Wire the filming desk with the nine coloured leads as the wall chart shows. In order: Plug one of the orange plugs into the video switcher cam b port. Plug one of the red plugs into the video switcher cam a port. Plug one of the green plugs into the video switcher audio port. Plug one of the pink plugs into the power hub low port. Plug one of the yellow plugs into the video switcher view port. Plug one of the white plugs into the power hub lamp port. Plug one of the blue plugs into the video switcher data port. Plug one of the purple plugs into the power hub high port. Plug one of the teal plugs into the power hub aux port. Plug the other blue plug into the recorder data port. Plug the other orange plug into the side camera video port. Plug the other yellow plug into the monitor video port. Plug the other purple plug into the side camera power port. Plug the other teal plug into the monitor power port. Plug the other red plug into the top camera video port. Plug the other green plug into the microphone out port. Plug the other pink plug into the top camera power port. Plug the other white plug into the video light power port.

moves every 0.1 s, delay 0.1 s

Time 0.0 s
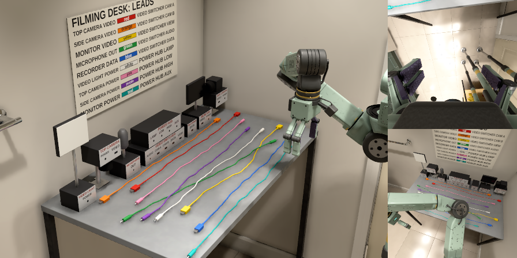C525 R573659569500600500561500579120e581634652

hold
B501502499
B504505496
B507511492
B511517488
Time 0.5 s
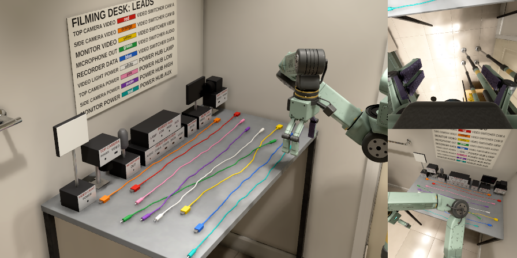C525 R572659569500600500562500578120e581634652

B515522485
B518526482
B520530478
B523535475
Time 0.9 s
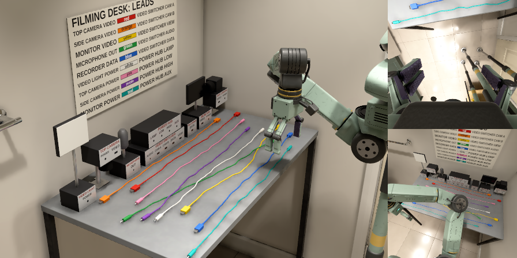C525 R559659572500600500566500575120e574634653

B525537474
B527539472
B529541470
B529542470
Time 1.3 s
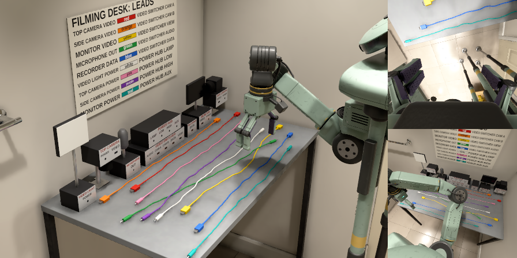C525 R540660577500600500572500570120e561634657

B530543470
B529542470
B528540471
B526538473
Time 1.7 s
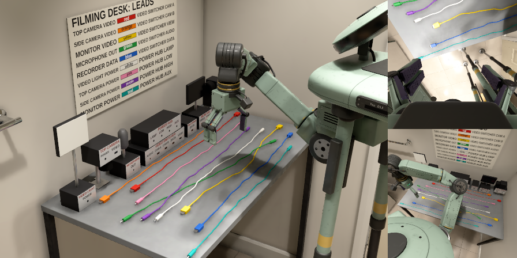C525 R518660585500600500578500563120e547634663

B524535475
B522532477
B519528480
B516524483
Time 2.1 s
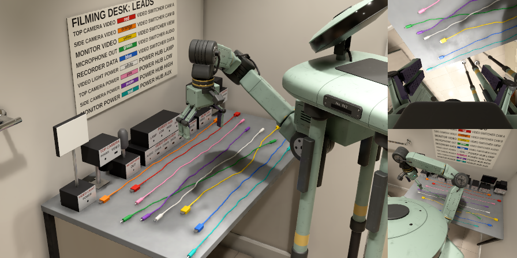C525 R502660593500600500582500557120e535634669

B512519487
B509513490
B505507494
hold
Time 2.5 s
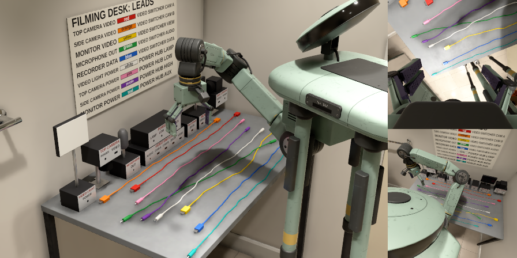C525 R494660598500600500584500554120e529634672

hold
hold
hold
R500502498498501499500
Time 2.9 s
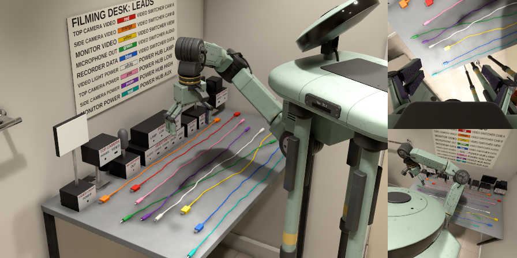C525 R494659598500600500584500554120e529634673

R502505494495501498500e501503504
R503508491493502497500e503504506
R503510487490503496500e503506508
R504511483487505494500e503508511
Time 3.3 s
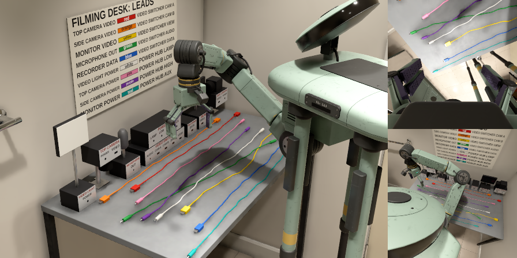C525 R494662595503600492586501552120e529635674

R506511479484506493500e505510514
R507510477481508492500e507511515
R508508474478510490500e508514517
R508504472476512488500e509515518
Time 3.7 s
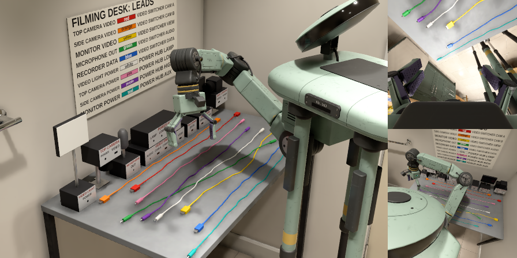C525 R497667585512594467591503542120e531639679

R506499471474515486500e510517519
R502493472473517484500e512518521
R498487475471520482500e513520521
R493482479471522481500e515521521
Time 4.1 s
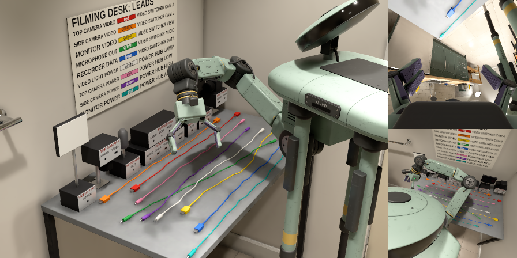C525 R499665573518571432598495520120e535645686

R486478485471524479500e517522521
R479475492470525478500e518522520
R471475500470527476500e520522520
R465477510471528475500e520524519
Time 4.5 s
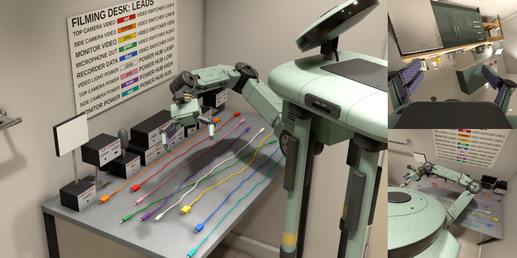C525 R492656567504532405594467493120e542653695

R459482519472529474500e521525518
R456489529473530473500e522524516
R456497537475529473500e523523515
R458505542477528474500
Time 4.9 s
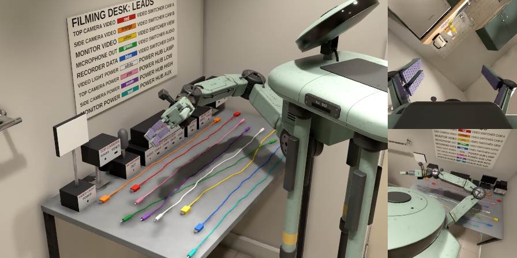C525 R474650577468498405567429479120e551662702

R461514545478528474500
R467521548480526475500
R473527549482525476500e521518508
R478531547485523477500e520515507
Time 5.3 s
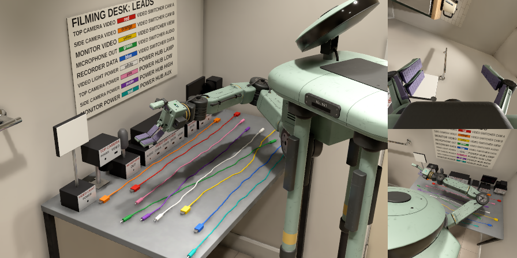C525 R459656597432491427528405486120e560671707

R484534543487521479500e517513505
R490533537489518482500e515511504
R495531532490516484500e513509503
R498528527492514486500e510508502
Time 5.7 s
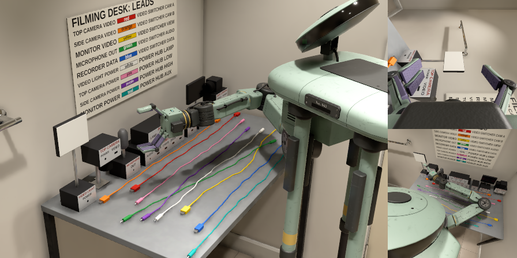C525 R453671614413502451497400502120e568677709

R500521520495510489500e508507502
R500518515496507491500e506503501
R500511510498505495500
R501504504499502498500
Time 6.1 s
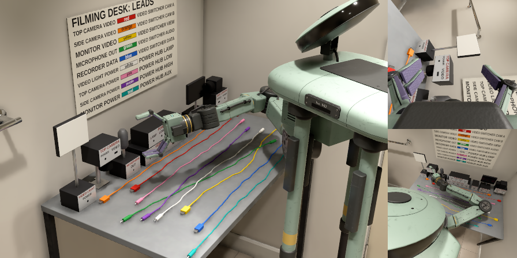C525 R453679623408512462483402512120e572681710

hold
hold
R499500499500501499495
R497503497501503496500
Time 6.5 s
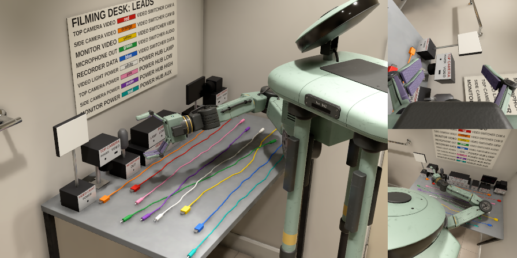C525 R453680623408512463482402513120e573681710

R495506494501505492487
R493508491500507487500
R492510489500509484488
R492511489500509483500
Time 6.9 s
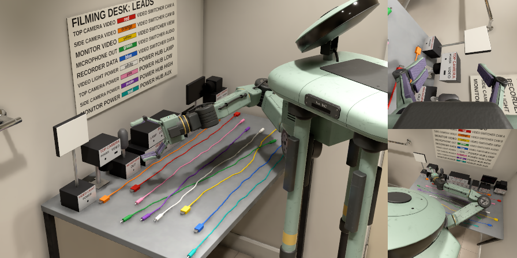C525 R451683620408526471469406514106e566673709

R491512489500509483485
R491512488501510483500
R491511488501510483487
R491511489500510483500e464486478
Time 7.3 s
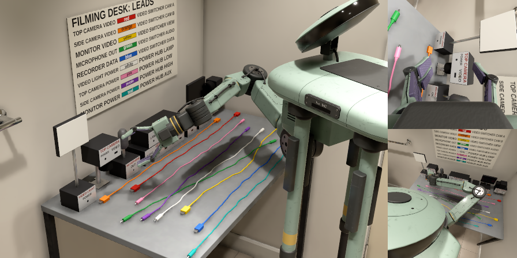C525 R447688615414548484449416520088e552657701

R492511489500510482487e462495478
R492512488501509482500e463498477
R492511488501509483486e463504476
R492511488500510483500e465503474
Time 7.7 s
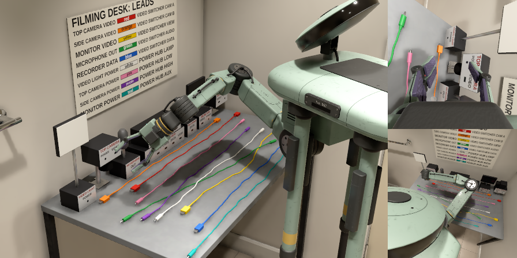C525 R443693610428569495433431528072e537653692

R491512489500510483486e468498471
R491512489501509484500
R491513489501509483487
R489515491501510483500
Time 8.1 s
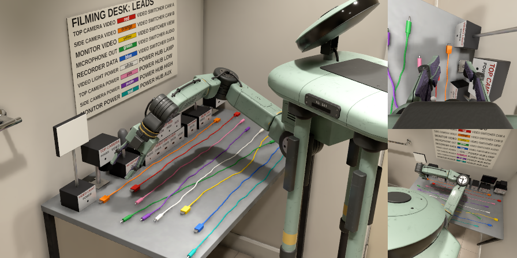C525 R440698606447585504422450538055e523653680

R487517493500510484489
R483523498500508485500
R479528504500507487496
R480527508501505492500e486513483
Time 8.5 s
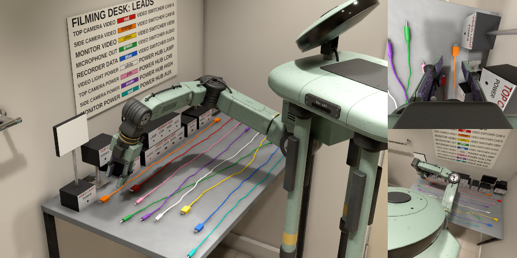C525 R433706604470595510418469549041e512656667

R484521508501503496500e492509490
R492510505
hold
hold
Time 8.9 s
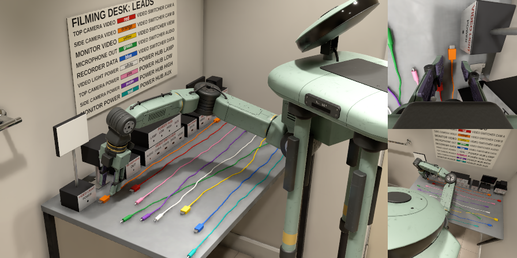C525 R428714606477597512418474552040e507660661

hold
R499500500
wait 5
R500500501
hold
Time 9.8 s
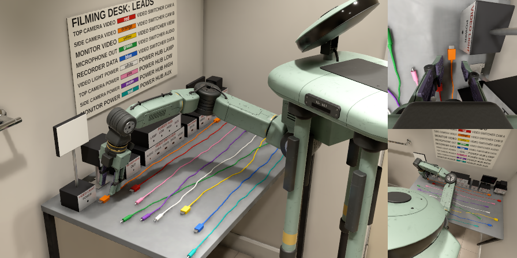C525 R428714606476596512419474552040e507660662

hold
hold
R499504499498500496503
R499508498496500493508
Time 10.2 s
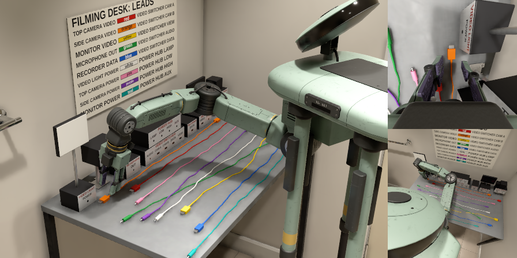C525 R428714606477597511418474552040e507660662

R499512498495501491500
R500513498495501490503
R500514498496501492500
R499513500497501495500
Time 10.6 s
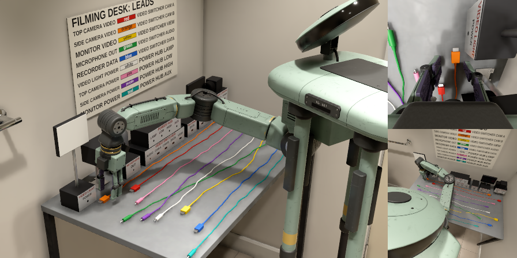C525 R427719606490599504416489554050e505665659

R499512500498500498500
R499510500499500499487
R500507500499500499500
R502504499497500498477
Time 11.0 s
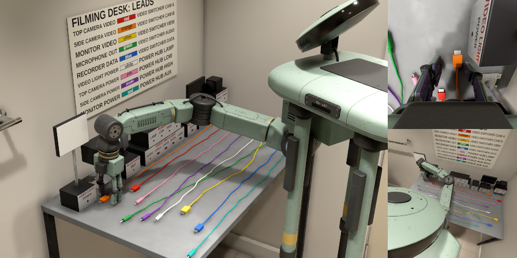C525 R427723605493600502416493554049e504669658

R503502499
R502502499
R501502499499500499500
R501501499e500498500
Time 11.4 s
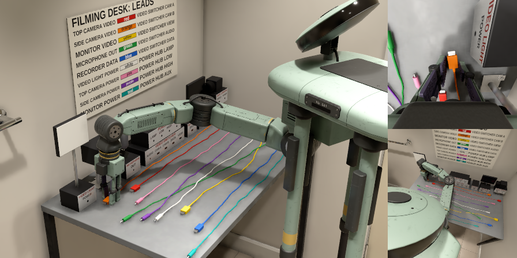C525 R428724605495600500416496555027e504670659

R501501499500500500473e500497500
Re500498500
hold
hold
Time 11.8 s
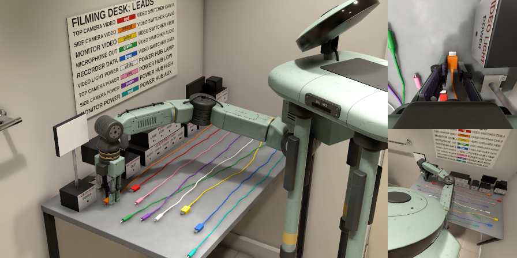C525 R428724605495600499416496555021e504669659

hold
hold
hold
hold
R505488498
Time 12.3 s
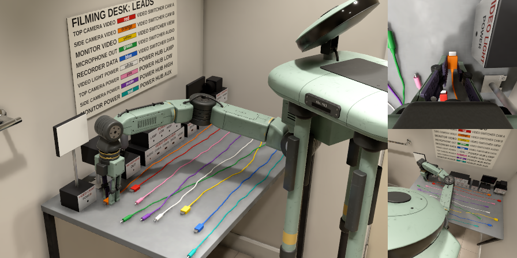C525 R428724605495600499416496555020e504669659

R512475497500501500500
R525466496500506500500
R537466496499510499500e515479519
R543467497499512499500e518477521
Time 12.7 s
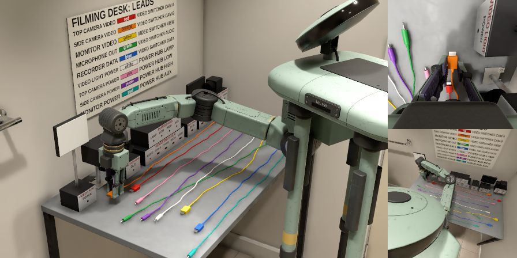C525 R434715604495600500419496558020e506665661

R545468497499513498500e518478519
R547468497499514498500e518479517
R547469497499514498500e519478515
R546469497499514498500
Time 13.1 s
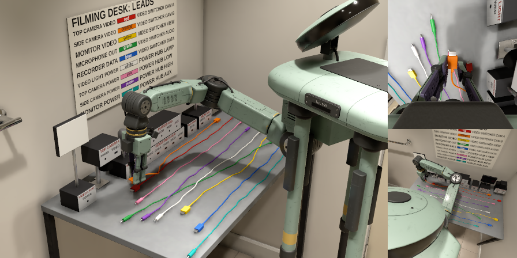C525 R453701602495600499431497572020e514655670

R547467497500514498500
R546468497500514498500
R547468496499514499500
R547468496499514499500
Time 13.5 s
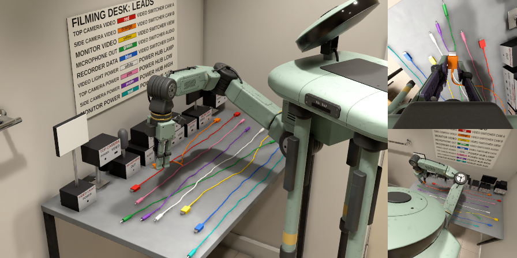C525 R473688601495600500447498585020e523646676

R546469497499514498500e514488506
R544470501499516498500e515490507
R540473507499517498500
R527482516500519498500
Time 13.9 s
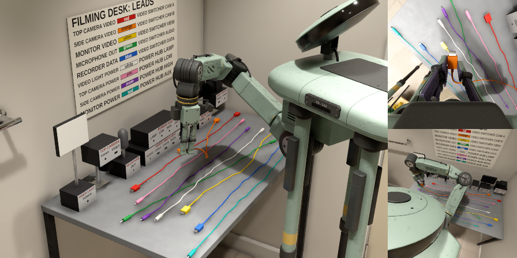C525 R492675600495600499467499594020e531640679

R510494524500519498500
R490509532499517499500
R475519537499514500500
R467524537500511500500e507515514
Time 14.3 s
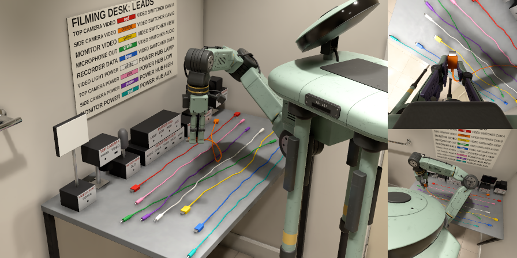C525 R497672610497600500493500600020e540638686

R463526536501510500500e503514511
R464525533501509501500e500514508
R465526534500508501500e499516508
R467526537500509501500e501516508
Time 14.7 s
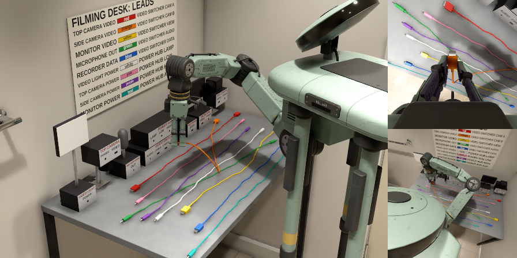C525 R483682625497600500508500600020e542645691

R471527540500510501500e504516510
R483528543501510501500e512516514
R497527546501511501500e524509517
R510525547500511501500e534506519
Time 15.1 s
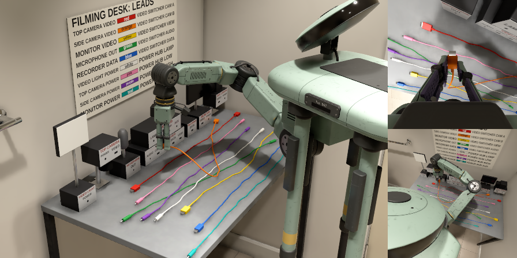C525 R472694642498600500522500597020e543652695

R518522546500510500500e538508519
R522522547500510500500e539512518
R522522545500510500500e539513516
R520523545501510500500
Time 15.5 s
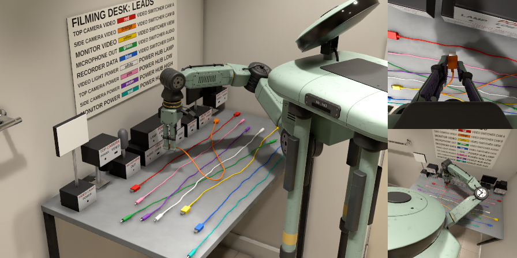C525 R478704662497600501537501593020e559656703

R515523543501510500500
R503522534500507499500
R492521526500505499500
R485518518
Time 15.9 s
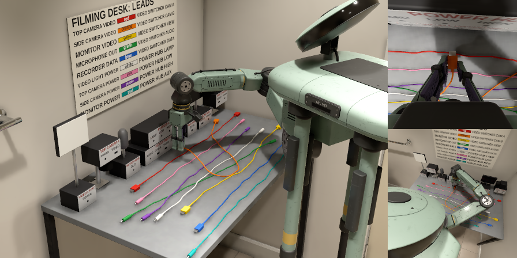C525 R484714680497600501550501587020e571663708

R485515514501502500500e490505499
R490508508e493501499
R495502503e496499499
R498499501
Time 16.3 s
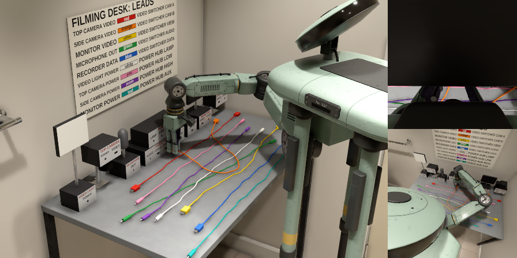C525 R479721686498600501552500585020e567665708

hold
hold
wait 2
R499500500
R497500501499500500500
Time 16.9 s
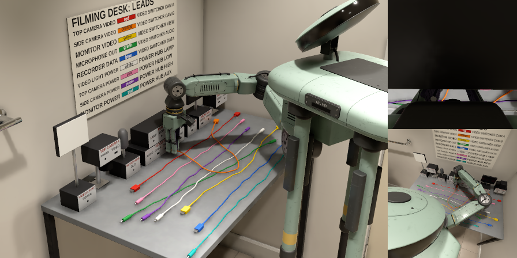C525 R478720686498600502552500585020e567665708

R496500502
R496500502
R496500502
R495500503
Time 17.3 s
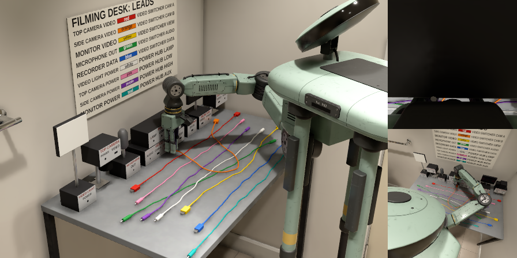C525 R477720687498600501552500585020e566666707

R495500503
R494500504
R492500505
R490500506
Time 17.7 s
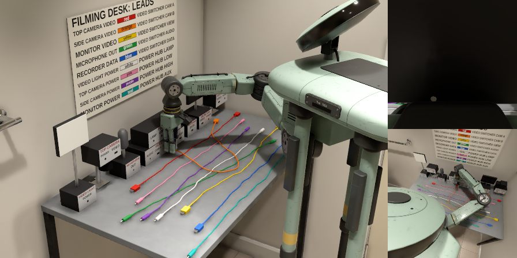C525 R476720687499600500552500585020e565666707

R499501500500500501500
R503501498501500501500
hold
hold
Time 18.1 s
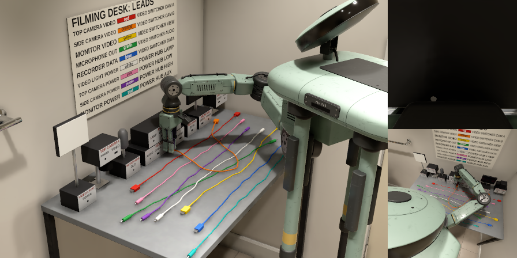C525 R475720688498600501552500585020e565666707

hold
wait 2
R501500499500500500500
R499500500
R497500502
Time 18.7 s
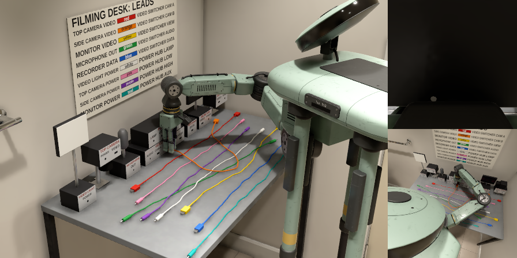C525 R475720688497600502552500585020e565666707

R495500503
hold
hold
R499500501
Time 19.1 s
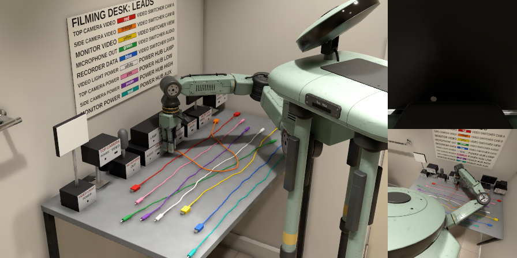C525 R475720688499600501552500585020e564666707

R501500499
R502500499
hold
hold
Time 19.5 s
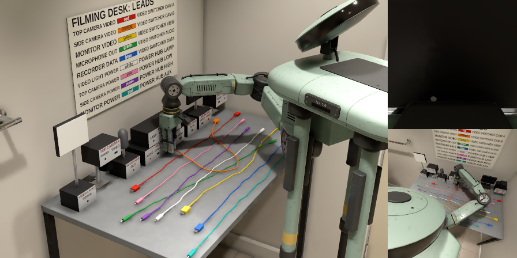C525 R475720688497600502552500585020e564666707

R500500500500500500500
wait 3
R500500500500500500510
hold
hold
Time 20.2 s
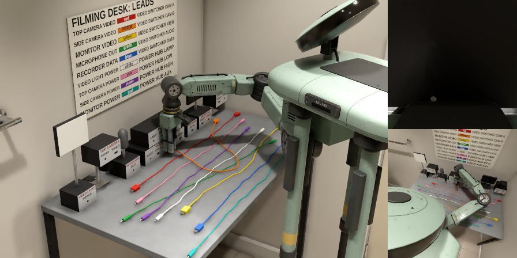C525 R475720688497600502552500585022e565666707

hold
R503496499500501500503
R511486496499502500500
R520477495500506500512
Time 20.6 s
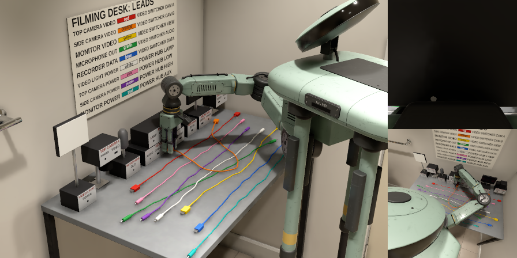C525 R476720688497600502553500585033e565666707

R531476500500512500500
R536480509500516500513e536486502
R538486523500519500500e541488501
R534492533500518499500e538496501
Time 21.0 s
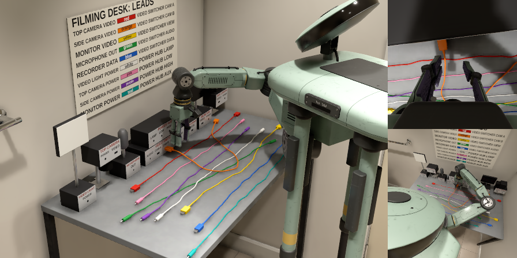C525 R487710688497600502565500576050e577661708

R532497541499518499500e535500500
R529499544499517500500e532501499
R528500546500517500500e529501498
R529500547501518499500e526501497
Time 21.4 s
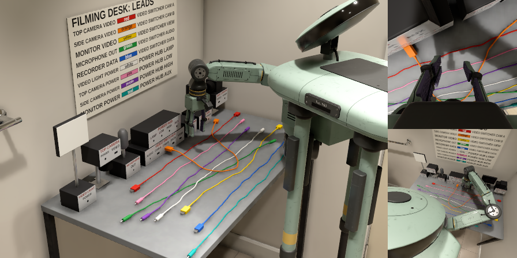C525 R501708704497600502583501556050e592660708

R529501547500517499500e523502497
R528500546500517500500e521500496
R529500546501517500500e519499496
R529500546501517499500e514500497
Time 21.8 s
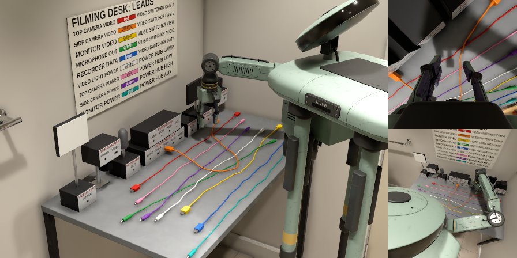C525 R514708724498600502595501532049e603661707

R528500546500517500500e511501498
R528501546500517500500e509501498
R529500546501517500500e506502499
R529500547501517499500e503501499
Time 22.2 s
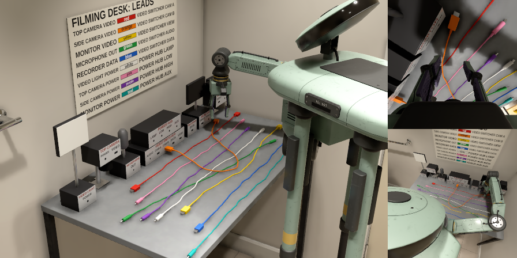C525 R526708744499600502600501508049e608661706

R528500546501517500500e498500501
R528501546501518500500e495501502
R527502545501518500500e491501503
R523504543501518500500
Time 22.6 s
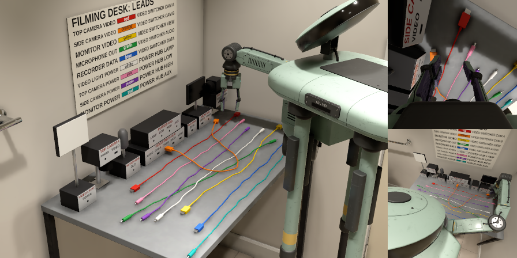C525 R539709764500600503598500481049e608662706

R516507535501517499500
R509510526501516499500
R504510516501512500500
R501508509501508500500
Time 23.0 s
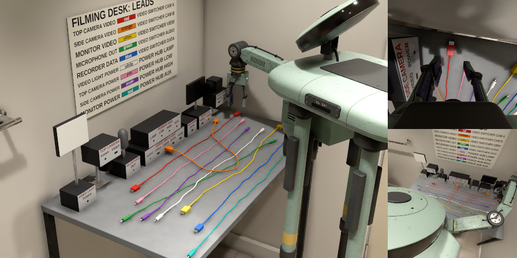C525 R547711779501600502590500457050e601664708

hold
hold
hold
hold
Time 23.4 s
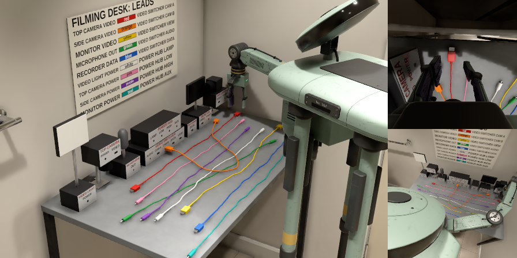C525 R547713781502600503587500450050e600665708

hold
R498510500500502500486
R497519500500504500481
R497522500500504500500
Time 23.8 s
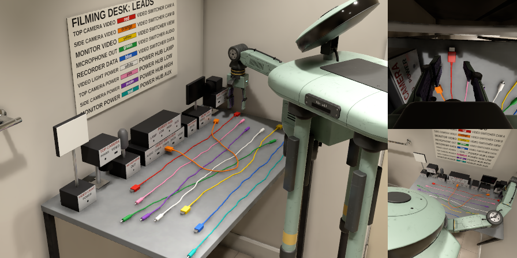C525 R547716781502600503586500449047e600666708

R498518500
R500514500501501500500e502503501
R501512500
R500506500
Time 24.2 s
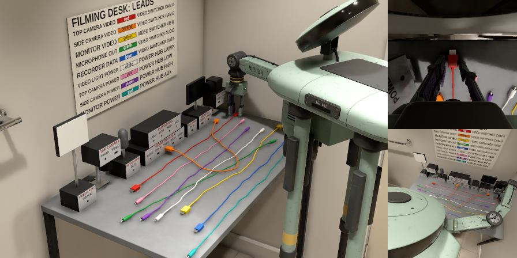C525 R546723782502600503584500446030e601670709

hold
hold
R499501500500500500470
hold
hold
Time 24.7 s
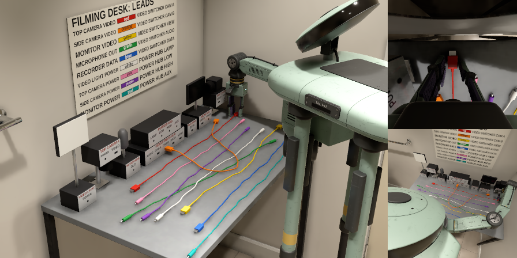C525 R546724782502600504584501446029e601670709

hold
R501501500
hold
hold
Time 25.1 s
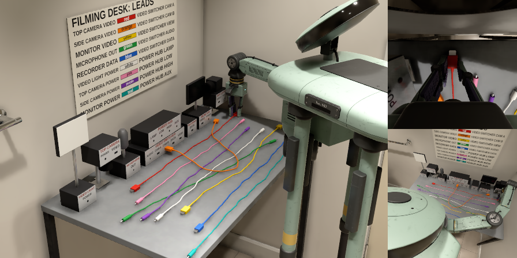C525 R546724782502600504584501446020e601670709

hold
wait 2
R501487498499499500500
R503474494499498500500
R508466481500493500500
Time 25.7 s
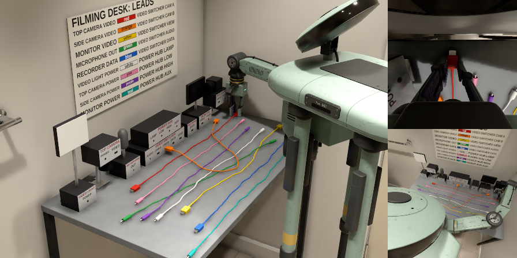C525 R546723781502600503584500446020e601669709

R515466468500488500500e535480488
R520466462500486500500e541479484
R521467459499485500500e539482482
R520469458499484500500e536485481
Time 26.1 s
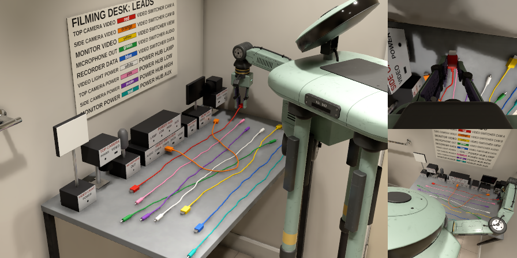C525 R552708770501600505591501459020e614661704

R520468458499485500500e533485480
R520468458498485500500e530487480
R520469459498485500500e528488479
R520469459499484499500e526488478
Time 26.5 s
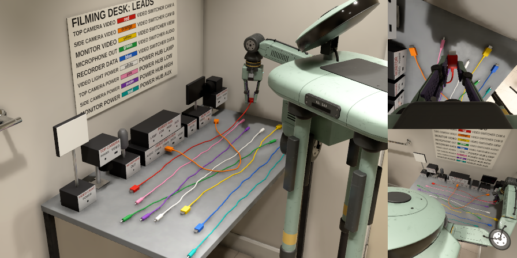C525 R560695752500600505598501481020e629655695

R519469458499484499500e524490478
R515469456499483500500e521492480
R509472455499482500500e517493483
R496478456499481500500e508494490
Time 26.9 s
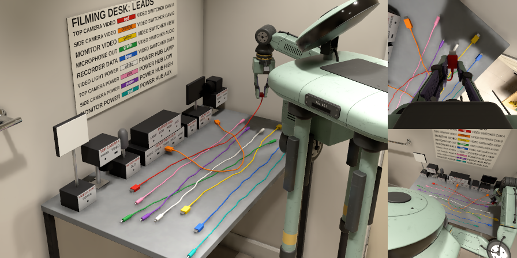C525 R568682734499600505600500504020e640651685

R483486459499481499500e498495499
R467497465498483499500e486496510
R456506474499485500500e477496517
R450513481499487500500e470498522
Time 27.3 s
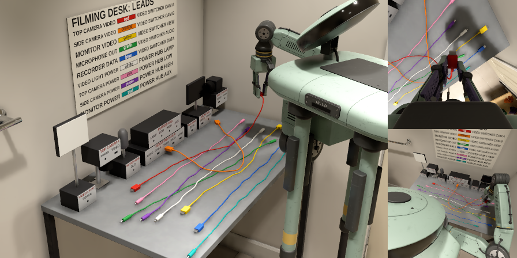C525 R561675717499600504595500531020e640648684

R449517487499490501500e466500523
R448519489500491501500e463501523
R449518490500491501500e462501521
R448518490500491501500e460501519
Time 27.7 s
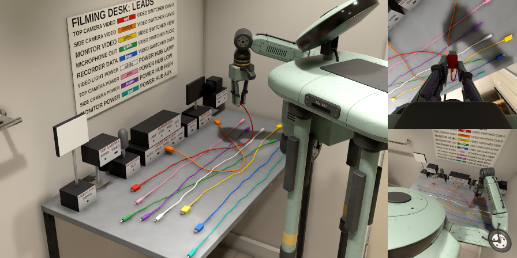C525 R540682710499600503589499546020e625648694

R448519490500492501500e458503518
R449520487500491501500e457504516
R451520483500491501500e458505513
R455521477501490501500e461506510
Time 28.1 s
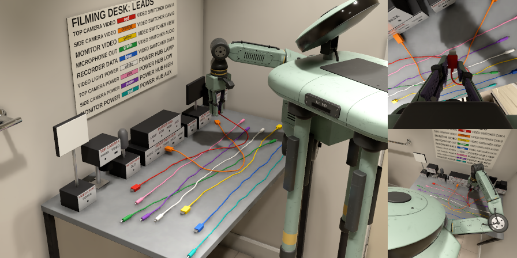C525 R518690705499600502582500557020e607648702

R459522470501489501500e462507508
R463523464500489501500e464506506
R468522462499490501500
R469522460500490501500
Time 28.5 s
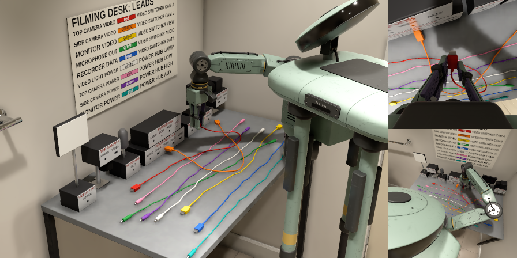C525 R500700693498600503572499569020e590650705

R469522460500489501500
R470522463500489501500e462508499
R470523469499491501500e463507497
R471523483500493501500
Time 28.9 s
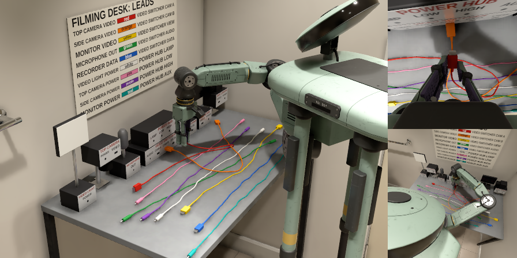C525 R487709677497600503560500580020e573654706

R473522497500494501500
R477519505500496501500
R482514507500498501500
R489507505
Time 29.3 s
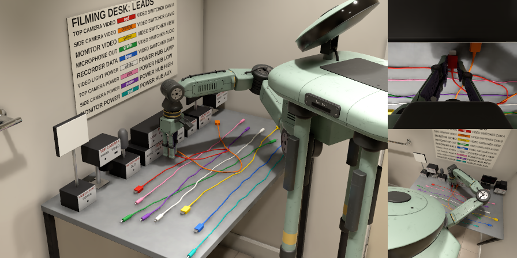C525 R475719673497600502553500585020e561659705

R495502503500499500500
hold
hold
hold
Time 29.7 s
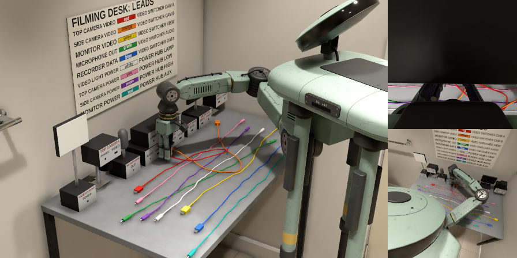C525 R472721675497600502552500585020e559660705

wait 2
R499500501
R498500501
R496501501
R496500502
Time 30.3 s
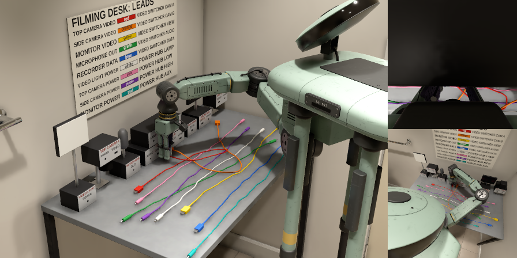C525 R471721675497600502552500585020e559660705

R496500503
R496500503
R495500503
R494500504
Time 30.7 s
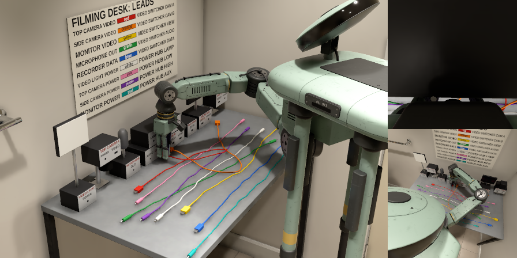C525 R470721676497600502552500585020e558661704

R493500504
R493501505
R493501505
hold
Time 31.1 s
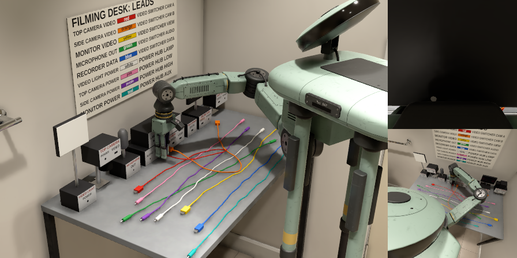C525 R469721677498600501552500586020e556661704

hold
R499500501
R501500500e504496500
hold
R501500500
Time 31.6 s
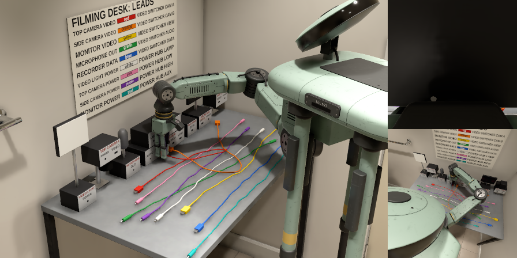C525 R469721677497600502552500585020e557661704

hold
hold
R501500500500500500510
hold
hold
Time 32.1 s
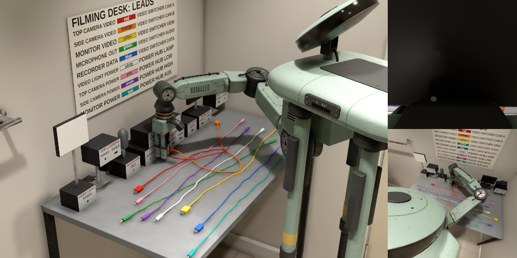C525 R469721677496600502552500586023e557660704

hold
R503495498500501500503
R510484495500503500500
R519478494500507500510
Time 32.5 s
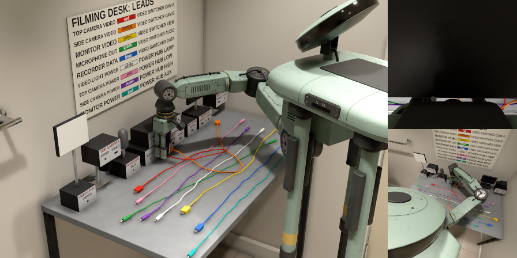C525 R470719676496600502553500585033e557660704

R527479496500513500500
R532483499500517499512e528483502
R535487503499518499500e533484502
R536492508499518499503
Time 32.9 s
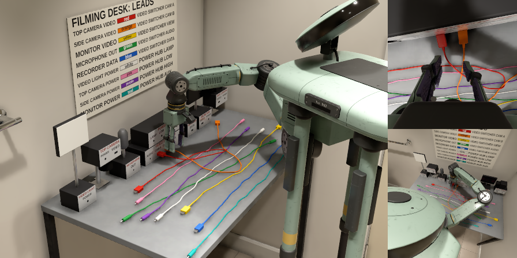C525 R482710675497600503569500573049e567654705

R539496512500519499500
R539498514500518499500e540501503
R539499516500518500500e540513505
R540500517499519500500
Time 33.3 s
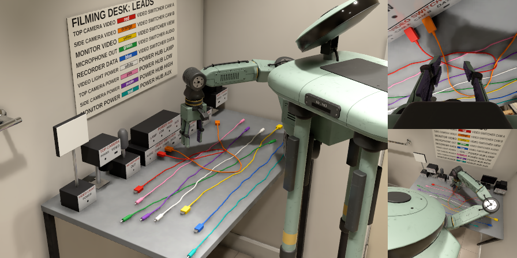C525 R498709680498600504586500552050e583651706

R539500517499518499500
R539500517500518499500
R539500517500518499500
R540500517500519499500e543498488
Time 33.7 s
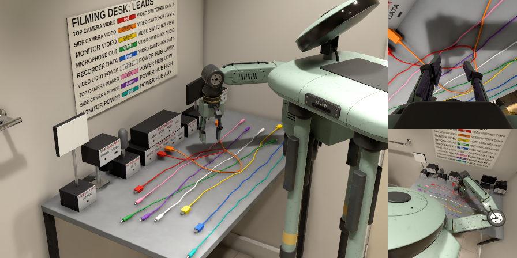C525 R515709687498600504596501526050e602655705

R540500517500518499500e543497485
R540500516500518500500e542499483
R540500516500518500500e541502482
R540500516500518499500e537502481
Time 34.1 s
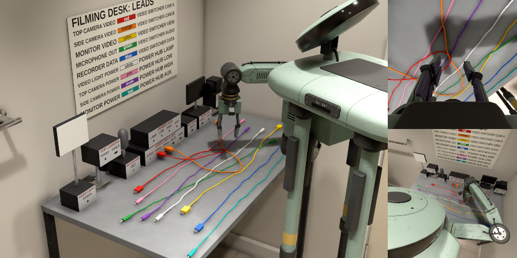C525 R533708694499600504600501499050e621655699

R540501516500518499500e536501478
R540500517500519499500e536500476
R541500517500519500500e534503475
R540500516500518500500e531504475
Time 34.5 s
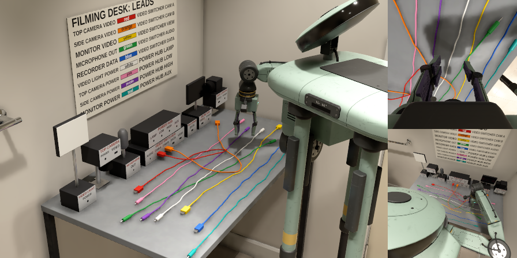C525 R550708701501600504596501471050e637656689

R539501515500518499500e527502475
R538502515500518499500e523501476
R535503514500518499500e521502478
R528505512500518500500e516502482
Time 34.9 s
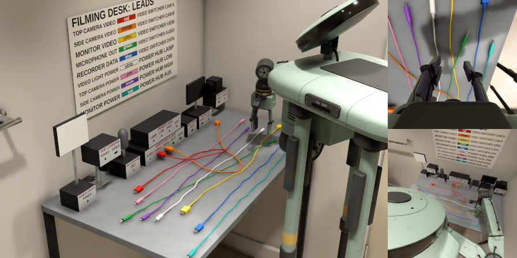C525 R567709708502600503585500447050e650657678

R521509509500517500500e511501486
R514510506500515500500
R509509504500512499500
R505505502500507499500
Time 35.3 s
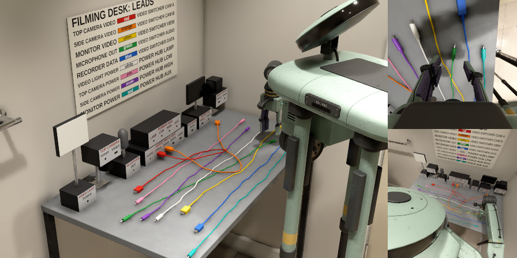C525 R575713711502600503570500428050e656658672

hold
hold
hold
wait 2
R500506500500501500487
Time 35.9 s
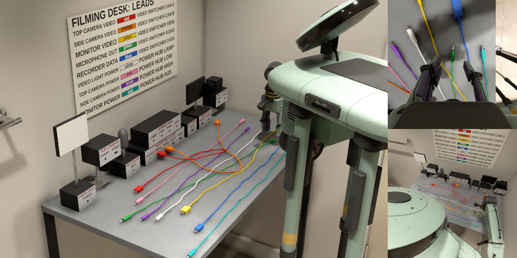C525 R576714711503600502567500426050e656658671

R500511500500503500476
R500513500500503501500
R500512500500502501476
R500513500500502500500
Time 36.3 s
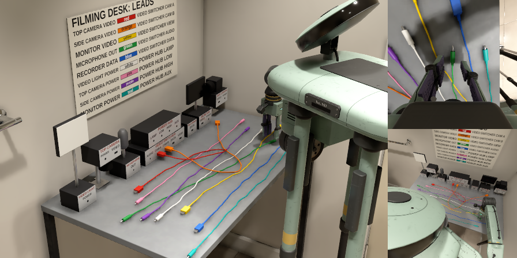C525 R576718711502600502564500423033e656660671

R500513501
R500513501500501500500
R500512500
R500507500
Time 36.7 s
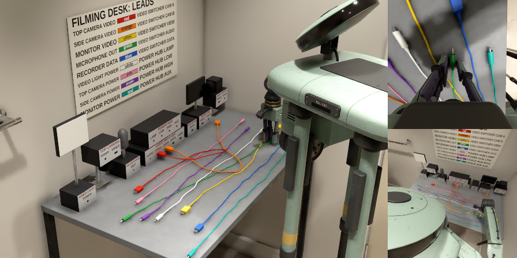C525 R576724712503600502563500422021e657663672

hold
R500502500500500500480
hold
hold
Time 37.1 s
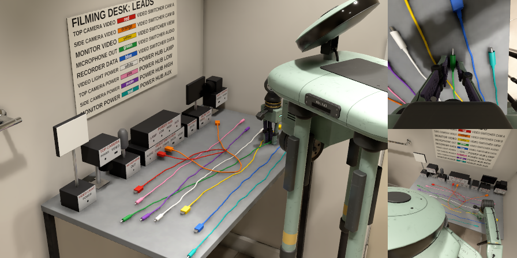C525 R576724712502600502563501422019e657664672

hold
R501501499
hold
hold
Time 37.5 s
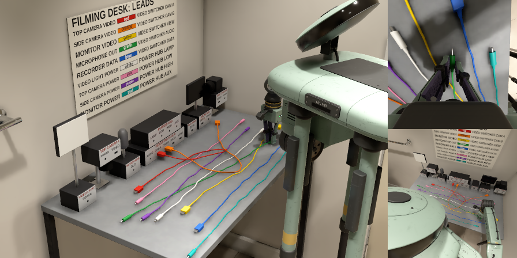C525 R576725712502600502563501422011e657664672

hold
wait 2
R500487499500499499500e498490499
R500472499500496499500e498484497
R498462498500490500500e497484497
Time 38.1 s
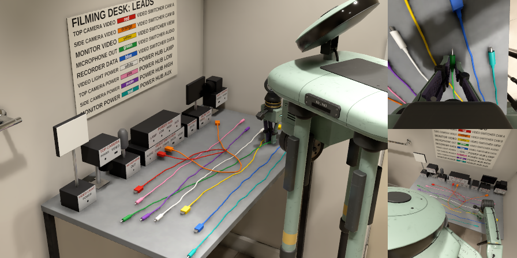C525 R576723711502600502563500422011e657662672

R496460497499484500500e497487499
R492464496500482500500
R488470494500481500500
R482475493500481499500
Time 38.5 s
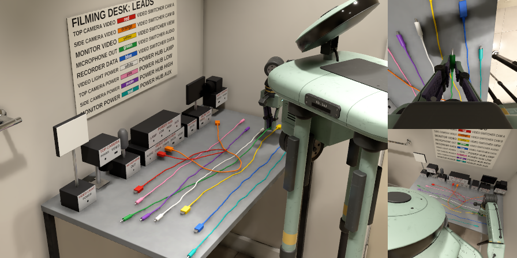C525 R574707710502600503577501437011e655656671

R477479492499481499500
R472483490499480500500
R469487489500481501500e478493519
R463490488500481500500e474491522
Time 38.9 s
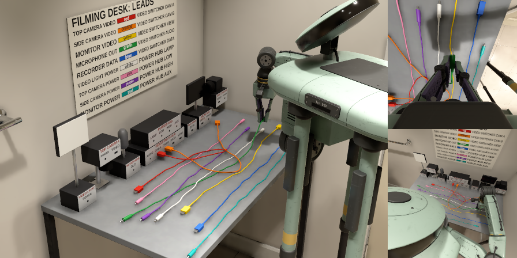C525 R565697707502600503592500462011e648654678

R459493487500481500500e469492524
R455496485500481501500e464495526
R453499484500481501500e461496526
R450500484500480500500e456494525
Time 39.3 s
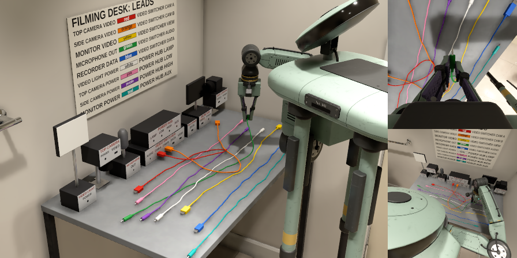C525 R548694701501600504599500489011e635650688

R451500484500481500500e454495522
R450500483500481501500e452497520
R449500484500481501500e450498518
R449500484500480501500e449498514
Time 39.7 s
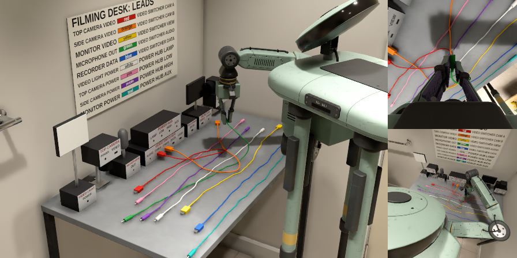C525 R526694694500600504598499518011e615648699

R449501483500480501500e449499511
R451503480500481501500e449502508
R453507477500481501500e450505506
R456514473500481501500e452507503
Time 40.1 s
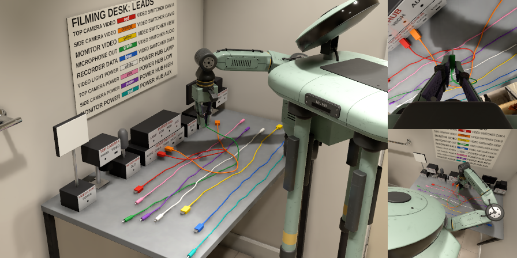C525 R505694687499600503589500545011e592647704

R460519469500482501500e455508501
R465524465500483501500e458511500
R468527463500483501500e459512498
R470529465500484501500e460514496
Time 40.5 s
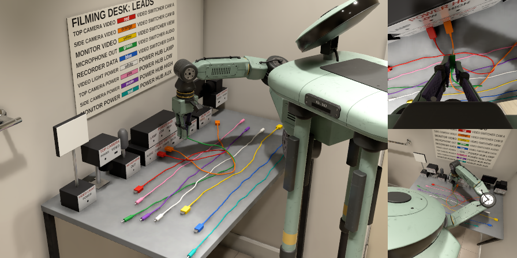C525 R487702674498600502573500568011e572650704

R471528470500485501500e462514494
R472527481500488500500
R474525494500492500500
R478521503499496501500
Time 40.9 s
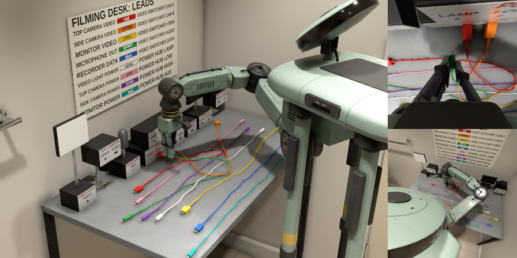C525 R474714661498600502557499582011e555656702

R484516506499498501500
R490509506
R495503504
R498500502
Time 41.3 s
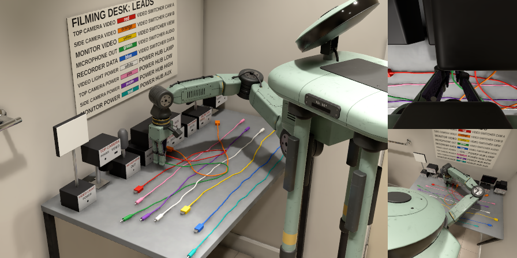C525 R467721663498600501553500585011e550662701

hold
hold
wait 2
R499500500500499500500
R498500500
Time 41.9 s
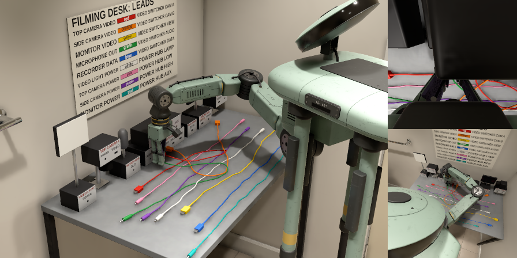C525 R466721663497600501553500585011e549662701

R496500501
R496500503
R496500503
R496500503
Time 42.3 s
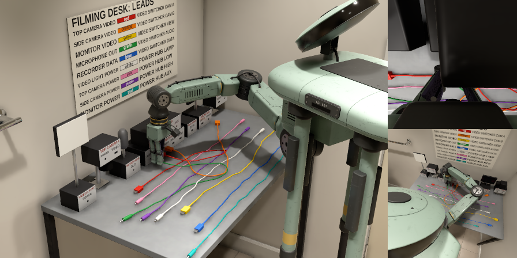C525 R465721664497600501552500585011e548662701

R495500503
R495500503
R494500504e497497498
R494500504
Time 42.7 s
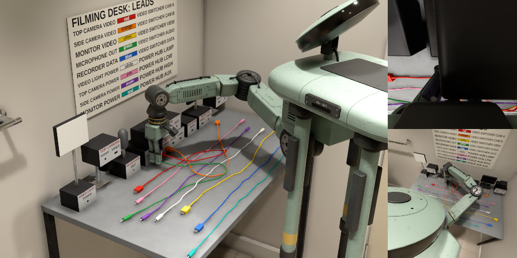C525 R463721665498600501552500585011e547662700

R494500504
R493501505
R492501505
hold
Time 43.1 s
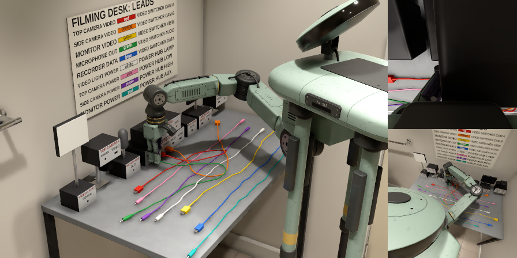C525 R462721666498600501552500585011e546662700

R496500503501500501500
hold
hold
R499500501
R501500500
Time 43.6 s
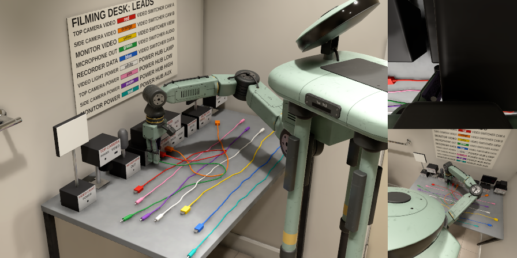C525 R462721666498600501552500585011e546662700

R502500499
hold
hold
R500500500500500500500
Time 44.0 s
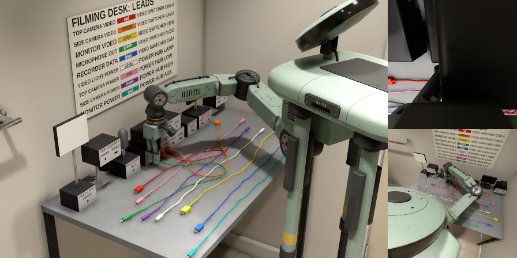C525 R462721666497600502552500585011e547662700

hold
hold
hold
R501500500500500500510
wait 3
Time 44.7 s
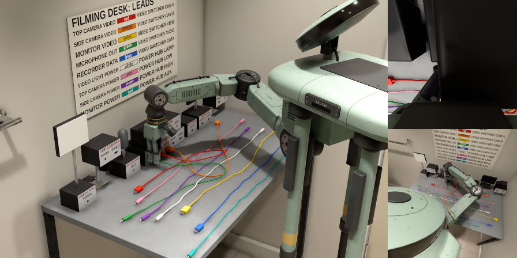C525 R462721666497600502552500585017e547662700

R502496499500501500505
R509486496500502499500
R519477496500506499519
R530475501500512500500
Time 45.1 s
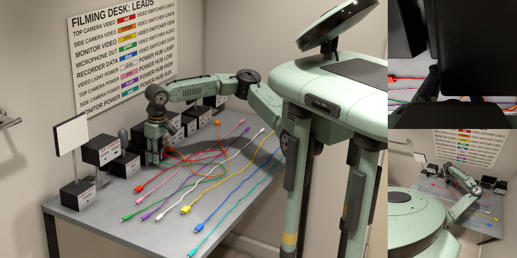C525 R463718665497600502554500584026e548661700

R537479511500516500521e537483509
R539486523500518500500e543487510
R537492533500518500500e545493510
R534496540499518499500e544497508
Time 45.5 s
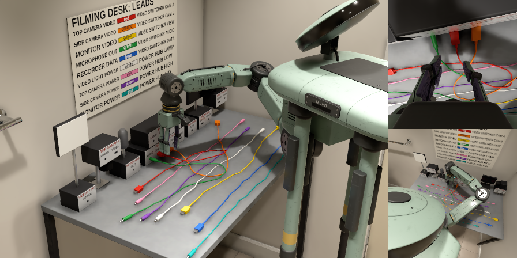C525 R478710669497600503570500571050e562654704

R533499544499517499500e543499506
R532500545500516499500e541501504
R532500545500516499500e540501502
R531500544500516500500e537501500
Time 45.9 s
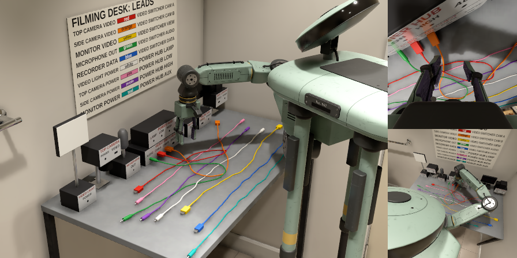C525 R492709687498600503586500551050e581654706

R531500544501516500500e535501499
R532500544501516499500e533500497
R532501543500516499500e530501496
R532500543500516500500e529502495
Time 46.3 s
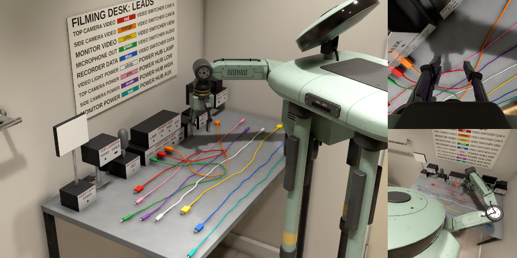C525 R506708706499600503596500530050e597655706

R533500543500516500500e527502495
R533500542500515499500e523502495
R534500543501516499500e521502495
R533500542501516500500e519502495
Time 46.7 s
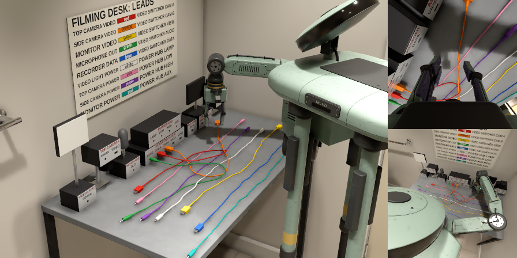C525 R520708725500600503600500506050e609656704

R534500543501516500500e516501495
R533501543500515500500e512501496
R533501542500516500500e509502497
R533501541501517500500e507502498
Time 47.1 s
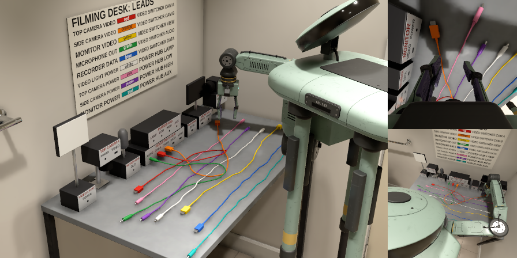C525 R535709743500600503598500483050e616657702

R531504539501517499500e504502499
R524508531501517499500
R517511522501516500500
R510510513501512500500
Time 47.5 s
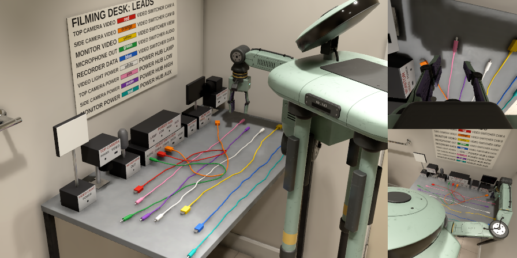C525 R548710759501600503591500458050e618658701

R505507507500508500500
hold
hold
R500500500
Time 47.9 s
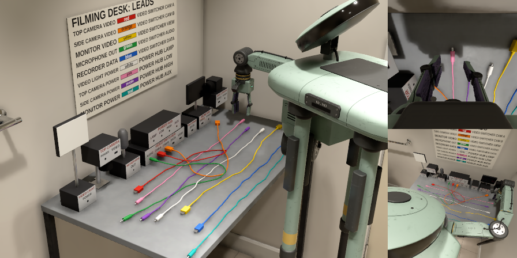C525 R551714763502600502585500447050e618660702

hold
hold
R500510499500500500478
R500519499500499500471
R500521499
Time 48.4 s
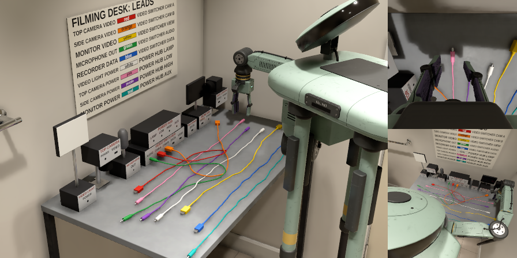C525 R551715762502600503585500447050e618661702

R499517499501499500500
R500514500e501504501
R500512500e500503501
R500507500e501502500
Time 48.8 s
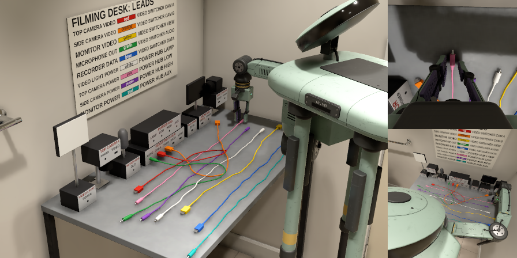C525 R551723762502600503586500448021e619664702

hold
R500501500500500500479
hold
hold
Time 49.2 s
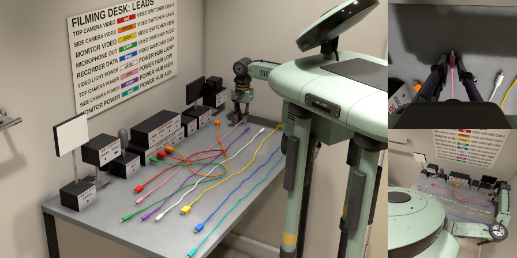C525 R551724762502600504586500448021e619665702

hold
hold
hold
hold
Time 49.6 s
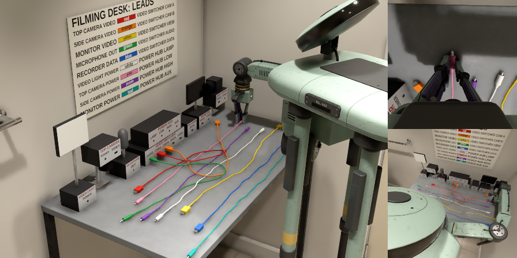C525 R551724762502600504586500448011e619665702

hold
R502487498499499500500
R505474493499498500500
R516469481500493500500e520482486
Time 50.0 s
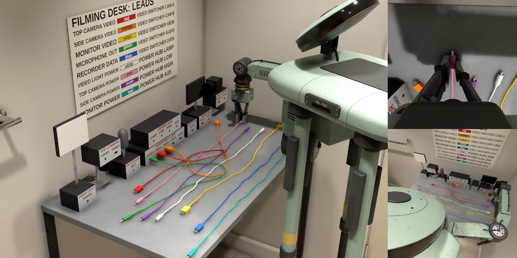C525 R551723762502600503586500449011e619664702

R527474468500489500500e535483478
R534477462500487500500e542486472
R534479461499486500500
R535480459499486500500
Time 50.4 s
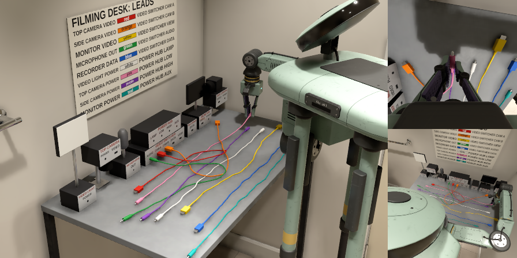C525 R561711750501600504592501461011e632657694

R534481460499486499500e536496468
R533480458499484499500e533494466
R527479457498483499500e529495467
R514481460498482500500e520499476
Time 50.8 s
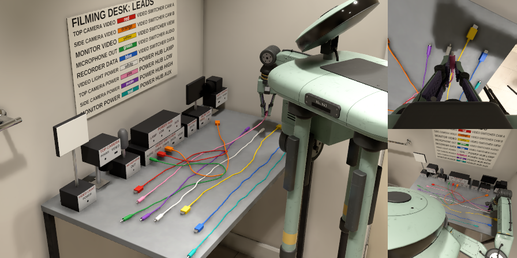C525 R575702733501600505598500482011e648655679

R500483463499481500500e510498486
R480487469499480500500e497496502
R464491476499481499500e484494517
R452495484499483500500e472493528
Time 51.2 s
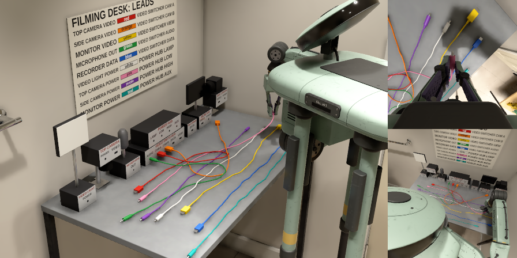C525 R575695717499600505600500509011e653654673

R446498490499485500500e465492532
R444499494500486501500e460492532
R444500495500487501500e459493530
R444500495500487501500e455495529
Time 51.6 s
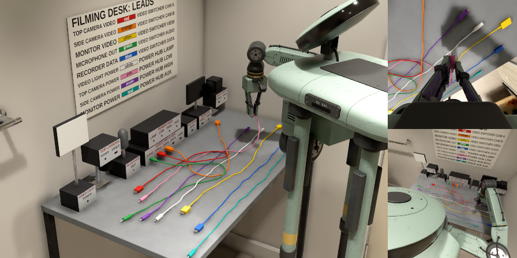C525 R553694712499600503595499532011e639650686

R443500495500487501500e451496527
R443500495500487501500e451496523
R444500493501487501500e450497519
R446501487501487501500e451498515
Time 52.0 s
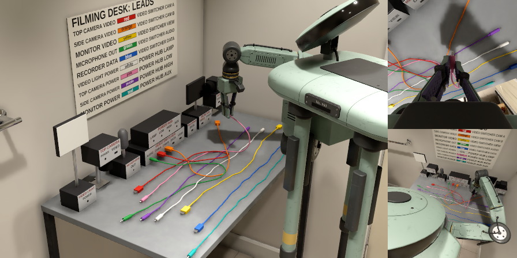C525 R529694710499600502587500550011e618648697

R449502479501487501500e453499512
R454502470500487501500e457498508
R460503464500487501500e461498505
R463504458500487501500e461498502
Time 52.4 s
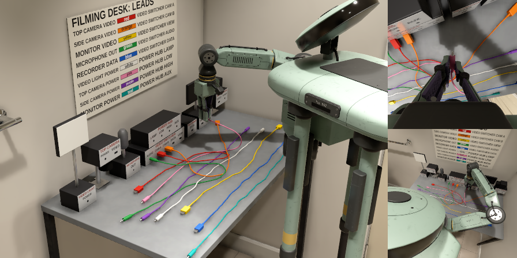C525 R507694702498600503575500566011e597647703

R465504456500488500500e459507504
R466505458500488500500e456515505
R466508464500489501500
R468513479500492501500
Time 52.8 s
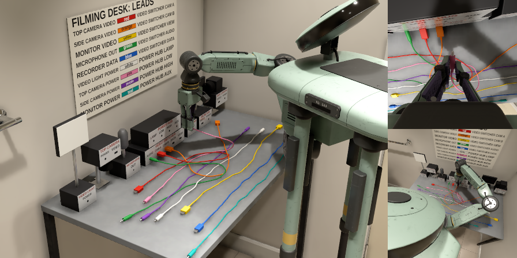C525 R491696683498600503562499579011e579649704

R471517494499494501500
R476518504499496501500
R482515507500498501500
R489508505
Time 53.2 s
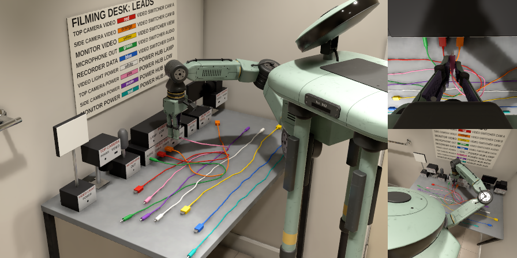C525 R479703679497600501553500585011e566654704

R495502503
R498500502
hold
hold
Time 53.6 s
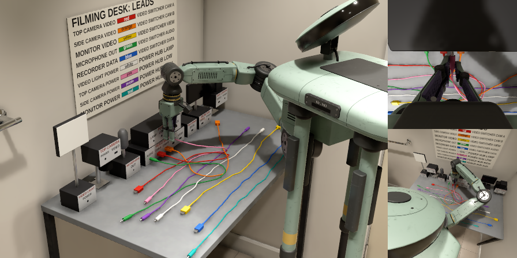C525 R476705680496600502553500585011e564655704

hold
hold
hold
R499500500500499500500
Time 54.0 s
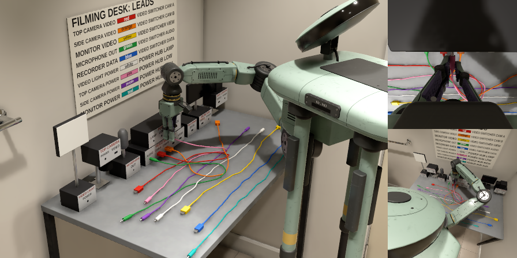C525 R475705680496600502553500585011e564655704

R498500501
R496499501
R496499502500500499500
R495500503
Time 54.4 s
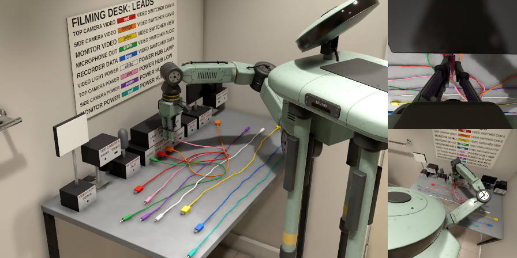C525 R475705681496600502552500585011e563655704

R495501503
R495500503
R495500503
R494500504e499498499
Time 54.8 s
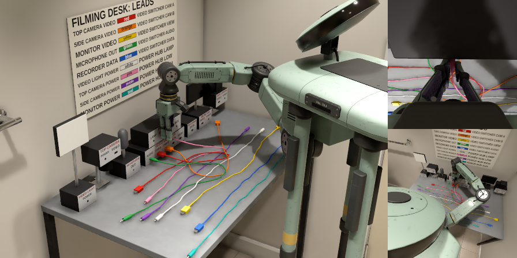C525 R473705682498600502552500585011e561656704

R493500504e498496498
R493500504501500502500e498498499
R493501504
hold
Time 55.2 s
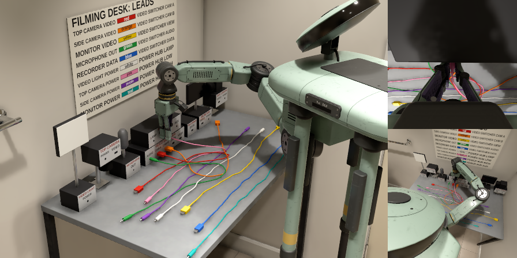C525 R472705682498600502552500585011e560655703

hold
R499500500
R502500499
hold
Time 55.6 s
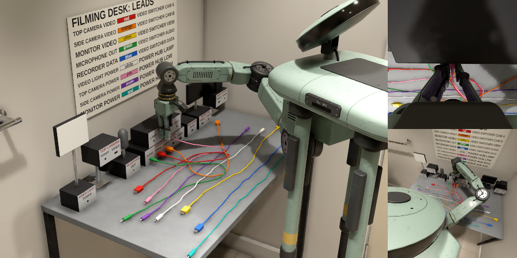C525 R472705682497600502552500585011e560655703

hold
R500500500500500500500
hold
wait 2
R501500500500500500510
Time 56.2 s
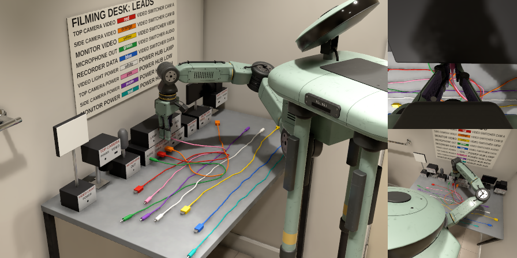C525 R472705682496600502552500585011e561655704

hold
hold
hold
R500499500500500500506
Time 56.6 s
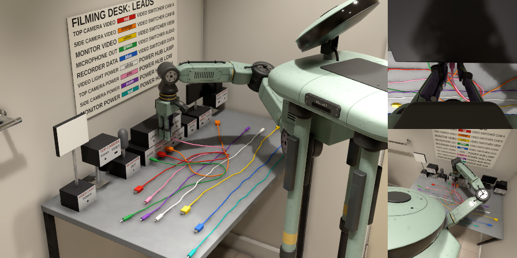C525 R472705682496600502552500585021e561655704

R505492496500499499500
R512483490500497499519
R518481481500491500500
R521485474500486500519e511493500
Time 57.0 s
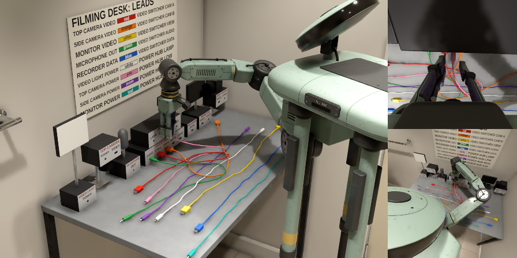C525 R475700679497600502549500587033e562653703

R518491468499483499500e506495500
R514494464499482499505e499497499
R509497462500482499500
R506499462500482500500
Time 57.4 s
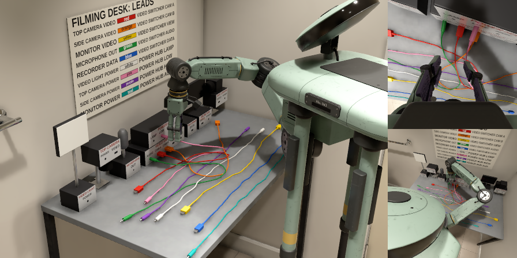C525 R482696665496600501526500597050e565651703

R505499460500481500500
R504499460499482500500e483499494
R504500461499482499500e482498493
R504501461500482499500
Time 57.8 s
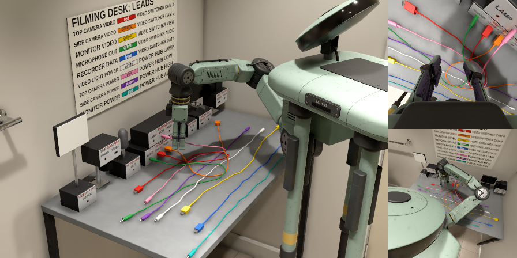C525 R484696649496600500499500600050e559651702

R504500460500482500500
R505500459499482500500
R505500459499482500500
R505500459500482500500e476498487
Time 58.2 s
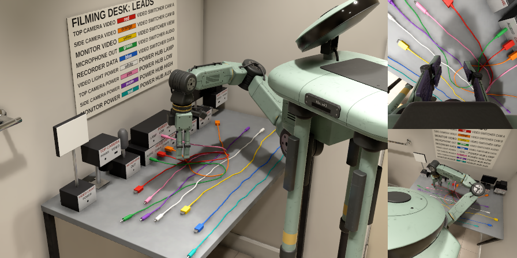C525 R486696631497600499472500596050e549651698

R505500460500482500500e476496485
R506500460499482500500e475499484
R506503460499482500500e474500482
R505506462500482500500e475501482
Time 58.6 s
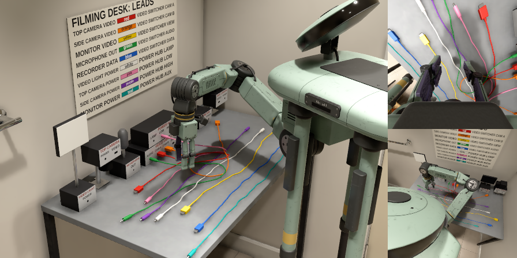C525 R488696614497600499447500585050e538650691

R505511464500482500500e475505483
R505516467499482500500e476509484
R504524473499483500500e479514487
R503532477499483500500e481518489
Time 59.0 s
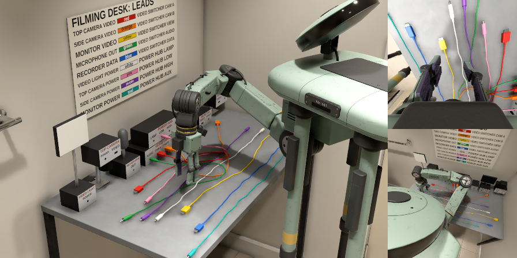C525 R490702599497600498427500568050e527652684

R502529484500487500500e486515492
R501521489500491500500e490511494
R501512494499495500500e496506498
R501505498499498500500e499503500
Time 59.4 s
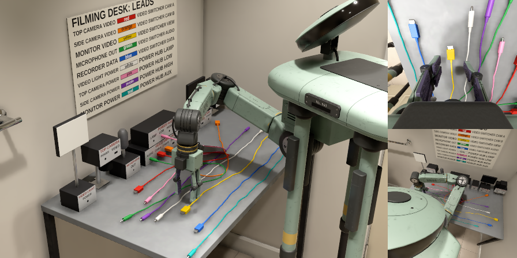C525 R491713592498600498416500554050e521658680

hold
hold
hold
R500509500500498500484
R501518499500496500480
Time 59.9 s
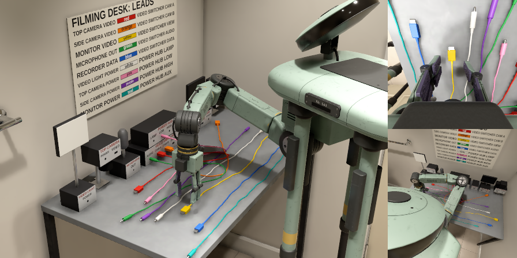C525 R491714592498600497415500553050e520659680

R502519499
R502517499500498500500
R500514500
R500511500
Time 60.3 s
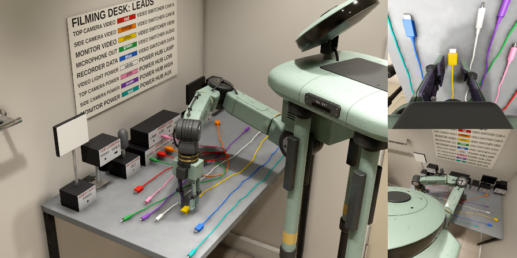C525 R492721592498600497413500549031e519663680

R500506500
hold
hold
R500500500500500500470
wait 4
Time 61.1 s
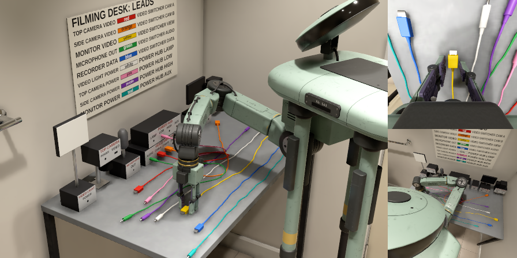C525 R492724592498600497413500549030e519665680

hold
hold
hold
hold
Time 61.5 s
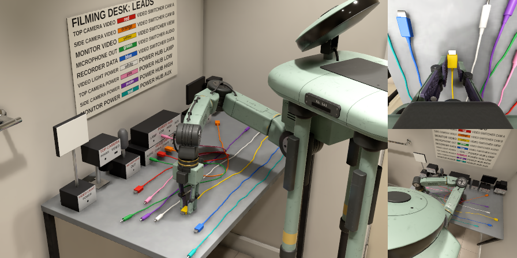C525 R492724592498600497413500549021e519665680

hold
hold
hold
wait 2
R500486501500501500500
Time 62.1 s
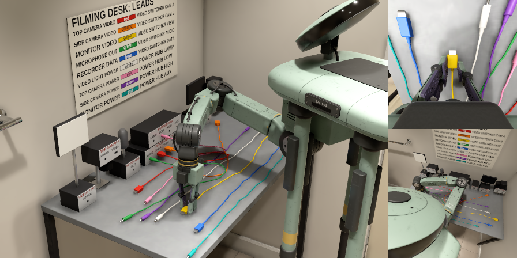C525 R492724592498600497413500549020e519665680

R501472503500503500500e506482500
R504462506500509500500
R506460509500515500500
R506460511500518500500
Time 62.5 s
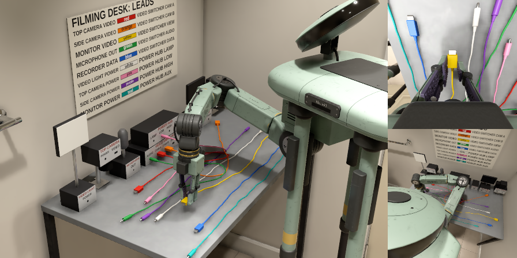C525 R493714593498600497416500554020e521659681

R505464513501519500500
R504467517501520499500e519478507
R503470520500519499500e522480509
R502473523500519500500
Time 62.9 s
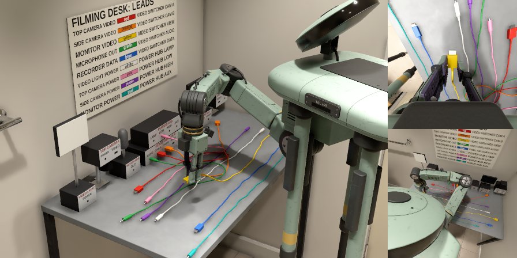C525 R495698599497600498435499576020e529649684

R501478527500519500500
R499482533500519499500
R497486538500519500500
R495492544501519500500
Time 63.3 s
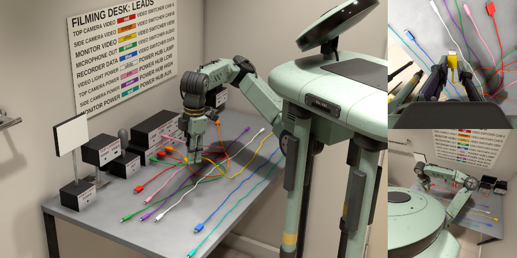C525 R495688610497600498458500591020e540645689

R493498549501518500500e531503518
R490504553500517499500e532505518
R490508554500516500500
R490510553501515500500
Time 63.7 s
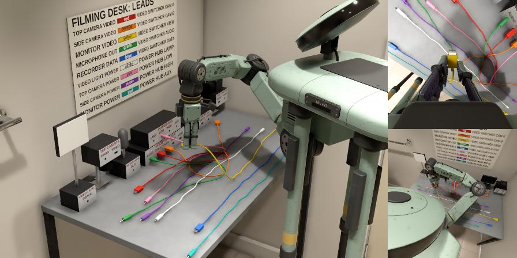C525 R492687631497600499485501599020e553646697

R490510553501514500500
R490510553501514500500e522508510
R493510555501515500500e523508509
R499510554501515501500e525507508
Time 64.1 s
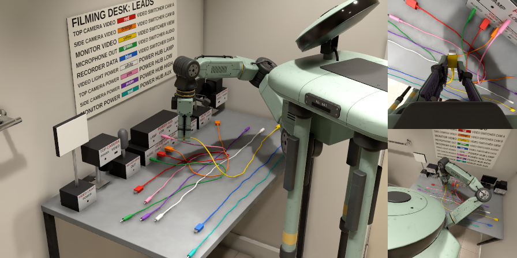C525 R488691654497600500507500600020e563651703

R505510554501515501500e528508508
R513508552501515500500e531507507
R519508550501514500500e534508506
R522508550501514500500e534507504
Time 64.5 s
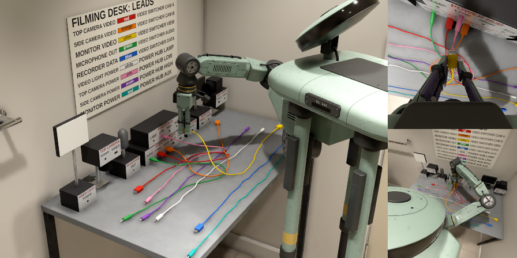C525 R491695677497600501529500596020e575655706

R522509549500514500500e532507503
R515515541500512500500
R506523532500509499500
R497527521501505499500
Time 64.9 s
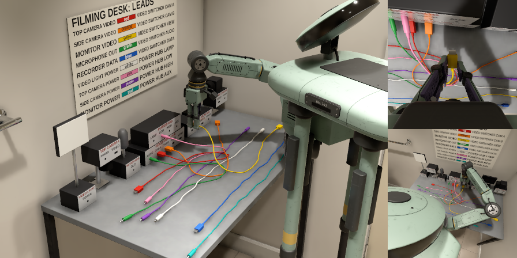C525 R499700697496600501547501588020e589659708

R492529513501502500500
R490529509501501500500e495513503
R490528508500502500500e494511502
R491525507
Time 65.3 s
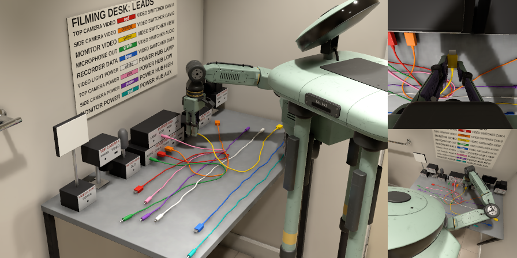C525 R497712705498600502552500585020e587665709

R492521506500501501500
R494513505
R496504502
hold
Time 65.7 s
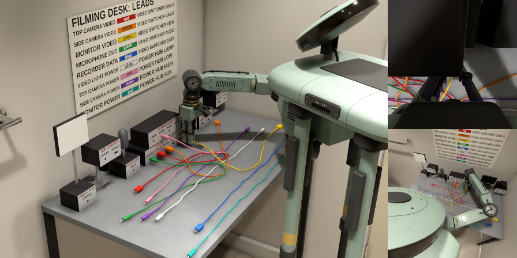C525 R494721707497600501554500584020e585669710

hold
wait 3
R499500501
R497500502
R496500502
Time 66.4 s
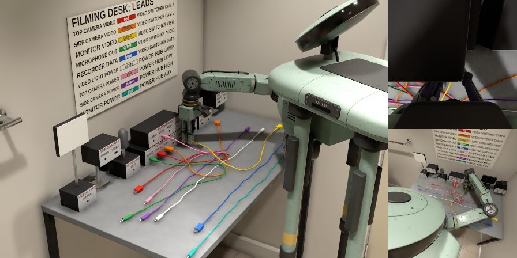C525 R493721708497600502553500585020e585669710

R496500502
R496500502
R495500503
R495500503
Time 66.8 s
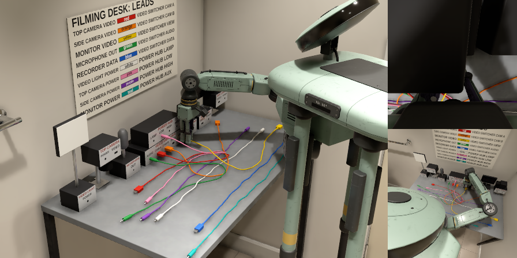C525 R491720708497600502553500585020e583669710

R494500504
R493500504
R493501505
R493501505
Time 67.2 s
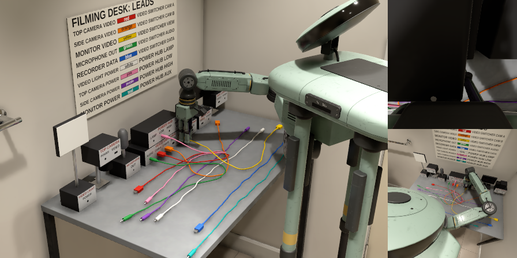C525 R490720709498600501553500585020e581669710

hold
R496500503501500501500
hold
hold
R499501501
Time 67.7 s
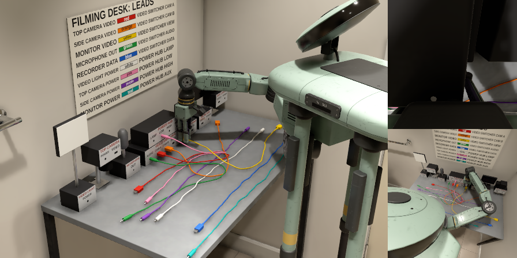C525 R489720710499600501553500585020e580669710

R501501500
R501500499
R501500499
hold
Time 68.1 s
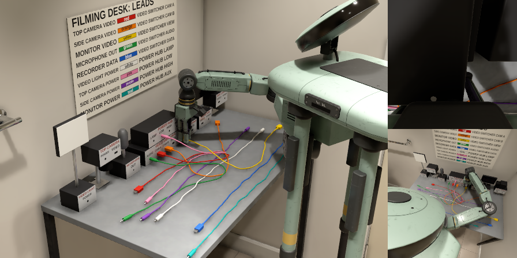C525 R489721710497600502553500585020e581670710

hold
R501500499500500500510
hold
hold
hold
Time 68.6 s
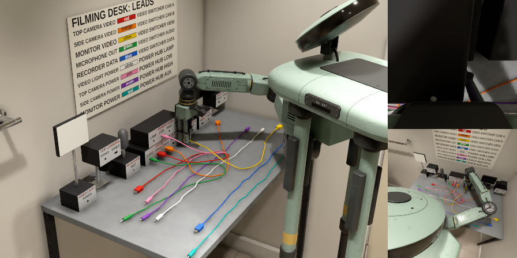C525 R490721709497600502553500585027e581670710

hold
hold
R504494499500501500503e503492499
R510484496500502500500
R518478495500506500511
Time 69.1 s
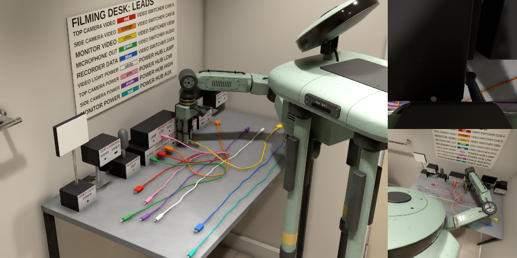C525 R490720709497600502554500584033e582668710

R527478496500513500500
R532483500500517500512
R534487504500518500500
R534492509499518500500e532494495
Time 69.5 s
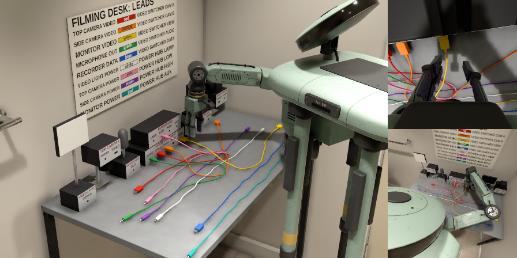C525 R501711708497600503567500574048e592664709

R534496513499518499500e532494494
R533498514499518499500e530496493
R533499516500518499500e530497492
R533500517500518500500e530498491
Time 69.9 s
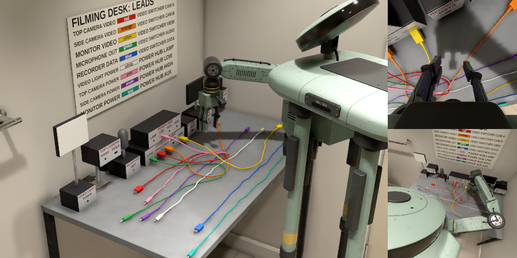C525 R515709712498600503584500554048e606662706

R534500517500518500500
R534500517500518499500
R533500517500518499500
R534500517500519500500
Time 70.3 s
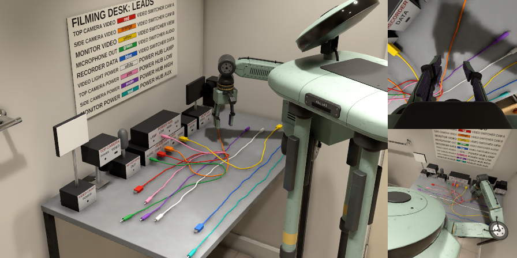C525 R530709720499600504596500530048e618662702

R535500517500519500500e525498487
R534500516500517500500e523495486
R534500517500517500500
R534500517500518500500
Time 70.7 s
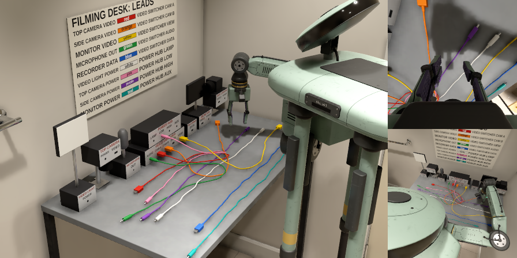C525 R545709727500600504600500502048e629661696

R533501516500518499500
R533502515500518499500
R531503514500518500500e515498488
R526505513500518500500
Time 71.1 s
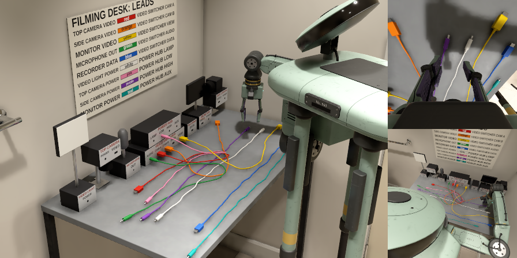C525 R559709734501600503597500476048e638662691

R520508510500517500500
R515510507500515500500
R509509504500511499500
R504506502500507499500
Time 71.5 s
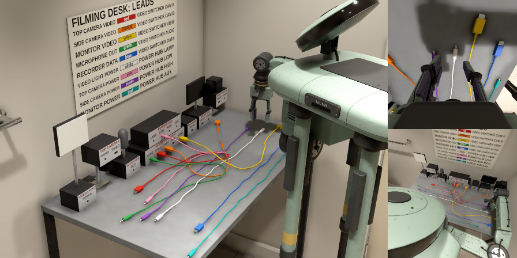C525 R568712738501600503588500452048e643663687

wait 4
R500500500
hold
hold
R500509498500500500480
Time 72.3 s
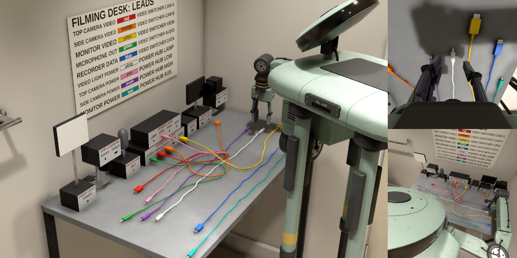C525 R569714738502600503585499447048e643663687

R500518497500500500473
R499521497
R500518498e503506499
R500514500
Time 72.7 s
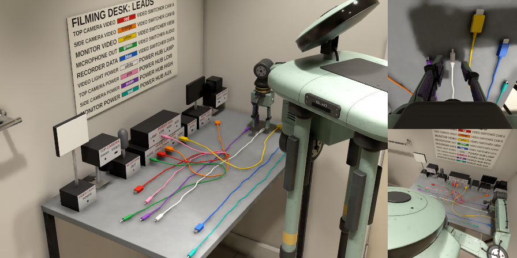C525 R569720737502600503585499447036e644666687

R500512500
R500508500
hold
R500501500500500500479
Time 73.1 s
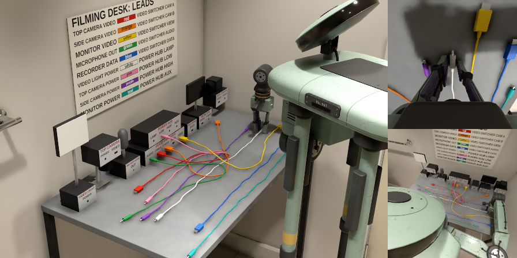C525 R569724737502600503585499447021e644668688

hold
R501501500
hold
hold
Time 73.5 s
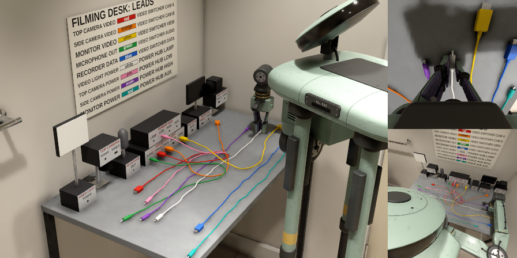C525 R569725737502600503585500447011e644668688

hold
R500500500
hold
hold
R501487499501499500500
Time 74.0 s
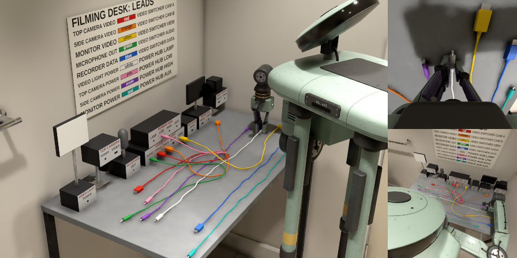C525 R569725737502600503585499447011e644668687

R503473495501497500500
R509464486500491500500e510484487
R515464478499486500500e515484481
R515466474499483500500e516488480
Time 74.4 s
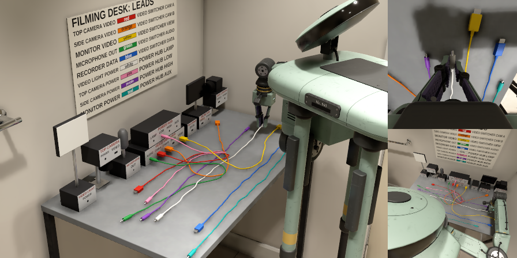C525 R571715735502600504588500452011e646664685

R511469473499481500500e513491483
R503473473499481500500e507492489
R495476473499481500500e503484490
R484480474499481500500e496476494
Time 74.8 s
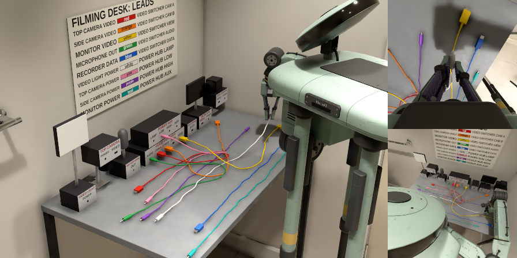C525 R575702723501600504597500477011e652660677

R474483475500480500500e489480503
R462489477500481500500e480488516
R455493479499483500500e473492524
R450497481499484500500e466491527
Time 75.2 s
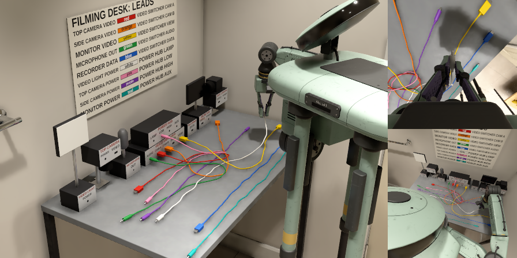C525 R565694713500600504600500505011e648652678

R448499483500485501500e462499531
R447500484500486501500e458502532
R447500484500486501500e455499528
R447500484500486500500e453494523
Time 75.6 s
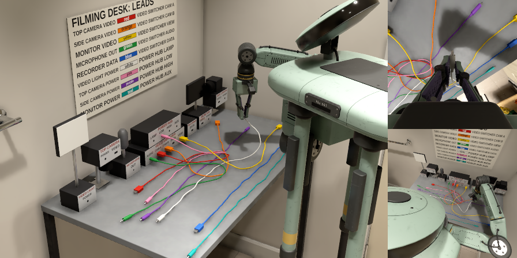C525 R543694706499600504596500527011e631650691

R447500484500486501500e452495520
R448500484500486501500e451496517
R449500484500486501500e451497513
R449501480500486501500e449498510
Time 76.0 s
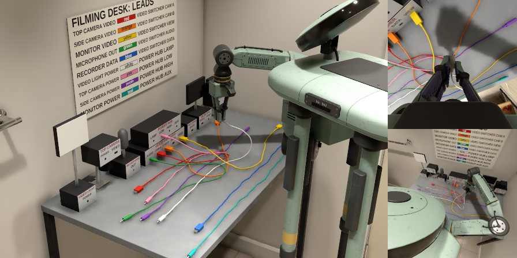C525 R521694699499600503588500547011e610648700

R452501476500486501500e451498507
R455502470500486501500e452498504
R458503465500486501500e454499501
R462504461500486501500e456499498
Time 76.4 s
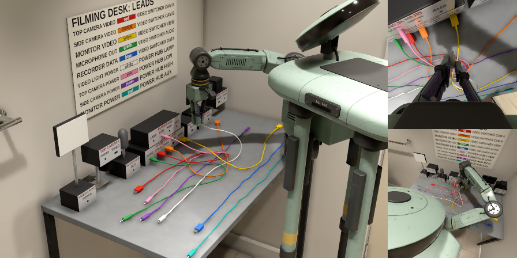C525 R500694689498600502577500564011e589646704

R465504460500486501500
R467506461500487501500
R467509465500488500500
R469513481500491500500e466505494
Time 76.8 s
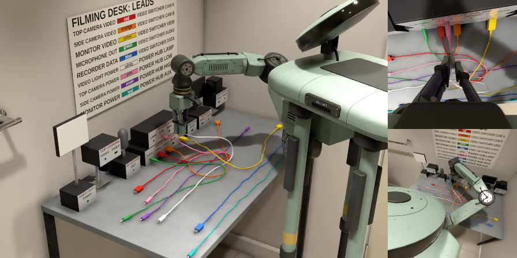C525 R484696672497600502562500579011e569647702

R473517495500493501500e475508496
R478517504499496501500e483511499
R483515507500498501500e488509499
R489509506500499500500
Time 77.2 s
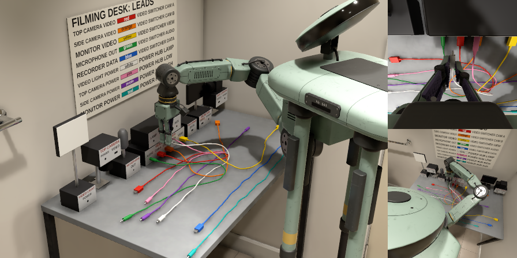C525 R472703667498600502553500585011e557650700

R494503503
hold
hold
hold
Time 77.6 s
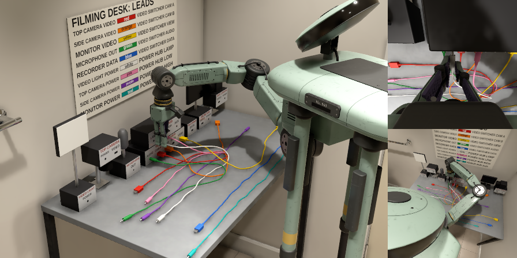C525 R469705669498600502552500585011e554651700

hold
hold
R500500501
R498500502500499500500
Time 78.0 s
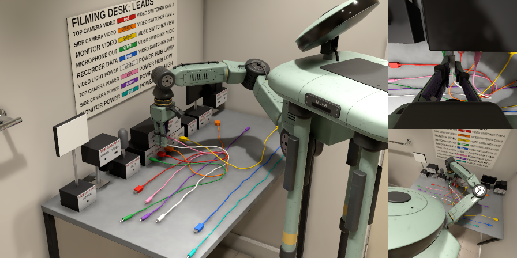C525 R469705669498600502552500585011e555651700

R497500502
R496500502
R495500503
R495500503
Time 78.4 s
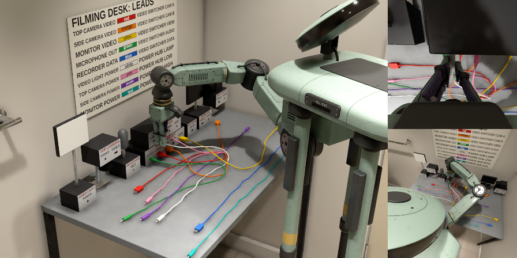C525 R468705670498600502552500586011e554652700

R495500503
R494500504
R494500504
R493500505
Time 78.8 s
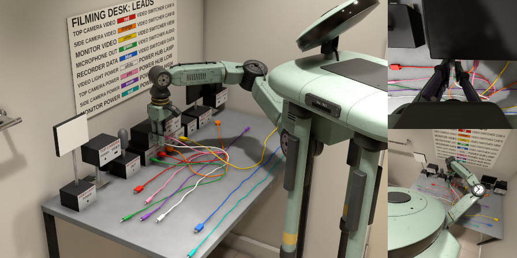C525 R466705671498600501551500586011e552652699

R493500505
hold
hold
hold
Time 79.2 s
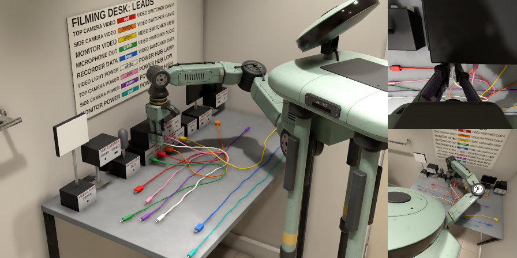C525 R465705671499600501551500586011e551653699

R499500501
R501500500
hold
hold
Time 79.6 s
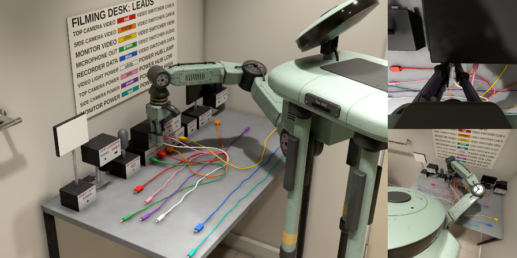C525 R465705671497600502551500586011e552653699

hold
hold
R501500500500500500510
hold
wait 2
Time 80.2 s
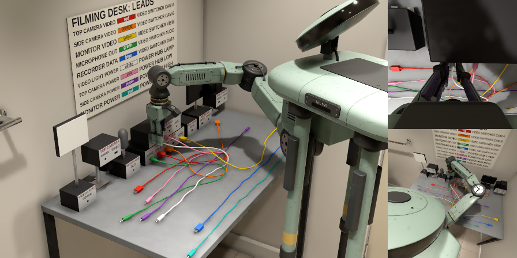C525 R465705671497600502551500586018e552653700

R504494496500499500508
R511484491500497500500
R518480483500492500521e512488500
R522483472500486500500e511489500
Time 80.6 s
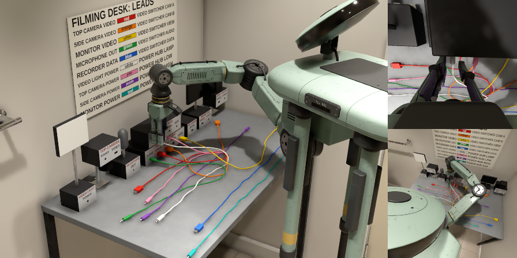C525 R468702670497600501550500587029e553651700

R523489463500482500518e507493500
R521493457500480500500e500496498
R517497454500480500500e493498496
R515499451500481500500e486499494
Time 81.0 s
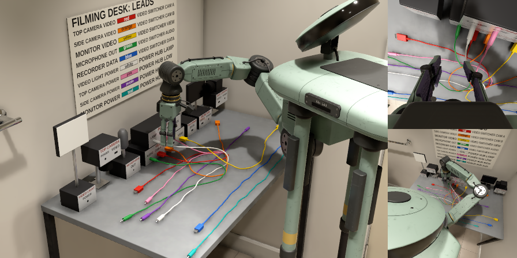C525 R477696655496600501527500596050e556648699

R514500450499481499500e482499492
R514500450499480499500e479499490
R513500450499480500500e477499488
R513500450499481500500e475498486
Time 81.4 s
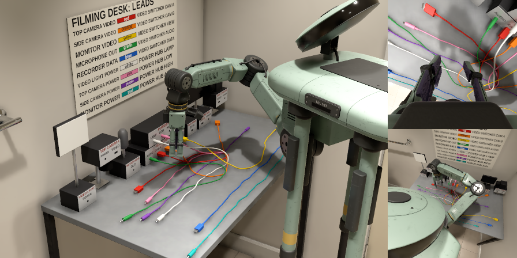C525 R483696634496600500498500600050e550647696

R514500449500481499500e471501484
R514500450500481500500e464513483
R515501449499480500500e463514480
R515501450499481499500
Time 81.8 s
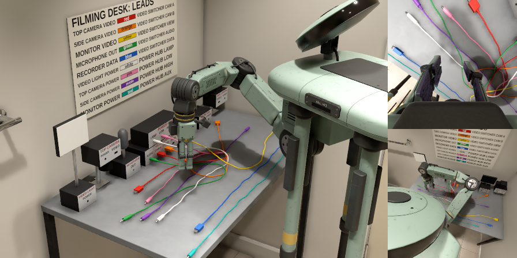C525 R489696612496600499470499595050e537648689

R516500449500481499500
R515501449500480500500
R514506452499480500500e473498468
R513512455499480500500
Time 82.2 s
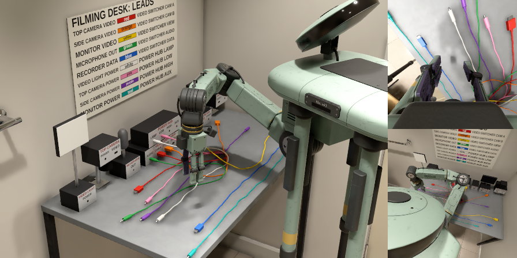C525 R495696590497600499444499583050e522649677

R511520462499481500500
R510531468499482500500
R507534476499484500500
R505529484499488500500
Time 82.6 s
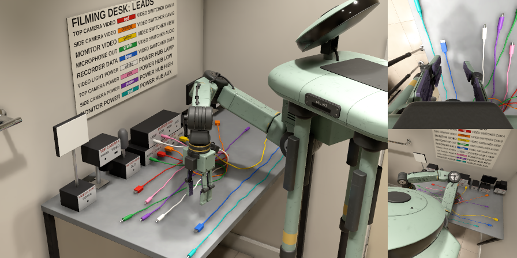C525 R500705573498600498423500563050e511652664

R503518491500493500500
R501508496500497500500
hold
R500500501
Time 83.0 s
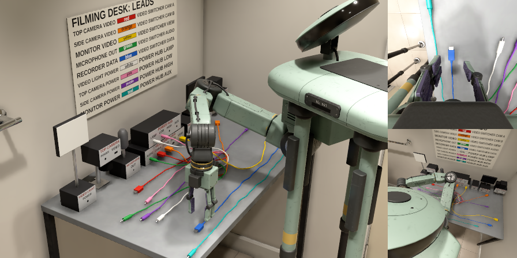C525 R502713568498600498415500553050e507657660

hold
R500500500
hold
hold
R501509499500499500482e500500501
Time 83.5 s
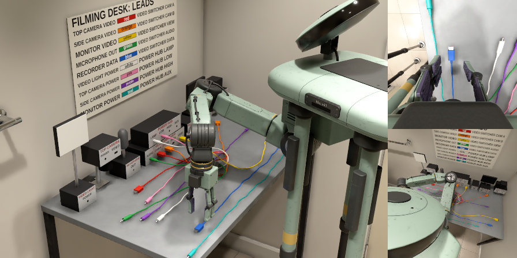C525 R502714568498600497415500553050e508657660

R501518498500498500476
R501520498
R500518499499499500500
R500515499
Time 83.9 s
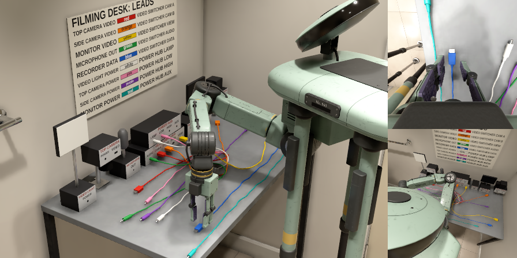C525 R502720568499600497414500552031e507659660

R500512499
R500506500
hold
R500501500500500500474
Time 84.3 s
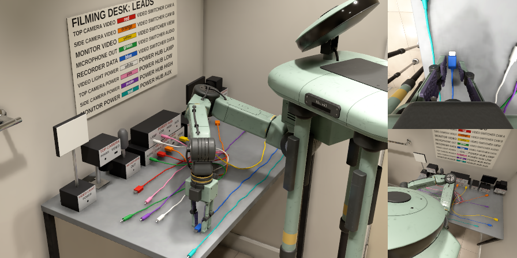C525 R502724568498600496414501551026e506662660

hold
hold
hold
hold
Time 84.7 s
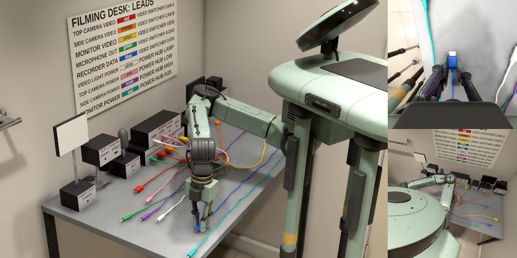C525 R502724567499600496414501551017e506662660

hold
hold
hold
R499487502
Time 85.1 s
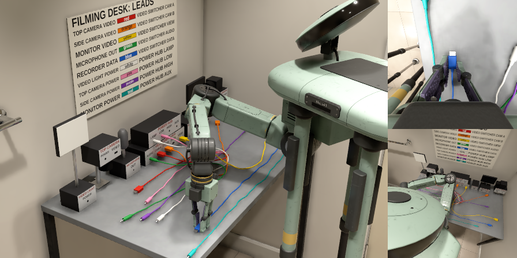C525 R502724567499600496414501551016e506662660

R498473505500502501500
R492462512500508500500e511480509
R486459520501514500500e516476515
R482458526501517500500
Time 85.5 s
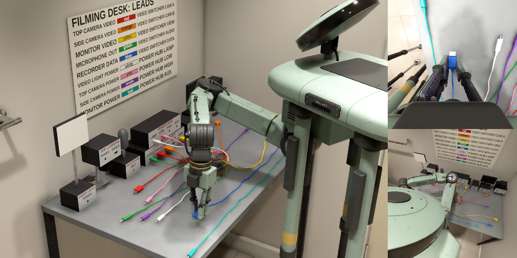C525 R499712571498600496419500558016e509657662

R481459529500518500500
R481463532500518499500
R482467535501519500500e522485520
R483473539501519500500e524486521
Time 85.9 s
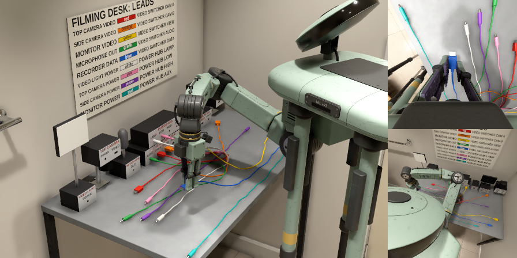C525 R492696584497600497436501577016e517650671

R485478542500519500500e525490523
R487484545500519500500e526495524
R488490549501519500500e528498525
R490496552501518500500e529502526
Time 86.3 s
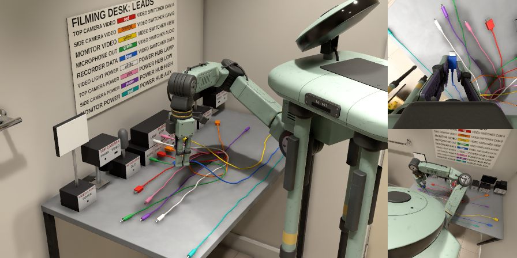C525 R486687603496600498461501592016e528646681

R492501554501517500500e530504526
R494506554500517500500e530507525
R495508554500516500500e530509523
R495509554501516500500e529508520
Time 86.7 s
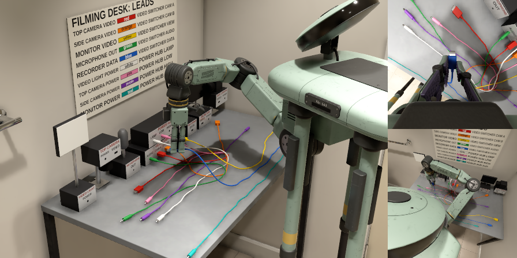C525 R483688626496600499486501599016e541648692

R495509553501516500500e528508517
R497509552501516500500e527507515
R499509553501516500500e527507514
R503509553500516500500e529507513
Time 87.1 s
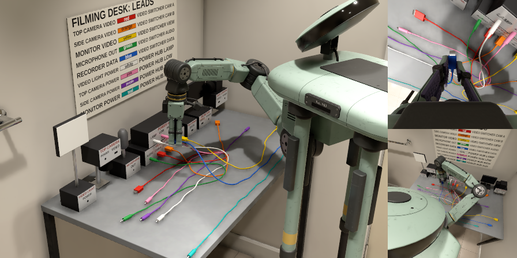C525 R481692649496600500510500600016e553652700

R509509552500515500500
R515508551501515500500
R518508550501515500500
R520509548500515500500e535507508
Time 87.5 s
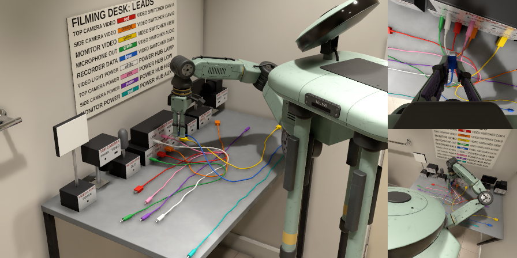C525 R486695671496600501532501595016e567655705

R520511547500514500500e534506506
R513516538501511499500e523507504
R504523528501508499500e512512504
R495527518501504500500e501513503
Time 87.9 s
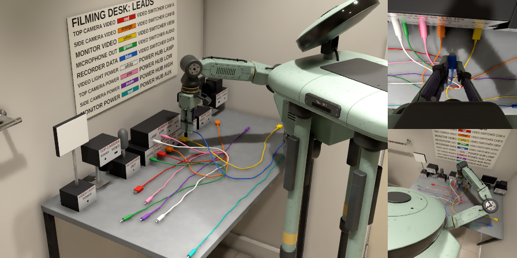C525 R493701689497600501549500587016e580659708

R491529512e497514503
R490528509500501500500e493512502
R490527508
R491524507500501501500
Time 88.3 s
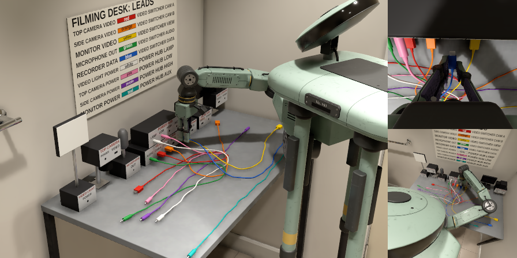C525 R489714694497600502552500585016e579665709

R492520506
R494512504
R496504502
hold
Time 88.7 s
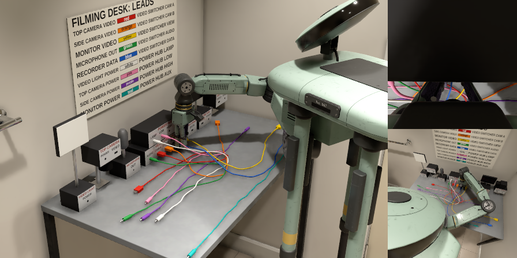C525 R486721697497600501552501585016e577669710

hold
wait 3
R499500501
R497500501500500499500
R496500501
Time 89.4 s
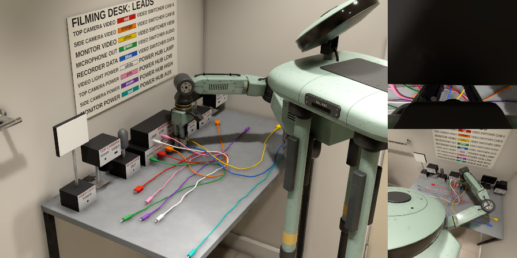C525 R486721697497600502552500585016e577670710

R495499502
R496499503
R496500503
R495500503
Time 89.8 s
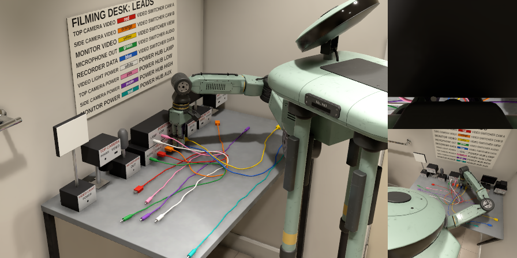C525 R484721698498600501552500585016e574669710

R494500504
R493500504
R493500504
R493500505
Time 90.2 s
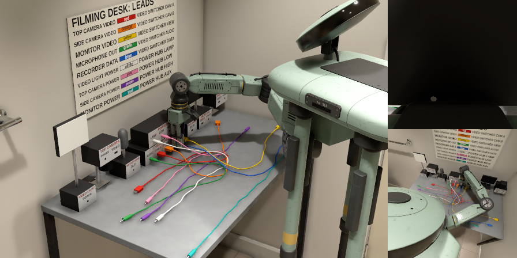C525 R483720699499600501552500585016e573670709

R495500503
hold
hold
R499500501
R501500500
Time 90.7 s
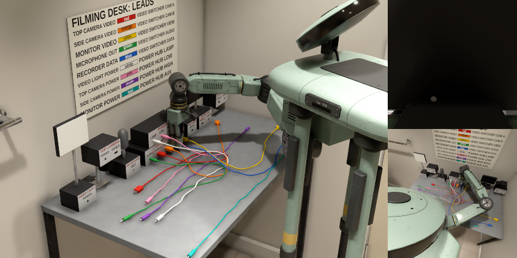C525 R482721699499600501552500585016e572670709

R501500499
hold
hold
R501500499500500500510
hold
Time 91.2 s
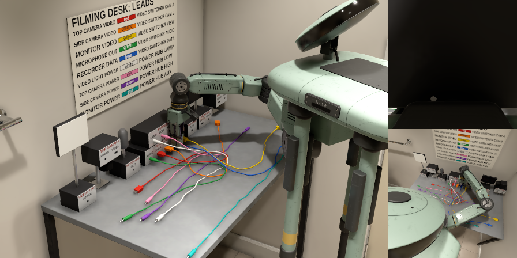C525 R482721699497600502553500585016e573670709

hold
hold
hold
hold
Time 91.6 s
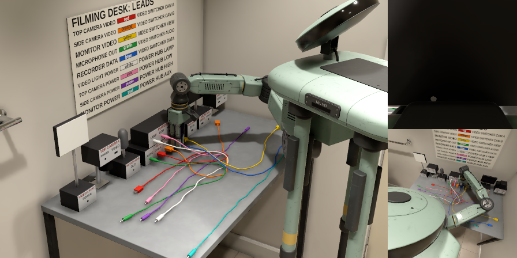C525 R482721699497600502553500585026e573670709

R502493498
R506482494500499500500e505488499
R509470486500495500513e507482498
R510461477500490500500e503478496
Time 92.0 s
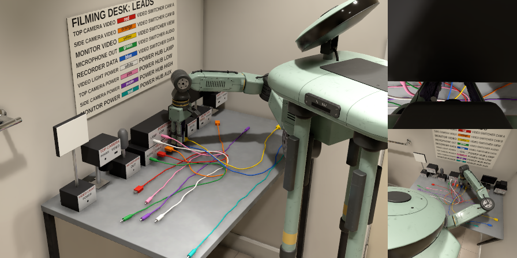C525 R484715697497600502551500586026e574668709

R507461469500487500520
R503464462500485500500
R498472456500483500509
R493482451500483499500
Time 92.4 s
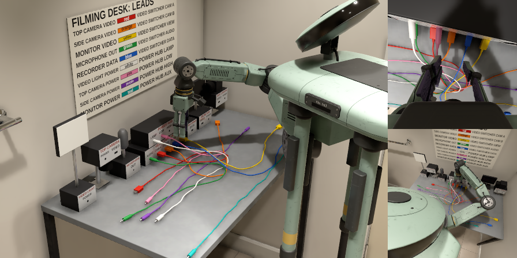C525 R486699682496600502533500594049e574660708

R489492448500483499500e471491492
R486497447499483500500e468493490
R486499446499483500500
R485500447500483500500
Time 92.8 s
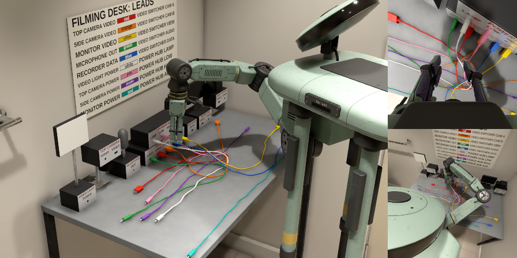C525 R481696660496600501508500600050e562656704

R485500448500484500500
R486500447499484500500e463497482
R486500448499484500500e464495479
R486500448499484500500
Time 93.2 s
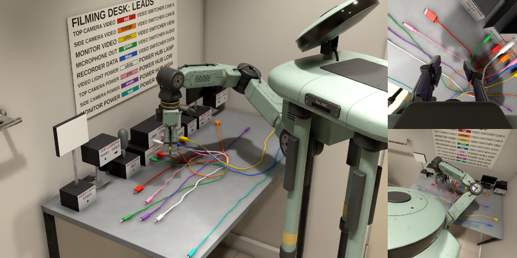C525 R475696638497600500484500599050e545655697

R486501447500484500500
R487500448500484501500
R487500447499483501500
R486501447499483500500e467499466
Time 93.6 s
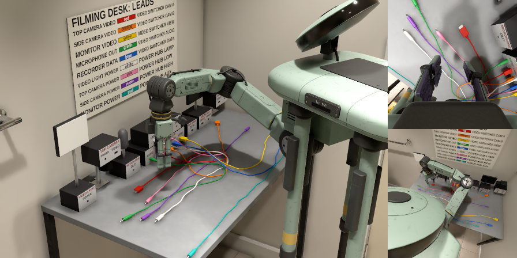C525 R469696615497600499460499592050e529654686

R486506449500483500500e469500465
R487511450500483501500e471504465
R489522457499483501500
R491533464499483501500
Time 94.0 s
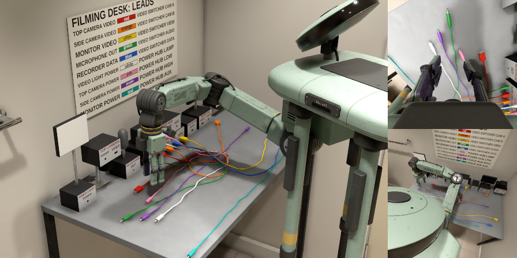C525 R463699593497600498438500579050e515654670

R493535475500486501500
R496528484500490500500
R498518491499494500500e496509497
R499508497499497500500
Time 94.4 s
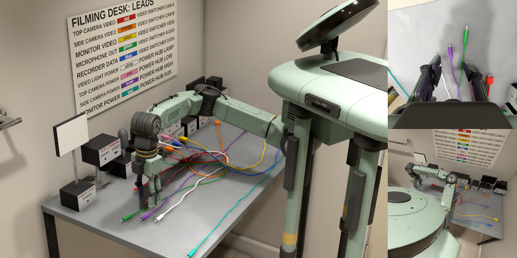C525 R461713583498600498425500566050e507662662

R500501500
hold
R500500500
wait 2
R500509499500498501478
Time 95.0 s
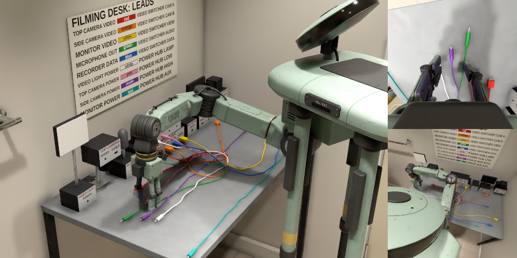C525 R461714583498600497424500564050e507663662

R500519497500497501471
R499521497500497500500
R499518498
R500514499500499500500
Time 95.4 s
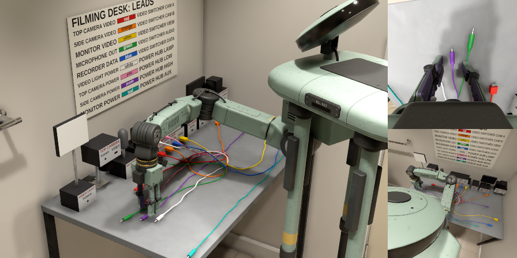C525 R460720582498600497421500562037e506666662

R501512500e500503501
R500507500
hold
hold
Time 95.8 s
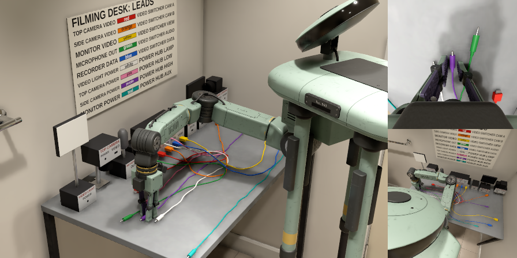C525 R460724581498600497421500561021e506668662

R500501500500500500479
hold
hold
hold
hold
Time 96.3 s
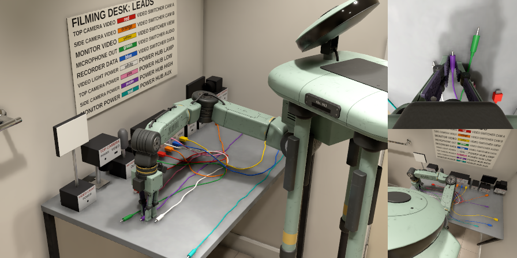C525 R460725581498600497421500561012e506668662

hold
hold
hold
R501487500
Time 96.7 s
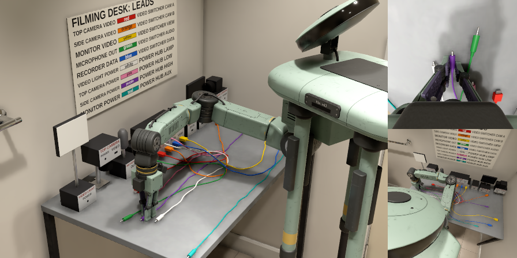C525 R460725581498600497421500561011e506668662

R506474500500502500500
R520468498500507500500
R534469496500512500500e509477506
R541470495500515500500e511475507
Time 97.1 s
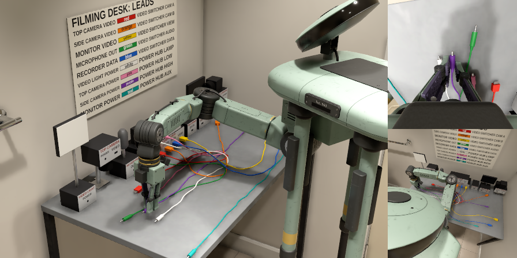C525 R464716581497600497424500565011e507664663

R543471497500516499500e511477507
R540473502500517499500e513479509
R536475509500518499500e516479513
R529479518500518499500e519484518
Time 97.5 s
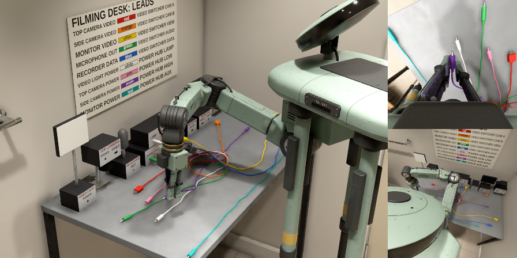C525 R482703580496600498441499581011e512654667

R520481526500519499500e523486522
R510485536500519498500e527491527
R501490543500518498500
R493494549500517499500
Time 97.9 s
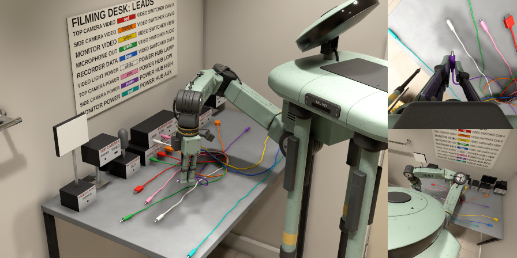C525 R491695591496600499465500594011e522648676

R487498550500515500500
R484500551501515500500e527504525
R483500551501514500500e526503521
R483500551501513500500e524505519
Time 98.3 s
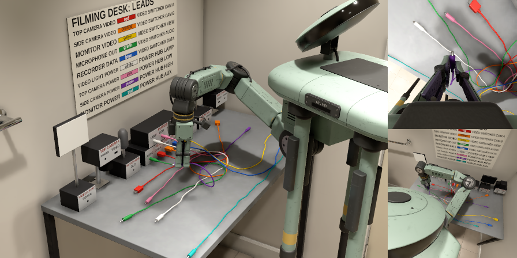C525 R486694612496600499488500599011e534650688

R483500551501513500500e523505517
R485500550501514500500e521504514
R486500550501514500500e521504513
R491501552500514500500e523504513
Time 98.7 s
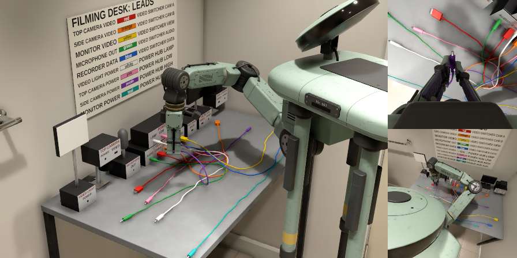C525 R480693634497600500508500600011e544652696

R498502553500514500500e527504514
R506502553501513501500
R513503550501512501500
R519504549501512500500
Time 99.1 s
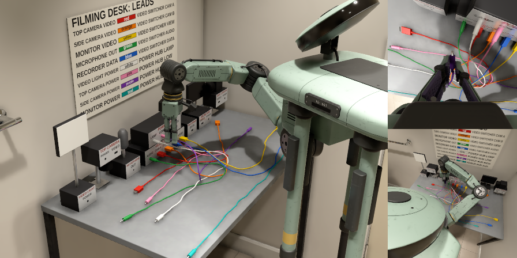C525 R478694657497600501528500596011e556654702

R522504548500512500500e537505511
R519506545500511500500e534504508
R514509542501510499500
R502513534501508499500
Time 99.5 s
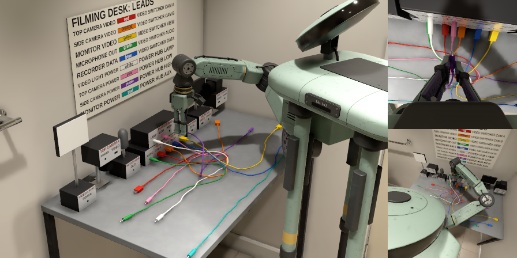C525 R487696677496600501545501589011e572657707

R491516525500505500500
R486517517500503500500
R486515512
R491508507
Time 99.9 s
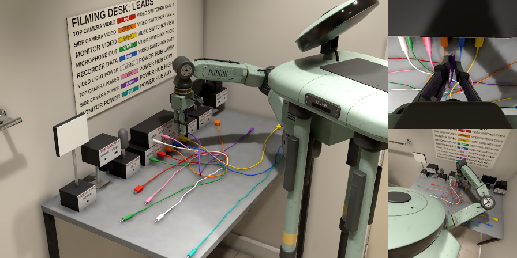C525 R485703689497600501553500585011e573662708

R495502504
hold
hold
hold
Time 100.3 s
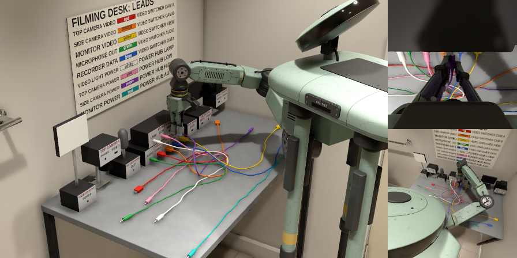C525 R482705691497600502553500585011e571663708

hold
hold
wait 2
R498500500
R496500501
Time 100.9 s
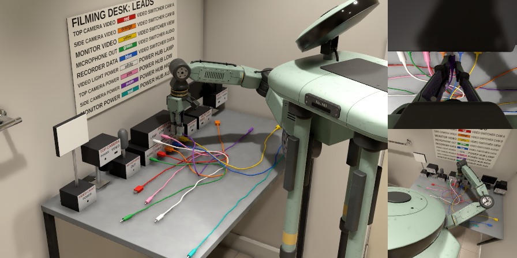C525 R482705691497600502553500585011e571663708

R496500502
R496500502
R495500503500501500500
R495500503e495495498
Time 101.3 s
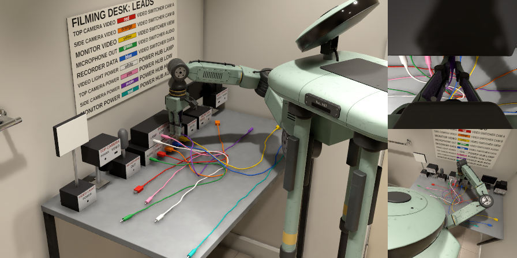C525 R481705692497600502553500585011e569663708

R495500503e498497499
R494500504e496499499
R493500504
R492500505501500501500
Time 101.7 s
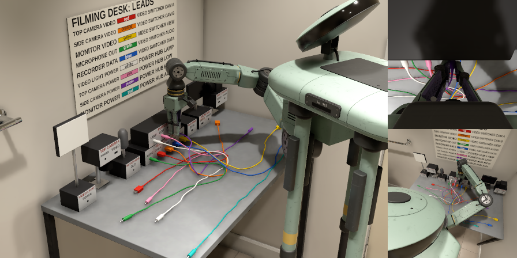C525 R480705693498600501554500584011e568662707

hold
hold
hold
R499500501
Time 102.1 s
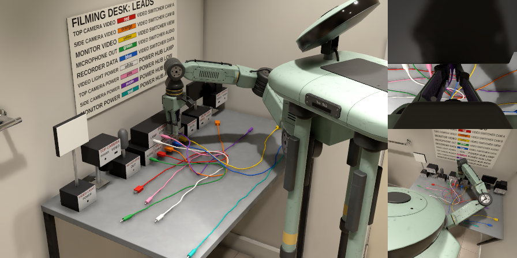C525 R479705693499600501553500585011e566662707

R501500499
R502500499
hold
hold
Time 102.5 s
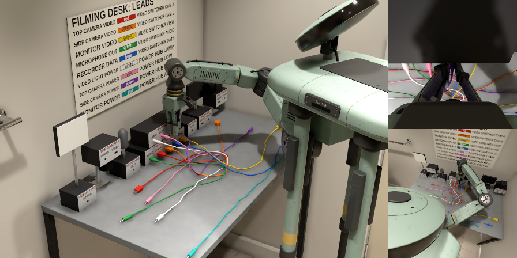C525 R479705693497600502554500584011e568662707

R500500500500500500500
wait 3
R501500500500500500510
hold
hold
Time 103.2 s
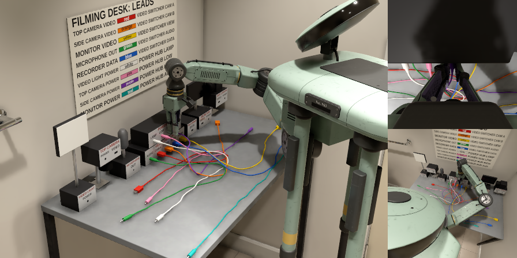C525 R479705693497600502553500585011e568662707

hold
R502496497500499500507
R509486492500497500500
R516479482500493500522
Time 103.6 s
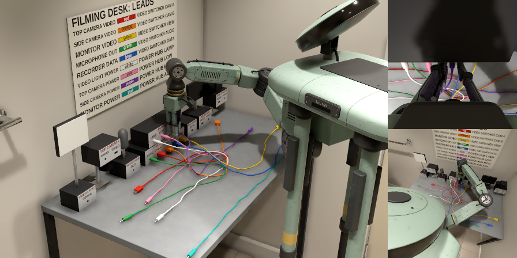C525 R479704693497600502553500585024e568662707

R520481468500488500500
R519488456500484500519e506493499
R514493449500483499500e497493498
R509496445500483499500e486495496
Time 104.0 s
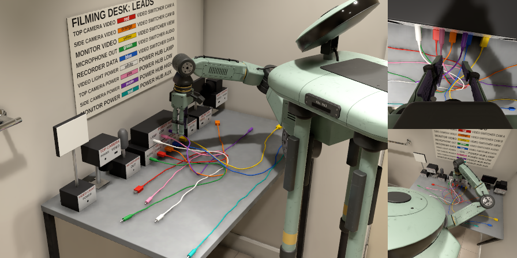C525 R487697680496600502539500592047e572659707

R505499443499485499500e480496495
R503501443499485499500e475496493
R502500443499485500500e472495491
R502500444499486500500e470494489
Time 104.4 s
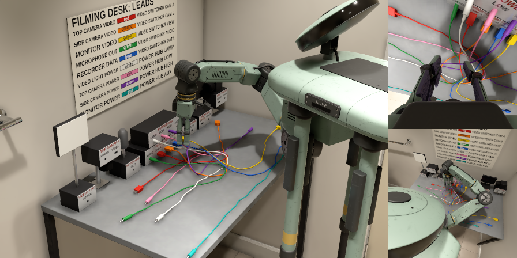C525 R489696656497600502516499599050e564656705

R503500443499486500500e467494486
R503500443499486500500e466493484
R503500443499485500500
R503500444499485500500
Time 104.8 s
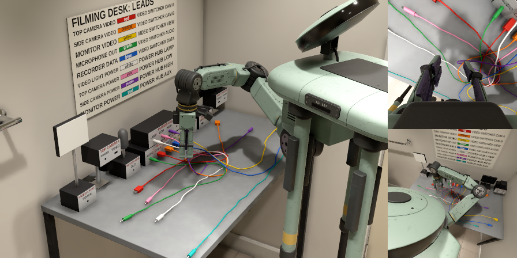C525 R490696632496600501495499600050e550653699

R503500443499486500500
R503500444500486500500
R503500444500486500500e463491467
R503500444499486500500e466491464
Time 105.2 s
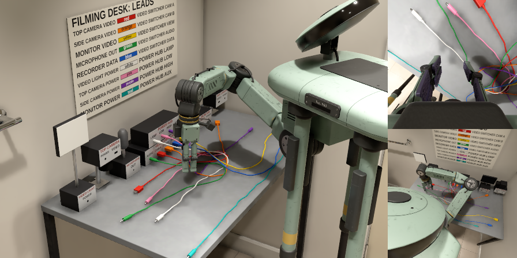C525 R491696608496600500473499596050e533650688

R504500443499485500500e466493461
R504500444499486500500e468495459
R503500444499486500500e470496456
R503500443499486500500e469504453
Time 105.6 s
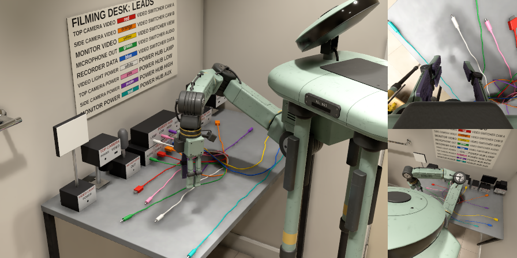C525 R493696584497600499454499589050e518647671

R504500445499486500500e468515451
R504504444499485500500
R503510445499484500500
R503519450500483501500
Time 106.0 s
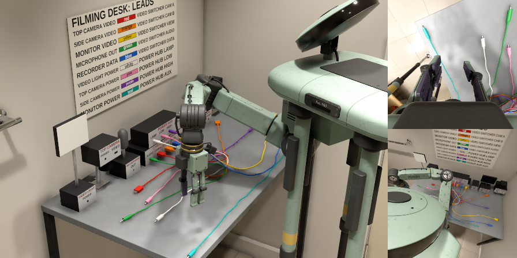C525 R494697560498600498436500577050e505650649

R503530459500483501500
R502535470499485500500e490518475
R501531480499489500500e493516485
R500522488499492501500e496511491
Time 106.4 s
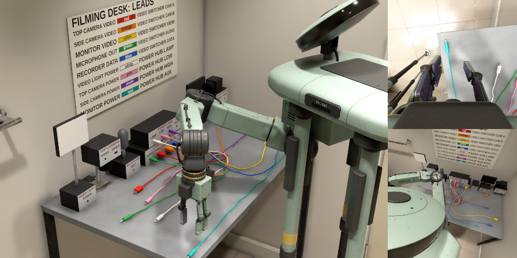C525 R496708541498600498419500559050e499656632

R499510495
hold
hold
hold
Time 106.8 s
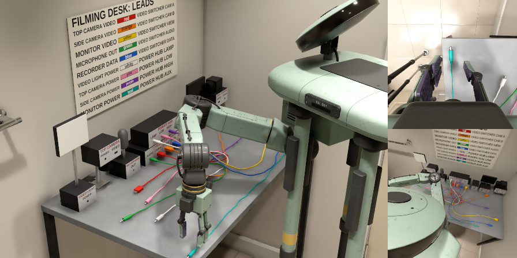C525 R496714538498600497415499553050e498659630

hold
R501510499500499499478
R501519498500498499471
R501521498500498500500
R501517499
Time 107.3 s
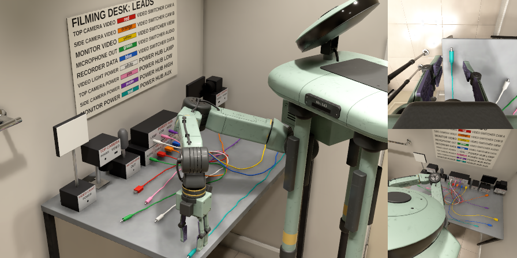C525 R496718538498600497415500552044e497662629

R500514499
R500511499e499504501
R500507500e500500501
hold
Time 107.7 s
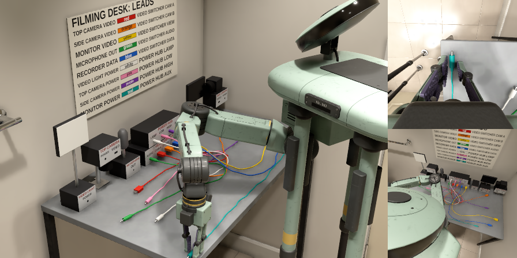C525 R496724537498600497414500551021e496665629

hold
R500501500500500500479
hold
hold
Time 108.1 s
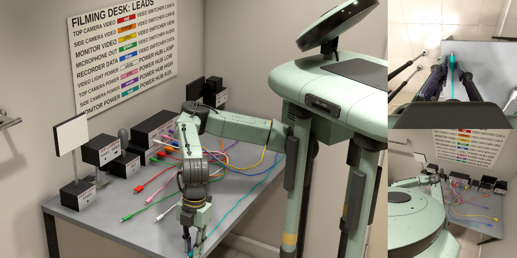C525 R496724537498600497414500551020e497665629

hold
hold
hold
hold
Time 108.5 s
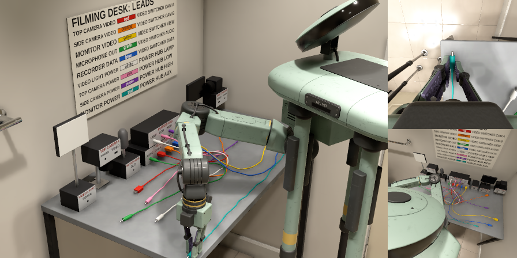C525 R496725537498600497414500551011e497665629

hold
R498487501
R495473504500501500500
R484465511500505500500
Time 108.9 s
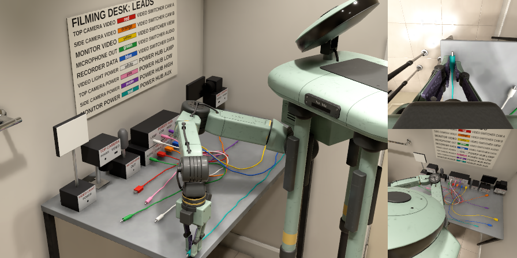C525 R495721537498600497414500551011e497664629

R473465518500508500500e506483515
R468466525500511500500e507483519
R468467530500513500500e508485522
R471472536500513500500e509487525
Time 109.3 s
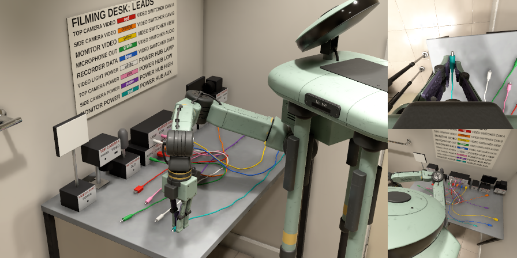C525 R484706546498600497422500562011e499657635

R476476540500513500500e511488528
R482480546501515500500
R487483550501515500500
R494490552500514500500
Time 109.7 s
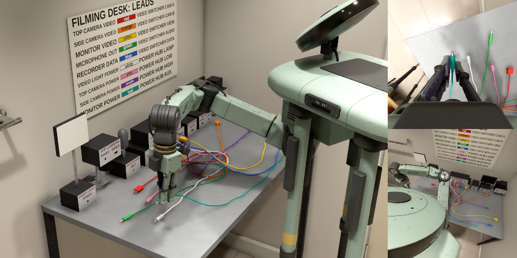C525 R475696564497600497436500577011e504653648

R499494554500514500500e522496543
R503497553501514500500e525496542
R506499554501514499500e527499541
R507500554501513499500e529502541
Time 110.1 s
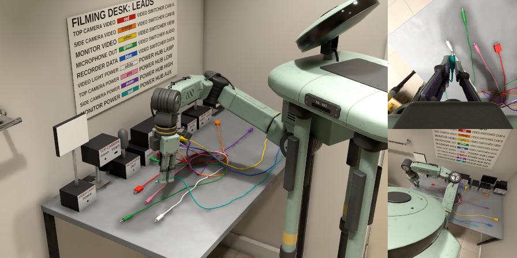C525 R475693587496600498454500589011e513652667

R507500554501513499500e530503538
R507500555501513500500e533504537
R506500553500513500500e534505533
R507500555500513499500e536505531
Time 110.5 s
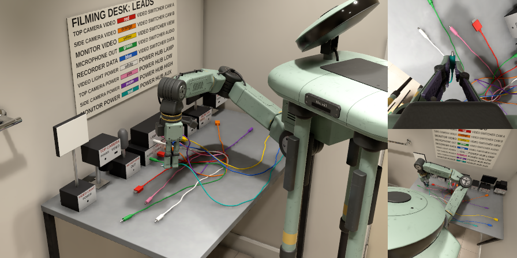C525 R478693611496600499472500596011e527653683

R507500554500513499500e536505528
R507500554501513500500e536505525
R507501554501513500500e536505522
R507500554501513499500e537502519
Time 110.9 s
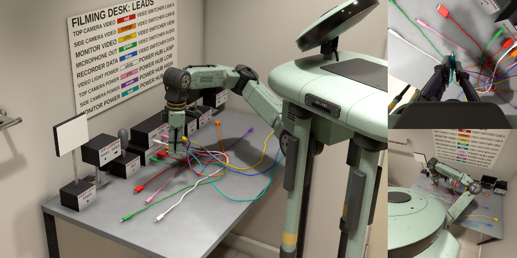C525 R481693634496600499491500600011e543656696

R507500555500513499500e541490514
R507500555500513500500e541488511
R508500553501514500500
R511501554501515500500
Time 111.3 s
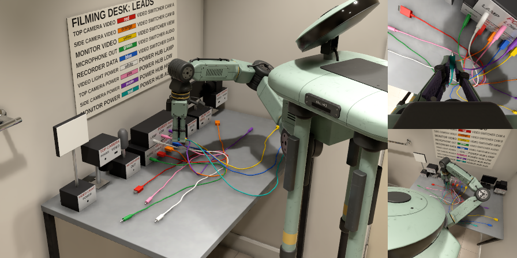C525 R485694658496600500511501599011e560654703

R514503552500515500500
R517504552500516500500
R518505550501516500500e534503505
R517507548501516500500e530502503
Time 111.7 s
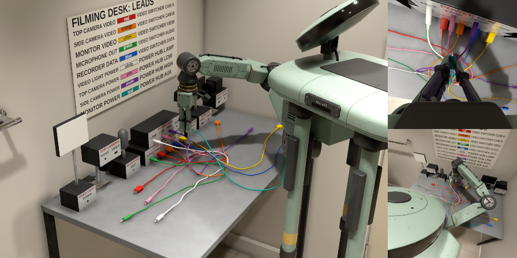C525 R491695680496600500533501594011e574657707

R513509546501515500500e524503502
R502514537500511500500
R491518527500507499500
R485517517501504499500
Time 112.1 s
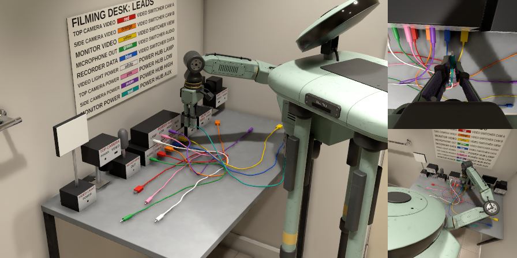C525 R495700698497600501551501586011e584659708

R486514512501502500500
R490508506501501501500
R494503503
hold
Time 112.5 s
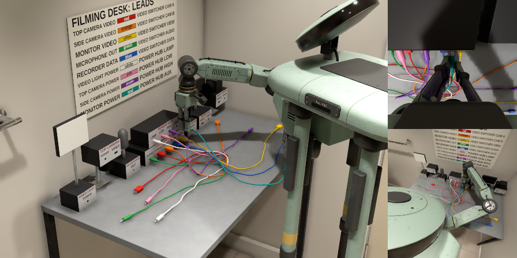C525 R490705702497600502554500584011e580662709

hold
R500499500
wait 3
R499500500
R497500501
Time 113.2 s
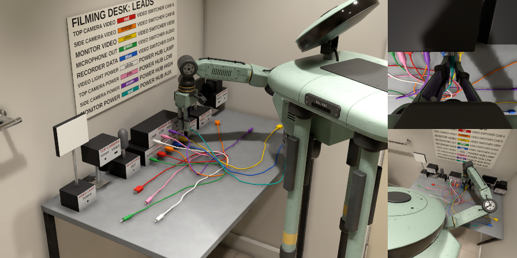C525 R489705702497600502554500584011e579662709

R496500502
R495500502
R495500503
R495500503
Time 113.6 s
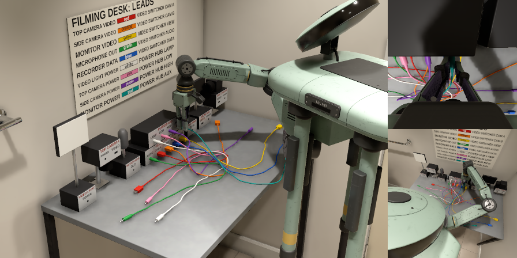C525 R487705703497600502554500584011e578662709

R495500503500500500500
R494500504
R493500505
R493500505
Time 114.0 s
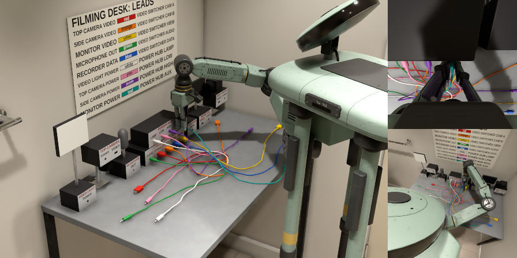C525 R486705704499600501553500585011e575662708

R493500505
hold
hold
R498500501
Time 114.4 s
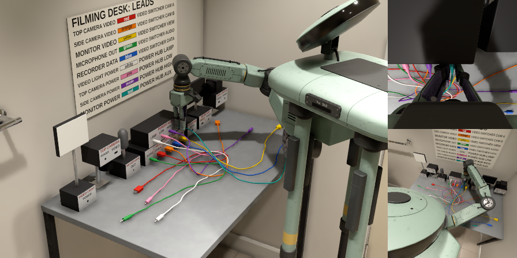C525 R485705704499600501553500585011e574662708

R501500500
R502500499
hold
hold
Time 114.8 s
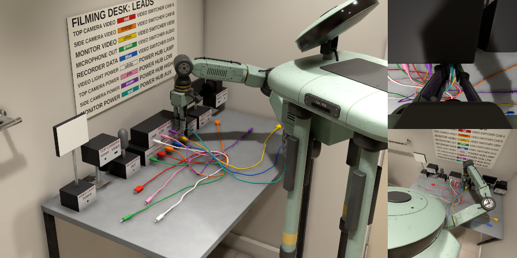C525 R485705704497600502554500584011e575662708

R500500500500500500500
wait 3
R501500500500500500510
hold
hold
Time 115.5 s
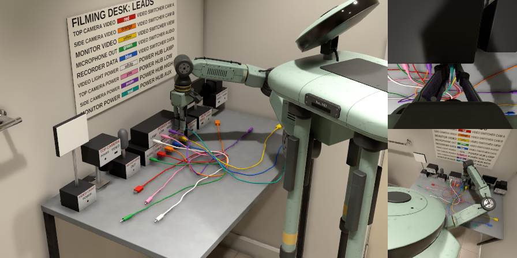C525 R485705704497600502554500584012e575663708

hold
R500499500500500500506
R506492497500501500500
R513483493500503500520
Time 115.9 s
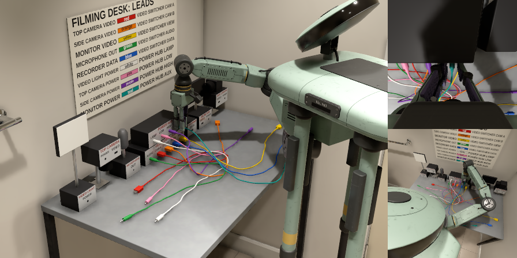C525 R486705704497600502554500584024e576663708

R525480492500509500500
R536485493500514500520
R543491498500517500500e541493498
R546494504499518500500e545494496
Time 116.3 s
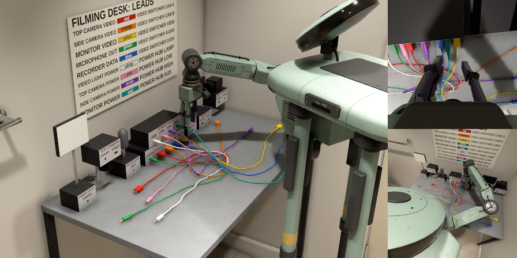C525 R496698701497600503563500577045e585659708

R547497509499518499500e546497494
R549499513499519499500e548498491
R549500514499519499500e550488484
R548500514500518500500e549485480
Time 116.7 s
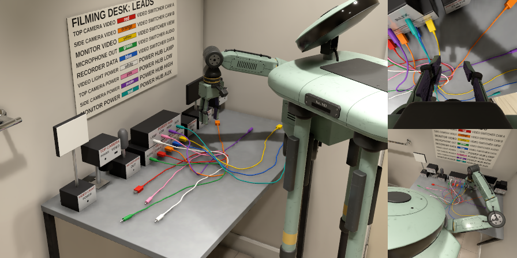C525 R516696705497600503582500557050e605658705

R550500515500518499500e548491479
R549500515499518499500e543499480
R549500515499518500500
R548500514500518500500
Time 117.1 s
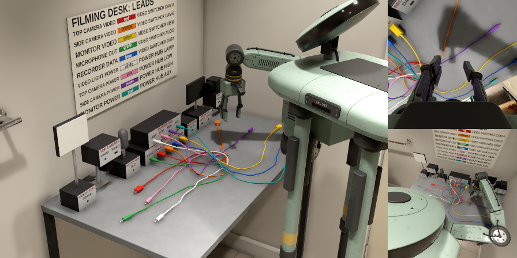C525 R537696711499600503594500533050e625654696

R549500514500518499500
R550500514500518499500e535502474
R549500513500518499500e532501473
R550500513500518499500e530502472
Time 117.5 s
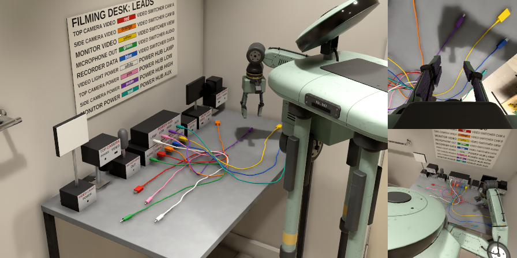C525 R558696717499600504600501507050e642656686

R549501513500518500500e527503472
R548503513500518500500e524491467
R545509512500518499500e519488469
R541515511500518499500e516497475
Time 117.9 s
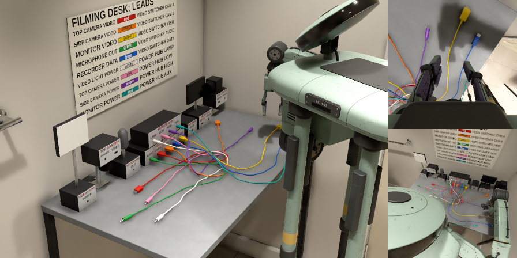C525 R579697722500600504598501480050e654656673

R534525510500517500500e514508482
R527533508500516500500
R520531505500514499500
R513524503500510499500
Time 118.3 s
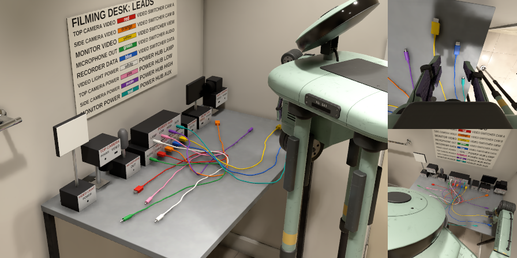C525 R595707726501600503589500455050e660658664

R507514502500505500500
hold
R500500500
hold
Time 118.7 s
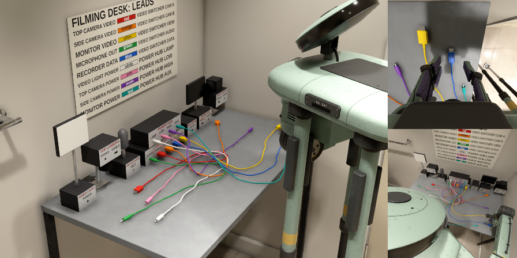C525 R599714727502600502585500447050e662662663

hold
R498509499501500500482
R496518498501499500476
R497520498e501506501
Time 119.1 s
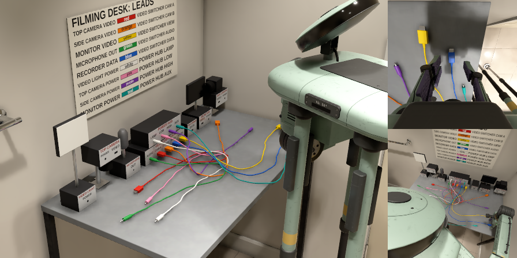C525 R598715727502600503585500447049e662662663

R498517499500499500500
R499515499
R500512499
R500507500
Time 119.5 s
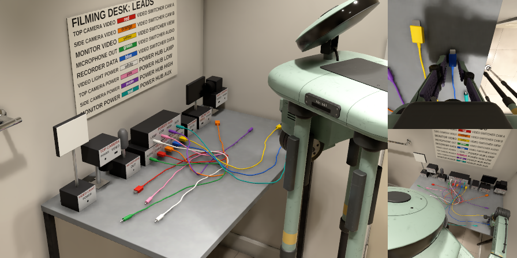C525 R597723726502600503586500448026e663665663

hold
R500501500500500500474
hold
hold
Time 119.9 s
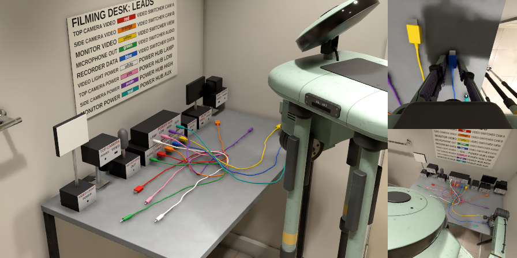C525 R597724726501600504586501448026e663666663

hold
hold
hold
hold
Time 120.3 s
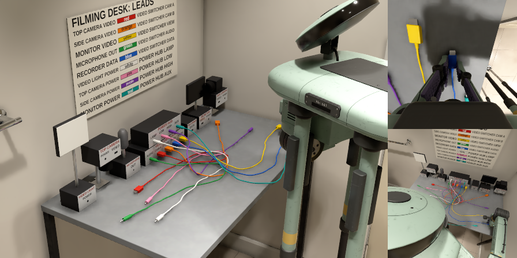C525 R597724726501600504586501448016e663666663

hold
R499486500500499499500
R497472499500496499500
R490465499500490500500
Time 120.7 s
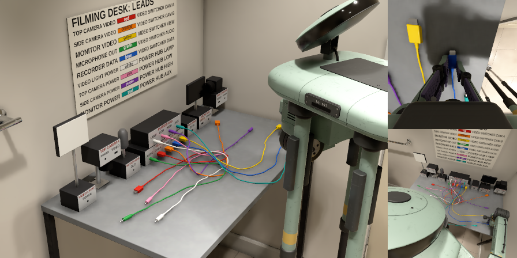C525 R597723726502600504586500449016e663666663

R483467499499484500500e490485510
R475475499499482500500e487487515
R468482499500481500500e484491520
R461490499500481500500e481495525
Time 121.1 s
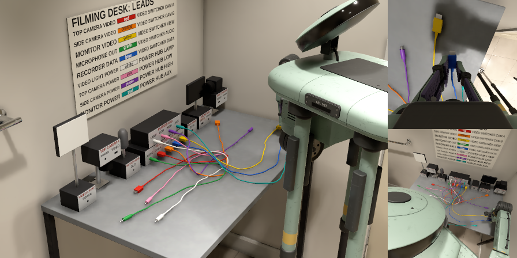C525 R590709726501600503594500467016e659660667

R456495499500481500500e478497528
R452498498500481500500e474498530
R452500498500481501500e472499529
R453500498500481501500
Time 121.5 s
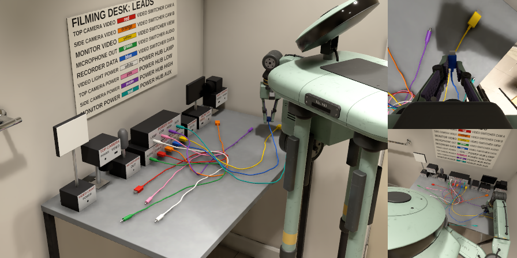C525 R572706725501600504600499495016e649658679

R454500498500481501500
R456500498500481500500
R456500499500481500500
R458501499501481501500e469500520
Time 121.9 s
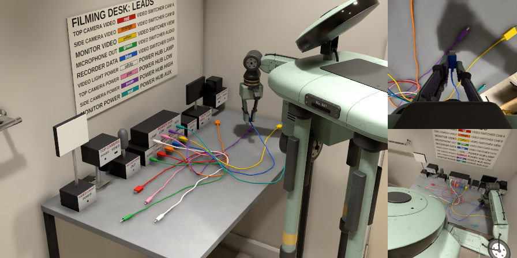C525 R552706725500600503597500523016e636658691

R459501498501481501500e468499518
R460499498500481501500e468501517
R460500498500481500500e466502516
R460500499500481500500e466502514
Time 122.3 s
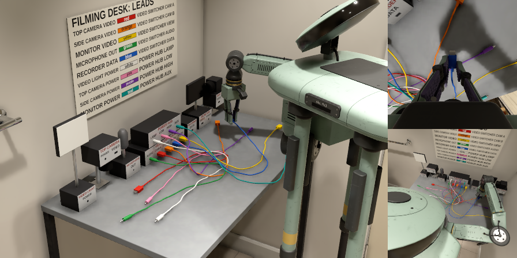C525 R534706724498600503587500550016e622658700

R460500499501481501500e465504513
R461503499501481501500e466505511
R463508501500481501500e468505509
R468519504500483500500e471513509
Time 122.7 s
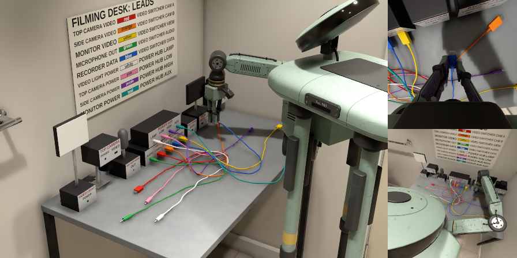C525 R517707724498600502569500572016e606660706

R475530507501486500500e478518508
R484532506501491501500e489516505
R492525505e496513503
R497514503
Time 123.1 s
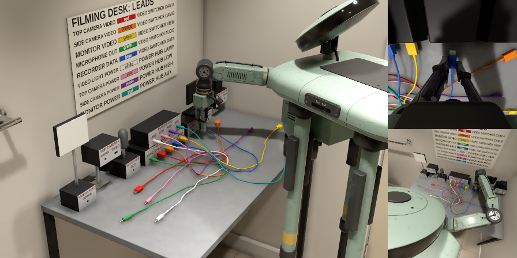C525 R506717726497600502553500585016e596665709

R498505502
hold
hold
hold
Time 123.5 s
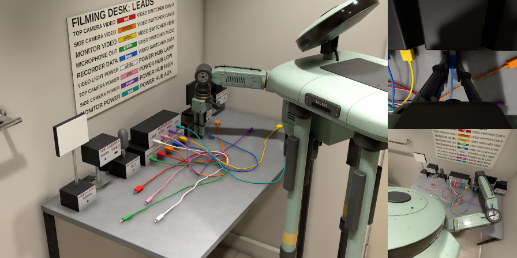C525 R505721727497600502553500585016e596668709

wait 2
R499499500
R497499501
R496500502
R496501502
R495500502
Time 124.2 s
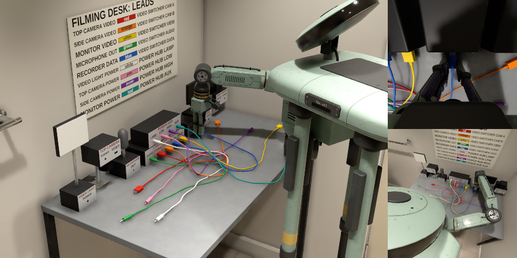C525 R504720727497600502553500585016e595668709

R495500503
R495500503500500500500
R495499504
R493500504
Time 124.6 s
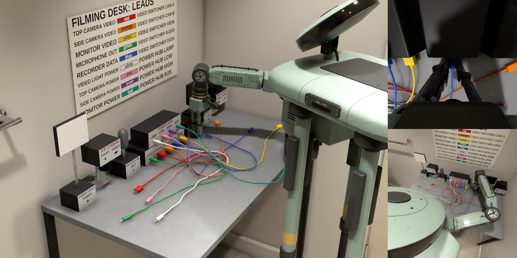C525 R503721728497600502553500585016e592668710

R492500504
R493500504
R495500503
hold
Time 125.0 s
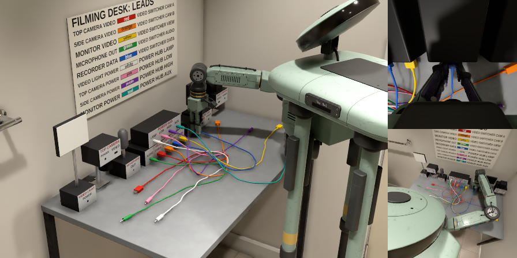C525 R501721729498600501553500585016e590668710

hold
R499500501
R501500499
hold
R501499499
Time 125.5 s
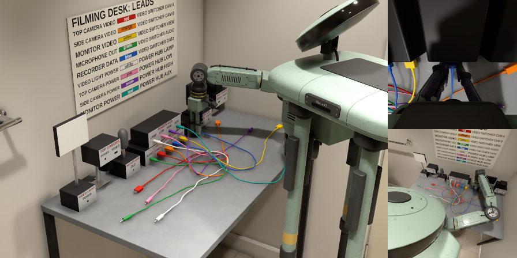C525 R501721729497600502553500585016e591668710

hold
hold
R500500500
R500500500500500500500
hold
hold
R501500500500500500510
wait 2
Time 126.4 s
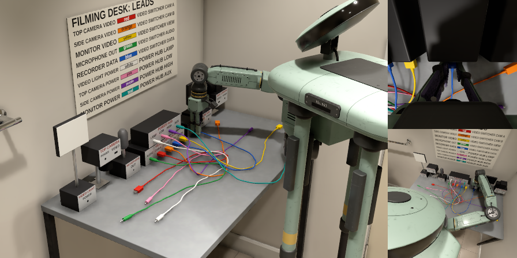C525 R501721729497600502553500585017e592668710

hold
R502496498
R508486495500501500503
R516478494500505500515
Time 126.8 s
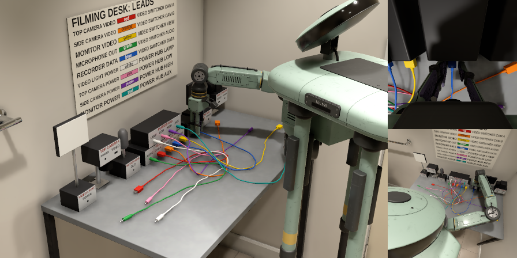C525 R502720729497600502553500585026e592668710

R524476495500511501500
R527480498500515501512e527486493
R525486504500517501500
R520491510500518501500
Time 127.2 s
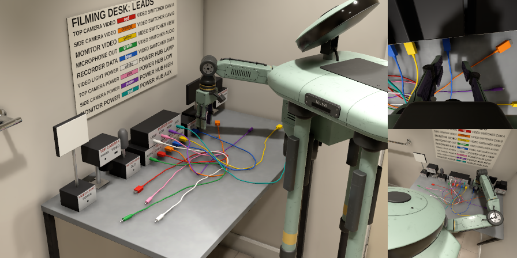C525 R511711727496600503564500577045e601663708

R517496515500518502500
R515498518500518502500
R513500519500517502500
R512500520500517502500
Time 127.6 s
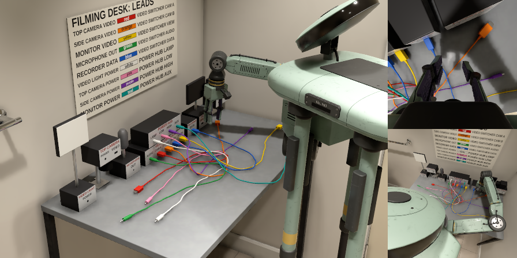C525 R519708732494600505582502557045e608662706

R512501520500517502500e509498497
R512500519501517502500e508497497
R513500519501518503500e509499497
R512501520500518503500e508499497
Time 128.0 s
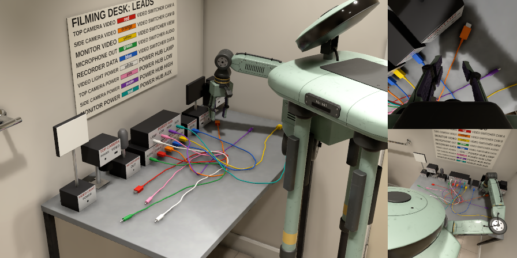C525 R524708741493599507594505534045e612662705

R510502521500517503500e504501499
R506504520500517502500e501502500
R501508519500517502500
R496510517500515502500
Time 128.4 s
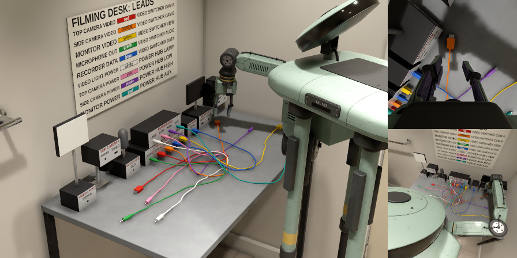C525 R528709749491599509599509508045e614662704

R494510513500511502500
R495508508500507501500
R497504504
hold
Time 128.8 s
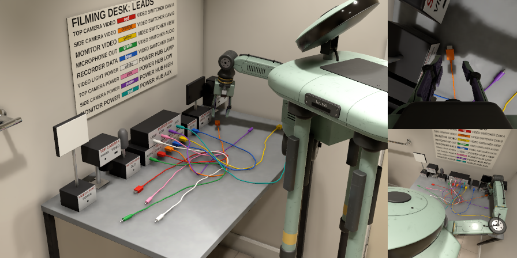C525 R526713755490599510599511491045e611664705

R500500500500500500500
hold
hold
R499504501499497498494
R497509502498495496487
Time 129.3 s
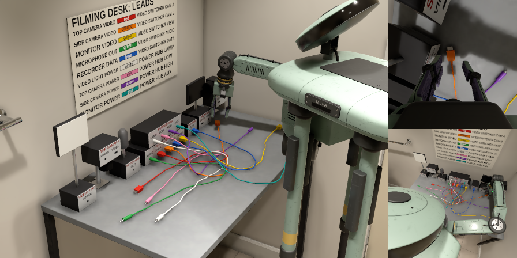C525 R526714756490599510599511491045e611665706

R495514502497494494500
R495515502497494494489
R496514501498495496500
R498512501499497498500
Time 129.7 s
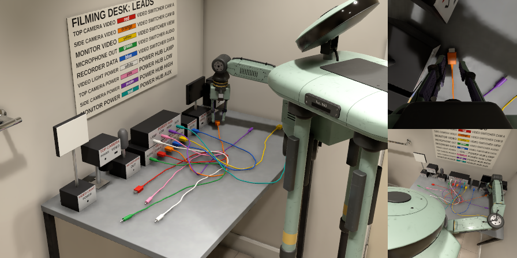C525 R524720757497600505600503499030e604667708

R499511501e497501501
R500510501
R500506500
hold
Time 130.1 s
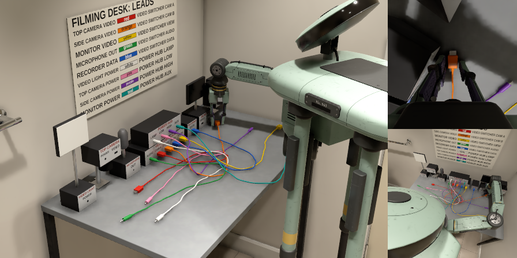C525 R524724757498600504600502501030e603668708

hold
R500500500500500500470
hold
hold
hold
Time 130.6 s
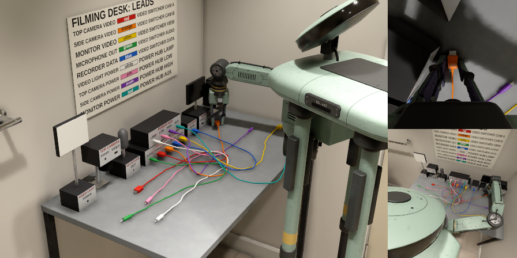C525 R524724757498600504600502501023e603668708

hold
hold
hold
hold
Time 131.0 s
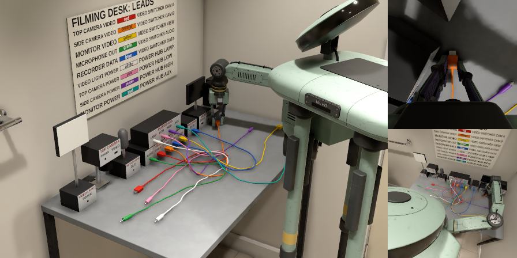C525 R524724757498600504600502501020e603668708

R505486498500499500500
R509473497500496500500
R513467501500490499500
R515470506500484499500
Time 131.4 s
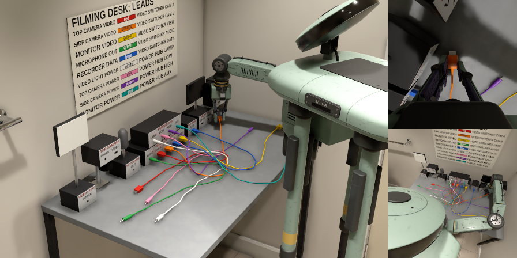C525 R526717756498600505600502505020e605666707

R516473509499481499500e505488496
R516477509499481499500e502488497
R514480510500481499500
R514483510500480499500
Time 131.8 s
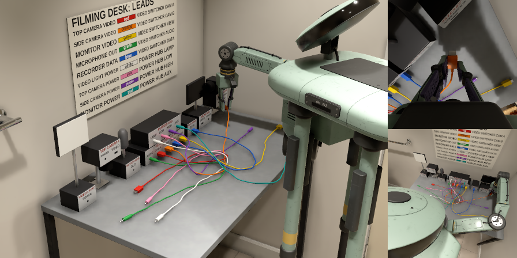C525 R533706760498600503595501532020e606661706

R514486510500480500500
R513488511500481500500
R513493512501481499500
R511497512501481499500e500499500
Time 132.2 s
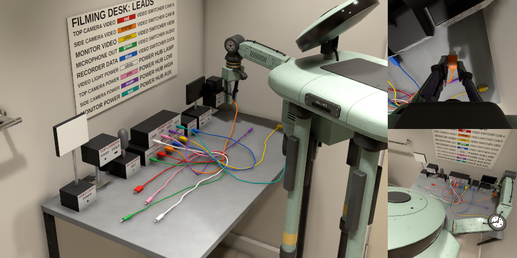C525 R539700764497600502581501558020e607660705

R509501513500481500500e499500500
R505505514500481500500
R497512515501484500500
R488516515501489500500
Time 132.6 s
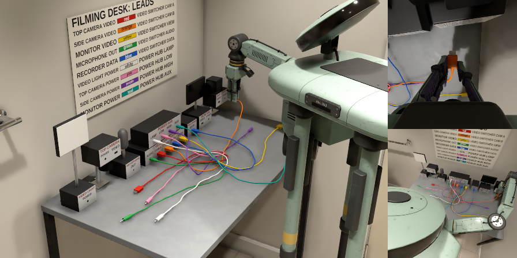C525 R542701770497600502561500579020e606660706

R484517513501493500500
R484515510501495500500
R490509506
R495503504
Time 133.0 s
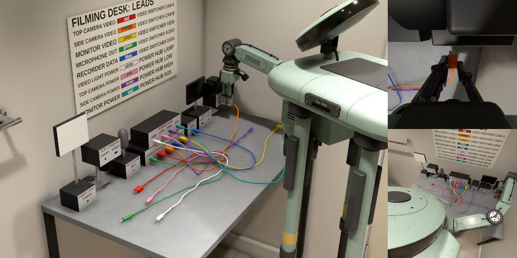C525 R536708775497600502553500585020e599664708

hold
hold
hold
R500500500
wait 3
R499500500
R497500501
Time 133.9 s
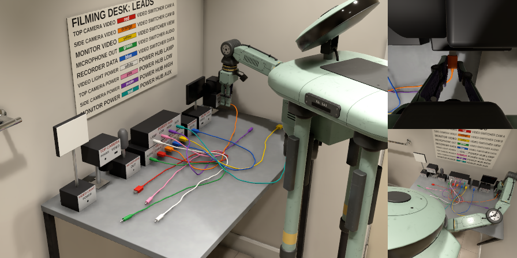C525 R535708776497600503553500585020e597665709

R496500502
R495500503
R495500503
R495500503
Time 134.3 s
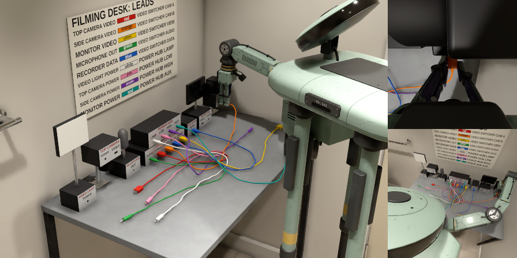C525 R534708777497600502553500585020e595665709

R495500503500500501500
R494500503
R493500504
R492500505
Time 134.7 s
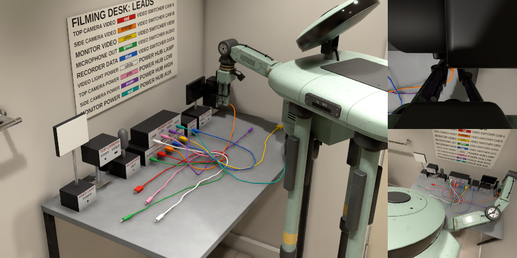C525 R533708777497600501553501585020e592665709

R492500505
hold
hold
R498500501
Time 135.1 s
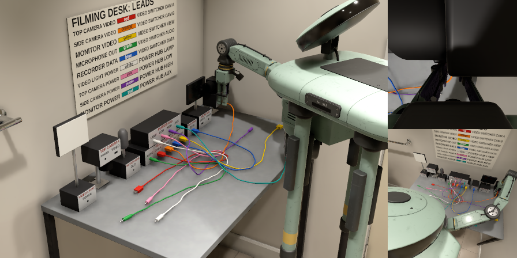C525 R532708778497600501553501585020e590665709

R501500499
hold
hold
R500499499500500500510
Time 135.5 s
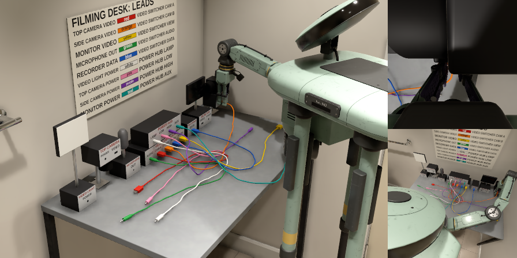C525 R532708778496600503553500585020e592665709

hold
hold
hold
R501499500499500500504
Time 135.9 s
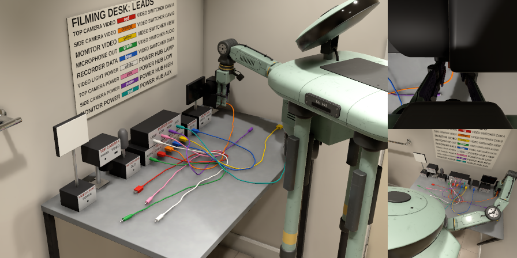C525 R532708778496600503553500585030e592665709

R507491496499502500500e506492498
R515482491500504500512
R525481486500510499500
R530486483500515499512
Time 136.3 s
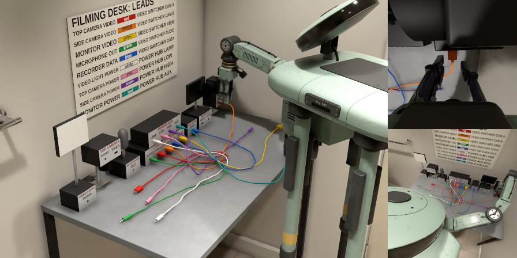C525 R536703775496600503557500582041e595663708

R529493483499518500500
R529496484499519500500e534496490
R527498486499519500500e529494490
R526498487499519500500
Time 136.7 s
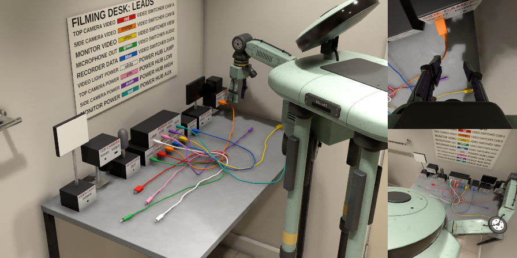C525 R549700768498600504577500564050e611660705

R524499488499518500500
R524500488499518500500
R524500488499518500500
R526500487499519500500e524497487
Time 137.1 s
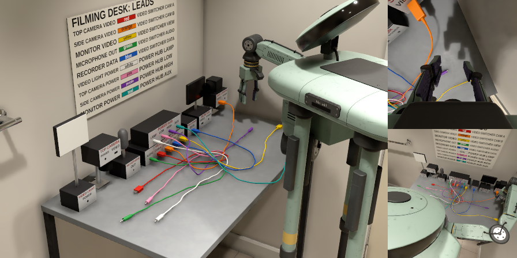C525 R559699763498600504591500541050e622659700

R525500487499519500500e523496486
R525500488500518500500e522496486
R525500487500518500500e522497485
R526500487499519500500e521497484
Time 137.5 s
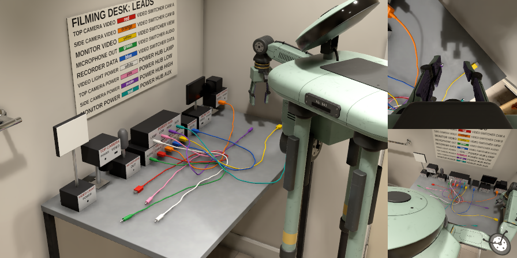C525 R570699757499600504599500514050e632658694

R525502487499519500500
R524505488500518500500
R523510488500518500500
R522515489499518500500
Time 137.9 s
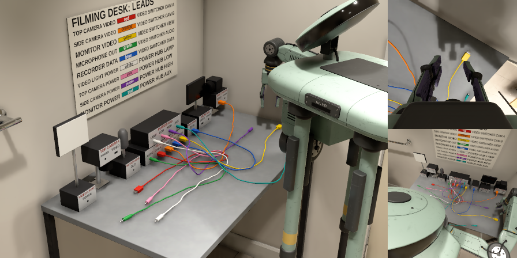C525 R580701752500600504599501486050e641658687

R519522491499518500500e515505488
R515526493499517500500
R511522494500513500500
R507516496500509500500
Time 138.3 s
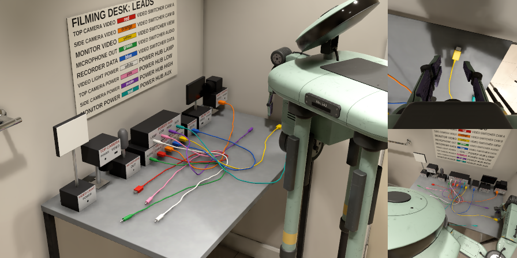C525 R588710748501600503592500462050e648660681

R504509498500505500500
hold
hold
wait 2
R500504500500504500493
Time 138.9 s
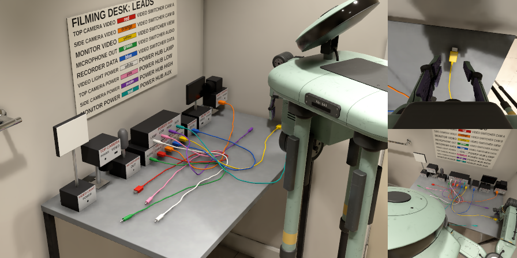C525 R589714747501600504590501456050e651662680

R500509499500508500484
R500513499500510500500
R500514499500510500488
R500514499499508500500e500501500
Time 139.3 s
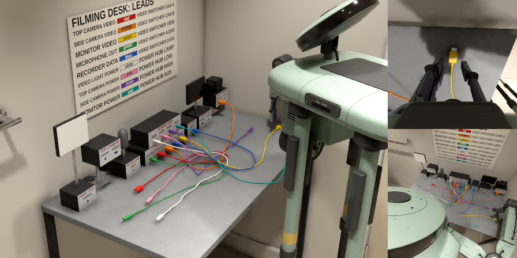C525 R589717747502600503585501447035e651664680

R500514499499506500500e500501500
R500512500e501504500
R500510500
R500507500
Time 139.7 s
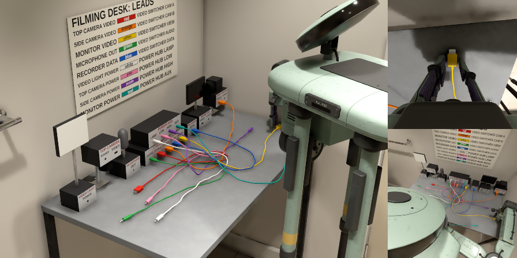C525 R589723746502600502580500440030e651665680

hold
hold
R500500500500500500470
hold
hold
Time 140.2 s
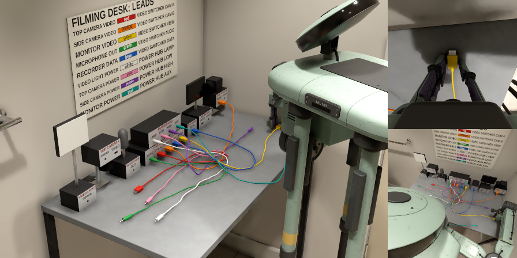C525 R589724746502600502580500440030e651666680

hold
hold
hold
hold
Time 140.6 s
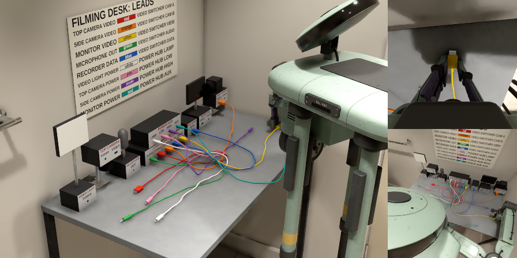C525 R589724746502600502580500440020e651666680

hold
hold
hold
R499486499500498500500
R497471499500496500500
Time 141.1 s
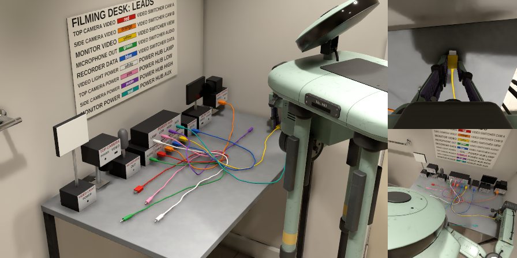C525 R589724746502600502580500440020e651666680

R492465498501490500500
R487468497500484500500e492486504
R483474496500481499500e490487506
R479479496500480499500e489491508
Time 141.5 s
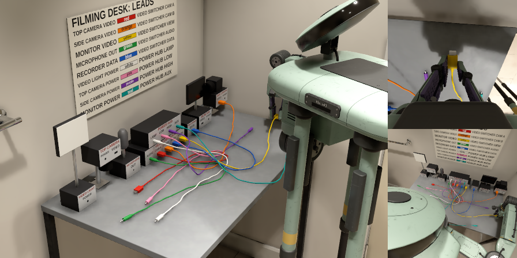C525 R585710745501600503589500455020e649661681

R476486495500480500500e489495509
R475491495500481500500
R472495494500481500500
R470498494500481500500
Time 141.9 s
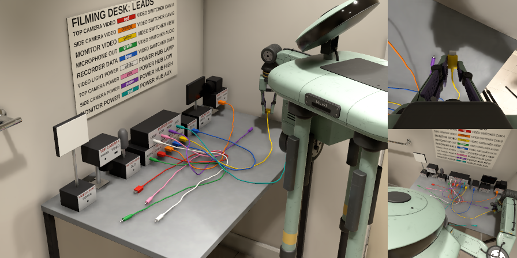C525 R575704743501600504599500483020e644658684

R470501494500481500500
R471503494500481501500e485501512
R471504494500480501500
R472504494500480500500
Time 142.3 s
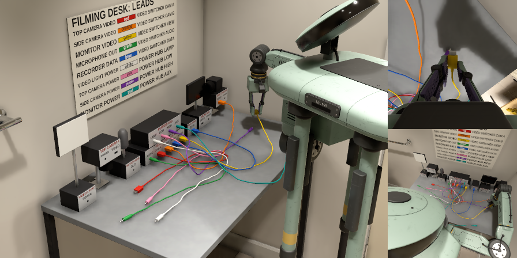C525 R562705741500600504599500512020e638659690

R473505494500481500500
R474505495500481500500
R473506495500480500500
R474507495500481500500e483504511
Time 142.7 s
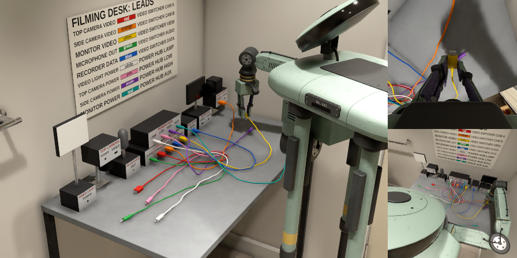C525 R550707738499600503591500541020e631661695

R475507495500481501500e485503509
R474507495500480501500
R472509496500480500500
R470510499500481500500
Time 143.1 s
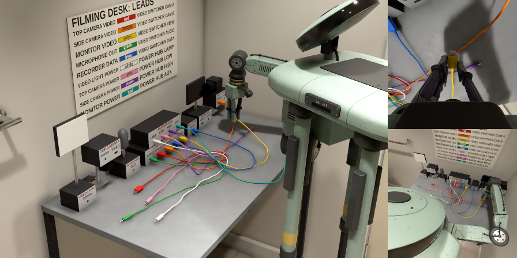C525 R539710736498600503576500565020e624663700

R469512504500483500500
R468514508500485500500
R471514512501490500500e471505510
R474514514501493500500e473504508
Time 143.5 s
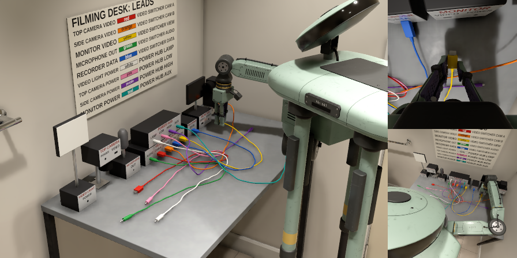C525 R526715739498600501558500581020e612667706

R477512514501495501500e478504506
R481510512500496501500
R489506508
R495502503
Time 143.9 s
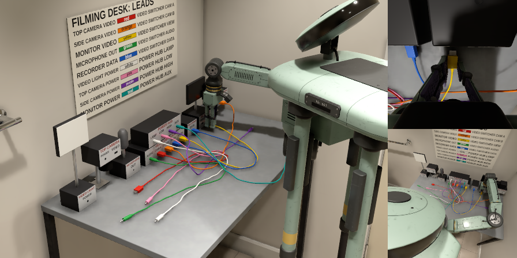C525 R517720744497600501552501585020e602669709

R498500501
hold
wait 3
R499500500
R497500501500499499500
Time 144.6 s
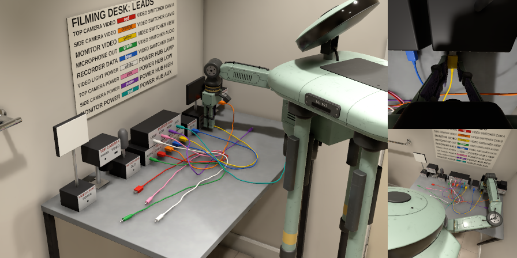C525 R516721745497600501552500585020e600670709

R496500502
R496500503
R496500503
R495500503
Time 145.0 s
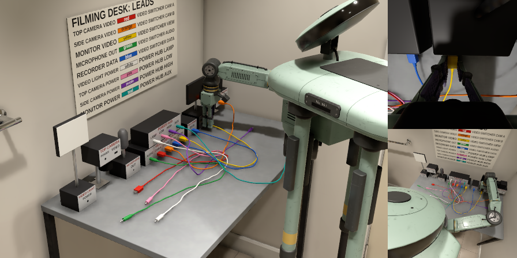C525 R514721745498600501551500586020e598669709

R495500503
R494500503
R493500504
R492500504
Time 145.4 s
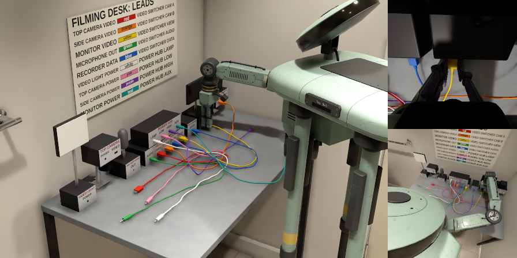C525 R513720746499600501551500586020e596670710

R492500504
hold
hold
R498500501
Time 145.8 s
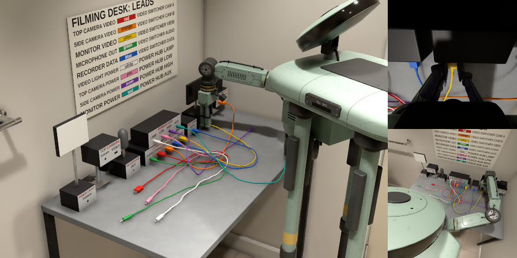C525 R512720747499600501552500586020e594670710

R501500499
hold
hold
R500500499500500500510
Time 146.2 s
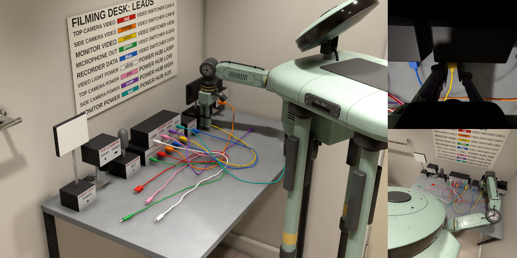C525 R512721747498600502552500586020e596670710

hold
hold
hold
R502498500
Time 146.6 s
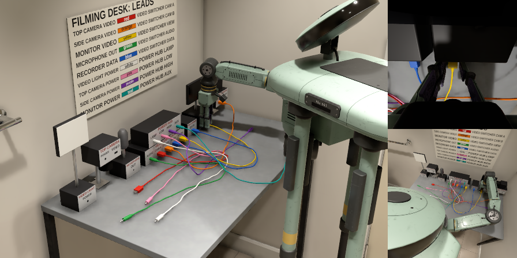C525 R512721747498600502552500586030e596670710

R506488497500502500500
R512478494500505500510
R518473492500510500500e518483494
R522474492500515500515
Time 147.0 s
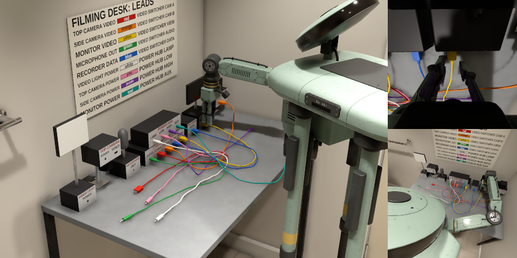C525 R516714745498600502556499583033e598668709

R523477493500518500500
R523481494500519500504
R522487496500519500500
R521491496499519500500e519491492
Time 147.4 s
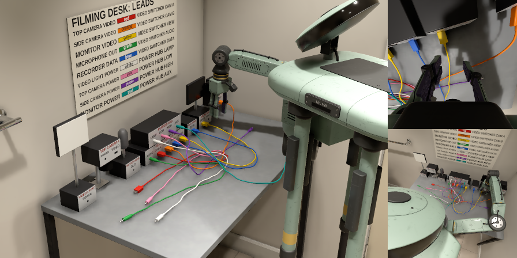C525 R525705742498600503576499565048e607662706

R520496497499518500500
R520498499500518500500
R520499499500518500500
R520500499500519500500
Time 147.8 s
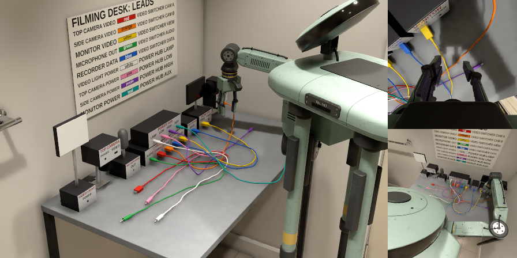C525 R534703741499600504591500542048e615659703

R519500499499519500500
R519500499499519500500e514494492
R519500499500518500500
R519500498500518500500
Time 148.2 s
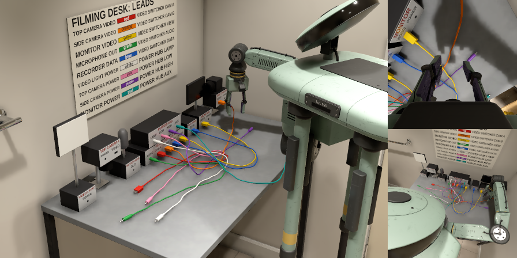C525 R543703740500600504599500515048e622658699

R519501499500518500500
R519503499500519500500
R518505499500519500500
R516508499499518499500e511496492
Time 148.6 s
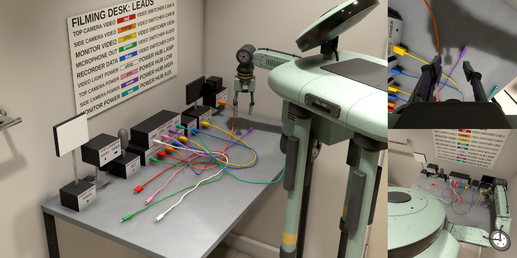C525 R551704740500600504599500487048e629657696

R513512499499518499500
R511515499500517500500
R508514500500513500500
R505511500500509500500
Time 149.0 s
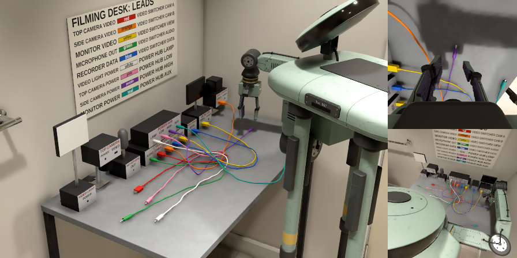C525 R556710739502600503593500462048e633657693

R502505500
R501501500500501500500
hold
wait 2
R500511500500503500482
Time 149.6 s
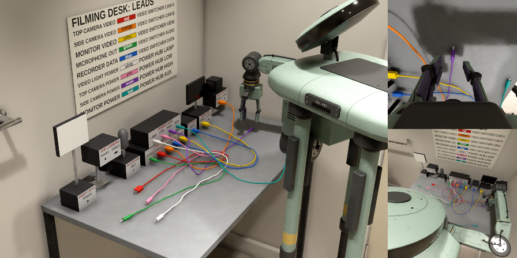C525 R557712739502600503590500457048e634658693

R501522500500505500473
R501525500500505500500
R501521500500504501500e502508501
R501517500e502505500
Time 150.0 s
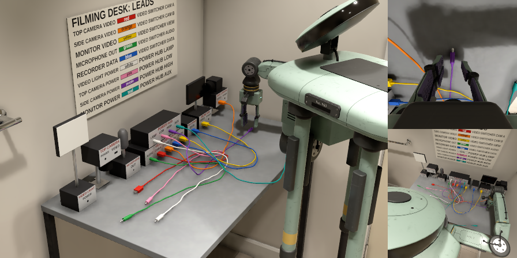C525 R557719739502600503588500452036e635661693

R500514500
R500508500
hold
R500501500500500499479
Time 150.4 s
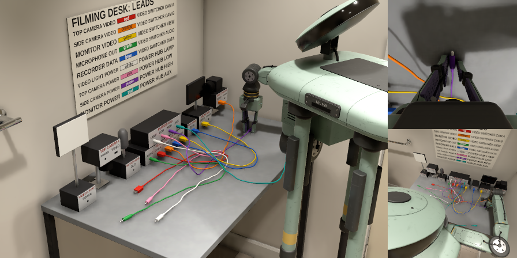C525 R557724739501600503587500451021e635663693

hold
R500501500500500500500
hold
hold
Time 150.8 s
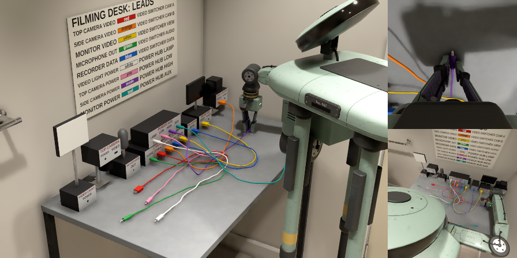C525 R557725739502600503587500450011e635663693

hold
hold
hold
R500487501500499500500
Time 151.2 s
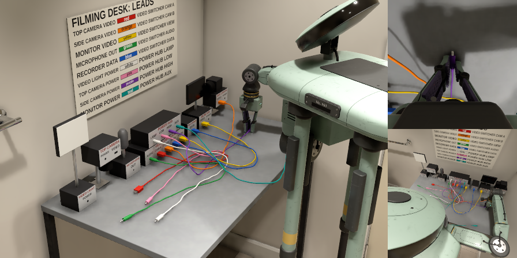C525 R557725739501600503587500451011e635663693

R500474502500497500500
R500467505500491500500
R500467510500485500500e493485500
R500470513500483500500e491487502
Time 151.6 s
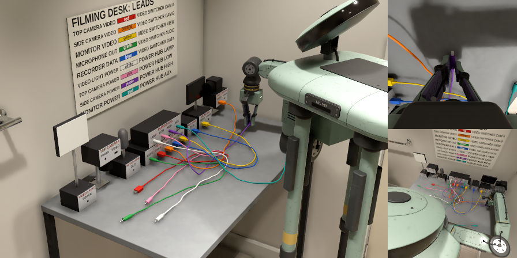C525 R558715740501600503590500456011e635660693

R500473514500482499500
R500478515500482500500
R500481516500482500500
R500486517501482500500
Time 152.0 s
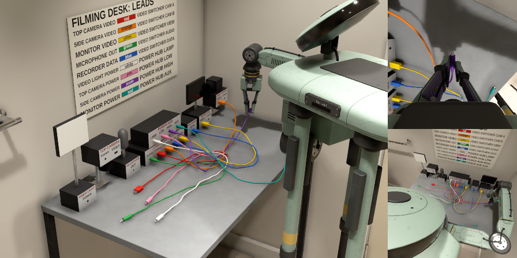C525 R558704746500600503598500481011e631657694

R500491518501481500500
R501497519500481500500
R500499520500482500500e489501506
R500500520501482499500
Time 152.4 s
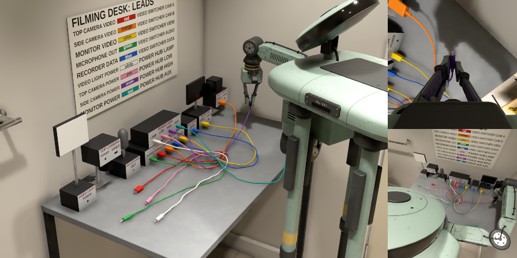C525 R558699754499600503600501509011e627658697

R500500519501482499500
R501501518501482500500
R501501517501482500500
R500500517501482500500
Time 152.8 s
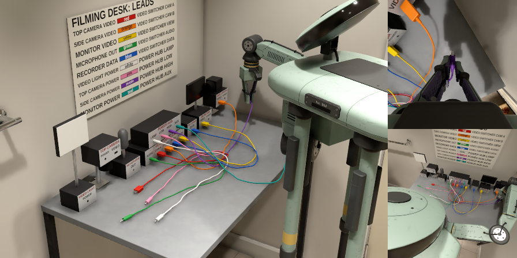C525 R558700762499600503594500535011e622659700

R499499517500482500500
R499500518500482500500e487500505
R498502518501481500500e487499505
R496503519501482500500
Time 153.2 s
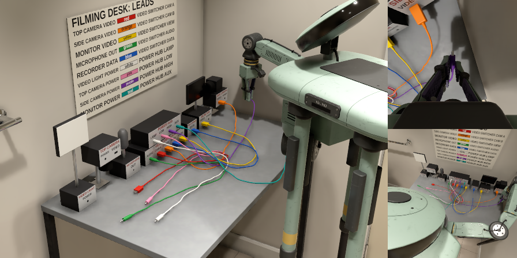C525 R558700770498600502581500559011e617660702

R492504520501482499500
R487508520501484499500
R483511520502487499500
R479512518502491499500
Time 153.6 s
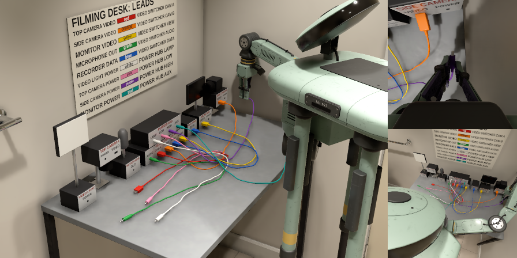C525 R555702778498600502563500578011e608662706

R477512516502495499500
R478512513502496499500
R483510510502497499500
R489506506
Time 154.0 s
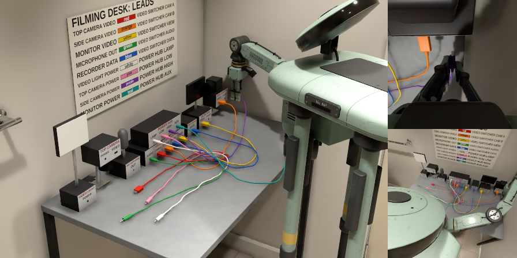C525 R546707785499600504554497584011e595664709

R494502504
hold
hold
hold
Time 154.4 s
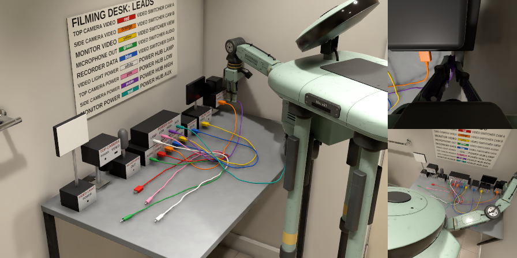C525 R543708787499600505553496585011e590665709

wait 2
R499499500
R497499501
R495499502
R495500503
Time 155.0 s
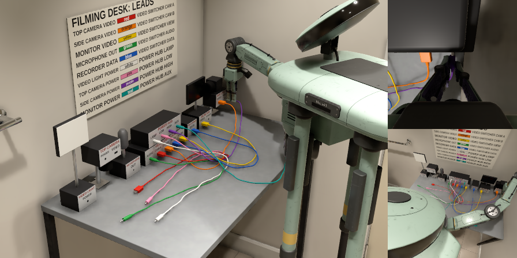C525 R542708787499600505553496585011e590665709

R495500503
R496500503
R495500503
R494499504
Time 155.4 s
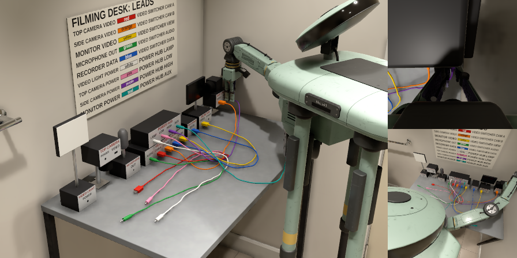C525 R540708788500600504553497585011e586665709

R493499504
R492500505
R492500505
hold
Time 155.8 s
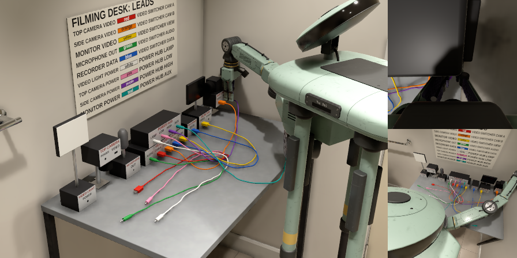C525 R539708789500600504553497585011e582665709

hold
hold
R498500501
R501500499
hold
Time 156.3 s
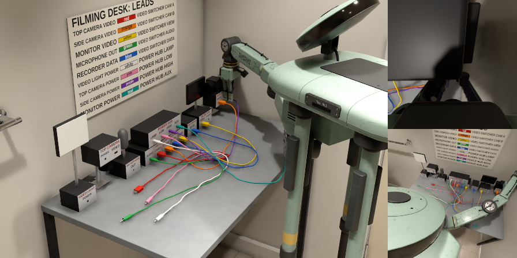C525 R539708789500600504553496585011e581665709

hold
hold
R500499499499500500510
hold
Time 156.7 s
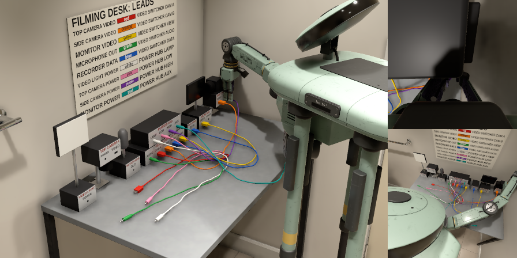C525 R539708789499600505553496584011e583665710

hold
R501500500
hold
hold
R503495498500501500506e506494498
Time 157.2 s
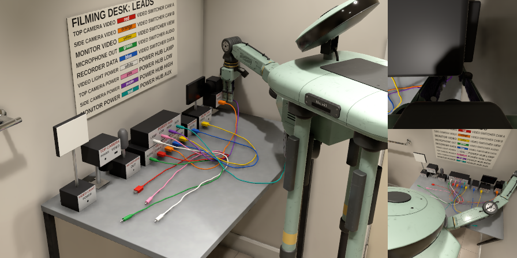C525 R539708789499600504553497585021e583665709

R510486494500502500500
R518481486499506501522
R524483477498512502500
R527489470498517502517
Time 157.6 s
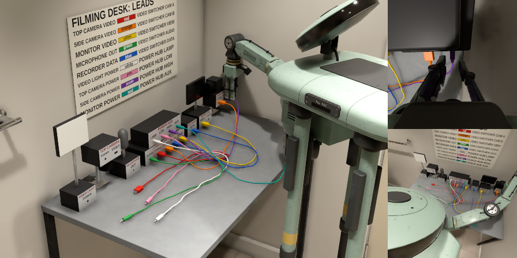C525 R543703786499600504557497582033e590662709

R526493465499518501500e555495488
R524496461499519501500e552495485
R522498460498518501500e545497484
R521500460498518501500e541499483
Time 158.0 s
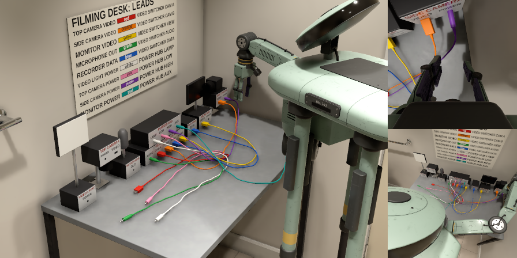C525 R554700772498600504576499565050e613660704

R520500459498518500500e539499481
R520500459499518500500e536497480
R520500459499518500500e534496478
R521500457498519500500e533496476
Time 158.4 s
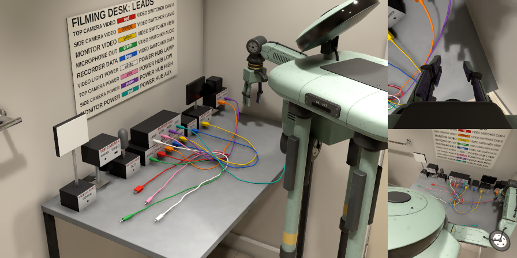C525 R562699754498600504590499543050e631659695

R521500458498519500500e531497475
R521500458499519500500e530497473
R522500458499519500500e529496471
R522500458498518500500e527496470
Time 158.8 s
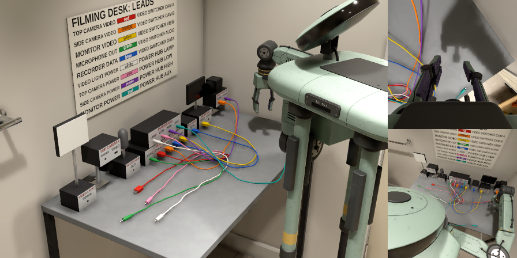C525 R571700736500600505599500516050e645657684

R522500458499518500500e526496468
R522501458499518500500e525496466
R522501458499519500500e524497464
R520505461499519500500e521498465
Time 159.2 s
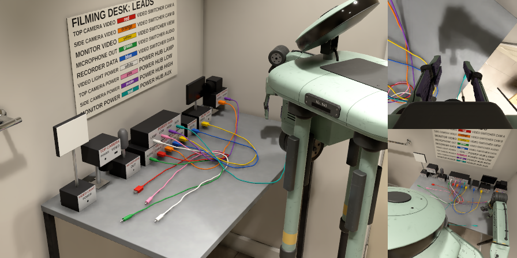C525 R580700718501600505599500489050e656656670

R518510464499519501500e519501465
R516517469499518501500e516503468
R513525475498517500500
R509527482499515500500
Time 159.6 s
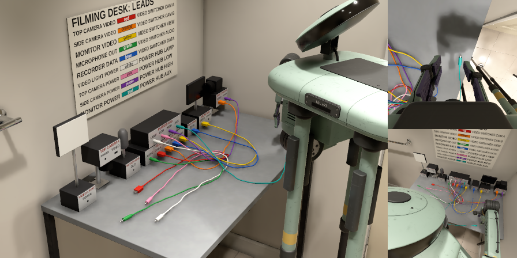C525 R588704703501600504593501463050e665656655

R506521488499511500500
R504514493499507500500
R502506497
hold
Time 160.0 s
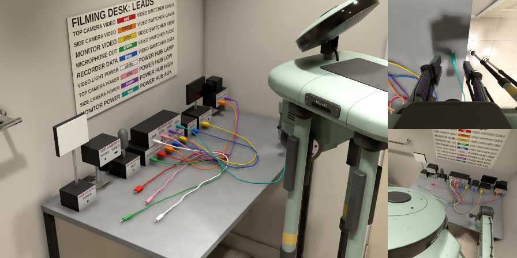C525 R591713697502600503585500447050e668659649

hold
hold
hold
R499504499500496500490
R499509497500491500477
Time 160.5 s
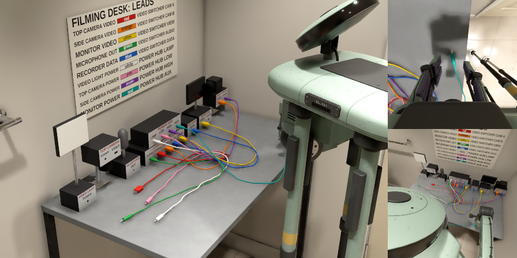C525 R591714697502600503585500447050e668659649

R499513495501488500500
R499515494501488500475
R499515496500490500500
R500514498500494500500
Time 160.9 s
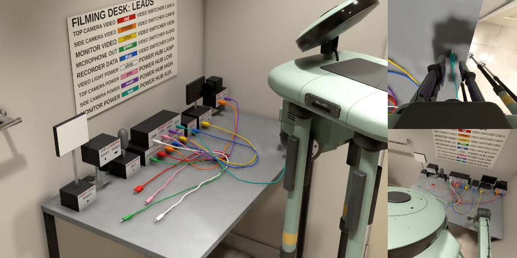C525 R591719695501600504592500462026e669663649

R500513499500497500500e501504499
R500511500
R500506500
R500502500
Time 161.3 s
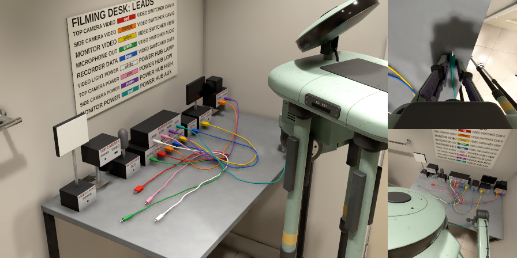C525 R591724694501600503594500466021e669666649

hold
R500501500500500500479
hold
hold
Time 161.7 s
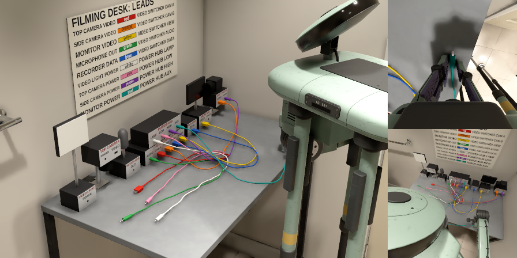C525 R591724694501600503594501466018e669666648

hold
hold
hold
hold
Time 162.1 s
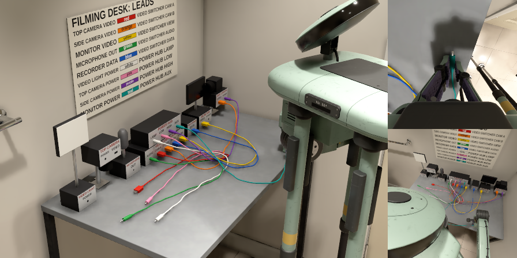C525 R591725694501600503594500466011e669666648

hold
R499487501500499500500
R497474502500497500500
R492466506500491500500
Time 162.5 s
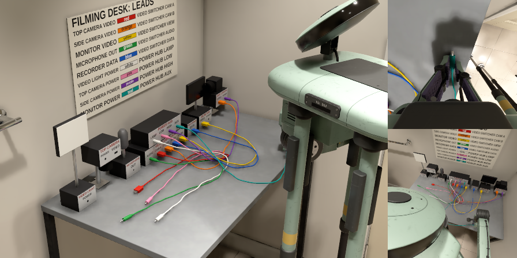C525 R591721695501600504594501467011e669666649

R487467511500485500500
R480474519499482499500e484486531
R473483525500482499500e479487538
R467492530500482500500e475494543
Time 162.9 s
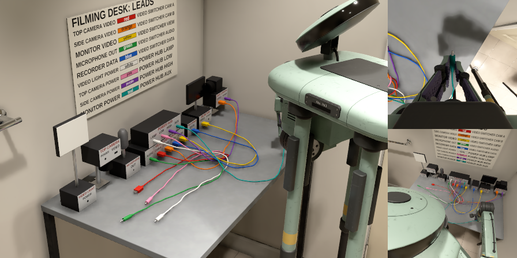C525 R584708701501600503599500488011e665660657

R463496534500481501500e471499545
R462498536500481501500
R462499536501482500500
R462500535502481500500
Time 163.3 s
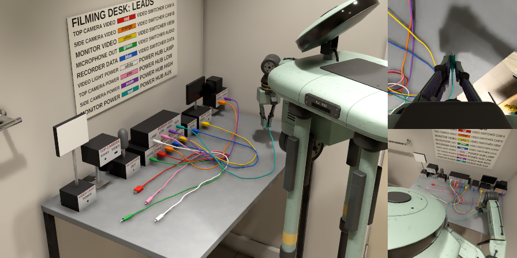C525 R568707715499600502599500516011e653659676

R464501533502481501500e466503532
R466500532501482501500e467502528
R467500532501482500500e466503526
R467501531501481500500e465504524
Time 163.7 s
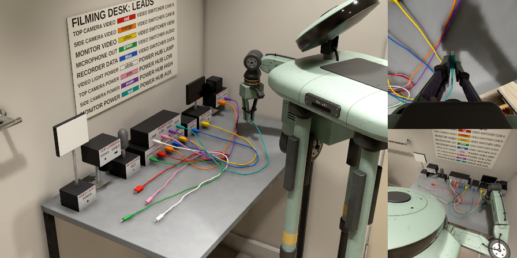C525 R553707730499600502591500542011e638660691

R468501530501481501500e466505521
R468500529501482501500e466503518
R468500530501481501500e464503517
R468502530501481500500e462504516
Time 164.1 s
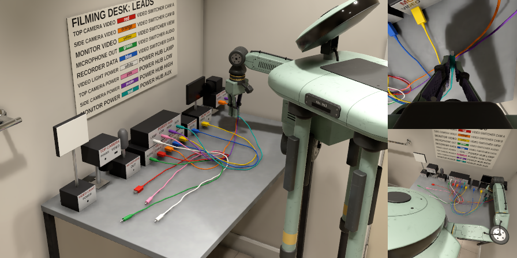C525 R539707742498600502576500565011e622661700

R469507529501482500500e463507514
R472519524501485501500e470511511
R477530518501488501500
R485531511501492500500
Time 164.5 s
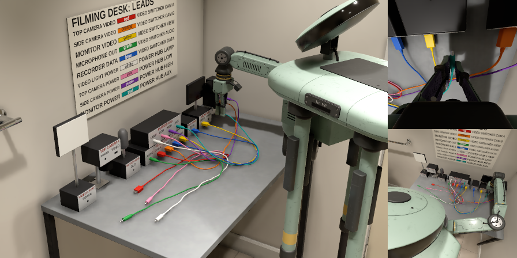C525 R527712753497600501557501582011e606664707

R493524506501497500500
R497514503
R498505502
hold
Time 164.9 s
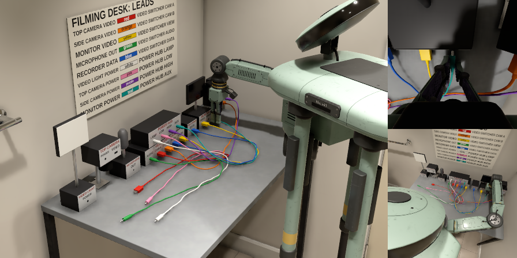C525 R523721756497600502554500584011e602670709

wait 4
R499500501
R497500501
R496501502
R496501502
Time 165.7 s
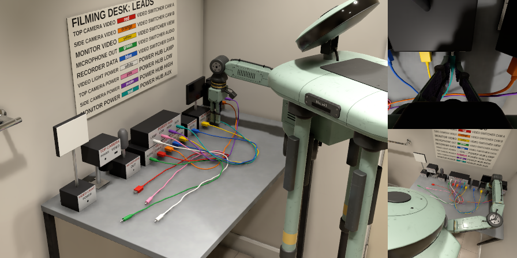C525 R523721756497600502554500584011e601670709

R495500503
R495499503
R495500503
R494500504
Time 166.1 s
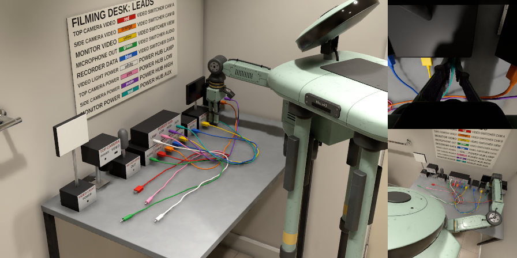C525 R521721757497600501554500584011e599670709

R493500504501500501500
R493500505
R493500505
hold
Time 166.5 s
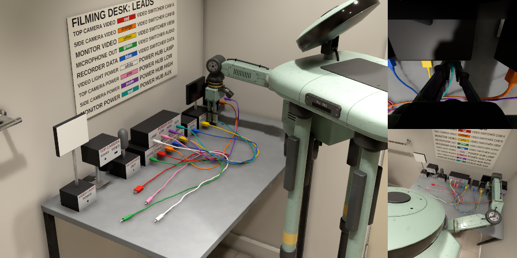C525 R520721758498600501554500584011e597671710

hold
R498500501
R500500500
R501500499
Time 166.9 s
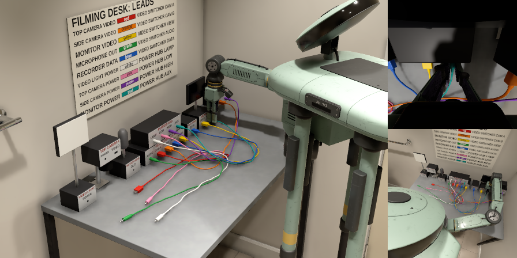C525 R519721758497600501554500584011e596671710

hold
hold
R500500500500500500510
hold
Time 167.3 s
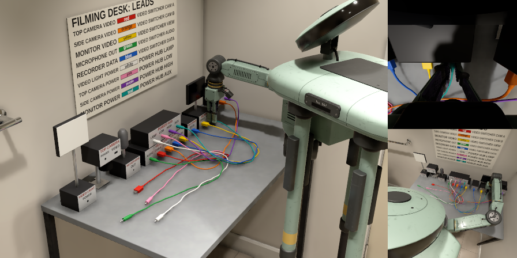C525 R519721758497600502554500584011e597671710

hold
hold
R501498499500500500503
R505488495500499500500e506491498
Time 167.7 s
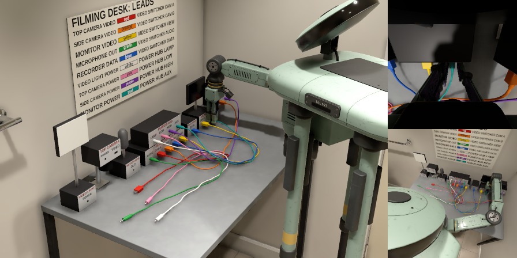C525 R519721758497600502554500584022e597671709

R508475490500497500513e510484496
R508464481500492500500e512482495
R507460472500488500520e514482494
R502461464500486500500e511481494
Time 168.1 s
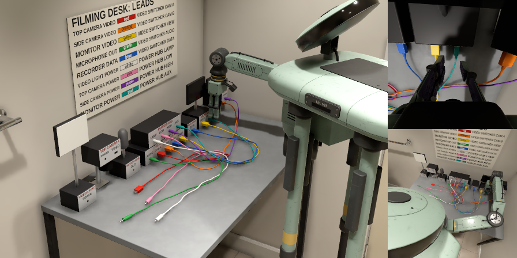C525 R522709752496600502547500588038e601666708

R496466460499485500508e506483495
R487476455499484499500e499488497
R479487453499485499500e491493500
R474495453499486500500e486496502
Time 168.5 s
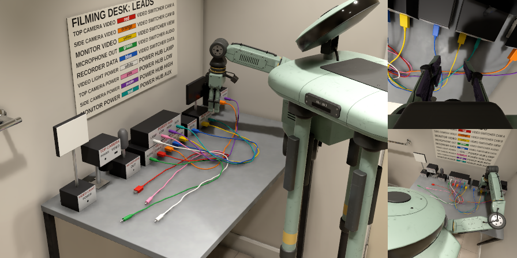C525 R519697734496600502526499596050e605659706

R471498452499485500500e481498503
R471500454499486500500e479499503
R471501454499486500500e477497502
R471500455500487500500
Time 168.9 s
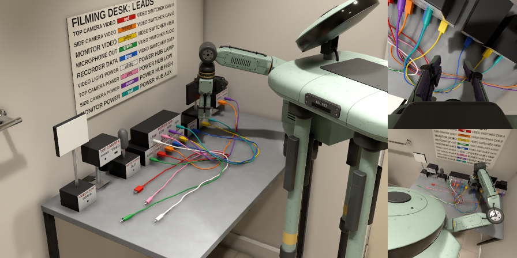C525 R507696714496600500505500600050e598657707

R471500453500486500500
R472500454499486500500e469499501
R471500454499486500500e467497499
R471500454499486500500e465496497
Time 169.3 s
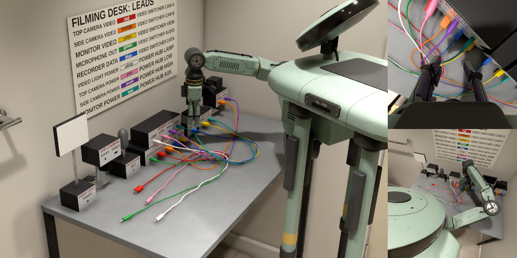C525 R494696695497600500485500599050e585656707

R472500453500487501500e464497495
R472500454500487501500e464498494
R471500453499486500500e460499492
R471500453499486500500e459497489
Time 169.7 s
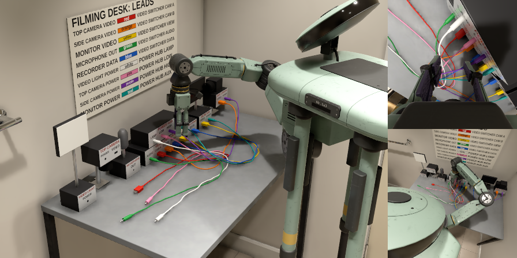C525 R482696675497600499465500594050e569654705

R472500453500486500500e459497486
R473500454500486501500e460498484
R472500454500486501500e460500482
R471501453500486501500e458500478
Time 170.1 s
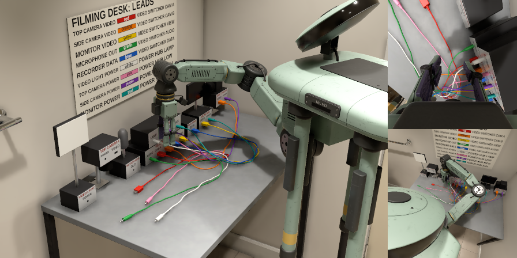C525 R470696655497600498446500584050e551653699

R472503454499486500500e459501476
R474509456499485500500e462504476
R475517458500484501500e464510477
R478528464500484501500e470516481
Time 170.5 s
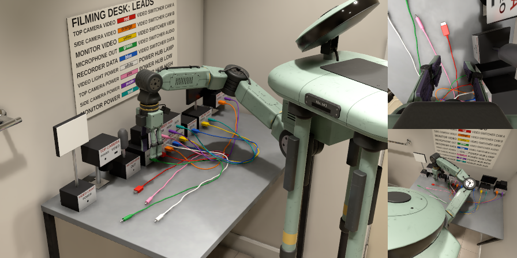C525 R458699635498600498429501571050e534654689

R483535472500485501500e477519486
R489532481500488501500e485517492
R493523488499491501500e491513496
R497511495
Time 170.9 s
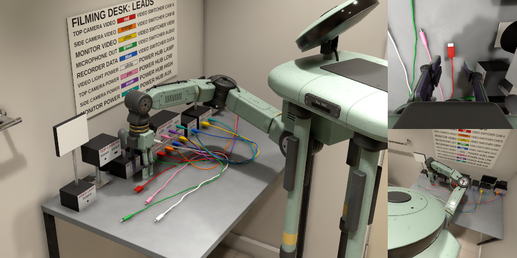C525 R451712624498600498416500555050e522661682

R499505499
hold
hold
R500499500
hold
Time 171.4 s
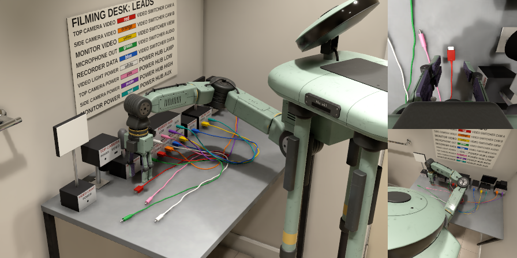C525 R451714623498600497415500553050e522662682

hold
hold
R500510499500499500485
R501519498501497500480
R501521498
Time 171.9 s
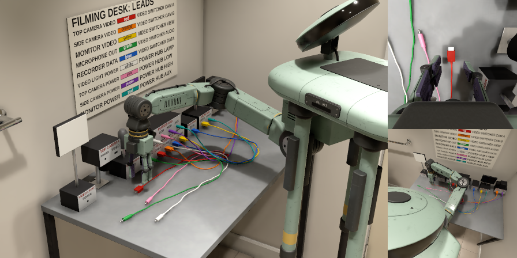C525 R451716623498600497415500552049e522663682

R500517498500499500500
R500514499
R500512500
R500507500e500500500
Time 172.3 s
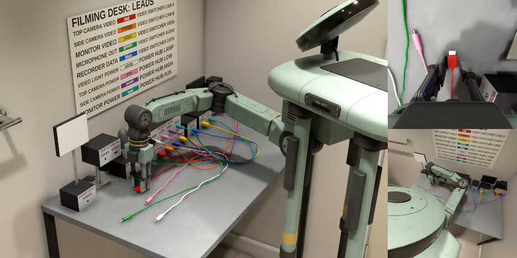C525 R451723622498600497414500551030e521667683

hold
R500501500
R500501500500499500470
hold
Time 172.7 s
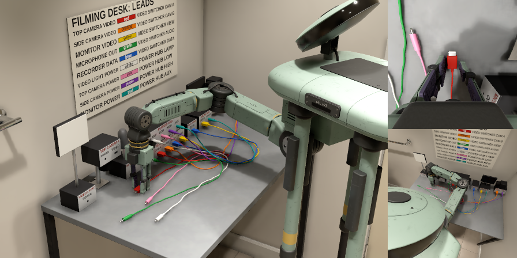C525 R451724623498600497414500551030e521667683

R500501500500500500500
hold
hold
hold
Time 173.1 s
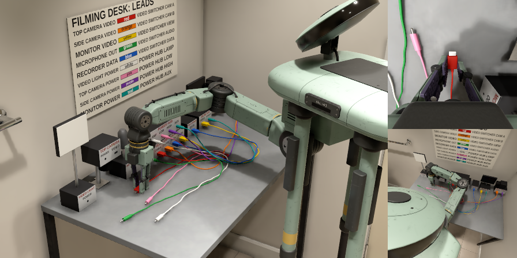C525 R451724622498600497414500550020e521667683

hold
hold
R500486501500502500500
R500472501500504500500
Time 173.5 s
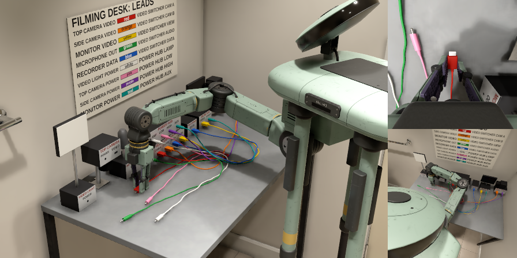C525 R451724623498600497414500551020e521667683

R500464499500510500500
R500466498500516500500e501478494
R499468498500519500500e501478493
R499470498500519500500e501480493
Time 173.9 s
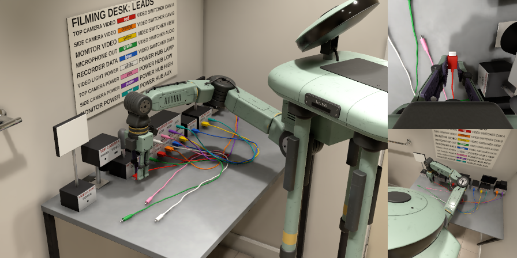C525 R451709622498600498424500565020e521661681

R499472497500519500500e500483493
R499472497500519500500e500482492
R499474497500519500500e501483492
R500476498500519500500e501484492
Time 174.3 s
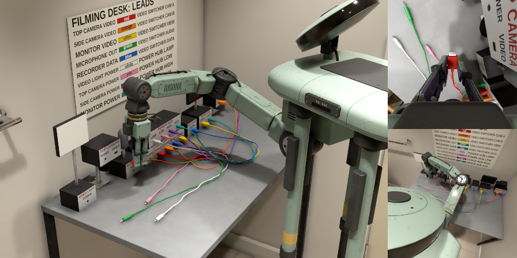C525 R450697621497600498446500584020e522653678

R499479498500520500500e501486493
R499482498500519500500e501487493
R499485498500519500500e501488493
R499488498500519500500e501489494
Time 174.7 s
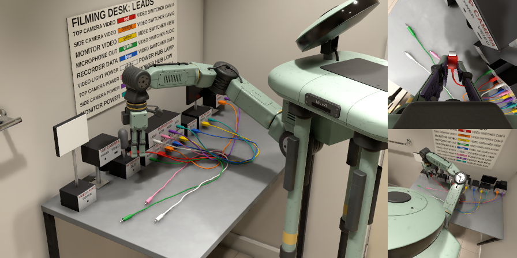C525 R450688620496600499472500596020e522646675

R499491498500519500500
R499493498500520500500e497499496
R499496498500519500500e495506498
R499499498500519500500
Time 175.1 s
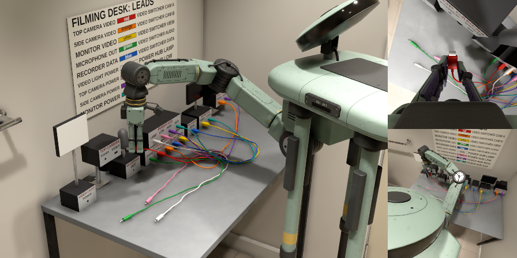C525 R450685619496600500501500600020e522643673

R498500498500519500500
R498501498500520500500
R496504500499519500500
R493506502499518500500
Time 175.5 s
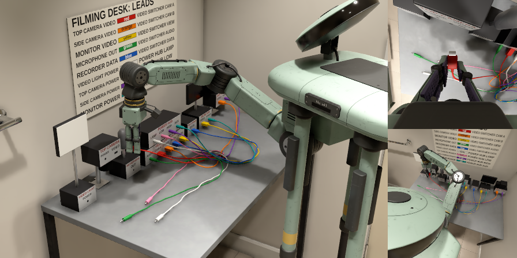C525 R449685619497600501530500595020e521644672

R488511505500516500500
R484514508500513500500e494503495
R483516510500509500500
R485514510500506500500
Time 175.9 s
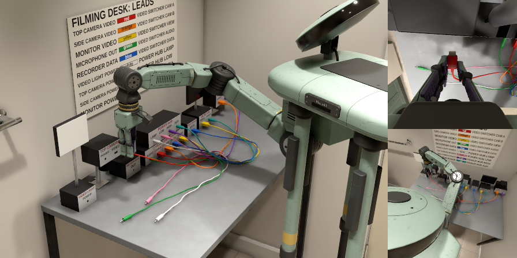C525 R443690621498600502550500587020e519645670

R489509507
R494503503
R498500501
hold
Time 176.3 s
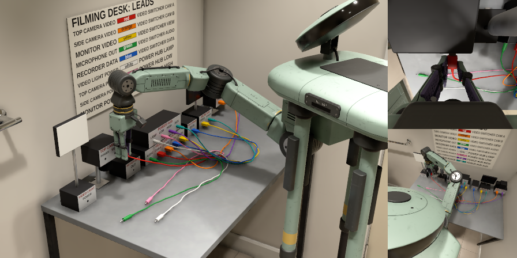C525 R440693624498600502553500585020e517647669

hold
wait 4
R499499501
R497499502
R496500502
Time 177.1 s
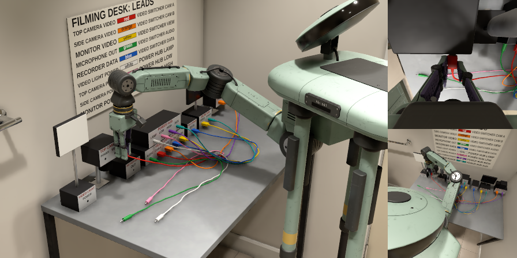C525 R439693624498600502553500585020e517647669

R496500502
R496500502
R495500503
R495500504
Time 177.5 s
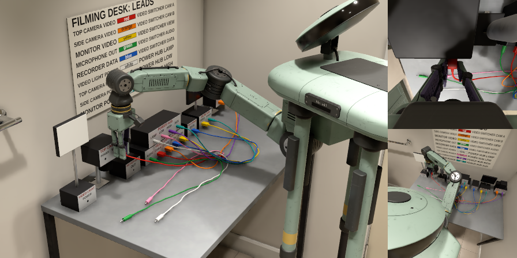C525 R438693625498600501553500585020e516648668

R494500504500501501500
R493500505500501501500
R492500505
R493500505
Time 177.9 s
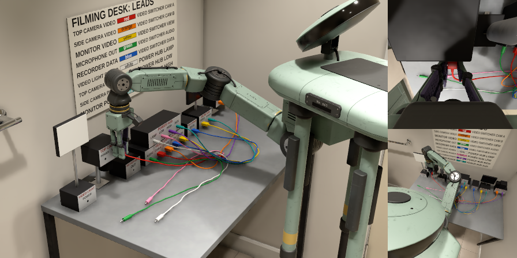C525 R437693626499600501553500585020e515649668

hold
hold
R498500502
R500500501
R501500500
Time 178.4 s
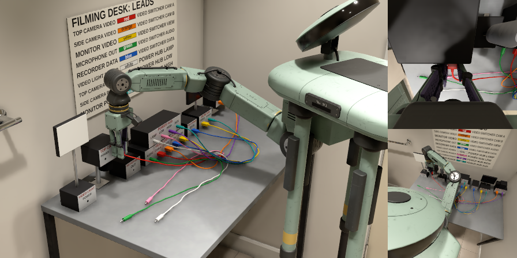C525 R436693626498600501553500585020e515649667

hold
hold
R501500500500500500510
hold
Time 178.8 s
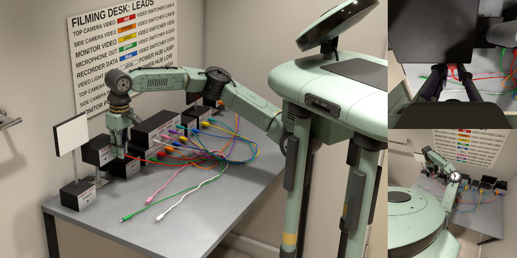C525 R436693626498600501553500585020e516648668

hold
hold
R503495498500499500504
R509485494500498500500e505489499
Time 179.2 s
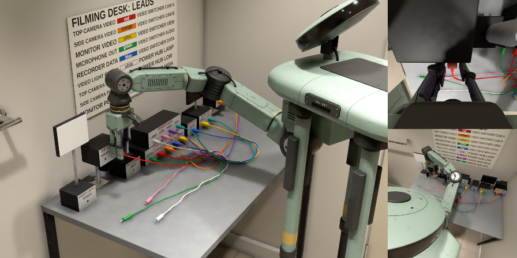C525 R437693626498600501553500585031e516648668

R516480488500494500511
R520484481500487500500
R518490477500483500511
R512494477500482500500
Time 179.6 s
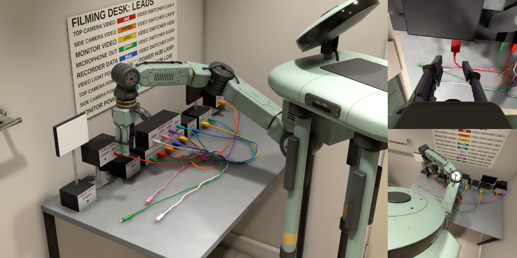C525 R444686620497600501541500591046e518645669

R506496479500482500500e496498493
R503498480500482500500
R501499480500482500500
R499500480500482500500
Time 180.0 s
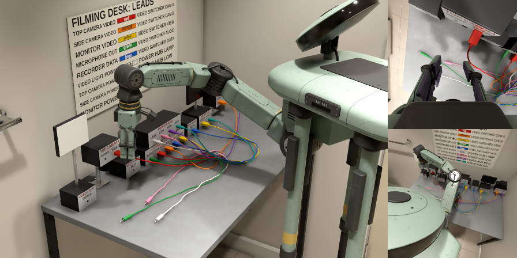C525 R446685611496600500516500599049e517644666

R498500480500481500500
R498500481500482500500
R499500480500482500500e493501488
R500500480500482500500e493500487
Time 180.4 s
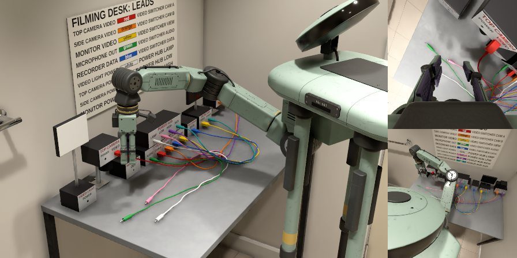C525 R445685602497600500488500599049e513646662

R501503479500482500500e493503489
R501510480500482500500e492507491
R501517481500482500500e492511493
R501525482500482500500e492514495
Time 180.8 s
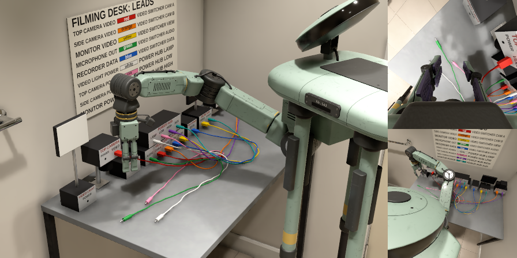C525 R446687593497600499462500592049e510647657

R501531483500482500500e492517497
R501535484500482500500e492519498
R501537484499482500500e492520498
R501536485499483500500
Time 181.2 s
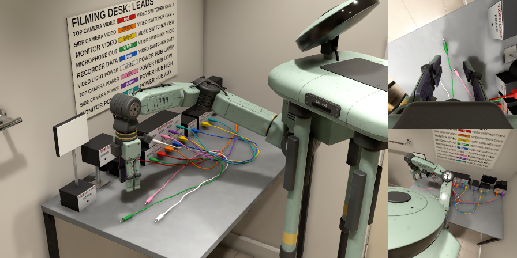C525 R446701586498600498438500579049e506654655

R501530487500486500500
R500523490500489501500
R500514494500494501500
R500506498500497500500
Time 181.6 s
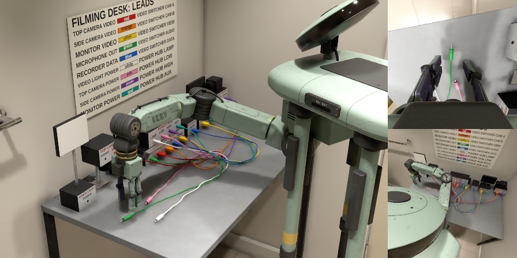C525 R446713581498600498424500565049e503662653

hold
hold
hold
hold
R501510500500503500480
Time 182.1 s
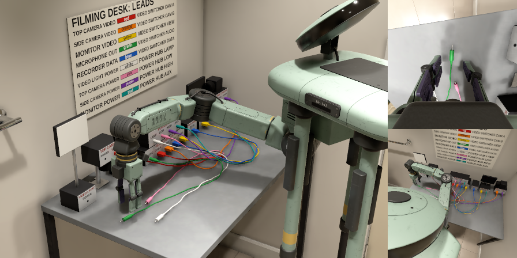C525 R446713581498600498423500564049e503663653

R502519499500505500472
R501521499499504500500e500506503
R500518500e501505504
R500514500500501500500
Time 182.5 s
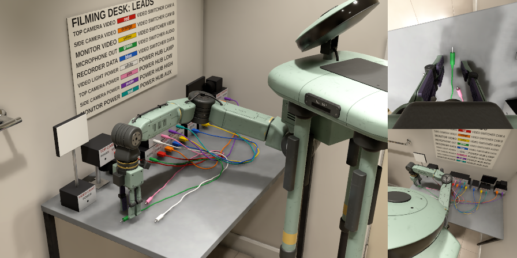C525 R446721580498600497427500568034e502665654

R500511500
R500507500
hold
R500501500500500500479
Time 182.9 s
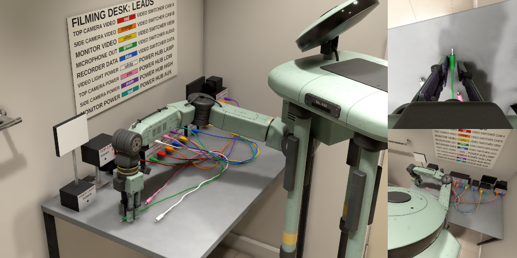C525 R447724580498600497427500568021e502667654

hold
hold
hold
hold
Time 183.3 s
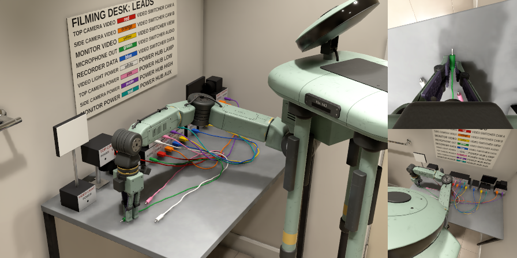C525 R447725580498600497427500569011e502667654

hold
hold
hold
R500487501500501501500
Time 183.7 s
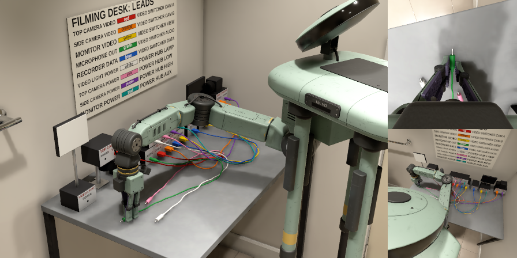C525 R447725580498600497427500569011e502667654

R501472504500503500500
R502459510500507500500
R503453516500512500500e509474507
R503449520500516500500e512470508
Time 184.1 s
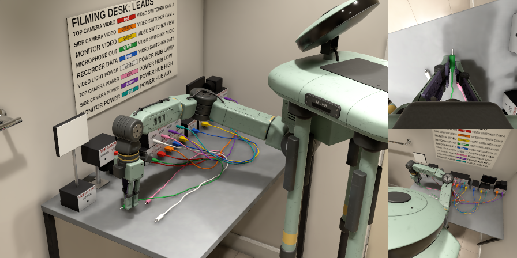C525 R447712583497600497432500574011e504663655

R504450522500518500500e513471508
R504456525500518499500e513476509
R504463528500518499500
R505475531500518500500
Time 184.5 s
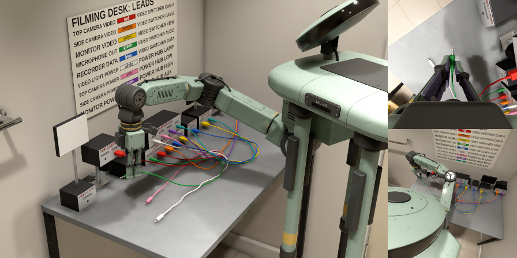C525 R449691593497600498454500589011e509651659

R505486533501519500500
R505496534501519499500
R505501534500519499500e517496521
R505504533500519500500e518496522
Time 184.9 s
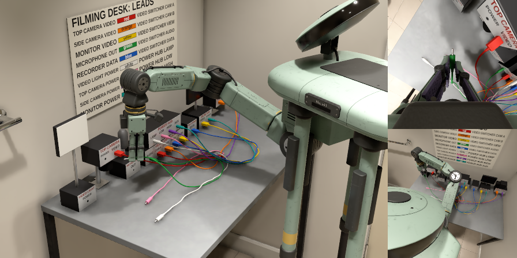C525 R451686608496600499481500598011e516647667

R505505532500519500500e517498520
R505506532500519500500e516499519
R505507532500519499500e516500517
R505506530500518499500
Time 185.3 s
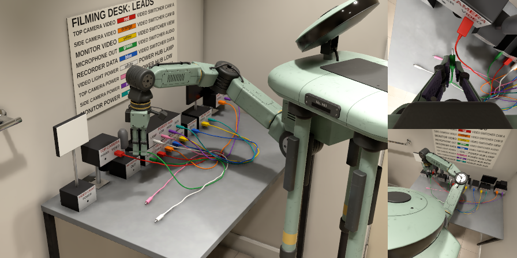C525 R453689621496600500509500600011e523646676

R504507530500518500500
R504511530500519500500
R503518528500518500500
R501531522501516500500e509509513
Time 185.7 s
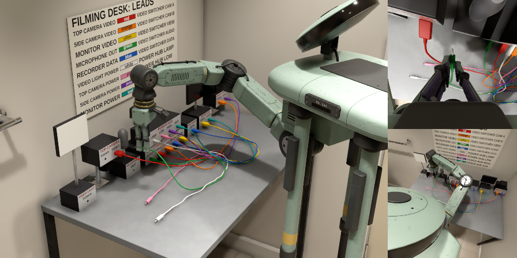C525 R455693634497600501536501593011e530647683

R499543516501513499500e505514511
R497549510500509499500e500519509
R496548505500505500500e498521507
R496538502500503501500e498517505
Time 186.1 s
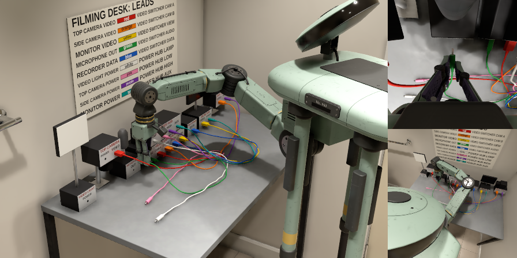C525 R455711641498600502552500586011e532653688

R496526501e498513503
R496513502e498507501
R497505502e499502500
hold
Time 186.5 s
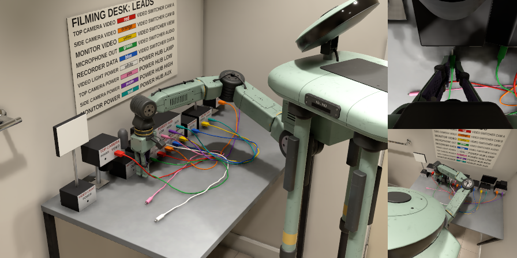C525 R453721641497600502553500585011e531659689

hold
R500499500
hold
hold
hold
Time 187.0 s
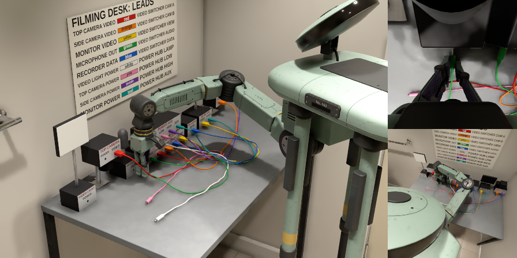C525 R453721642497600502553500585011e531658689

R499500501
R497500502
R496500502
R496500502
R495500503
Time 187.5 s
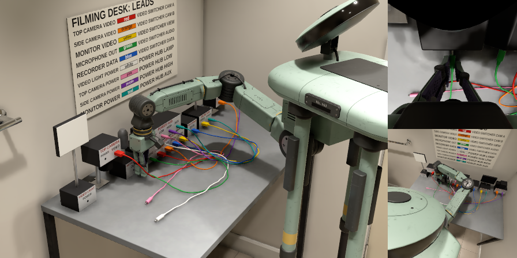C525 R452721642497600502553500585011e530659689

R495500503
R495500503
R495500503500500500500
R494500504
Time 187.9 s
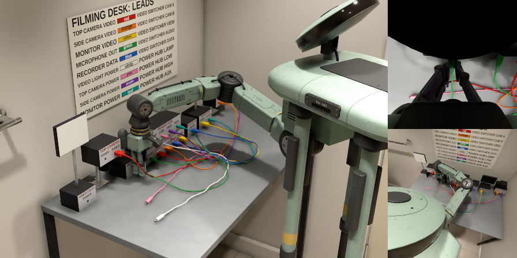C525 R450721643498600502553500585011e529659688

R494500504
R493500504500500501500
R492500505
R492500505
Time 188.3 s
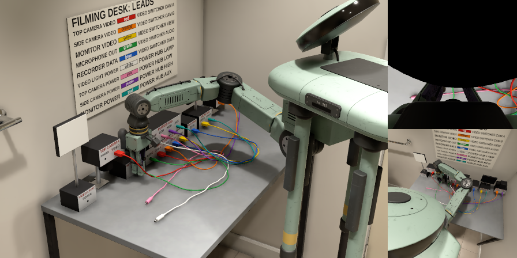C525 R449721644499600501553500585011e528660688

hold
hold
R498500501
R500500500
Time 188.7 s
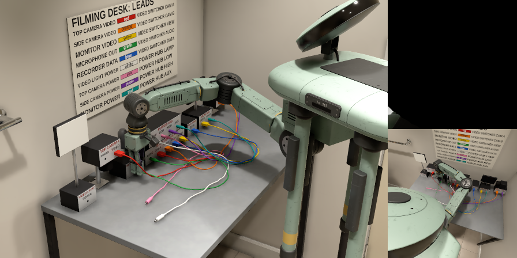C525 R448721644499600501553500585011e528660687

R501500500
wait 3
R501500499
hold
hold
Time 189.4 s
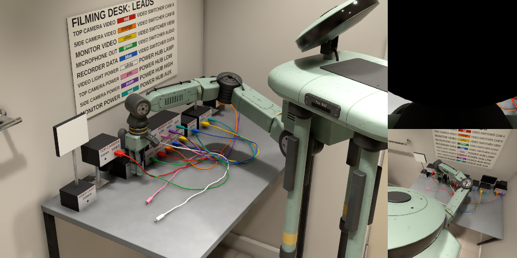C525 R448721644497600502553500585011e529660688

R500500500
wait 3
R500500500500500500510
hold
hold
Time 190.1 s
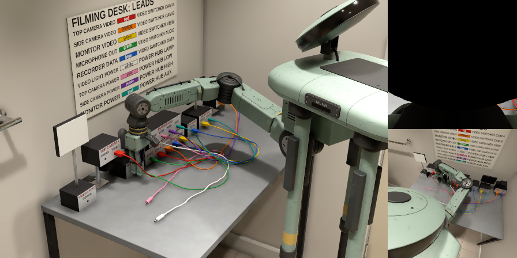C525 R448721644497600502553500585014e529660688

hold
R503496499
R509485496500498500500
R515477493500495500500
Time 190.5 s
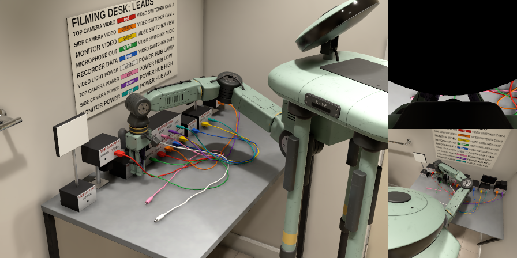C525 R449720644497600501553500585021e529660688

R521476490500489500500
R523482490500484500504e512491506
R521488489500481500500e511494506
R518494489500481500506e507497504
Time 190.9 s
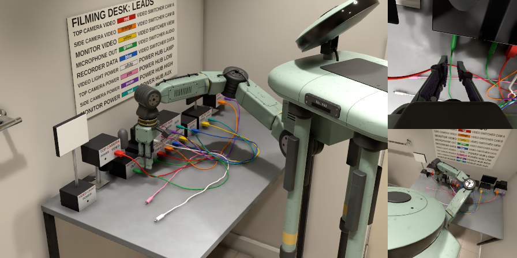C525 R458710640496600501536500593021e534656690

R516498488500482499500
R515498488500482499509
R513499488500481500500
R511499487500481500511
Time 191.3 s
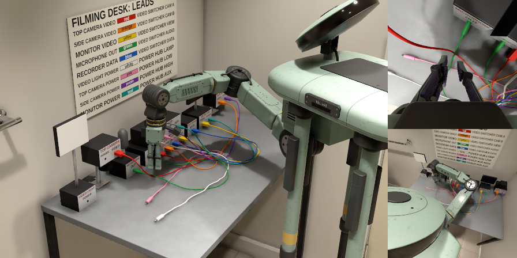C525 R465709635496600500509500600024e536655692

R509499487500482499500
R507499486500482499503e496502498
R505500486500481500500e496500497
R503500486500481500503
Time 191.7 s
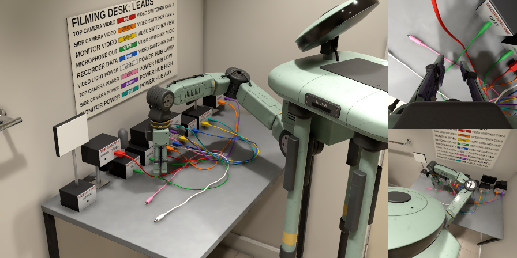C525 R468709629497600499481500598035e535657692

R501500486500482500500
R500500486500482500503
R498501486500482500500
R496501485500481500503
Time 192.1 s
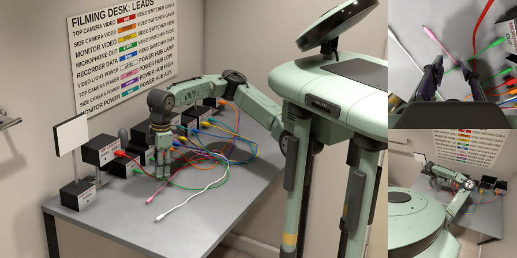C525 R469709623497600499455500589041e532658690

R495501485500481500500
R494501485500482500504e489501491
R493502485500482500500
R494502485500482500500
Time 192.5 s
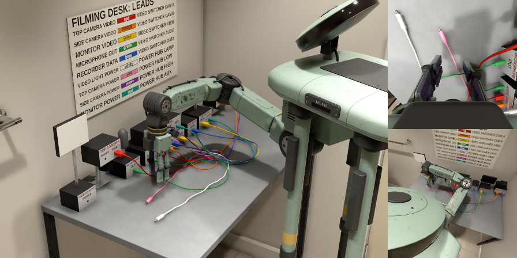C525 R466709616497600498432500573048e527660686

R494503485500481500500
R493505485500482500500
R492507485500482500500
R492508486500484500503
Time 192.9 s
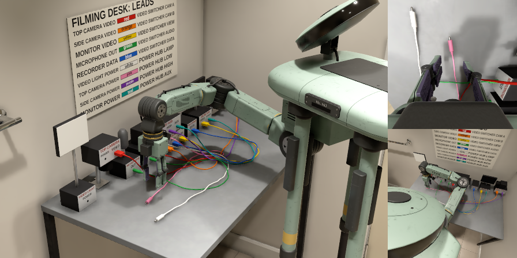C525 R463711610499600497415500552048e521663682

R493507489499488500500e492503492
R495505493499492500500
R498502497500496501500
hold
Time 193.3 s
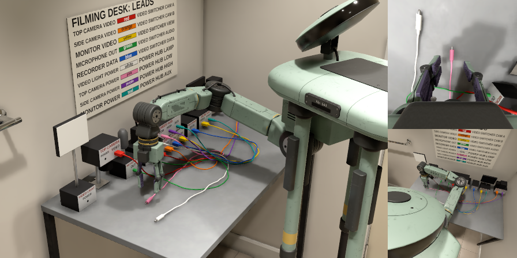C525 R461714606499600497407501538051e517665678

hold
R500499500
hold
hold
R500510499500502500478
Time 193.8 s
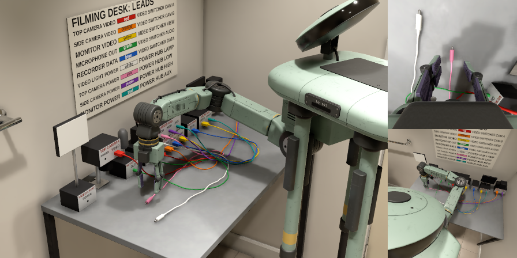C525 R461713606499600497407500538051e517665678

R500519499500504500470
R500521499
R501518499500502500500
R501515499
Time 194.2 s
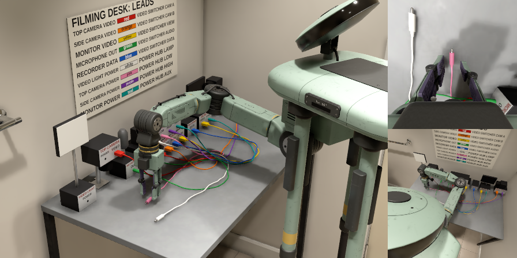C525 R461721605499600497409500541031e517668678

R500512500
R500507500
hold
R500501500500500500479
hold
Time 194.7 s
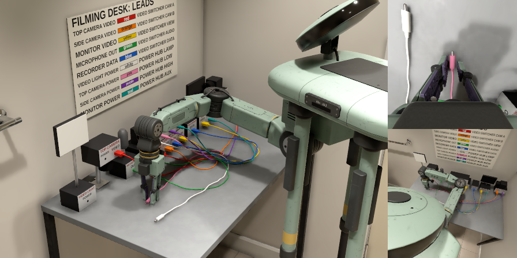C525 R461724605499600497409500542021e516671679

hold
R499501500
hold
hold
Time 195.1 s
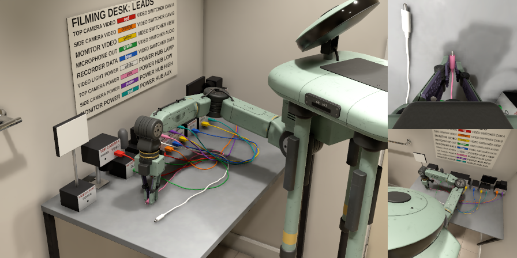C525 R461725605499600497409500542011e516671679

hold
hold
R500487500499501500500e502490500
R499474500499504500500
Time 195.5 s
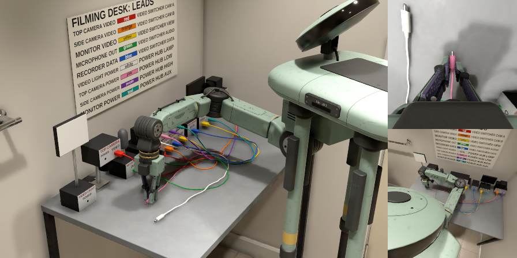C525 R461725605499600497409500542011e516671679

R498466500500510500500
R497468499501515500500
R495471499500517500500
R495473499500518500500e500482493
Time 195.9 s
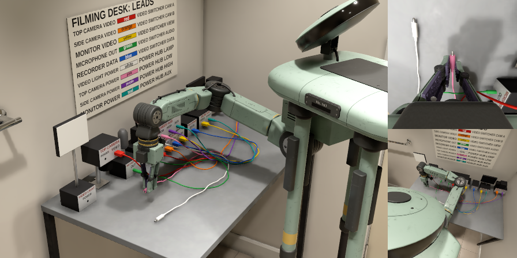C525 R460712605498600497416500554011e517663677

R495474499500518500500e500481492
R495475498500518500500e500482492
R495476499500518500500e500484492
R495476499500519500500e500484492
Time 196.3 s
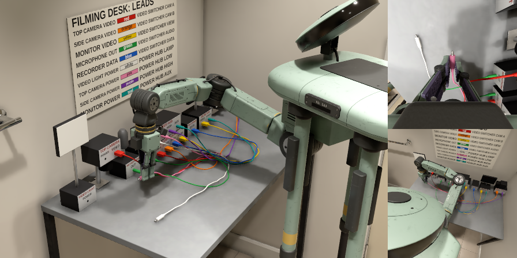C525 R458701605497600498433500574011e517656674

R495479498500518500500e500486492
R495481498500518500500e500487492
R495484499500519500500e500488492
R495486499500518500500e501489493
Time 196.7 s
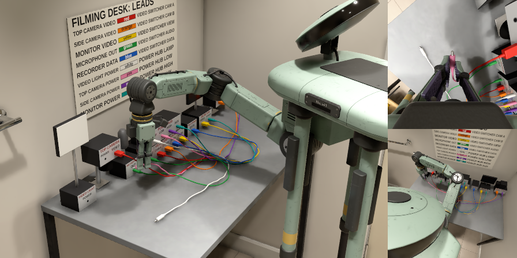C525 R456691604497600498456500590011e517650671

R495489499500518500500e500490493
R495490499500518500500e500491493
R495493499500518500500e500492493
R495495499500518500500e500493494
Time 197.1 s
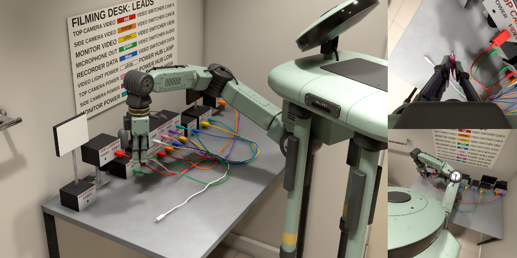C525 R454686604497600499482500598011e517645667

R495497499500518500500
R495498498500518500500
R494500499500518500500
R492501500500518500500e496503496
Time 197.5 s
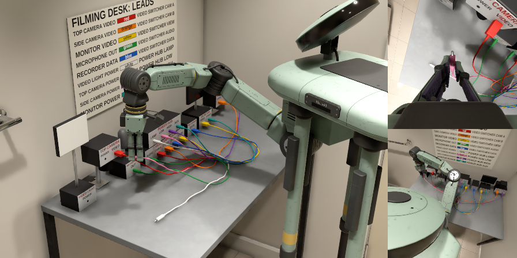C525 R451685603497600500509500600011e516643665

R490503502500519500500e494509497
R488505503500518500500e494508496
R484507507500516500500
R480510510500514500500
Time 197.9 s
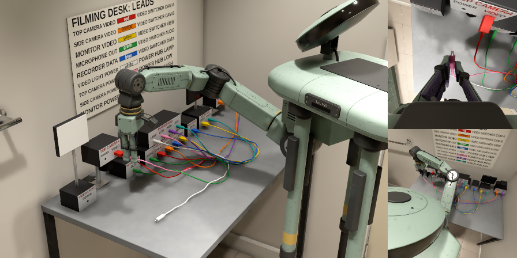C525 R447686604497600501536500593011e514645663

R478512512500510500500
R477513513500507501500
R479512513500505501500
R483510511500504500500
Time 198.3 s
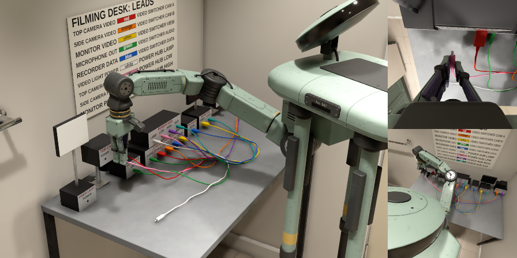C525 R438690609498600501551500586011e511648660

R489505507
R494502503
R498500501
hold
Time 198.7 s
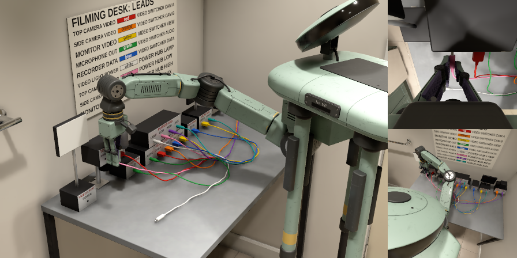C525 R433693612498600501554500584011e509651659

hold
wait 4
R501500499
hold
hold
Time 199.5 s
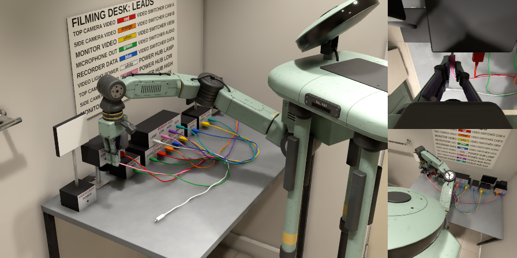C525 R433693612498600502554500584011e509651659

hold
R499500500
R498500501
R497500501
R496500502
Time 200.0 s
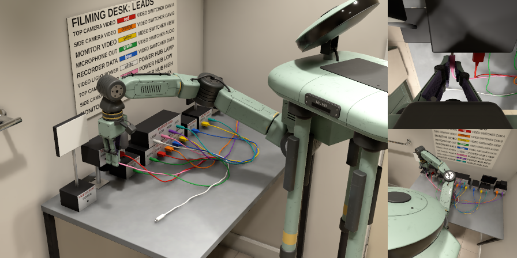C525 R433693612498600501553500584011e509651658

R495500503
R495500503
R495500503
R495500503
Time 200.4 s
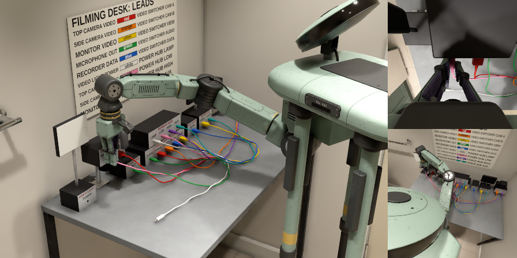C525 R431693613498600501554500584011e508651657

R494500504
R493500504
R493501504
hold
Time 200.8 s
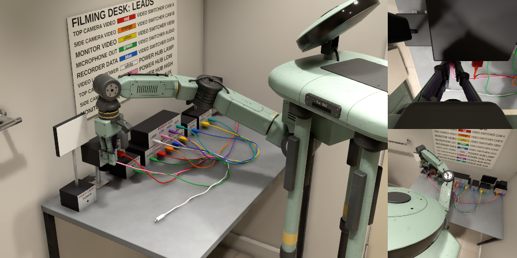C525 R430693614499600501553500585011e507652656

hold
hold
hold
R498500501e502496501
R500500500
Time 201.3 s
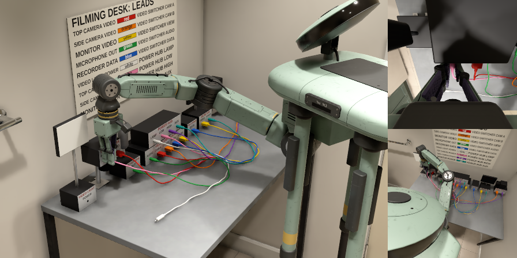C525 R429693614498600501553500585011e507652656

hold
hold
R501500499
hold
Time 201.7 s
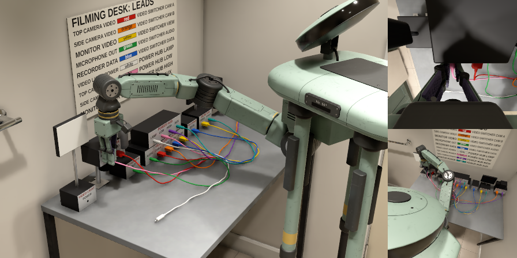C525 R429693614498600502554500584011e508651656

hold
R501500499500500500510
hold
hold
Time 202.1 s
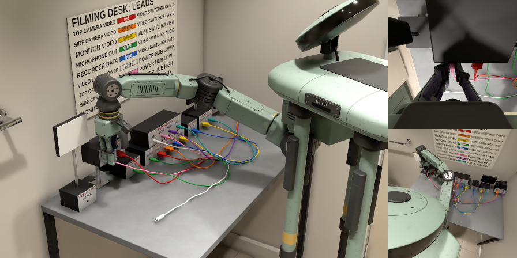C525 R429693614497600502554500584012e508651657

hold
R501498499500499499506
R508490495500497500500
R516481490500495500515
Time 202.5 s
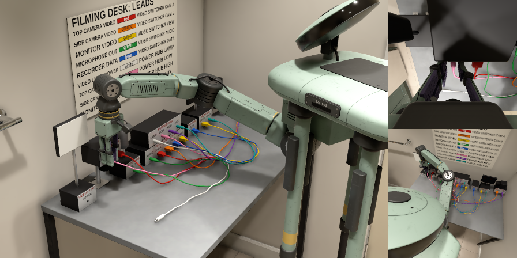C525 R430693613498600502553500585027e508651656

R523481486500490500500
R526486482500484500513e509490508
R526492481500481500500e508493508
R523495483500481500500e505496506
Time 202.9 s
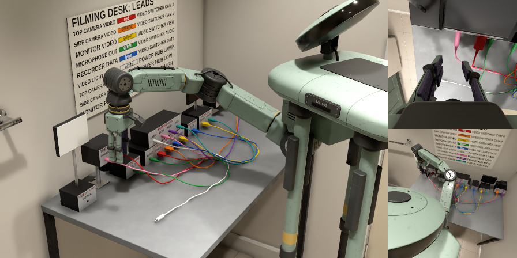C525 R440686607497600501536500593043e511647659

R520498484500480500500e503499505
R519499485500480500500
R518500485500481499500
R518500485500481499500
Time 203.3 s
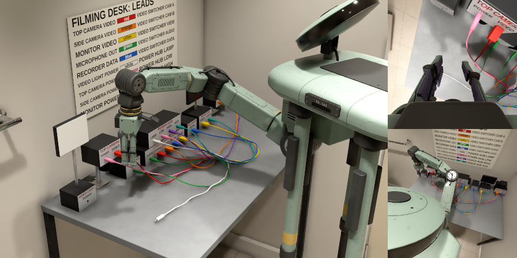C525 R449685600496600501508500600043e513646662

R518500485500480499500
R519500485500481499500e500501500
R519501484500481500500e500501500
R519501484499481500500e499502500
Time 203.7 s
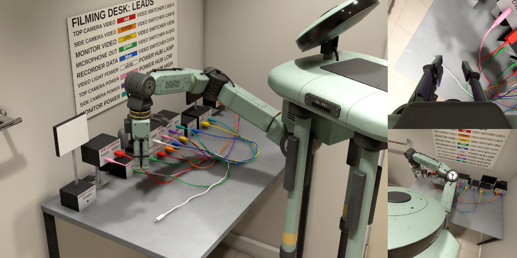C525 R457685593496600500479499598043e513647662

R518506485499481499500e498506501
R518514486500481499500e497509502
R517523486500480500500
R515529487500480500500
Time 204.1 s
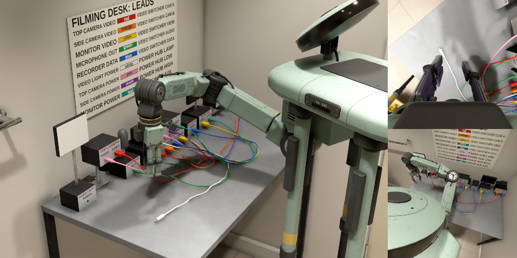C525 R464689587497600499452500588043e512649663

R514534489500481500500
R513536490500483500500
R510529492500486499500e496515502
R507521494500490499500e498510502
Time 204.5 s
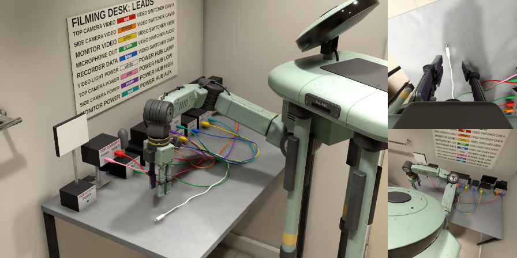C525 R470703582497600498431499572043e509658664

R504511497499495500500
hold
hold
hold
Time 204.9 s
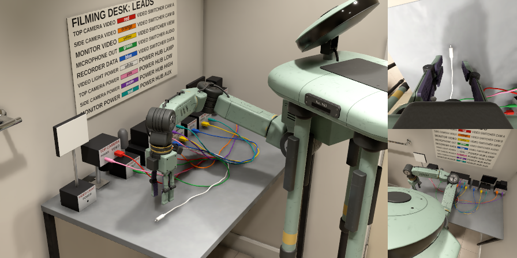C525 R472707581498600497426500567043e509661665

hold
R500510499500498500491
R500520498500497500482
R501526498500497500500
R501525499501497500483
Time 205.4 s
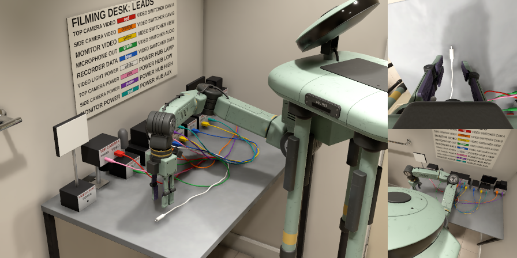C525 R472711581498600497424500565038e508663665

R501522499e499509502
R500520499500499500500e499505500
R500516500
R500513500
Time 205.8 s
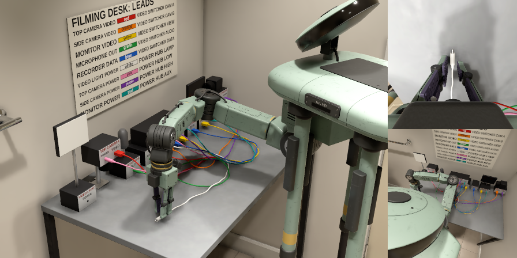C525 R472721580498600498422500563021e507667665

R500507500
hold
R500501500500500500479
hold
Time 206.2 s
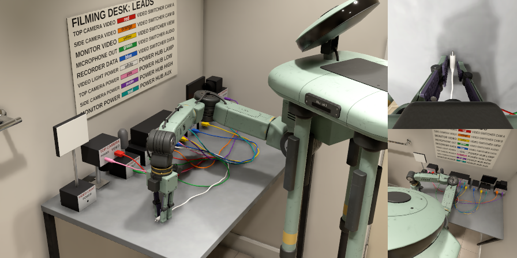C525 R472724580498600497422500563021e507669665

hold
hold
hold
hold
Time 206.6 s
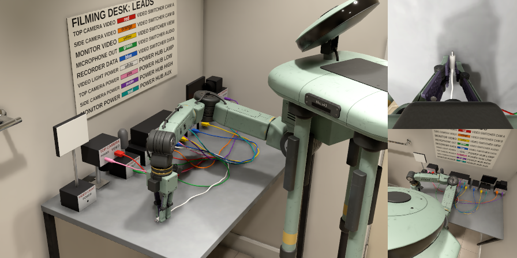C525 R472725580498600497422500563011e507669665

hold
hold
R499486501
R498472501500503500500
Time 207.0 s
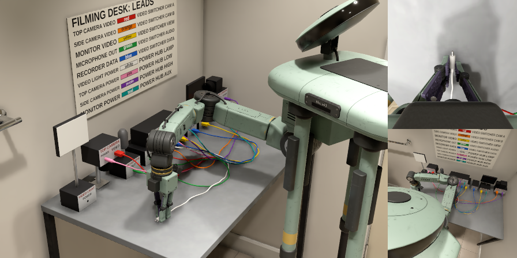C525 R472724580498600498422500563011e507669665

R493461500500509500500
R488458500500515500500e501476491
R485459500500518500500e502473490
R485462500500519500500
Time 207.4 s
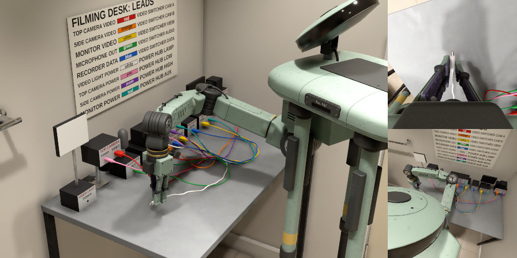C525 R468708581498600498433500574011e508662663

R484464500500520500500
R483468501500520500500
R481475501500519500500
R480483500500519501500
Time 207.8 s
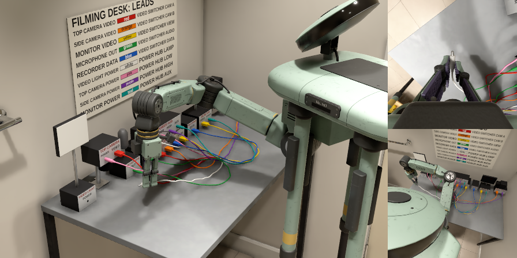C525 R461693581497600498457501590011e508653658

R480496500501519501500e498493489
R480507500501520500500e497497490
R480515501500520500500e496502492
R481518501500519501500
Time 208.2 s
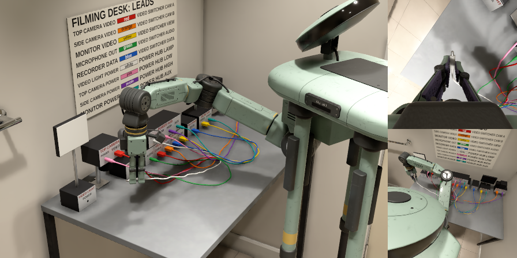C525 R453692581497600500485500599011e507650653

R481520501500519501500
R482520500500519500500
R482521500500519500500
R481522501500519501500
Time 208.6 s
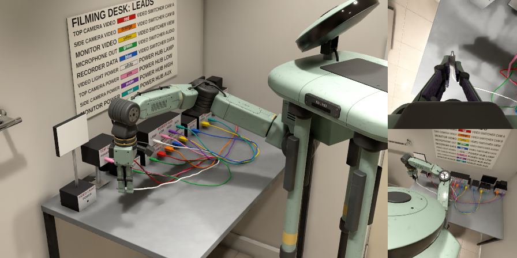C525 R445701581498600501514499599011e504653649

R479523502500519501500e495508492
R477524505500518501500
R474524508500516501500
R473522511500513502500
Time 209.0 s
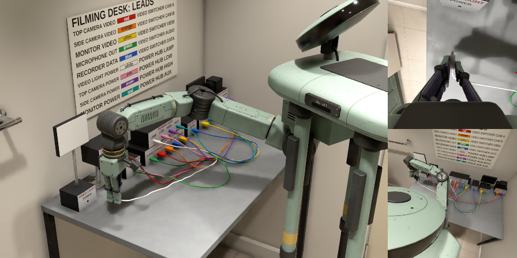C525 R435711583497600502540499592011e501658645

R474518513500509502500
R475515514500506501500
R478513513500504501500
R482511511501502502500
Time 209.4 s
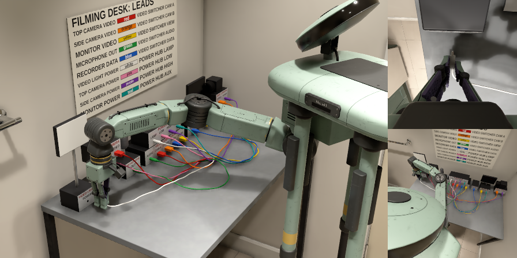C525 R424719589497600502552500586011e499664642

R488506508e499500496
R494501503500501501500
hold
R500500500500500500500
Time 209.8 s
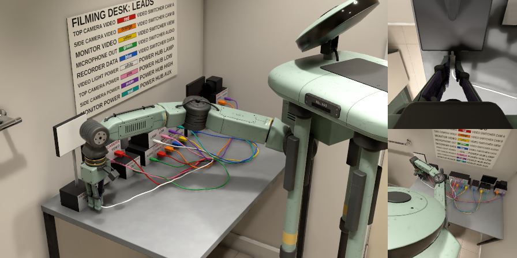C525 R420721591495600503553500585011e498665639

R500500500
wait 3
R499500500
R498500501
R497500502
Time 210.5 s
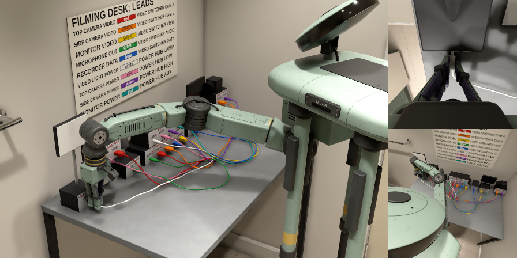C525 R420721591495600503553500585011e498665639

R496500502
R495500502
R495500503
R495500503
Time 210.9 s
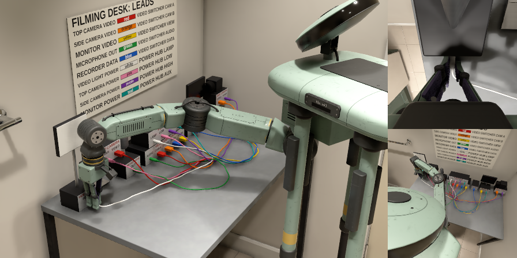C525 R418721592496600503553500585011e498665638

R494500504
R493500504
R492501504
R492501505
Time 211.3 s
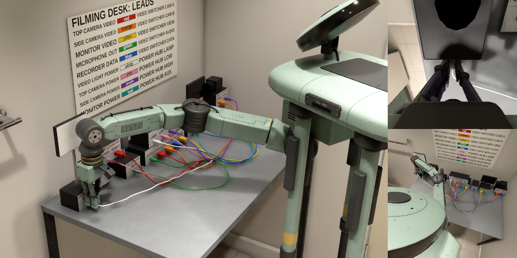C525 R417721593497600503553499585011e497666636

hold
hold
hold
R498501501
R500501500
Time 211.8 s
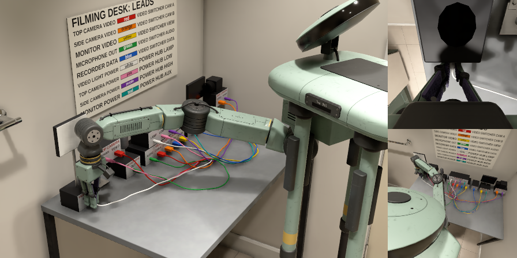C525 R416721594496600503553500585011e497666636

hold
hold
R500500499
R501500499
hold
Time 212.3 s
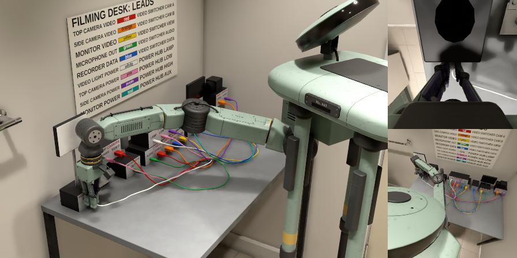C525 R416721593495600503553500585011e497666637

hold
R501500499500500500510
hold
hold
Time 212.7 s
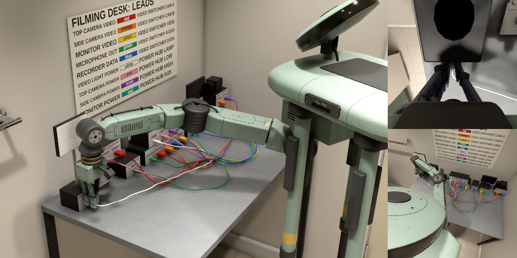C525 R416721593495600503553500585012e497666637

hold
R501499500
R506490498
R512481495500500500510
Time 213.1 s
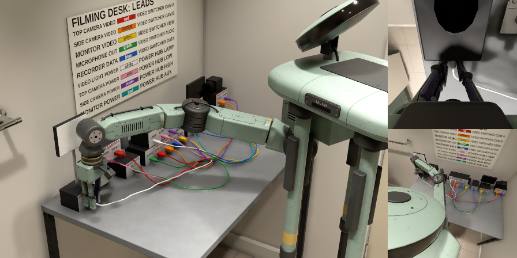C525 R417720593495600503553500585021e497666637

R522474494
R532472494500500499519e510478520
R537471494
R539470494500500499517
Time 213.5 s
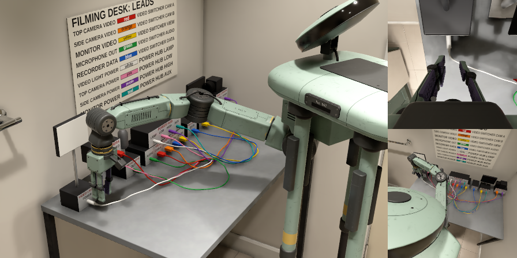C525 R428709590495600503553500585036e500659643

R539470493
R538470494500501499514
R538470493e514478513
R537471494500500499514e514478511
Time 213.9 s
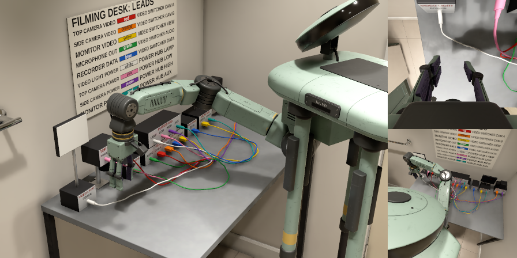C525 R444697588495600503553500585055e506651652

R537471494e513481509
R533475494500500499508
R526480495e505495505
R518485497e500504504
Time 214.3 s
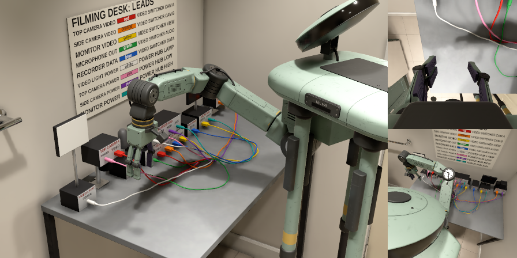C525 R459685585494600503553500585070e512642656

R509493498e498506501
R503498499
hold
hold
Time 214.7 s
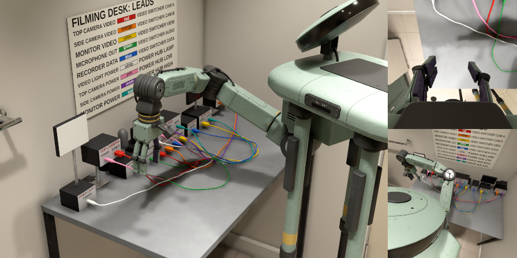C525 R462682584495600503553500585070e512643657

hold
hold
hold
hold
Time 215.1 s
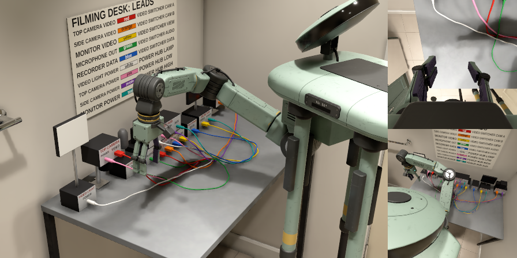C525 R462682584495600503553500585070e512643657

hold
hold
hold
hold
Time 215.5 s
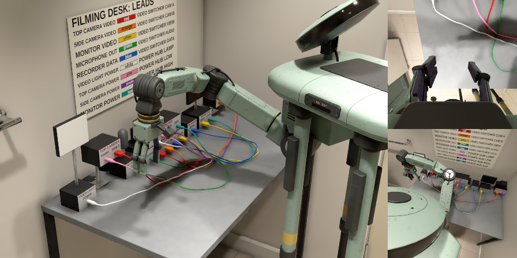C525 R462682584495600503553500585070e512643657

done
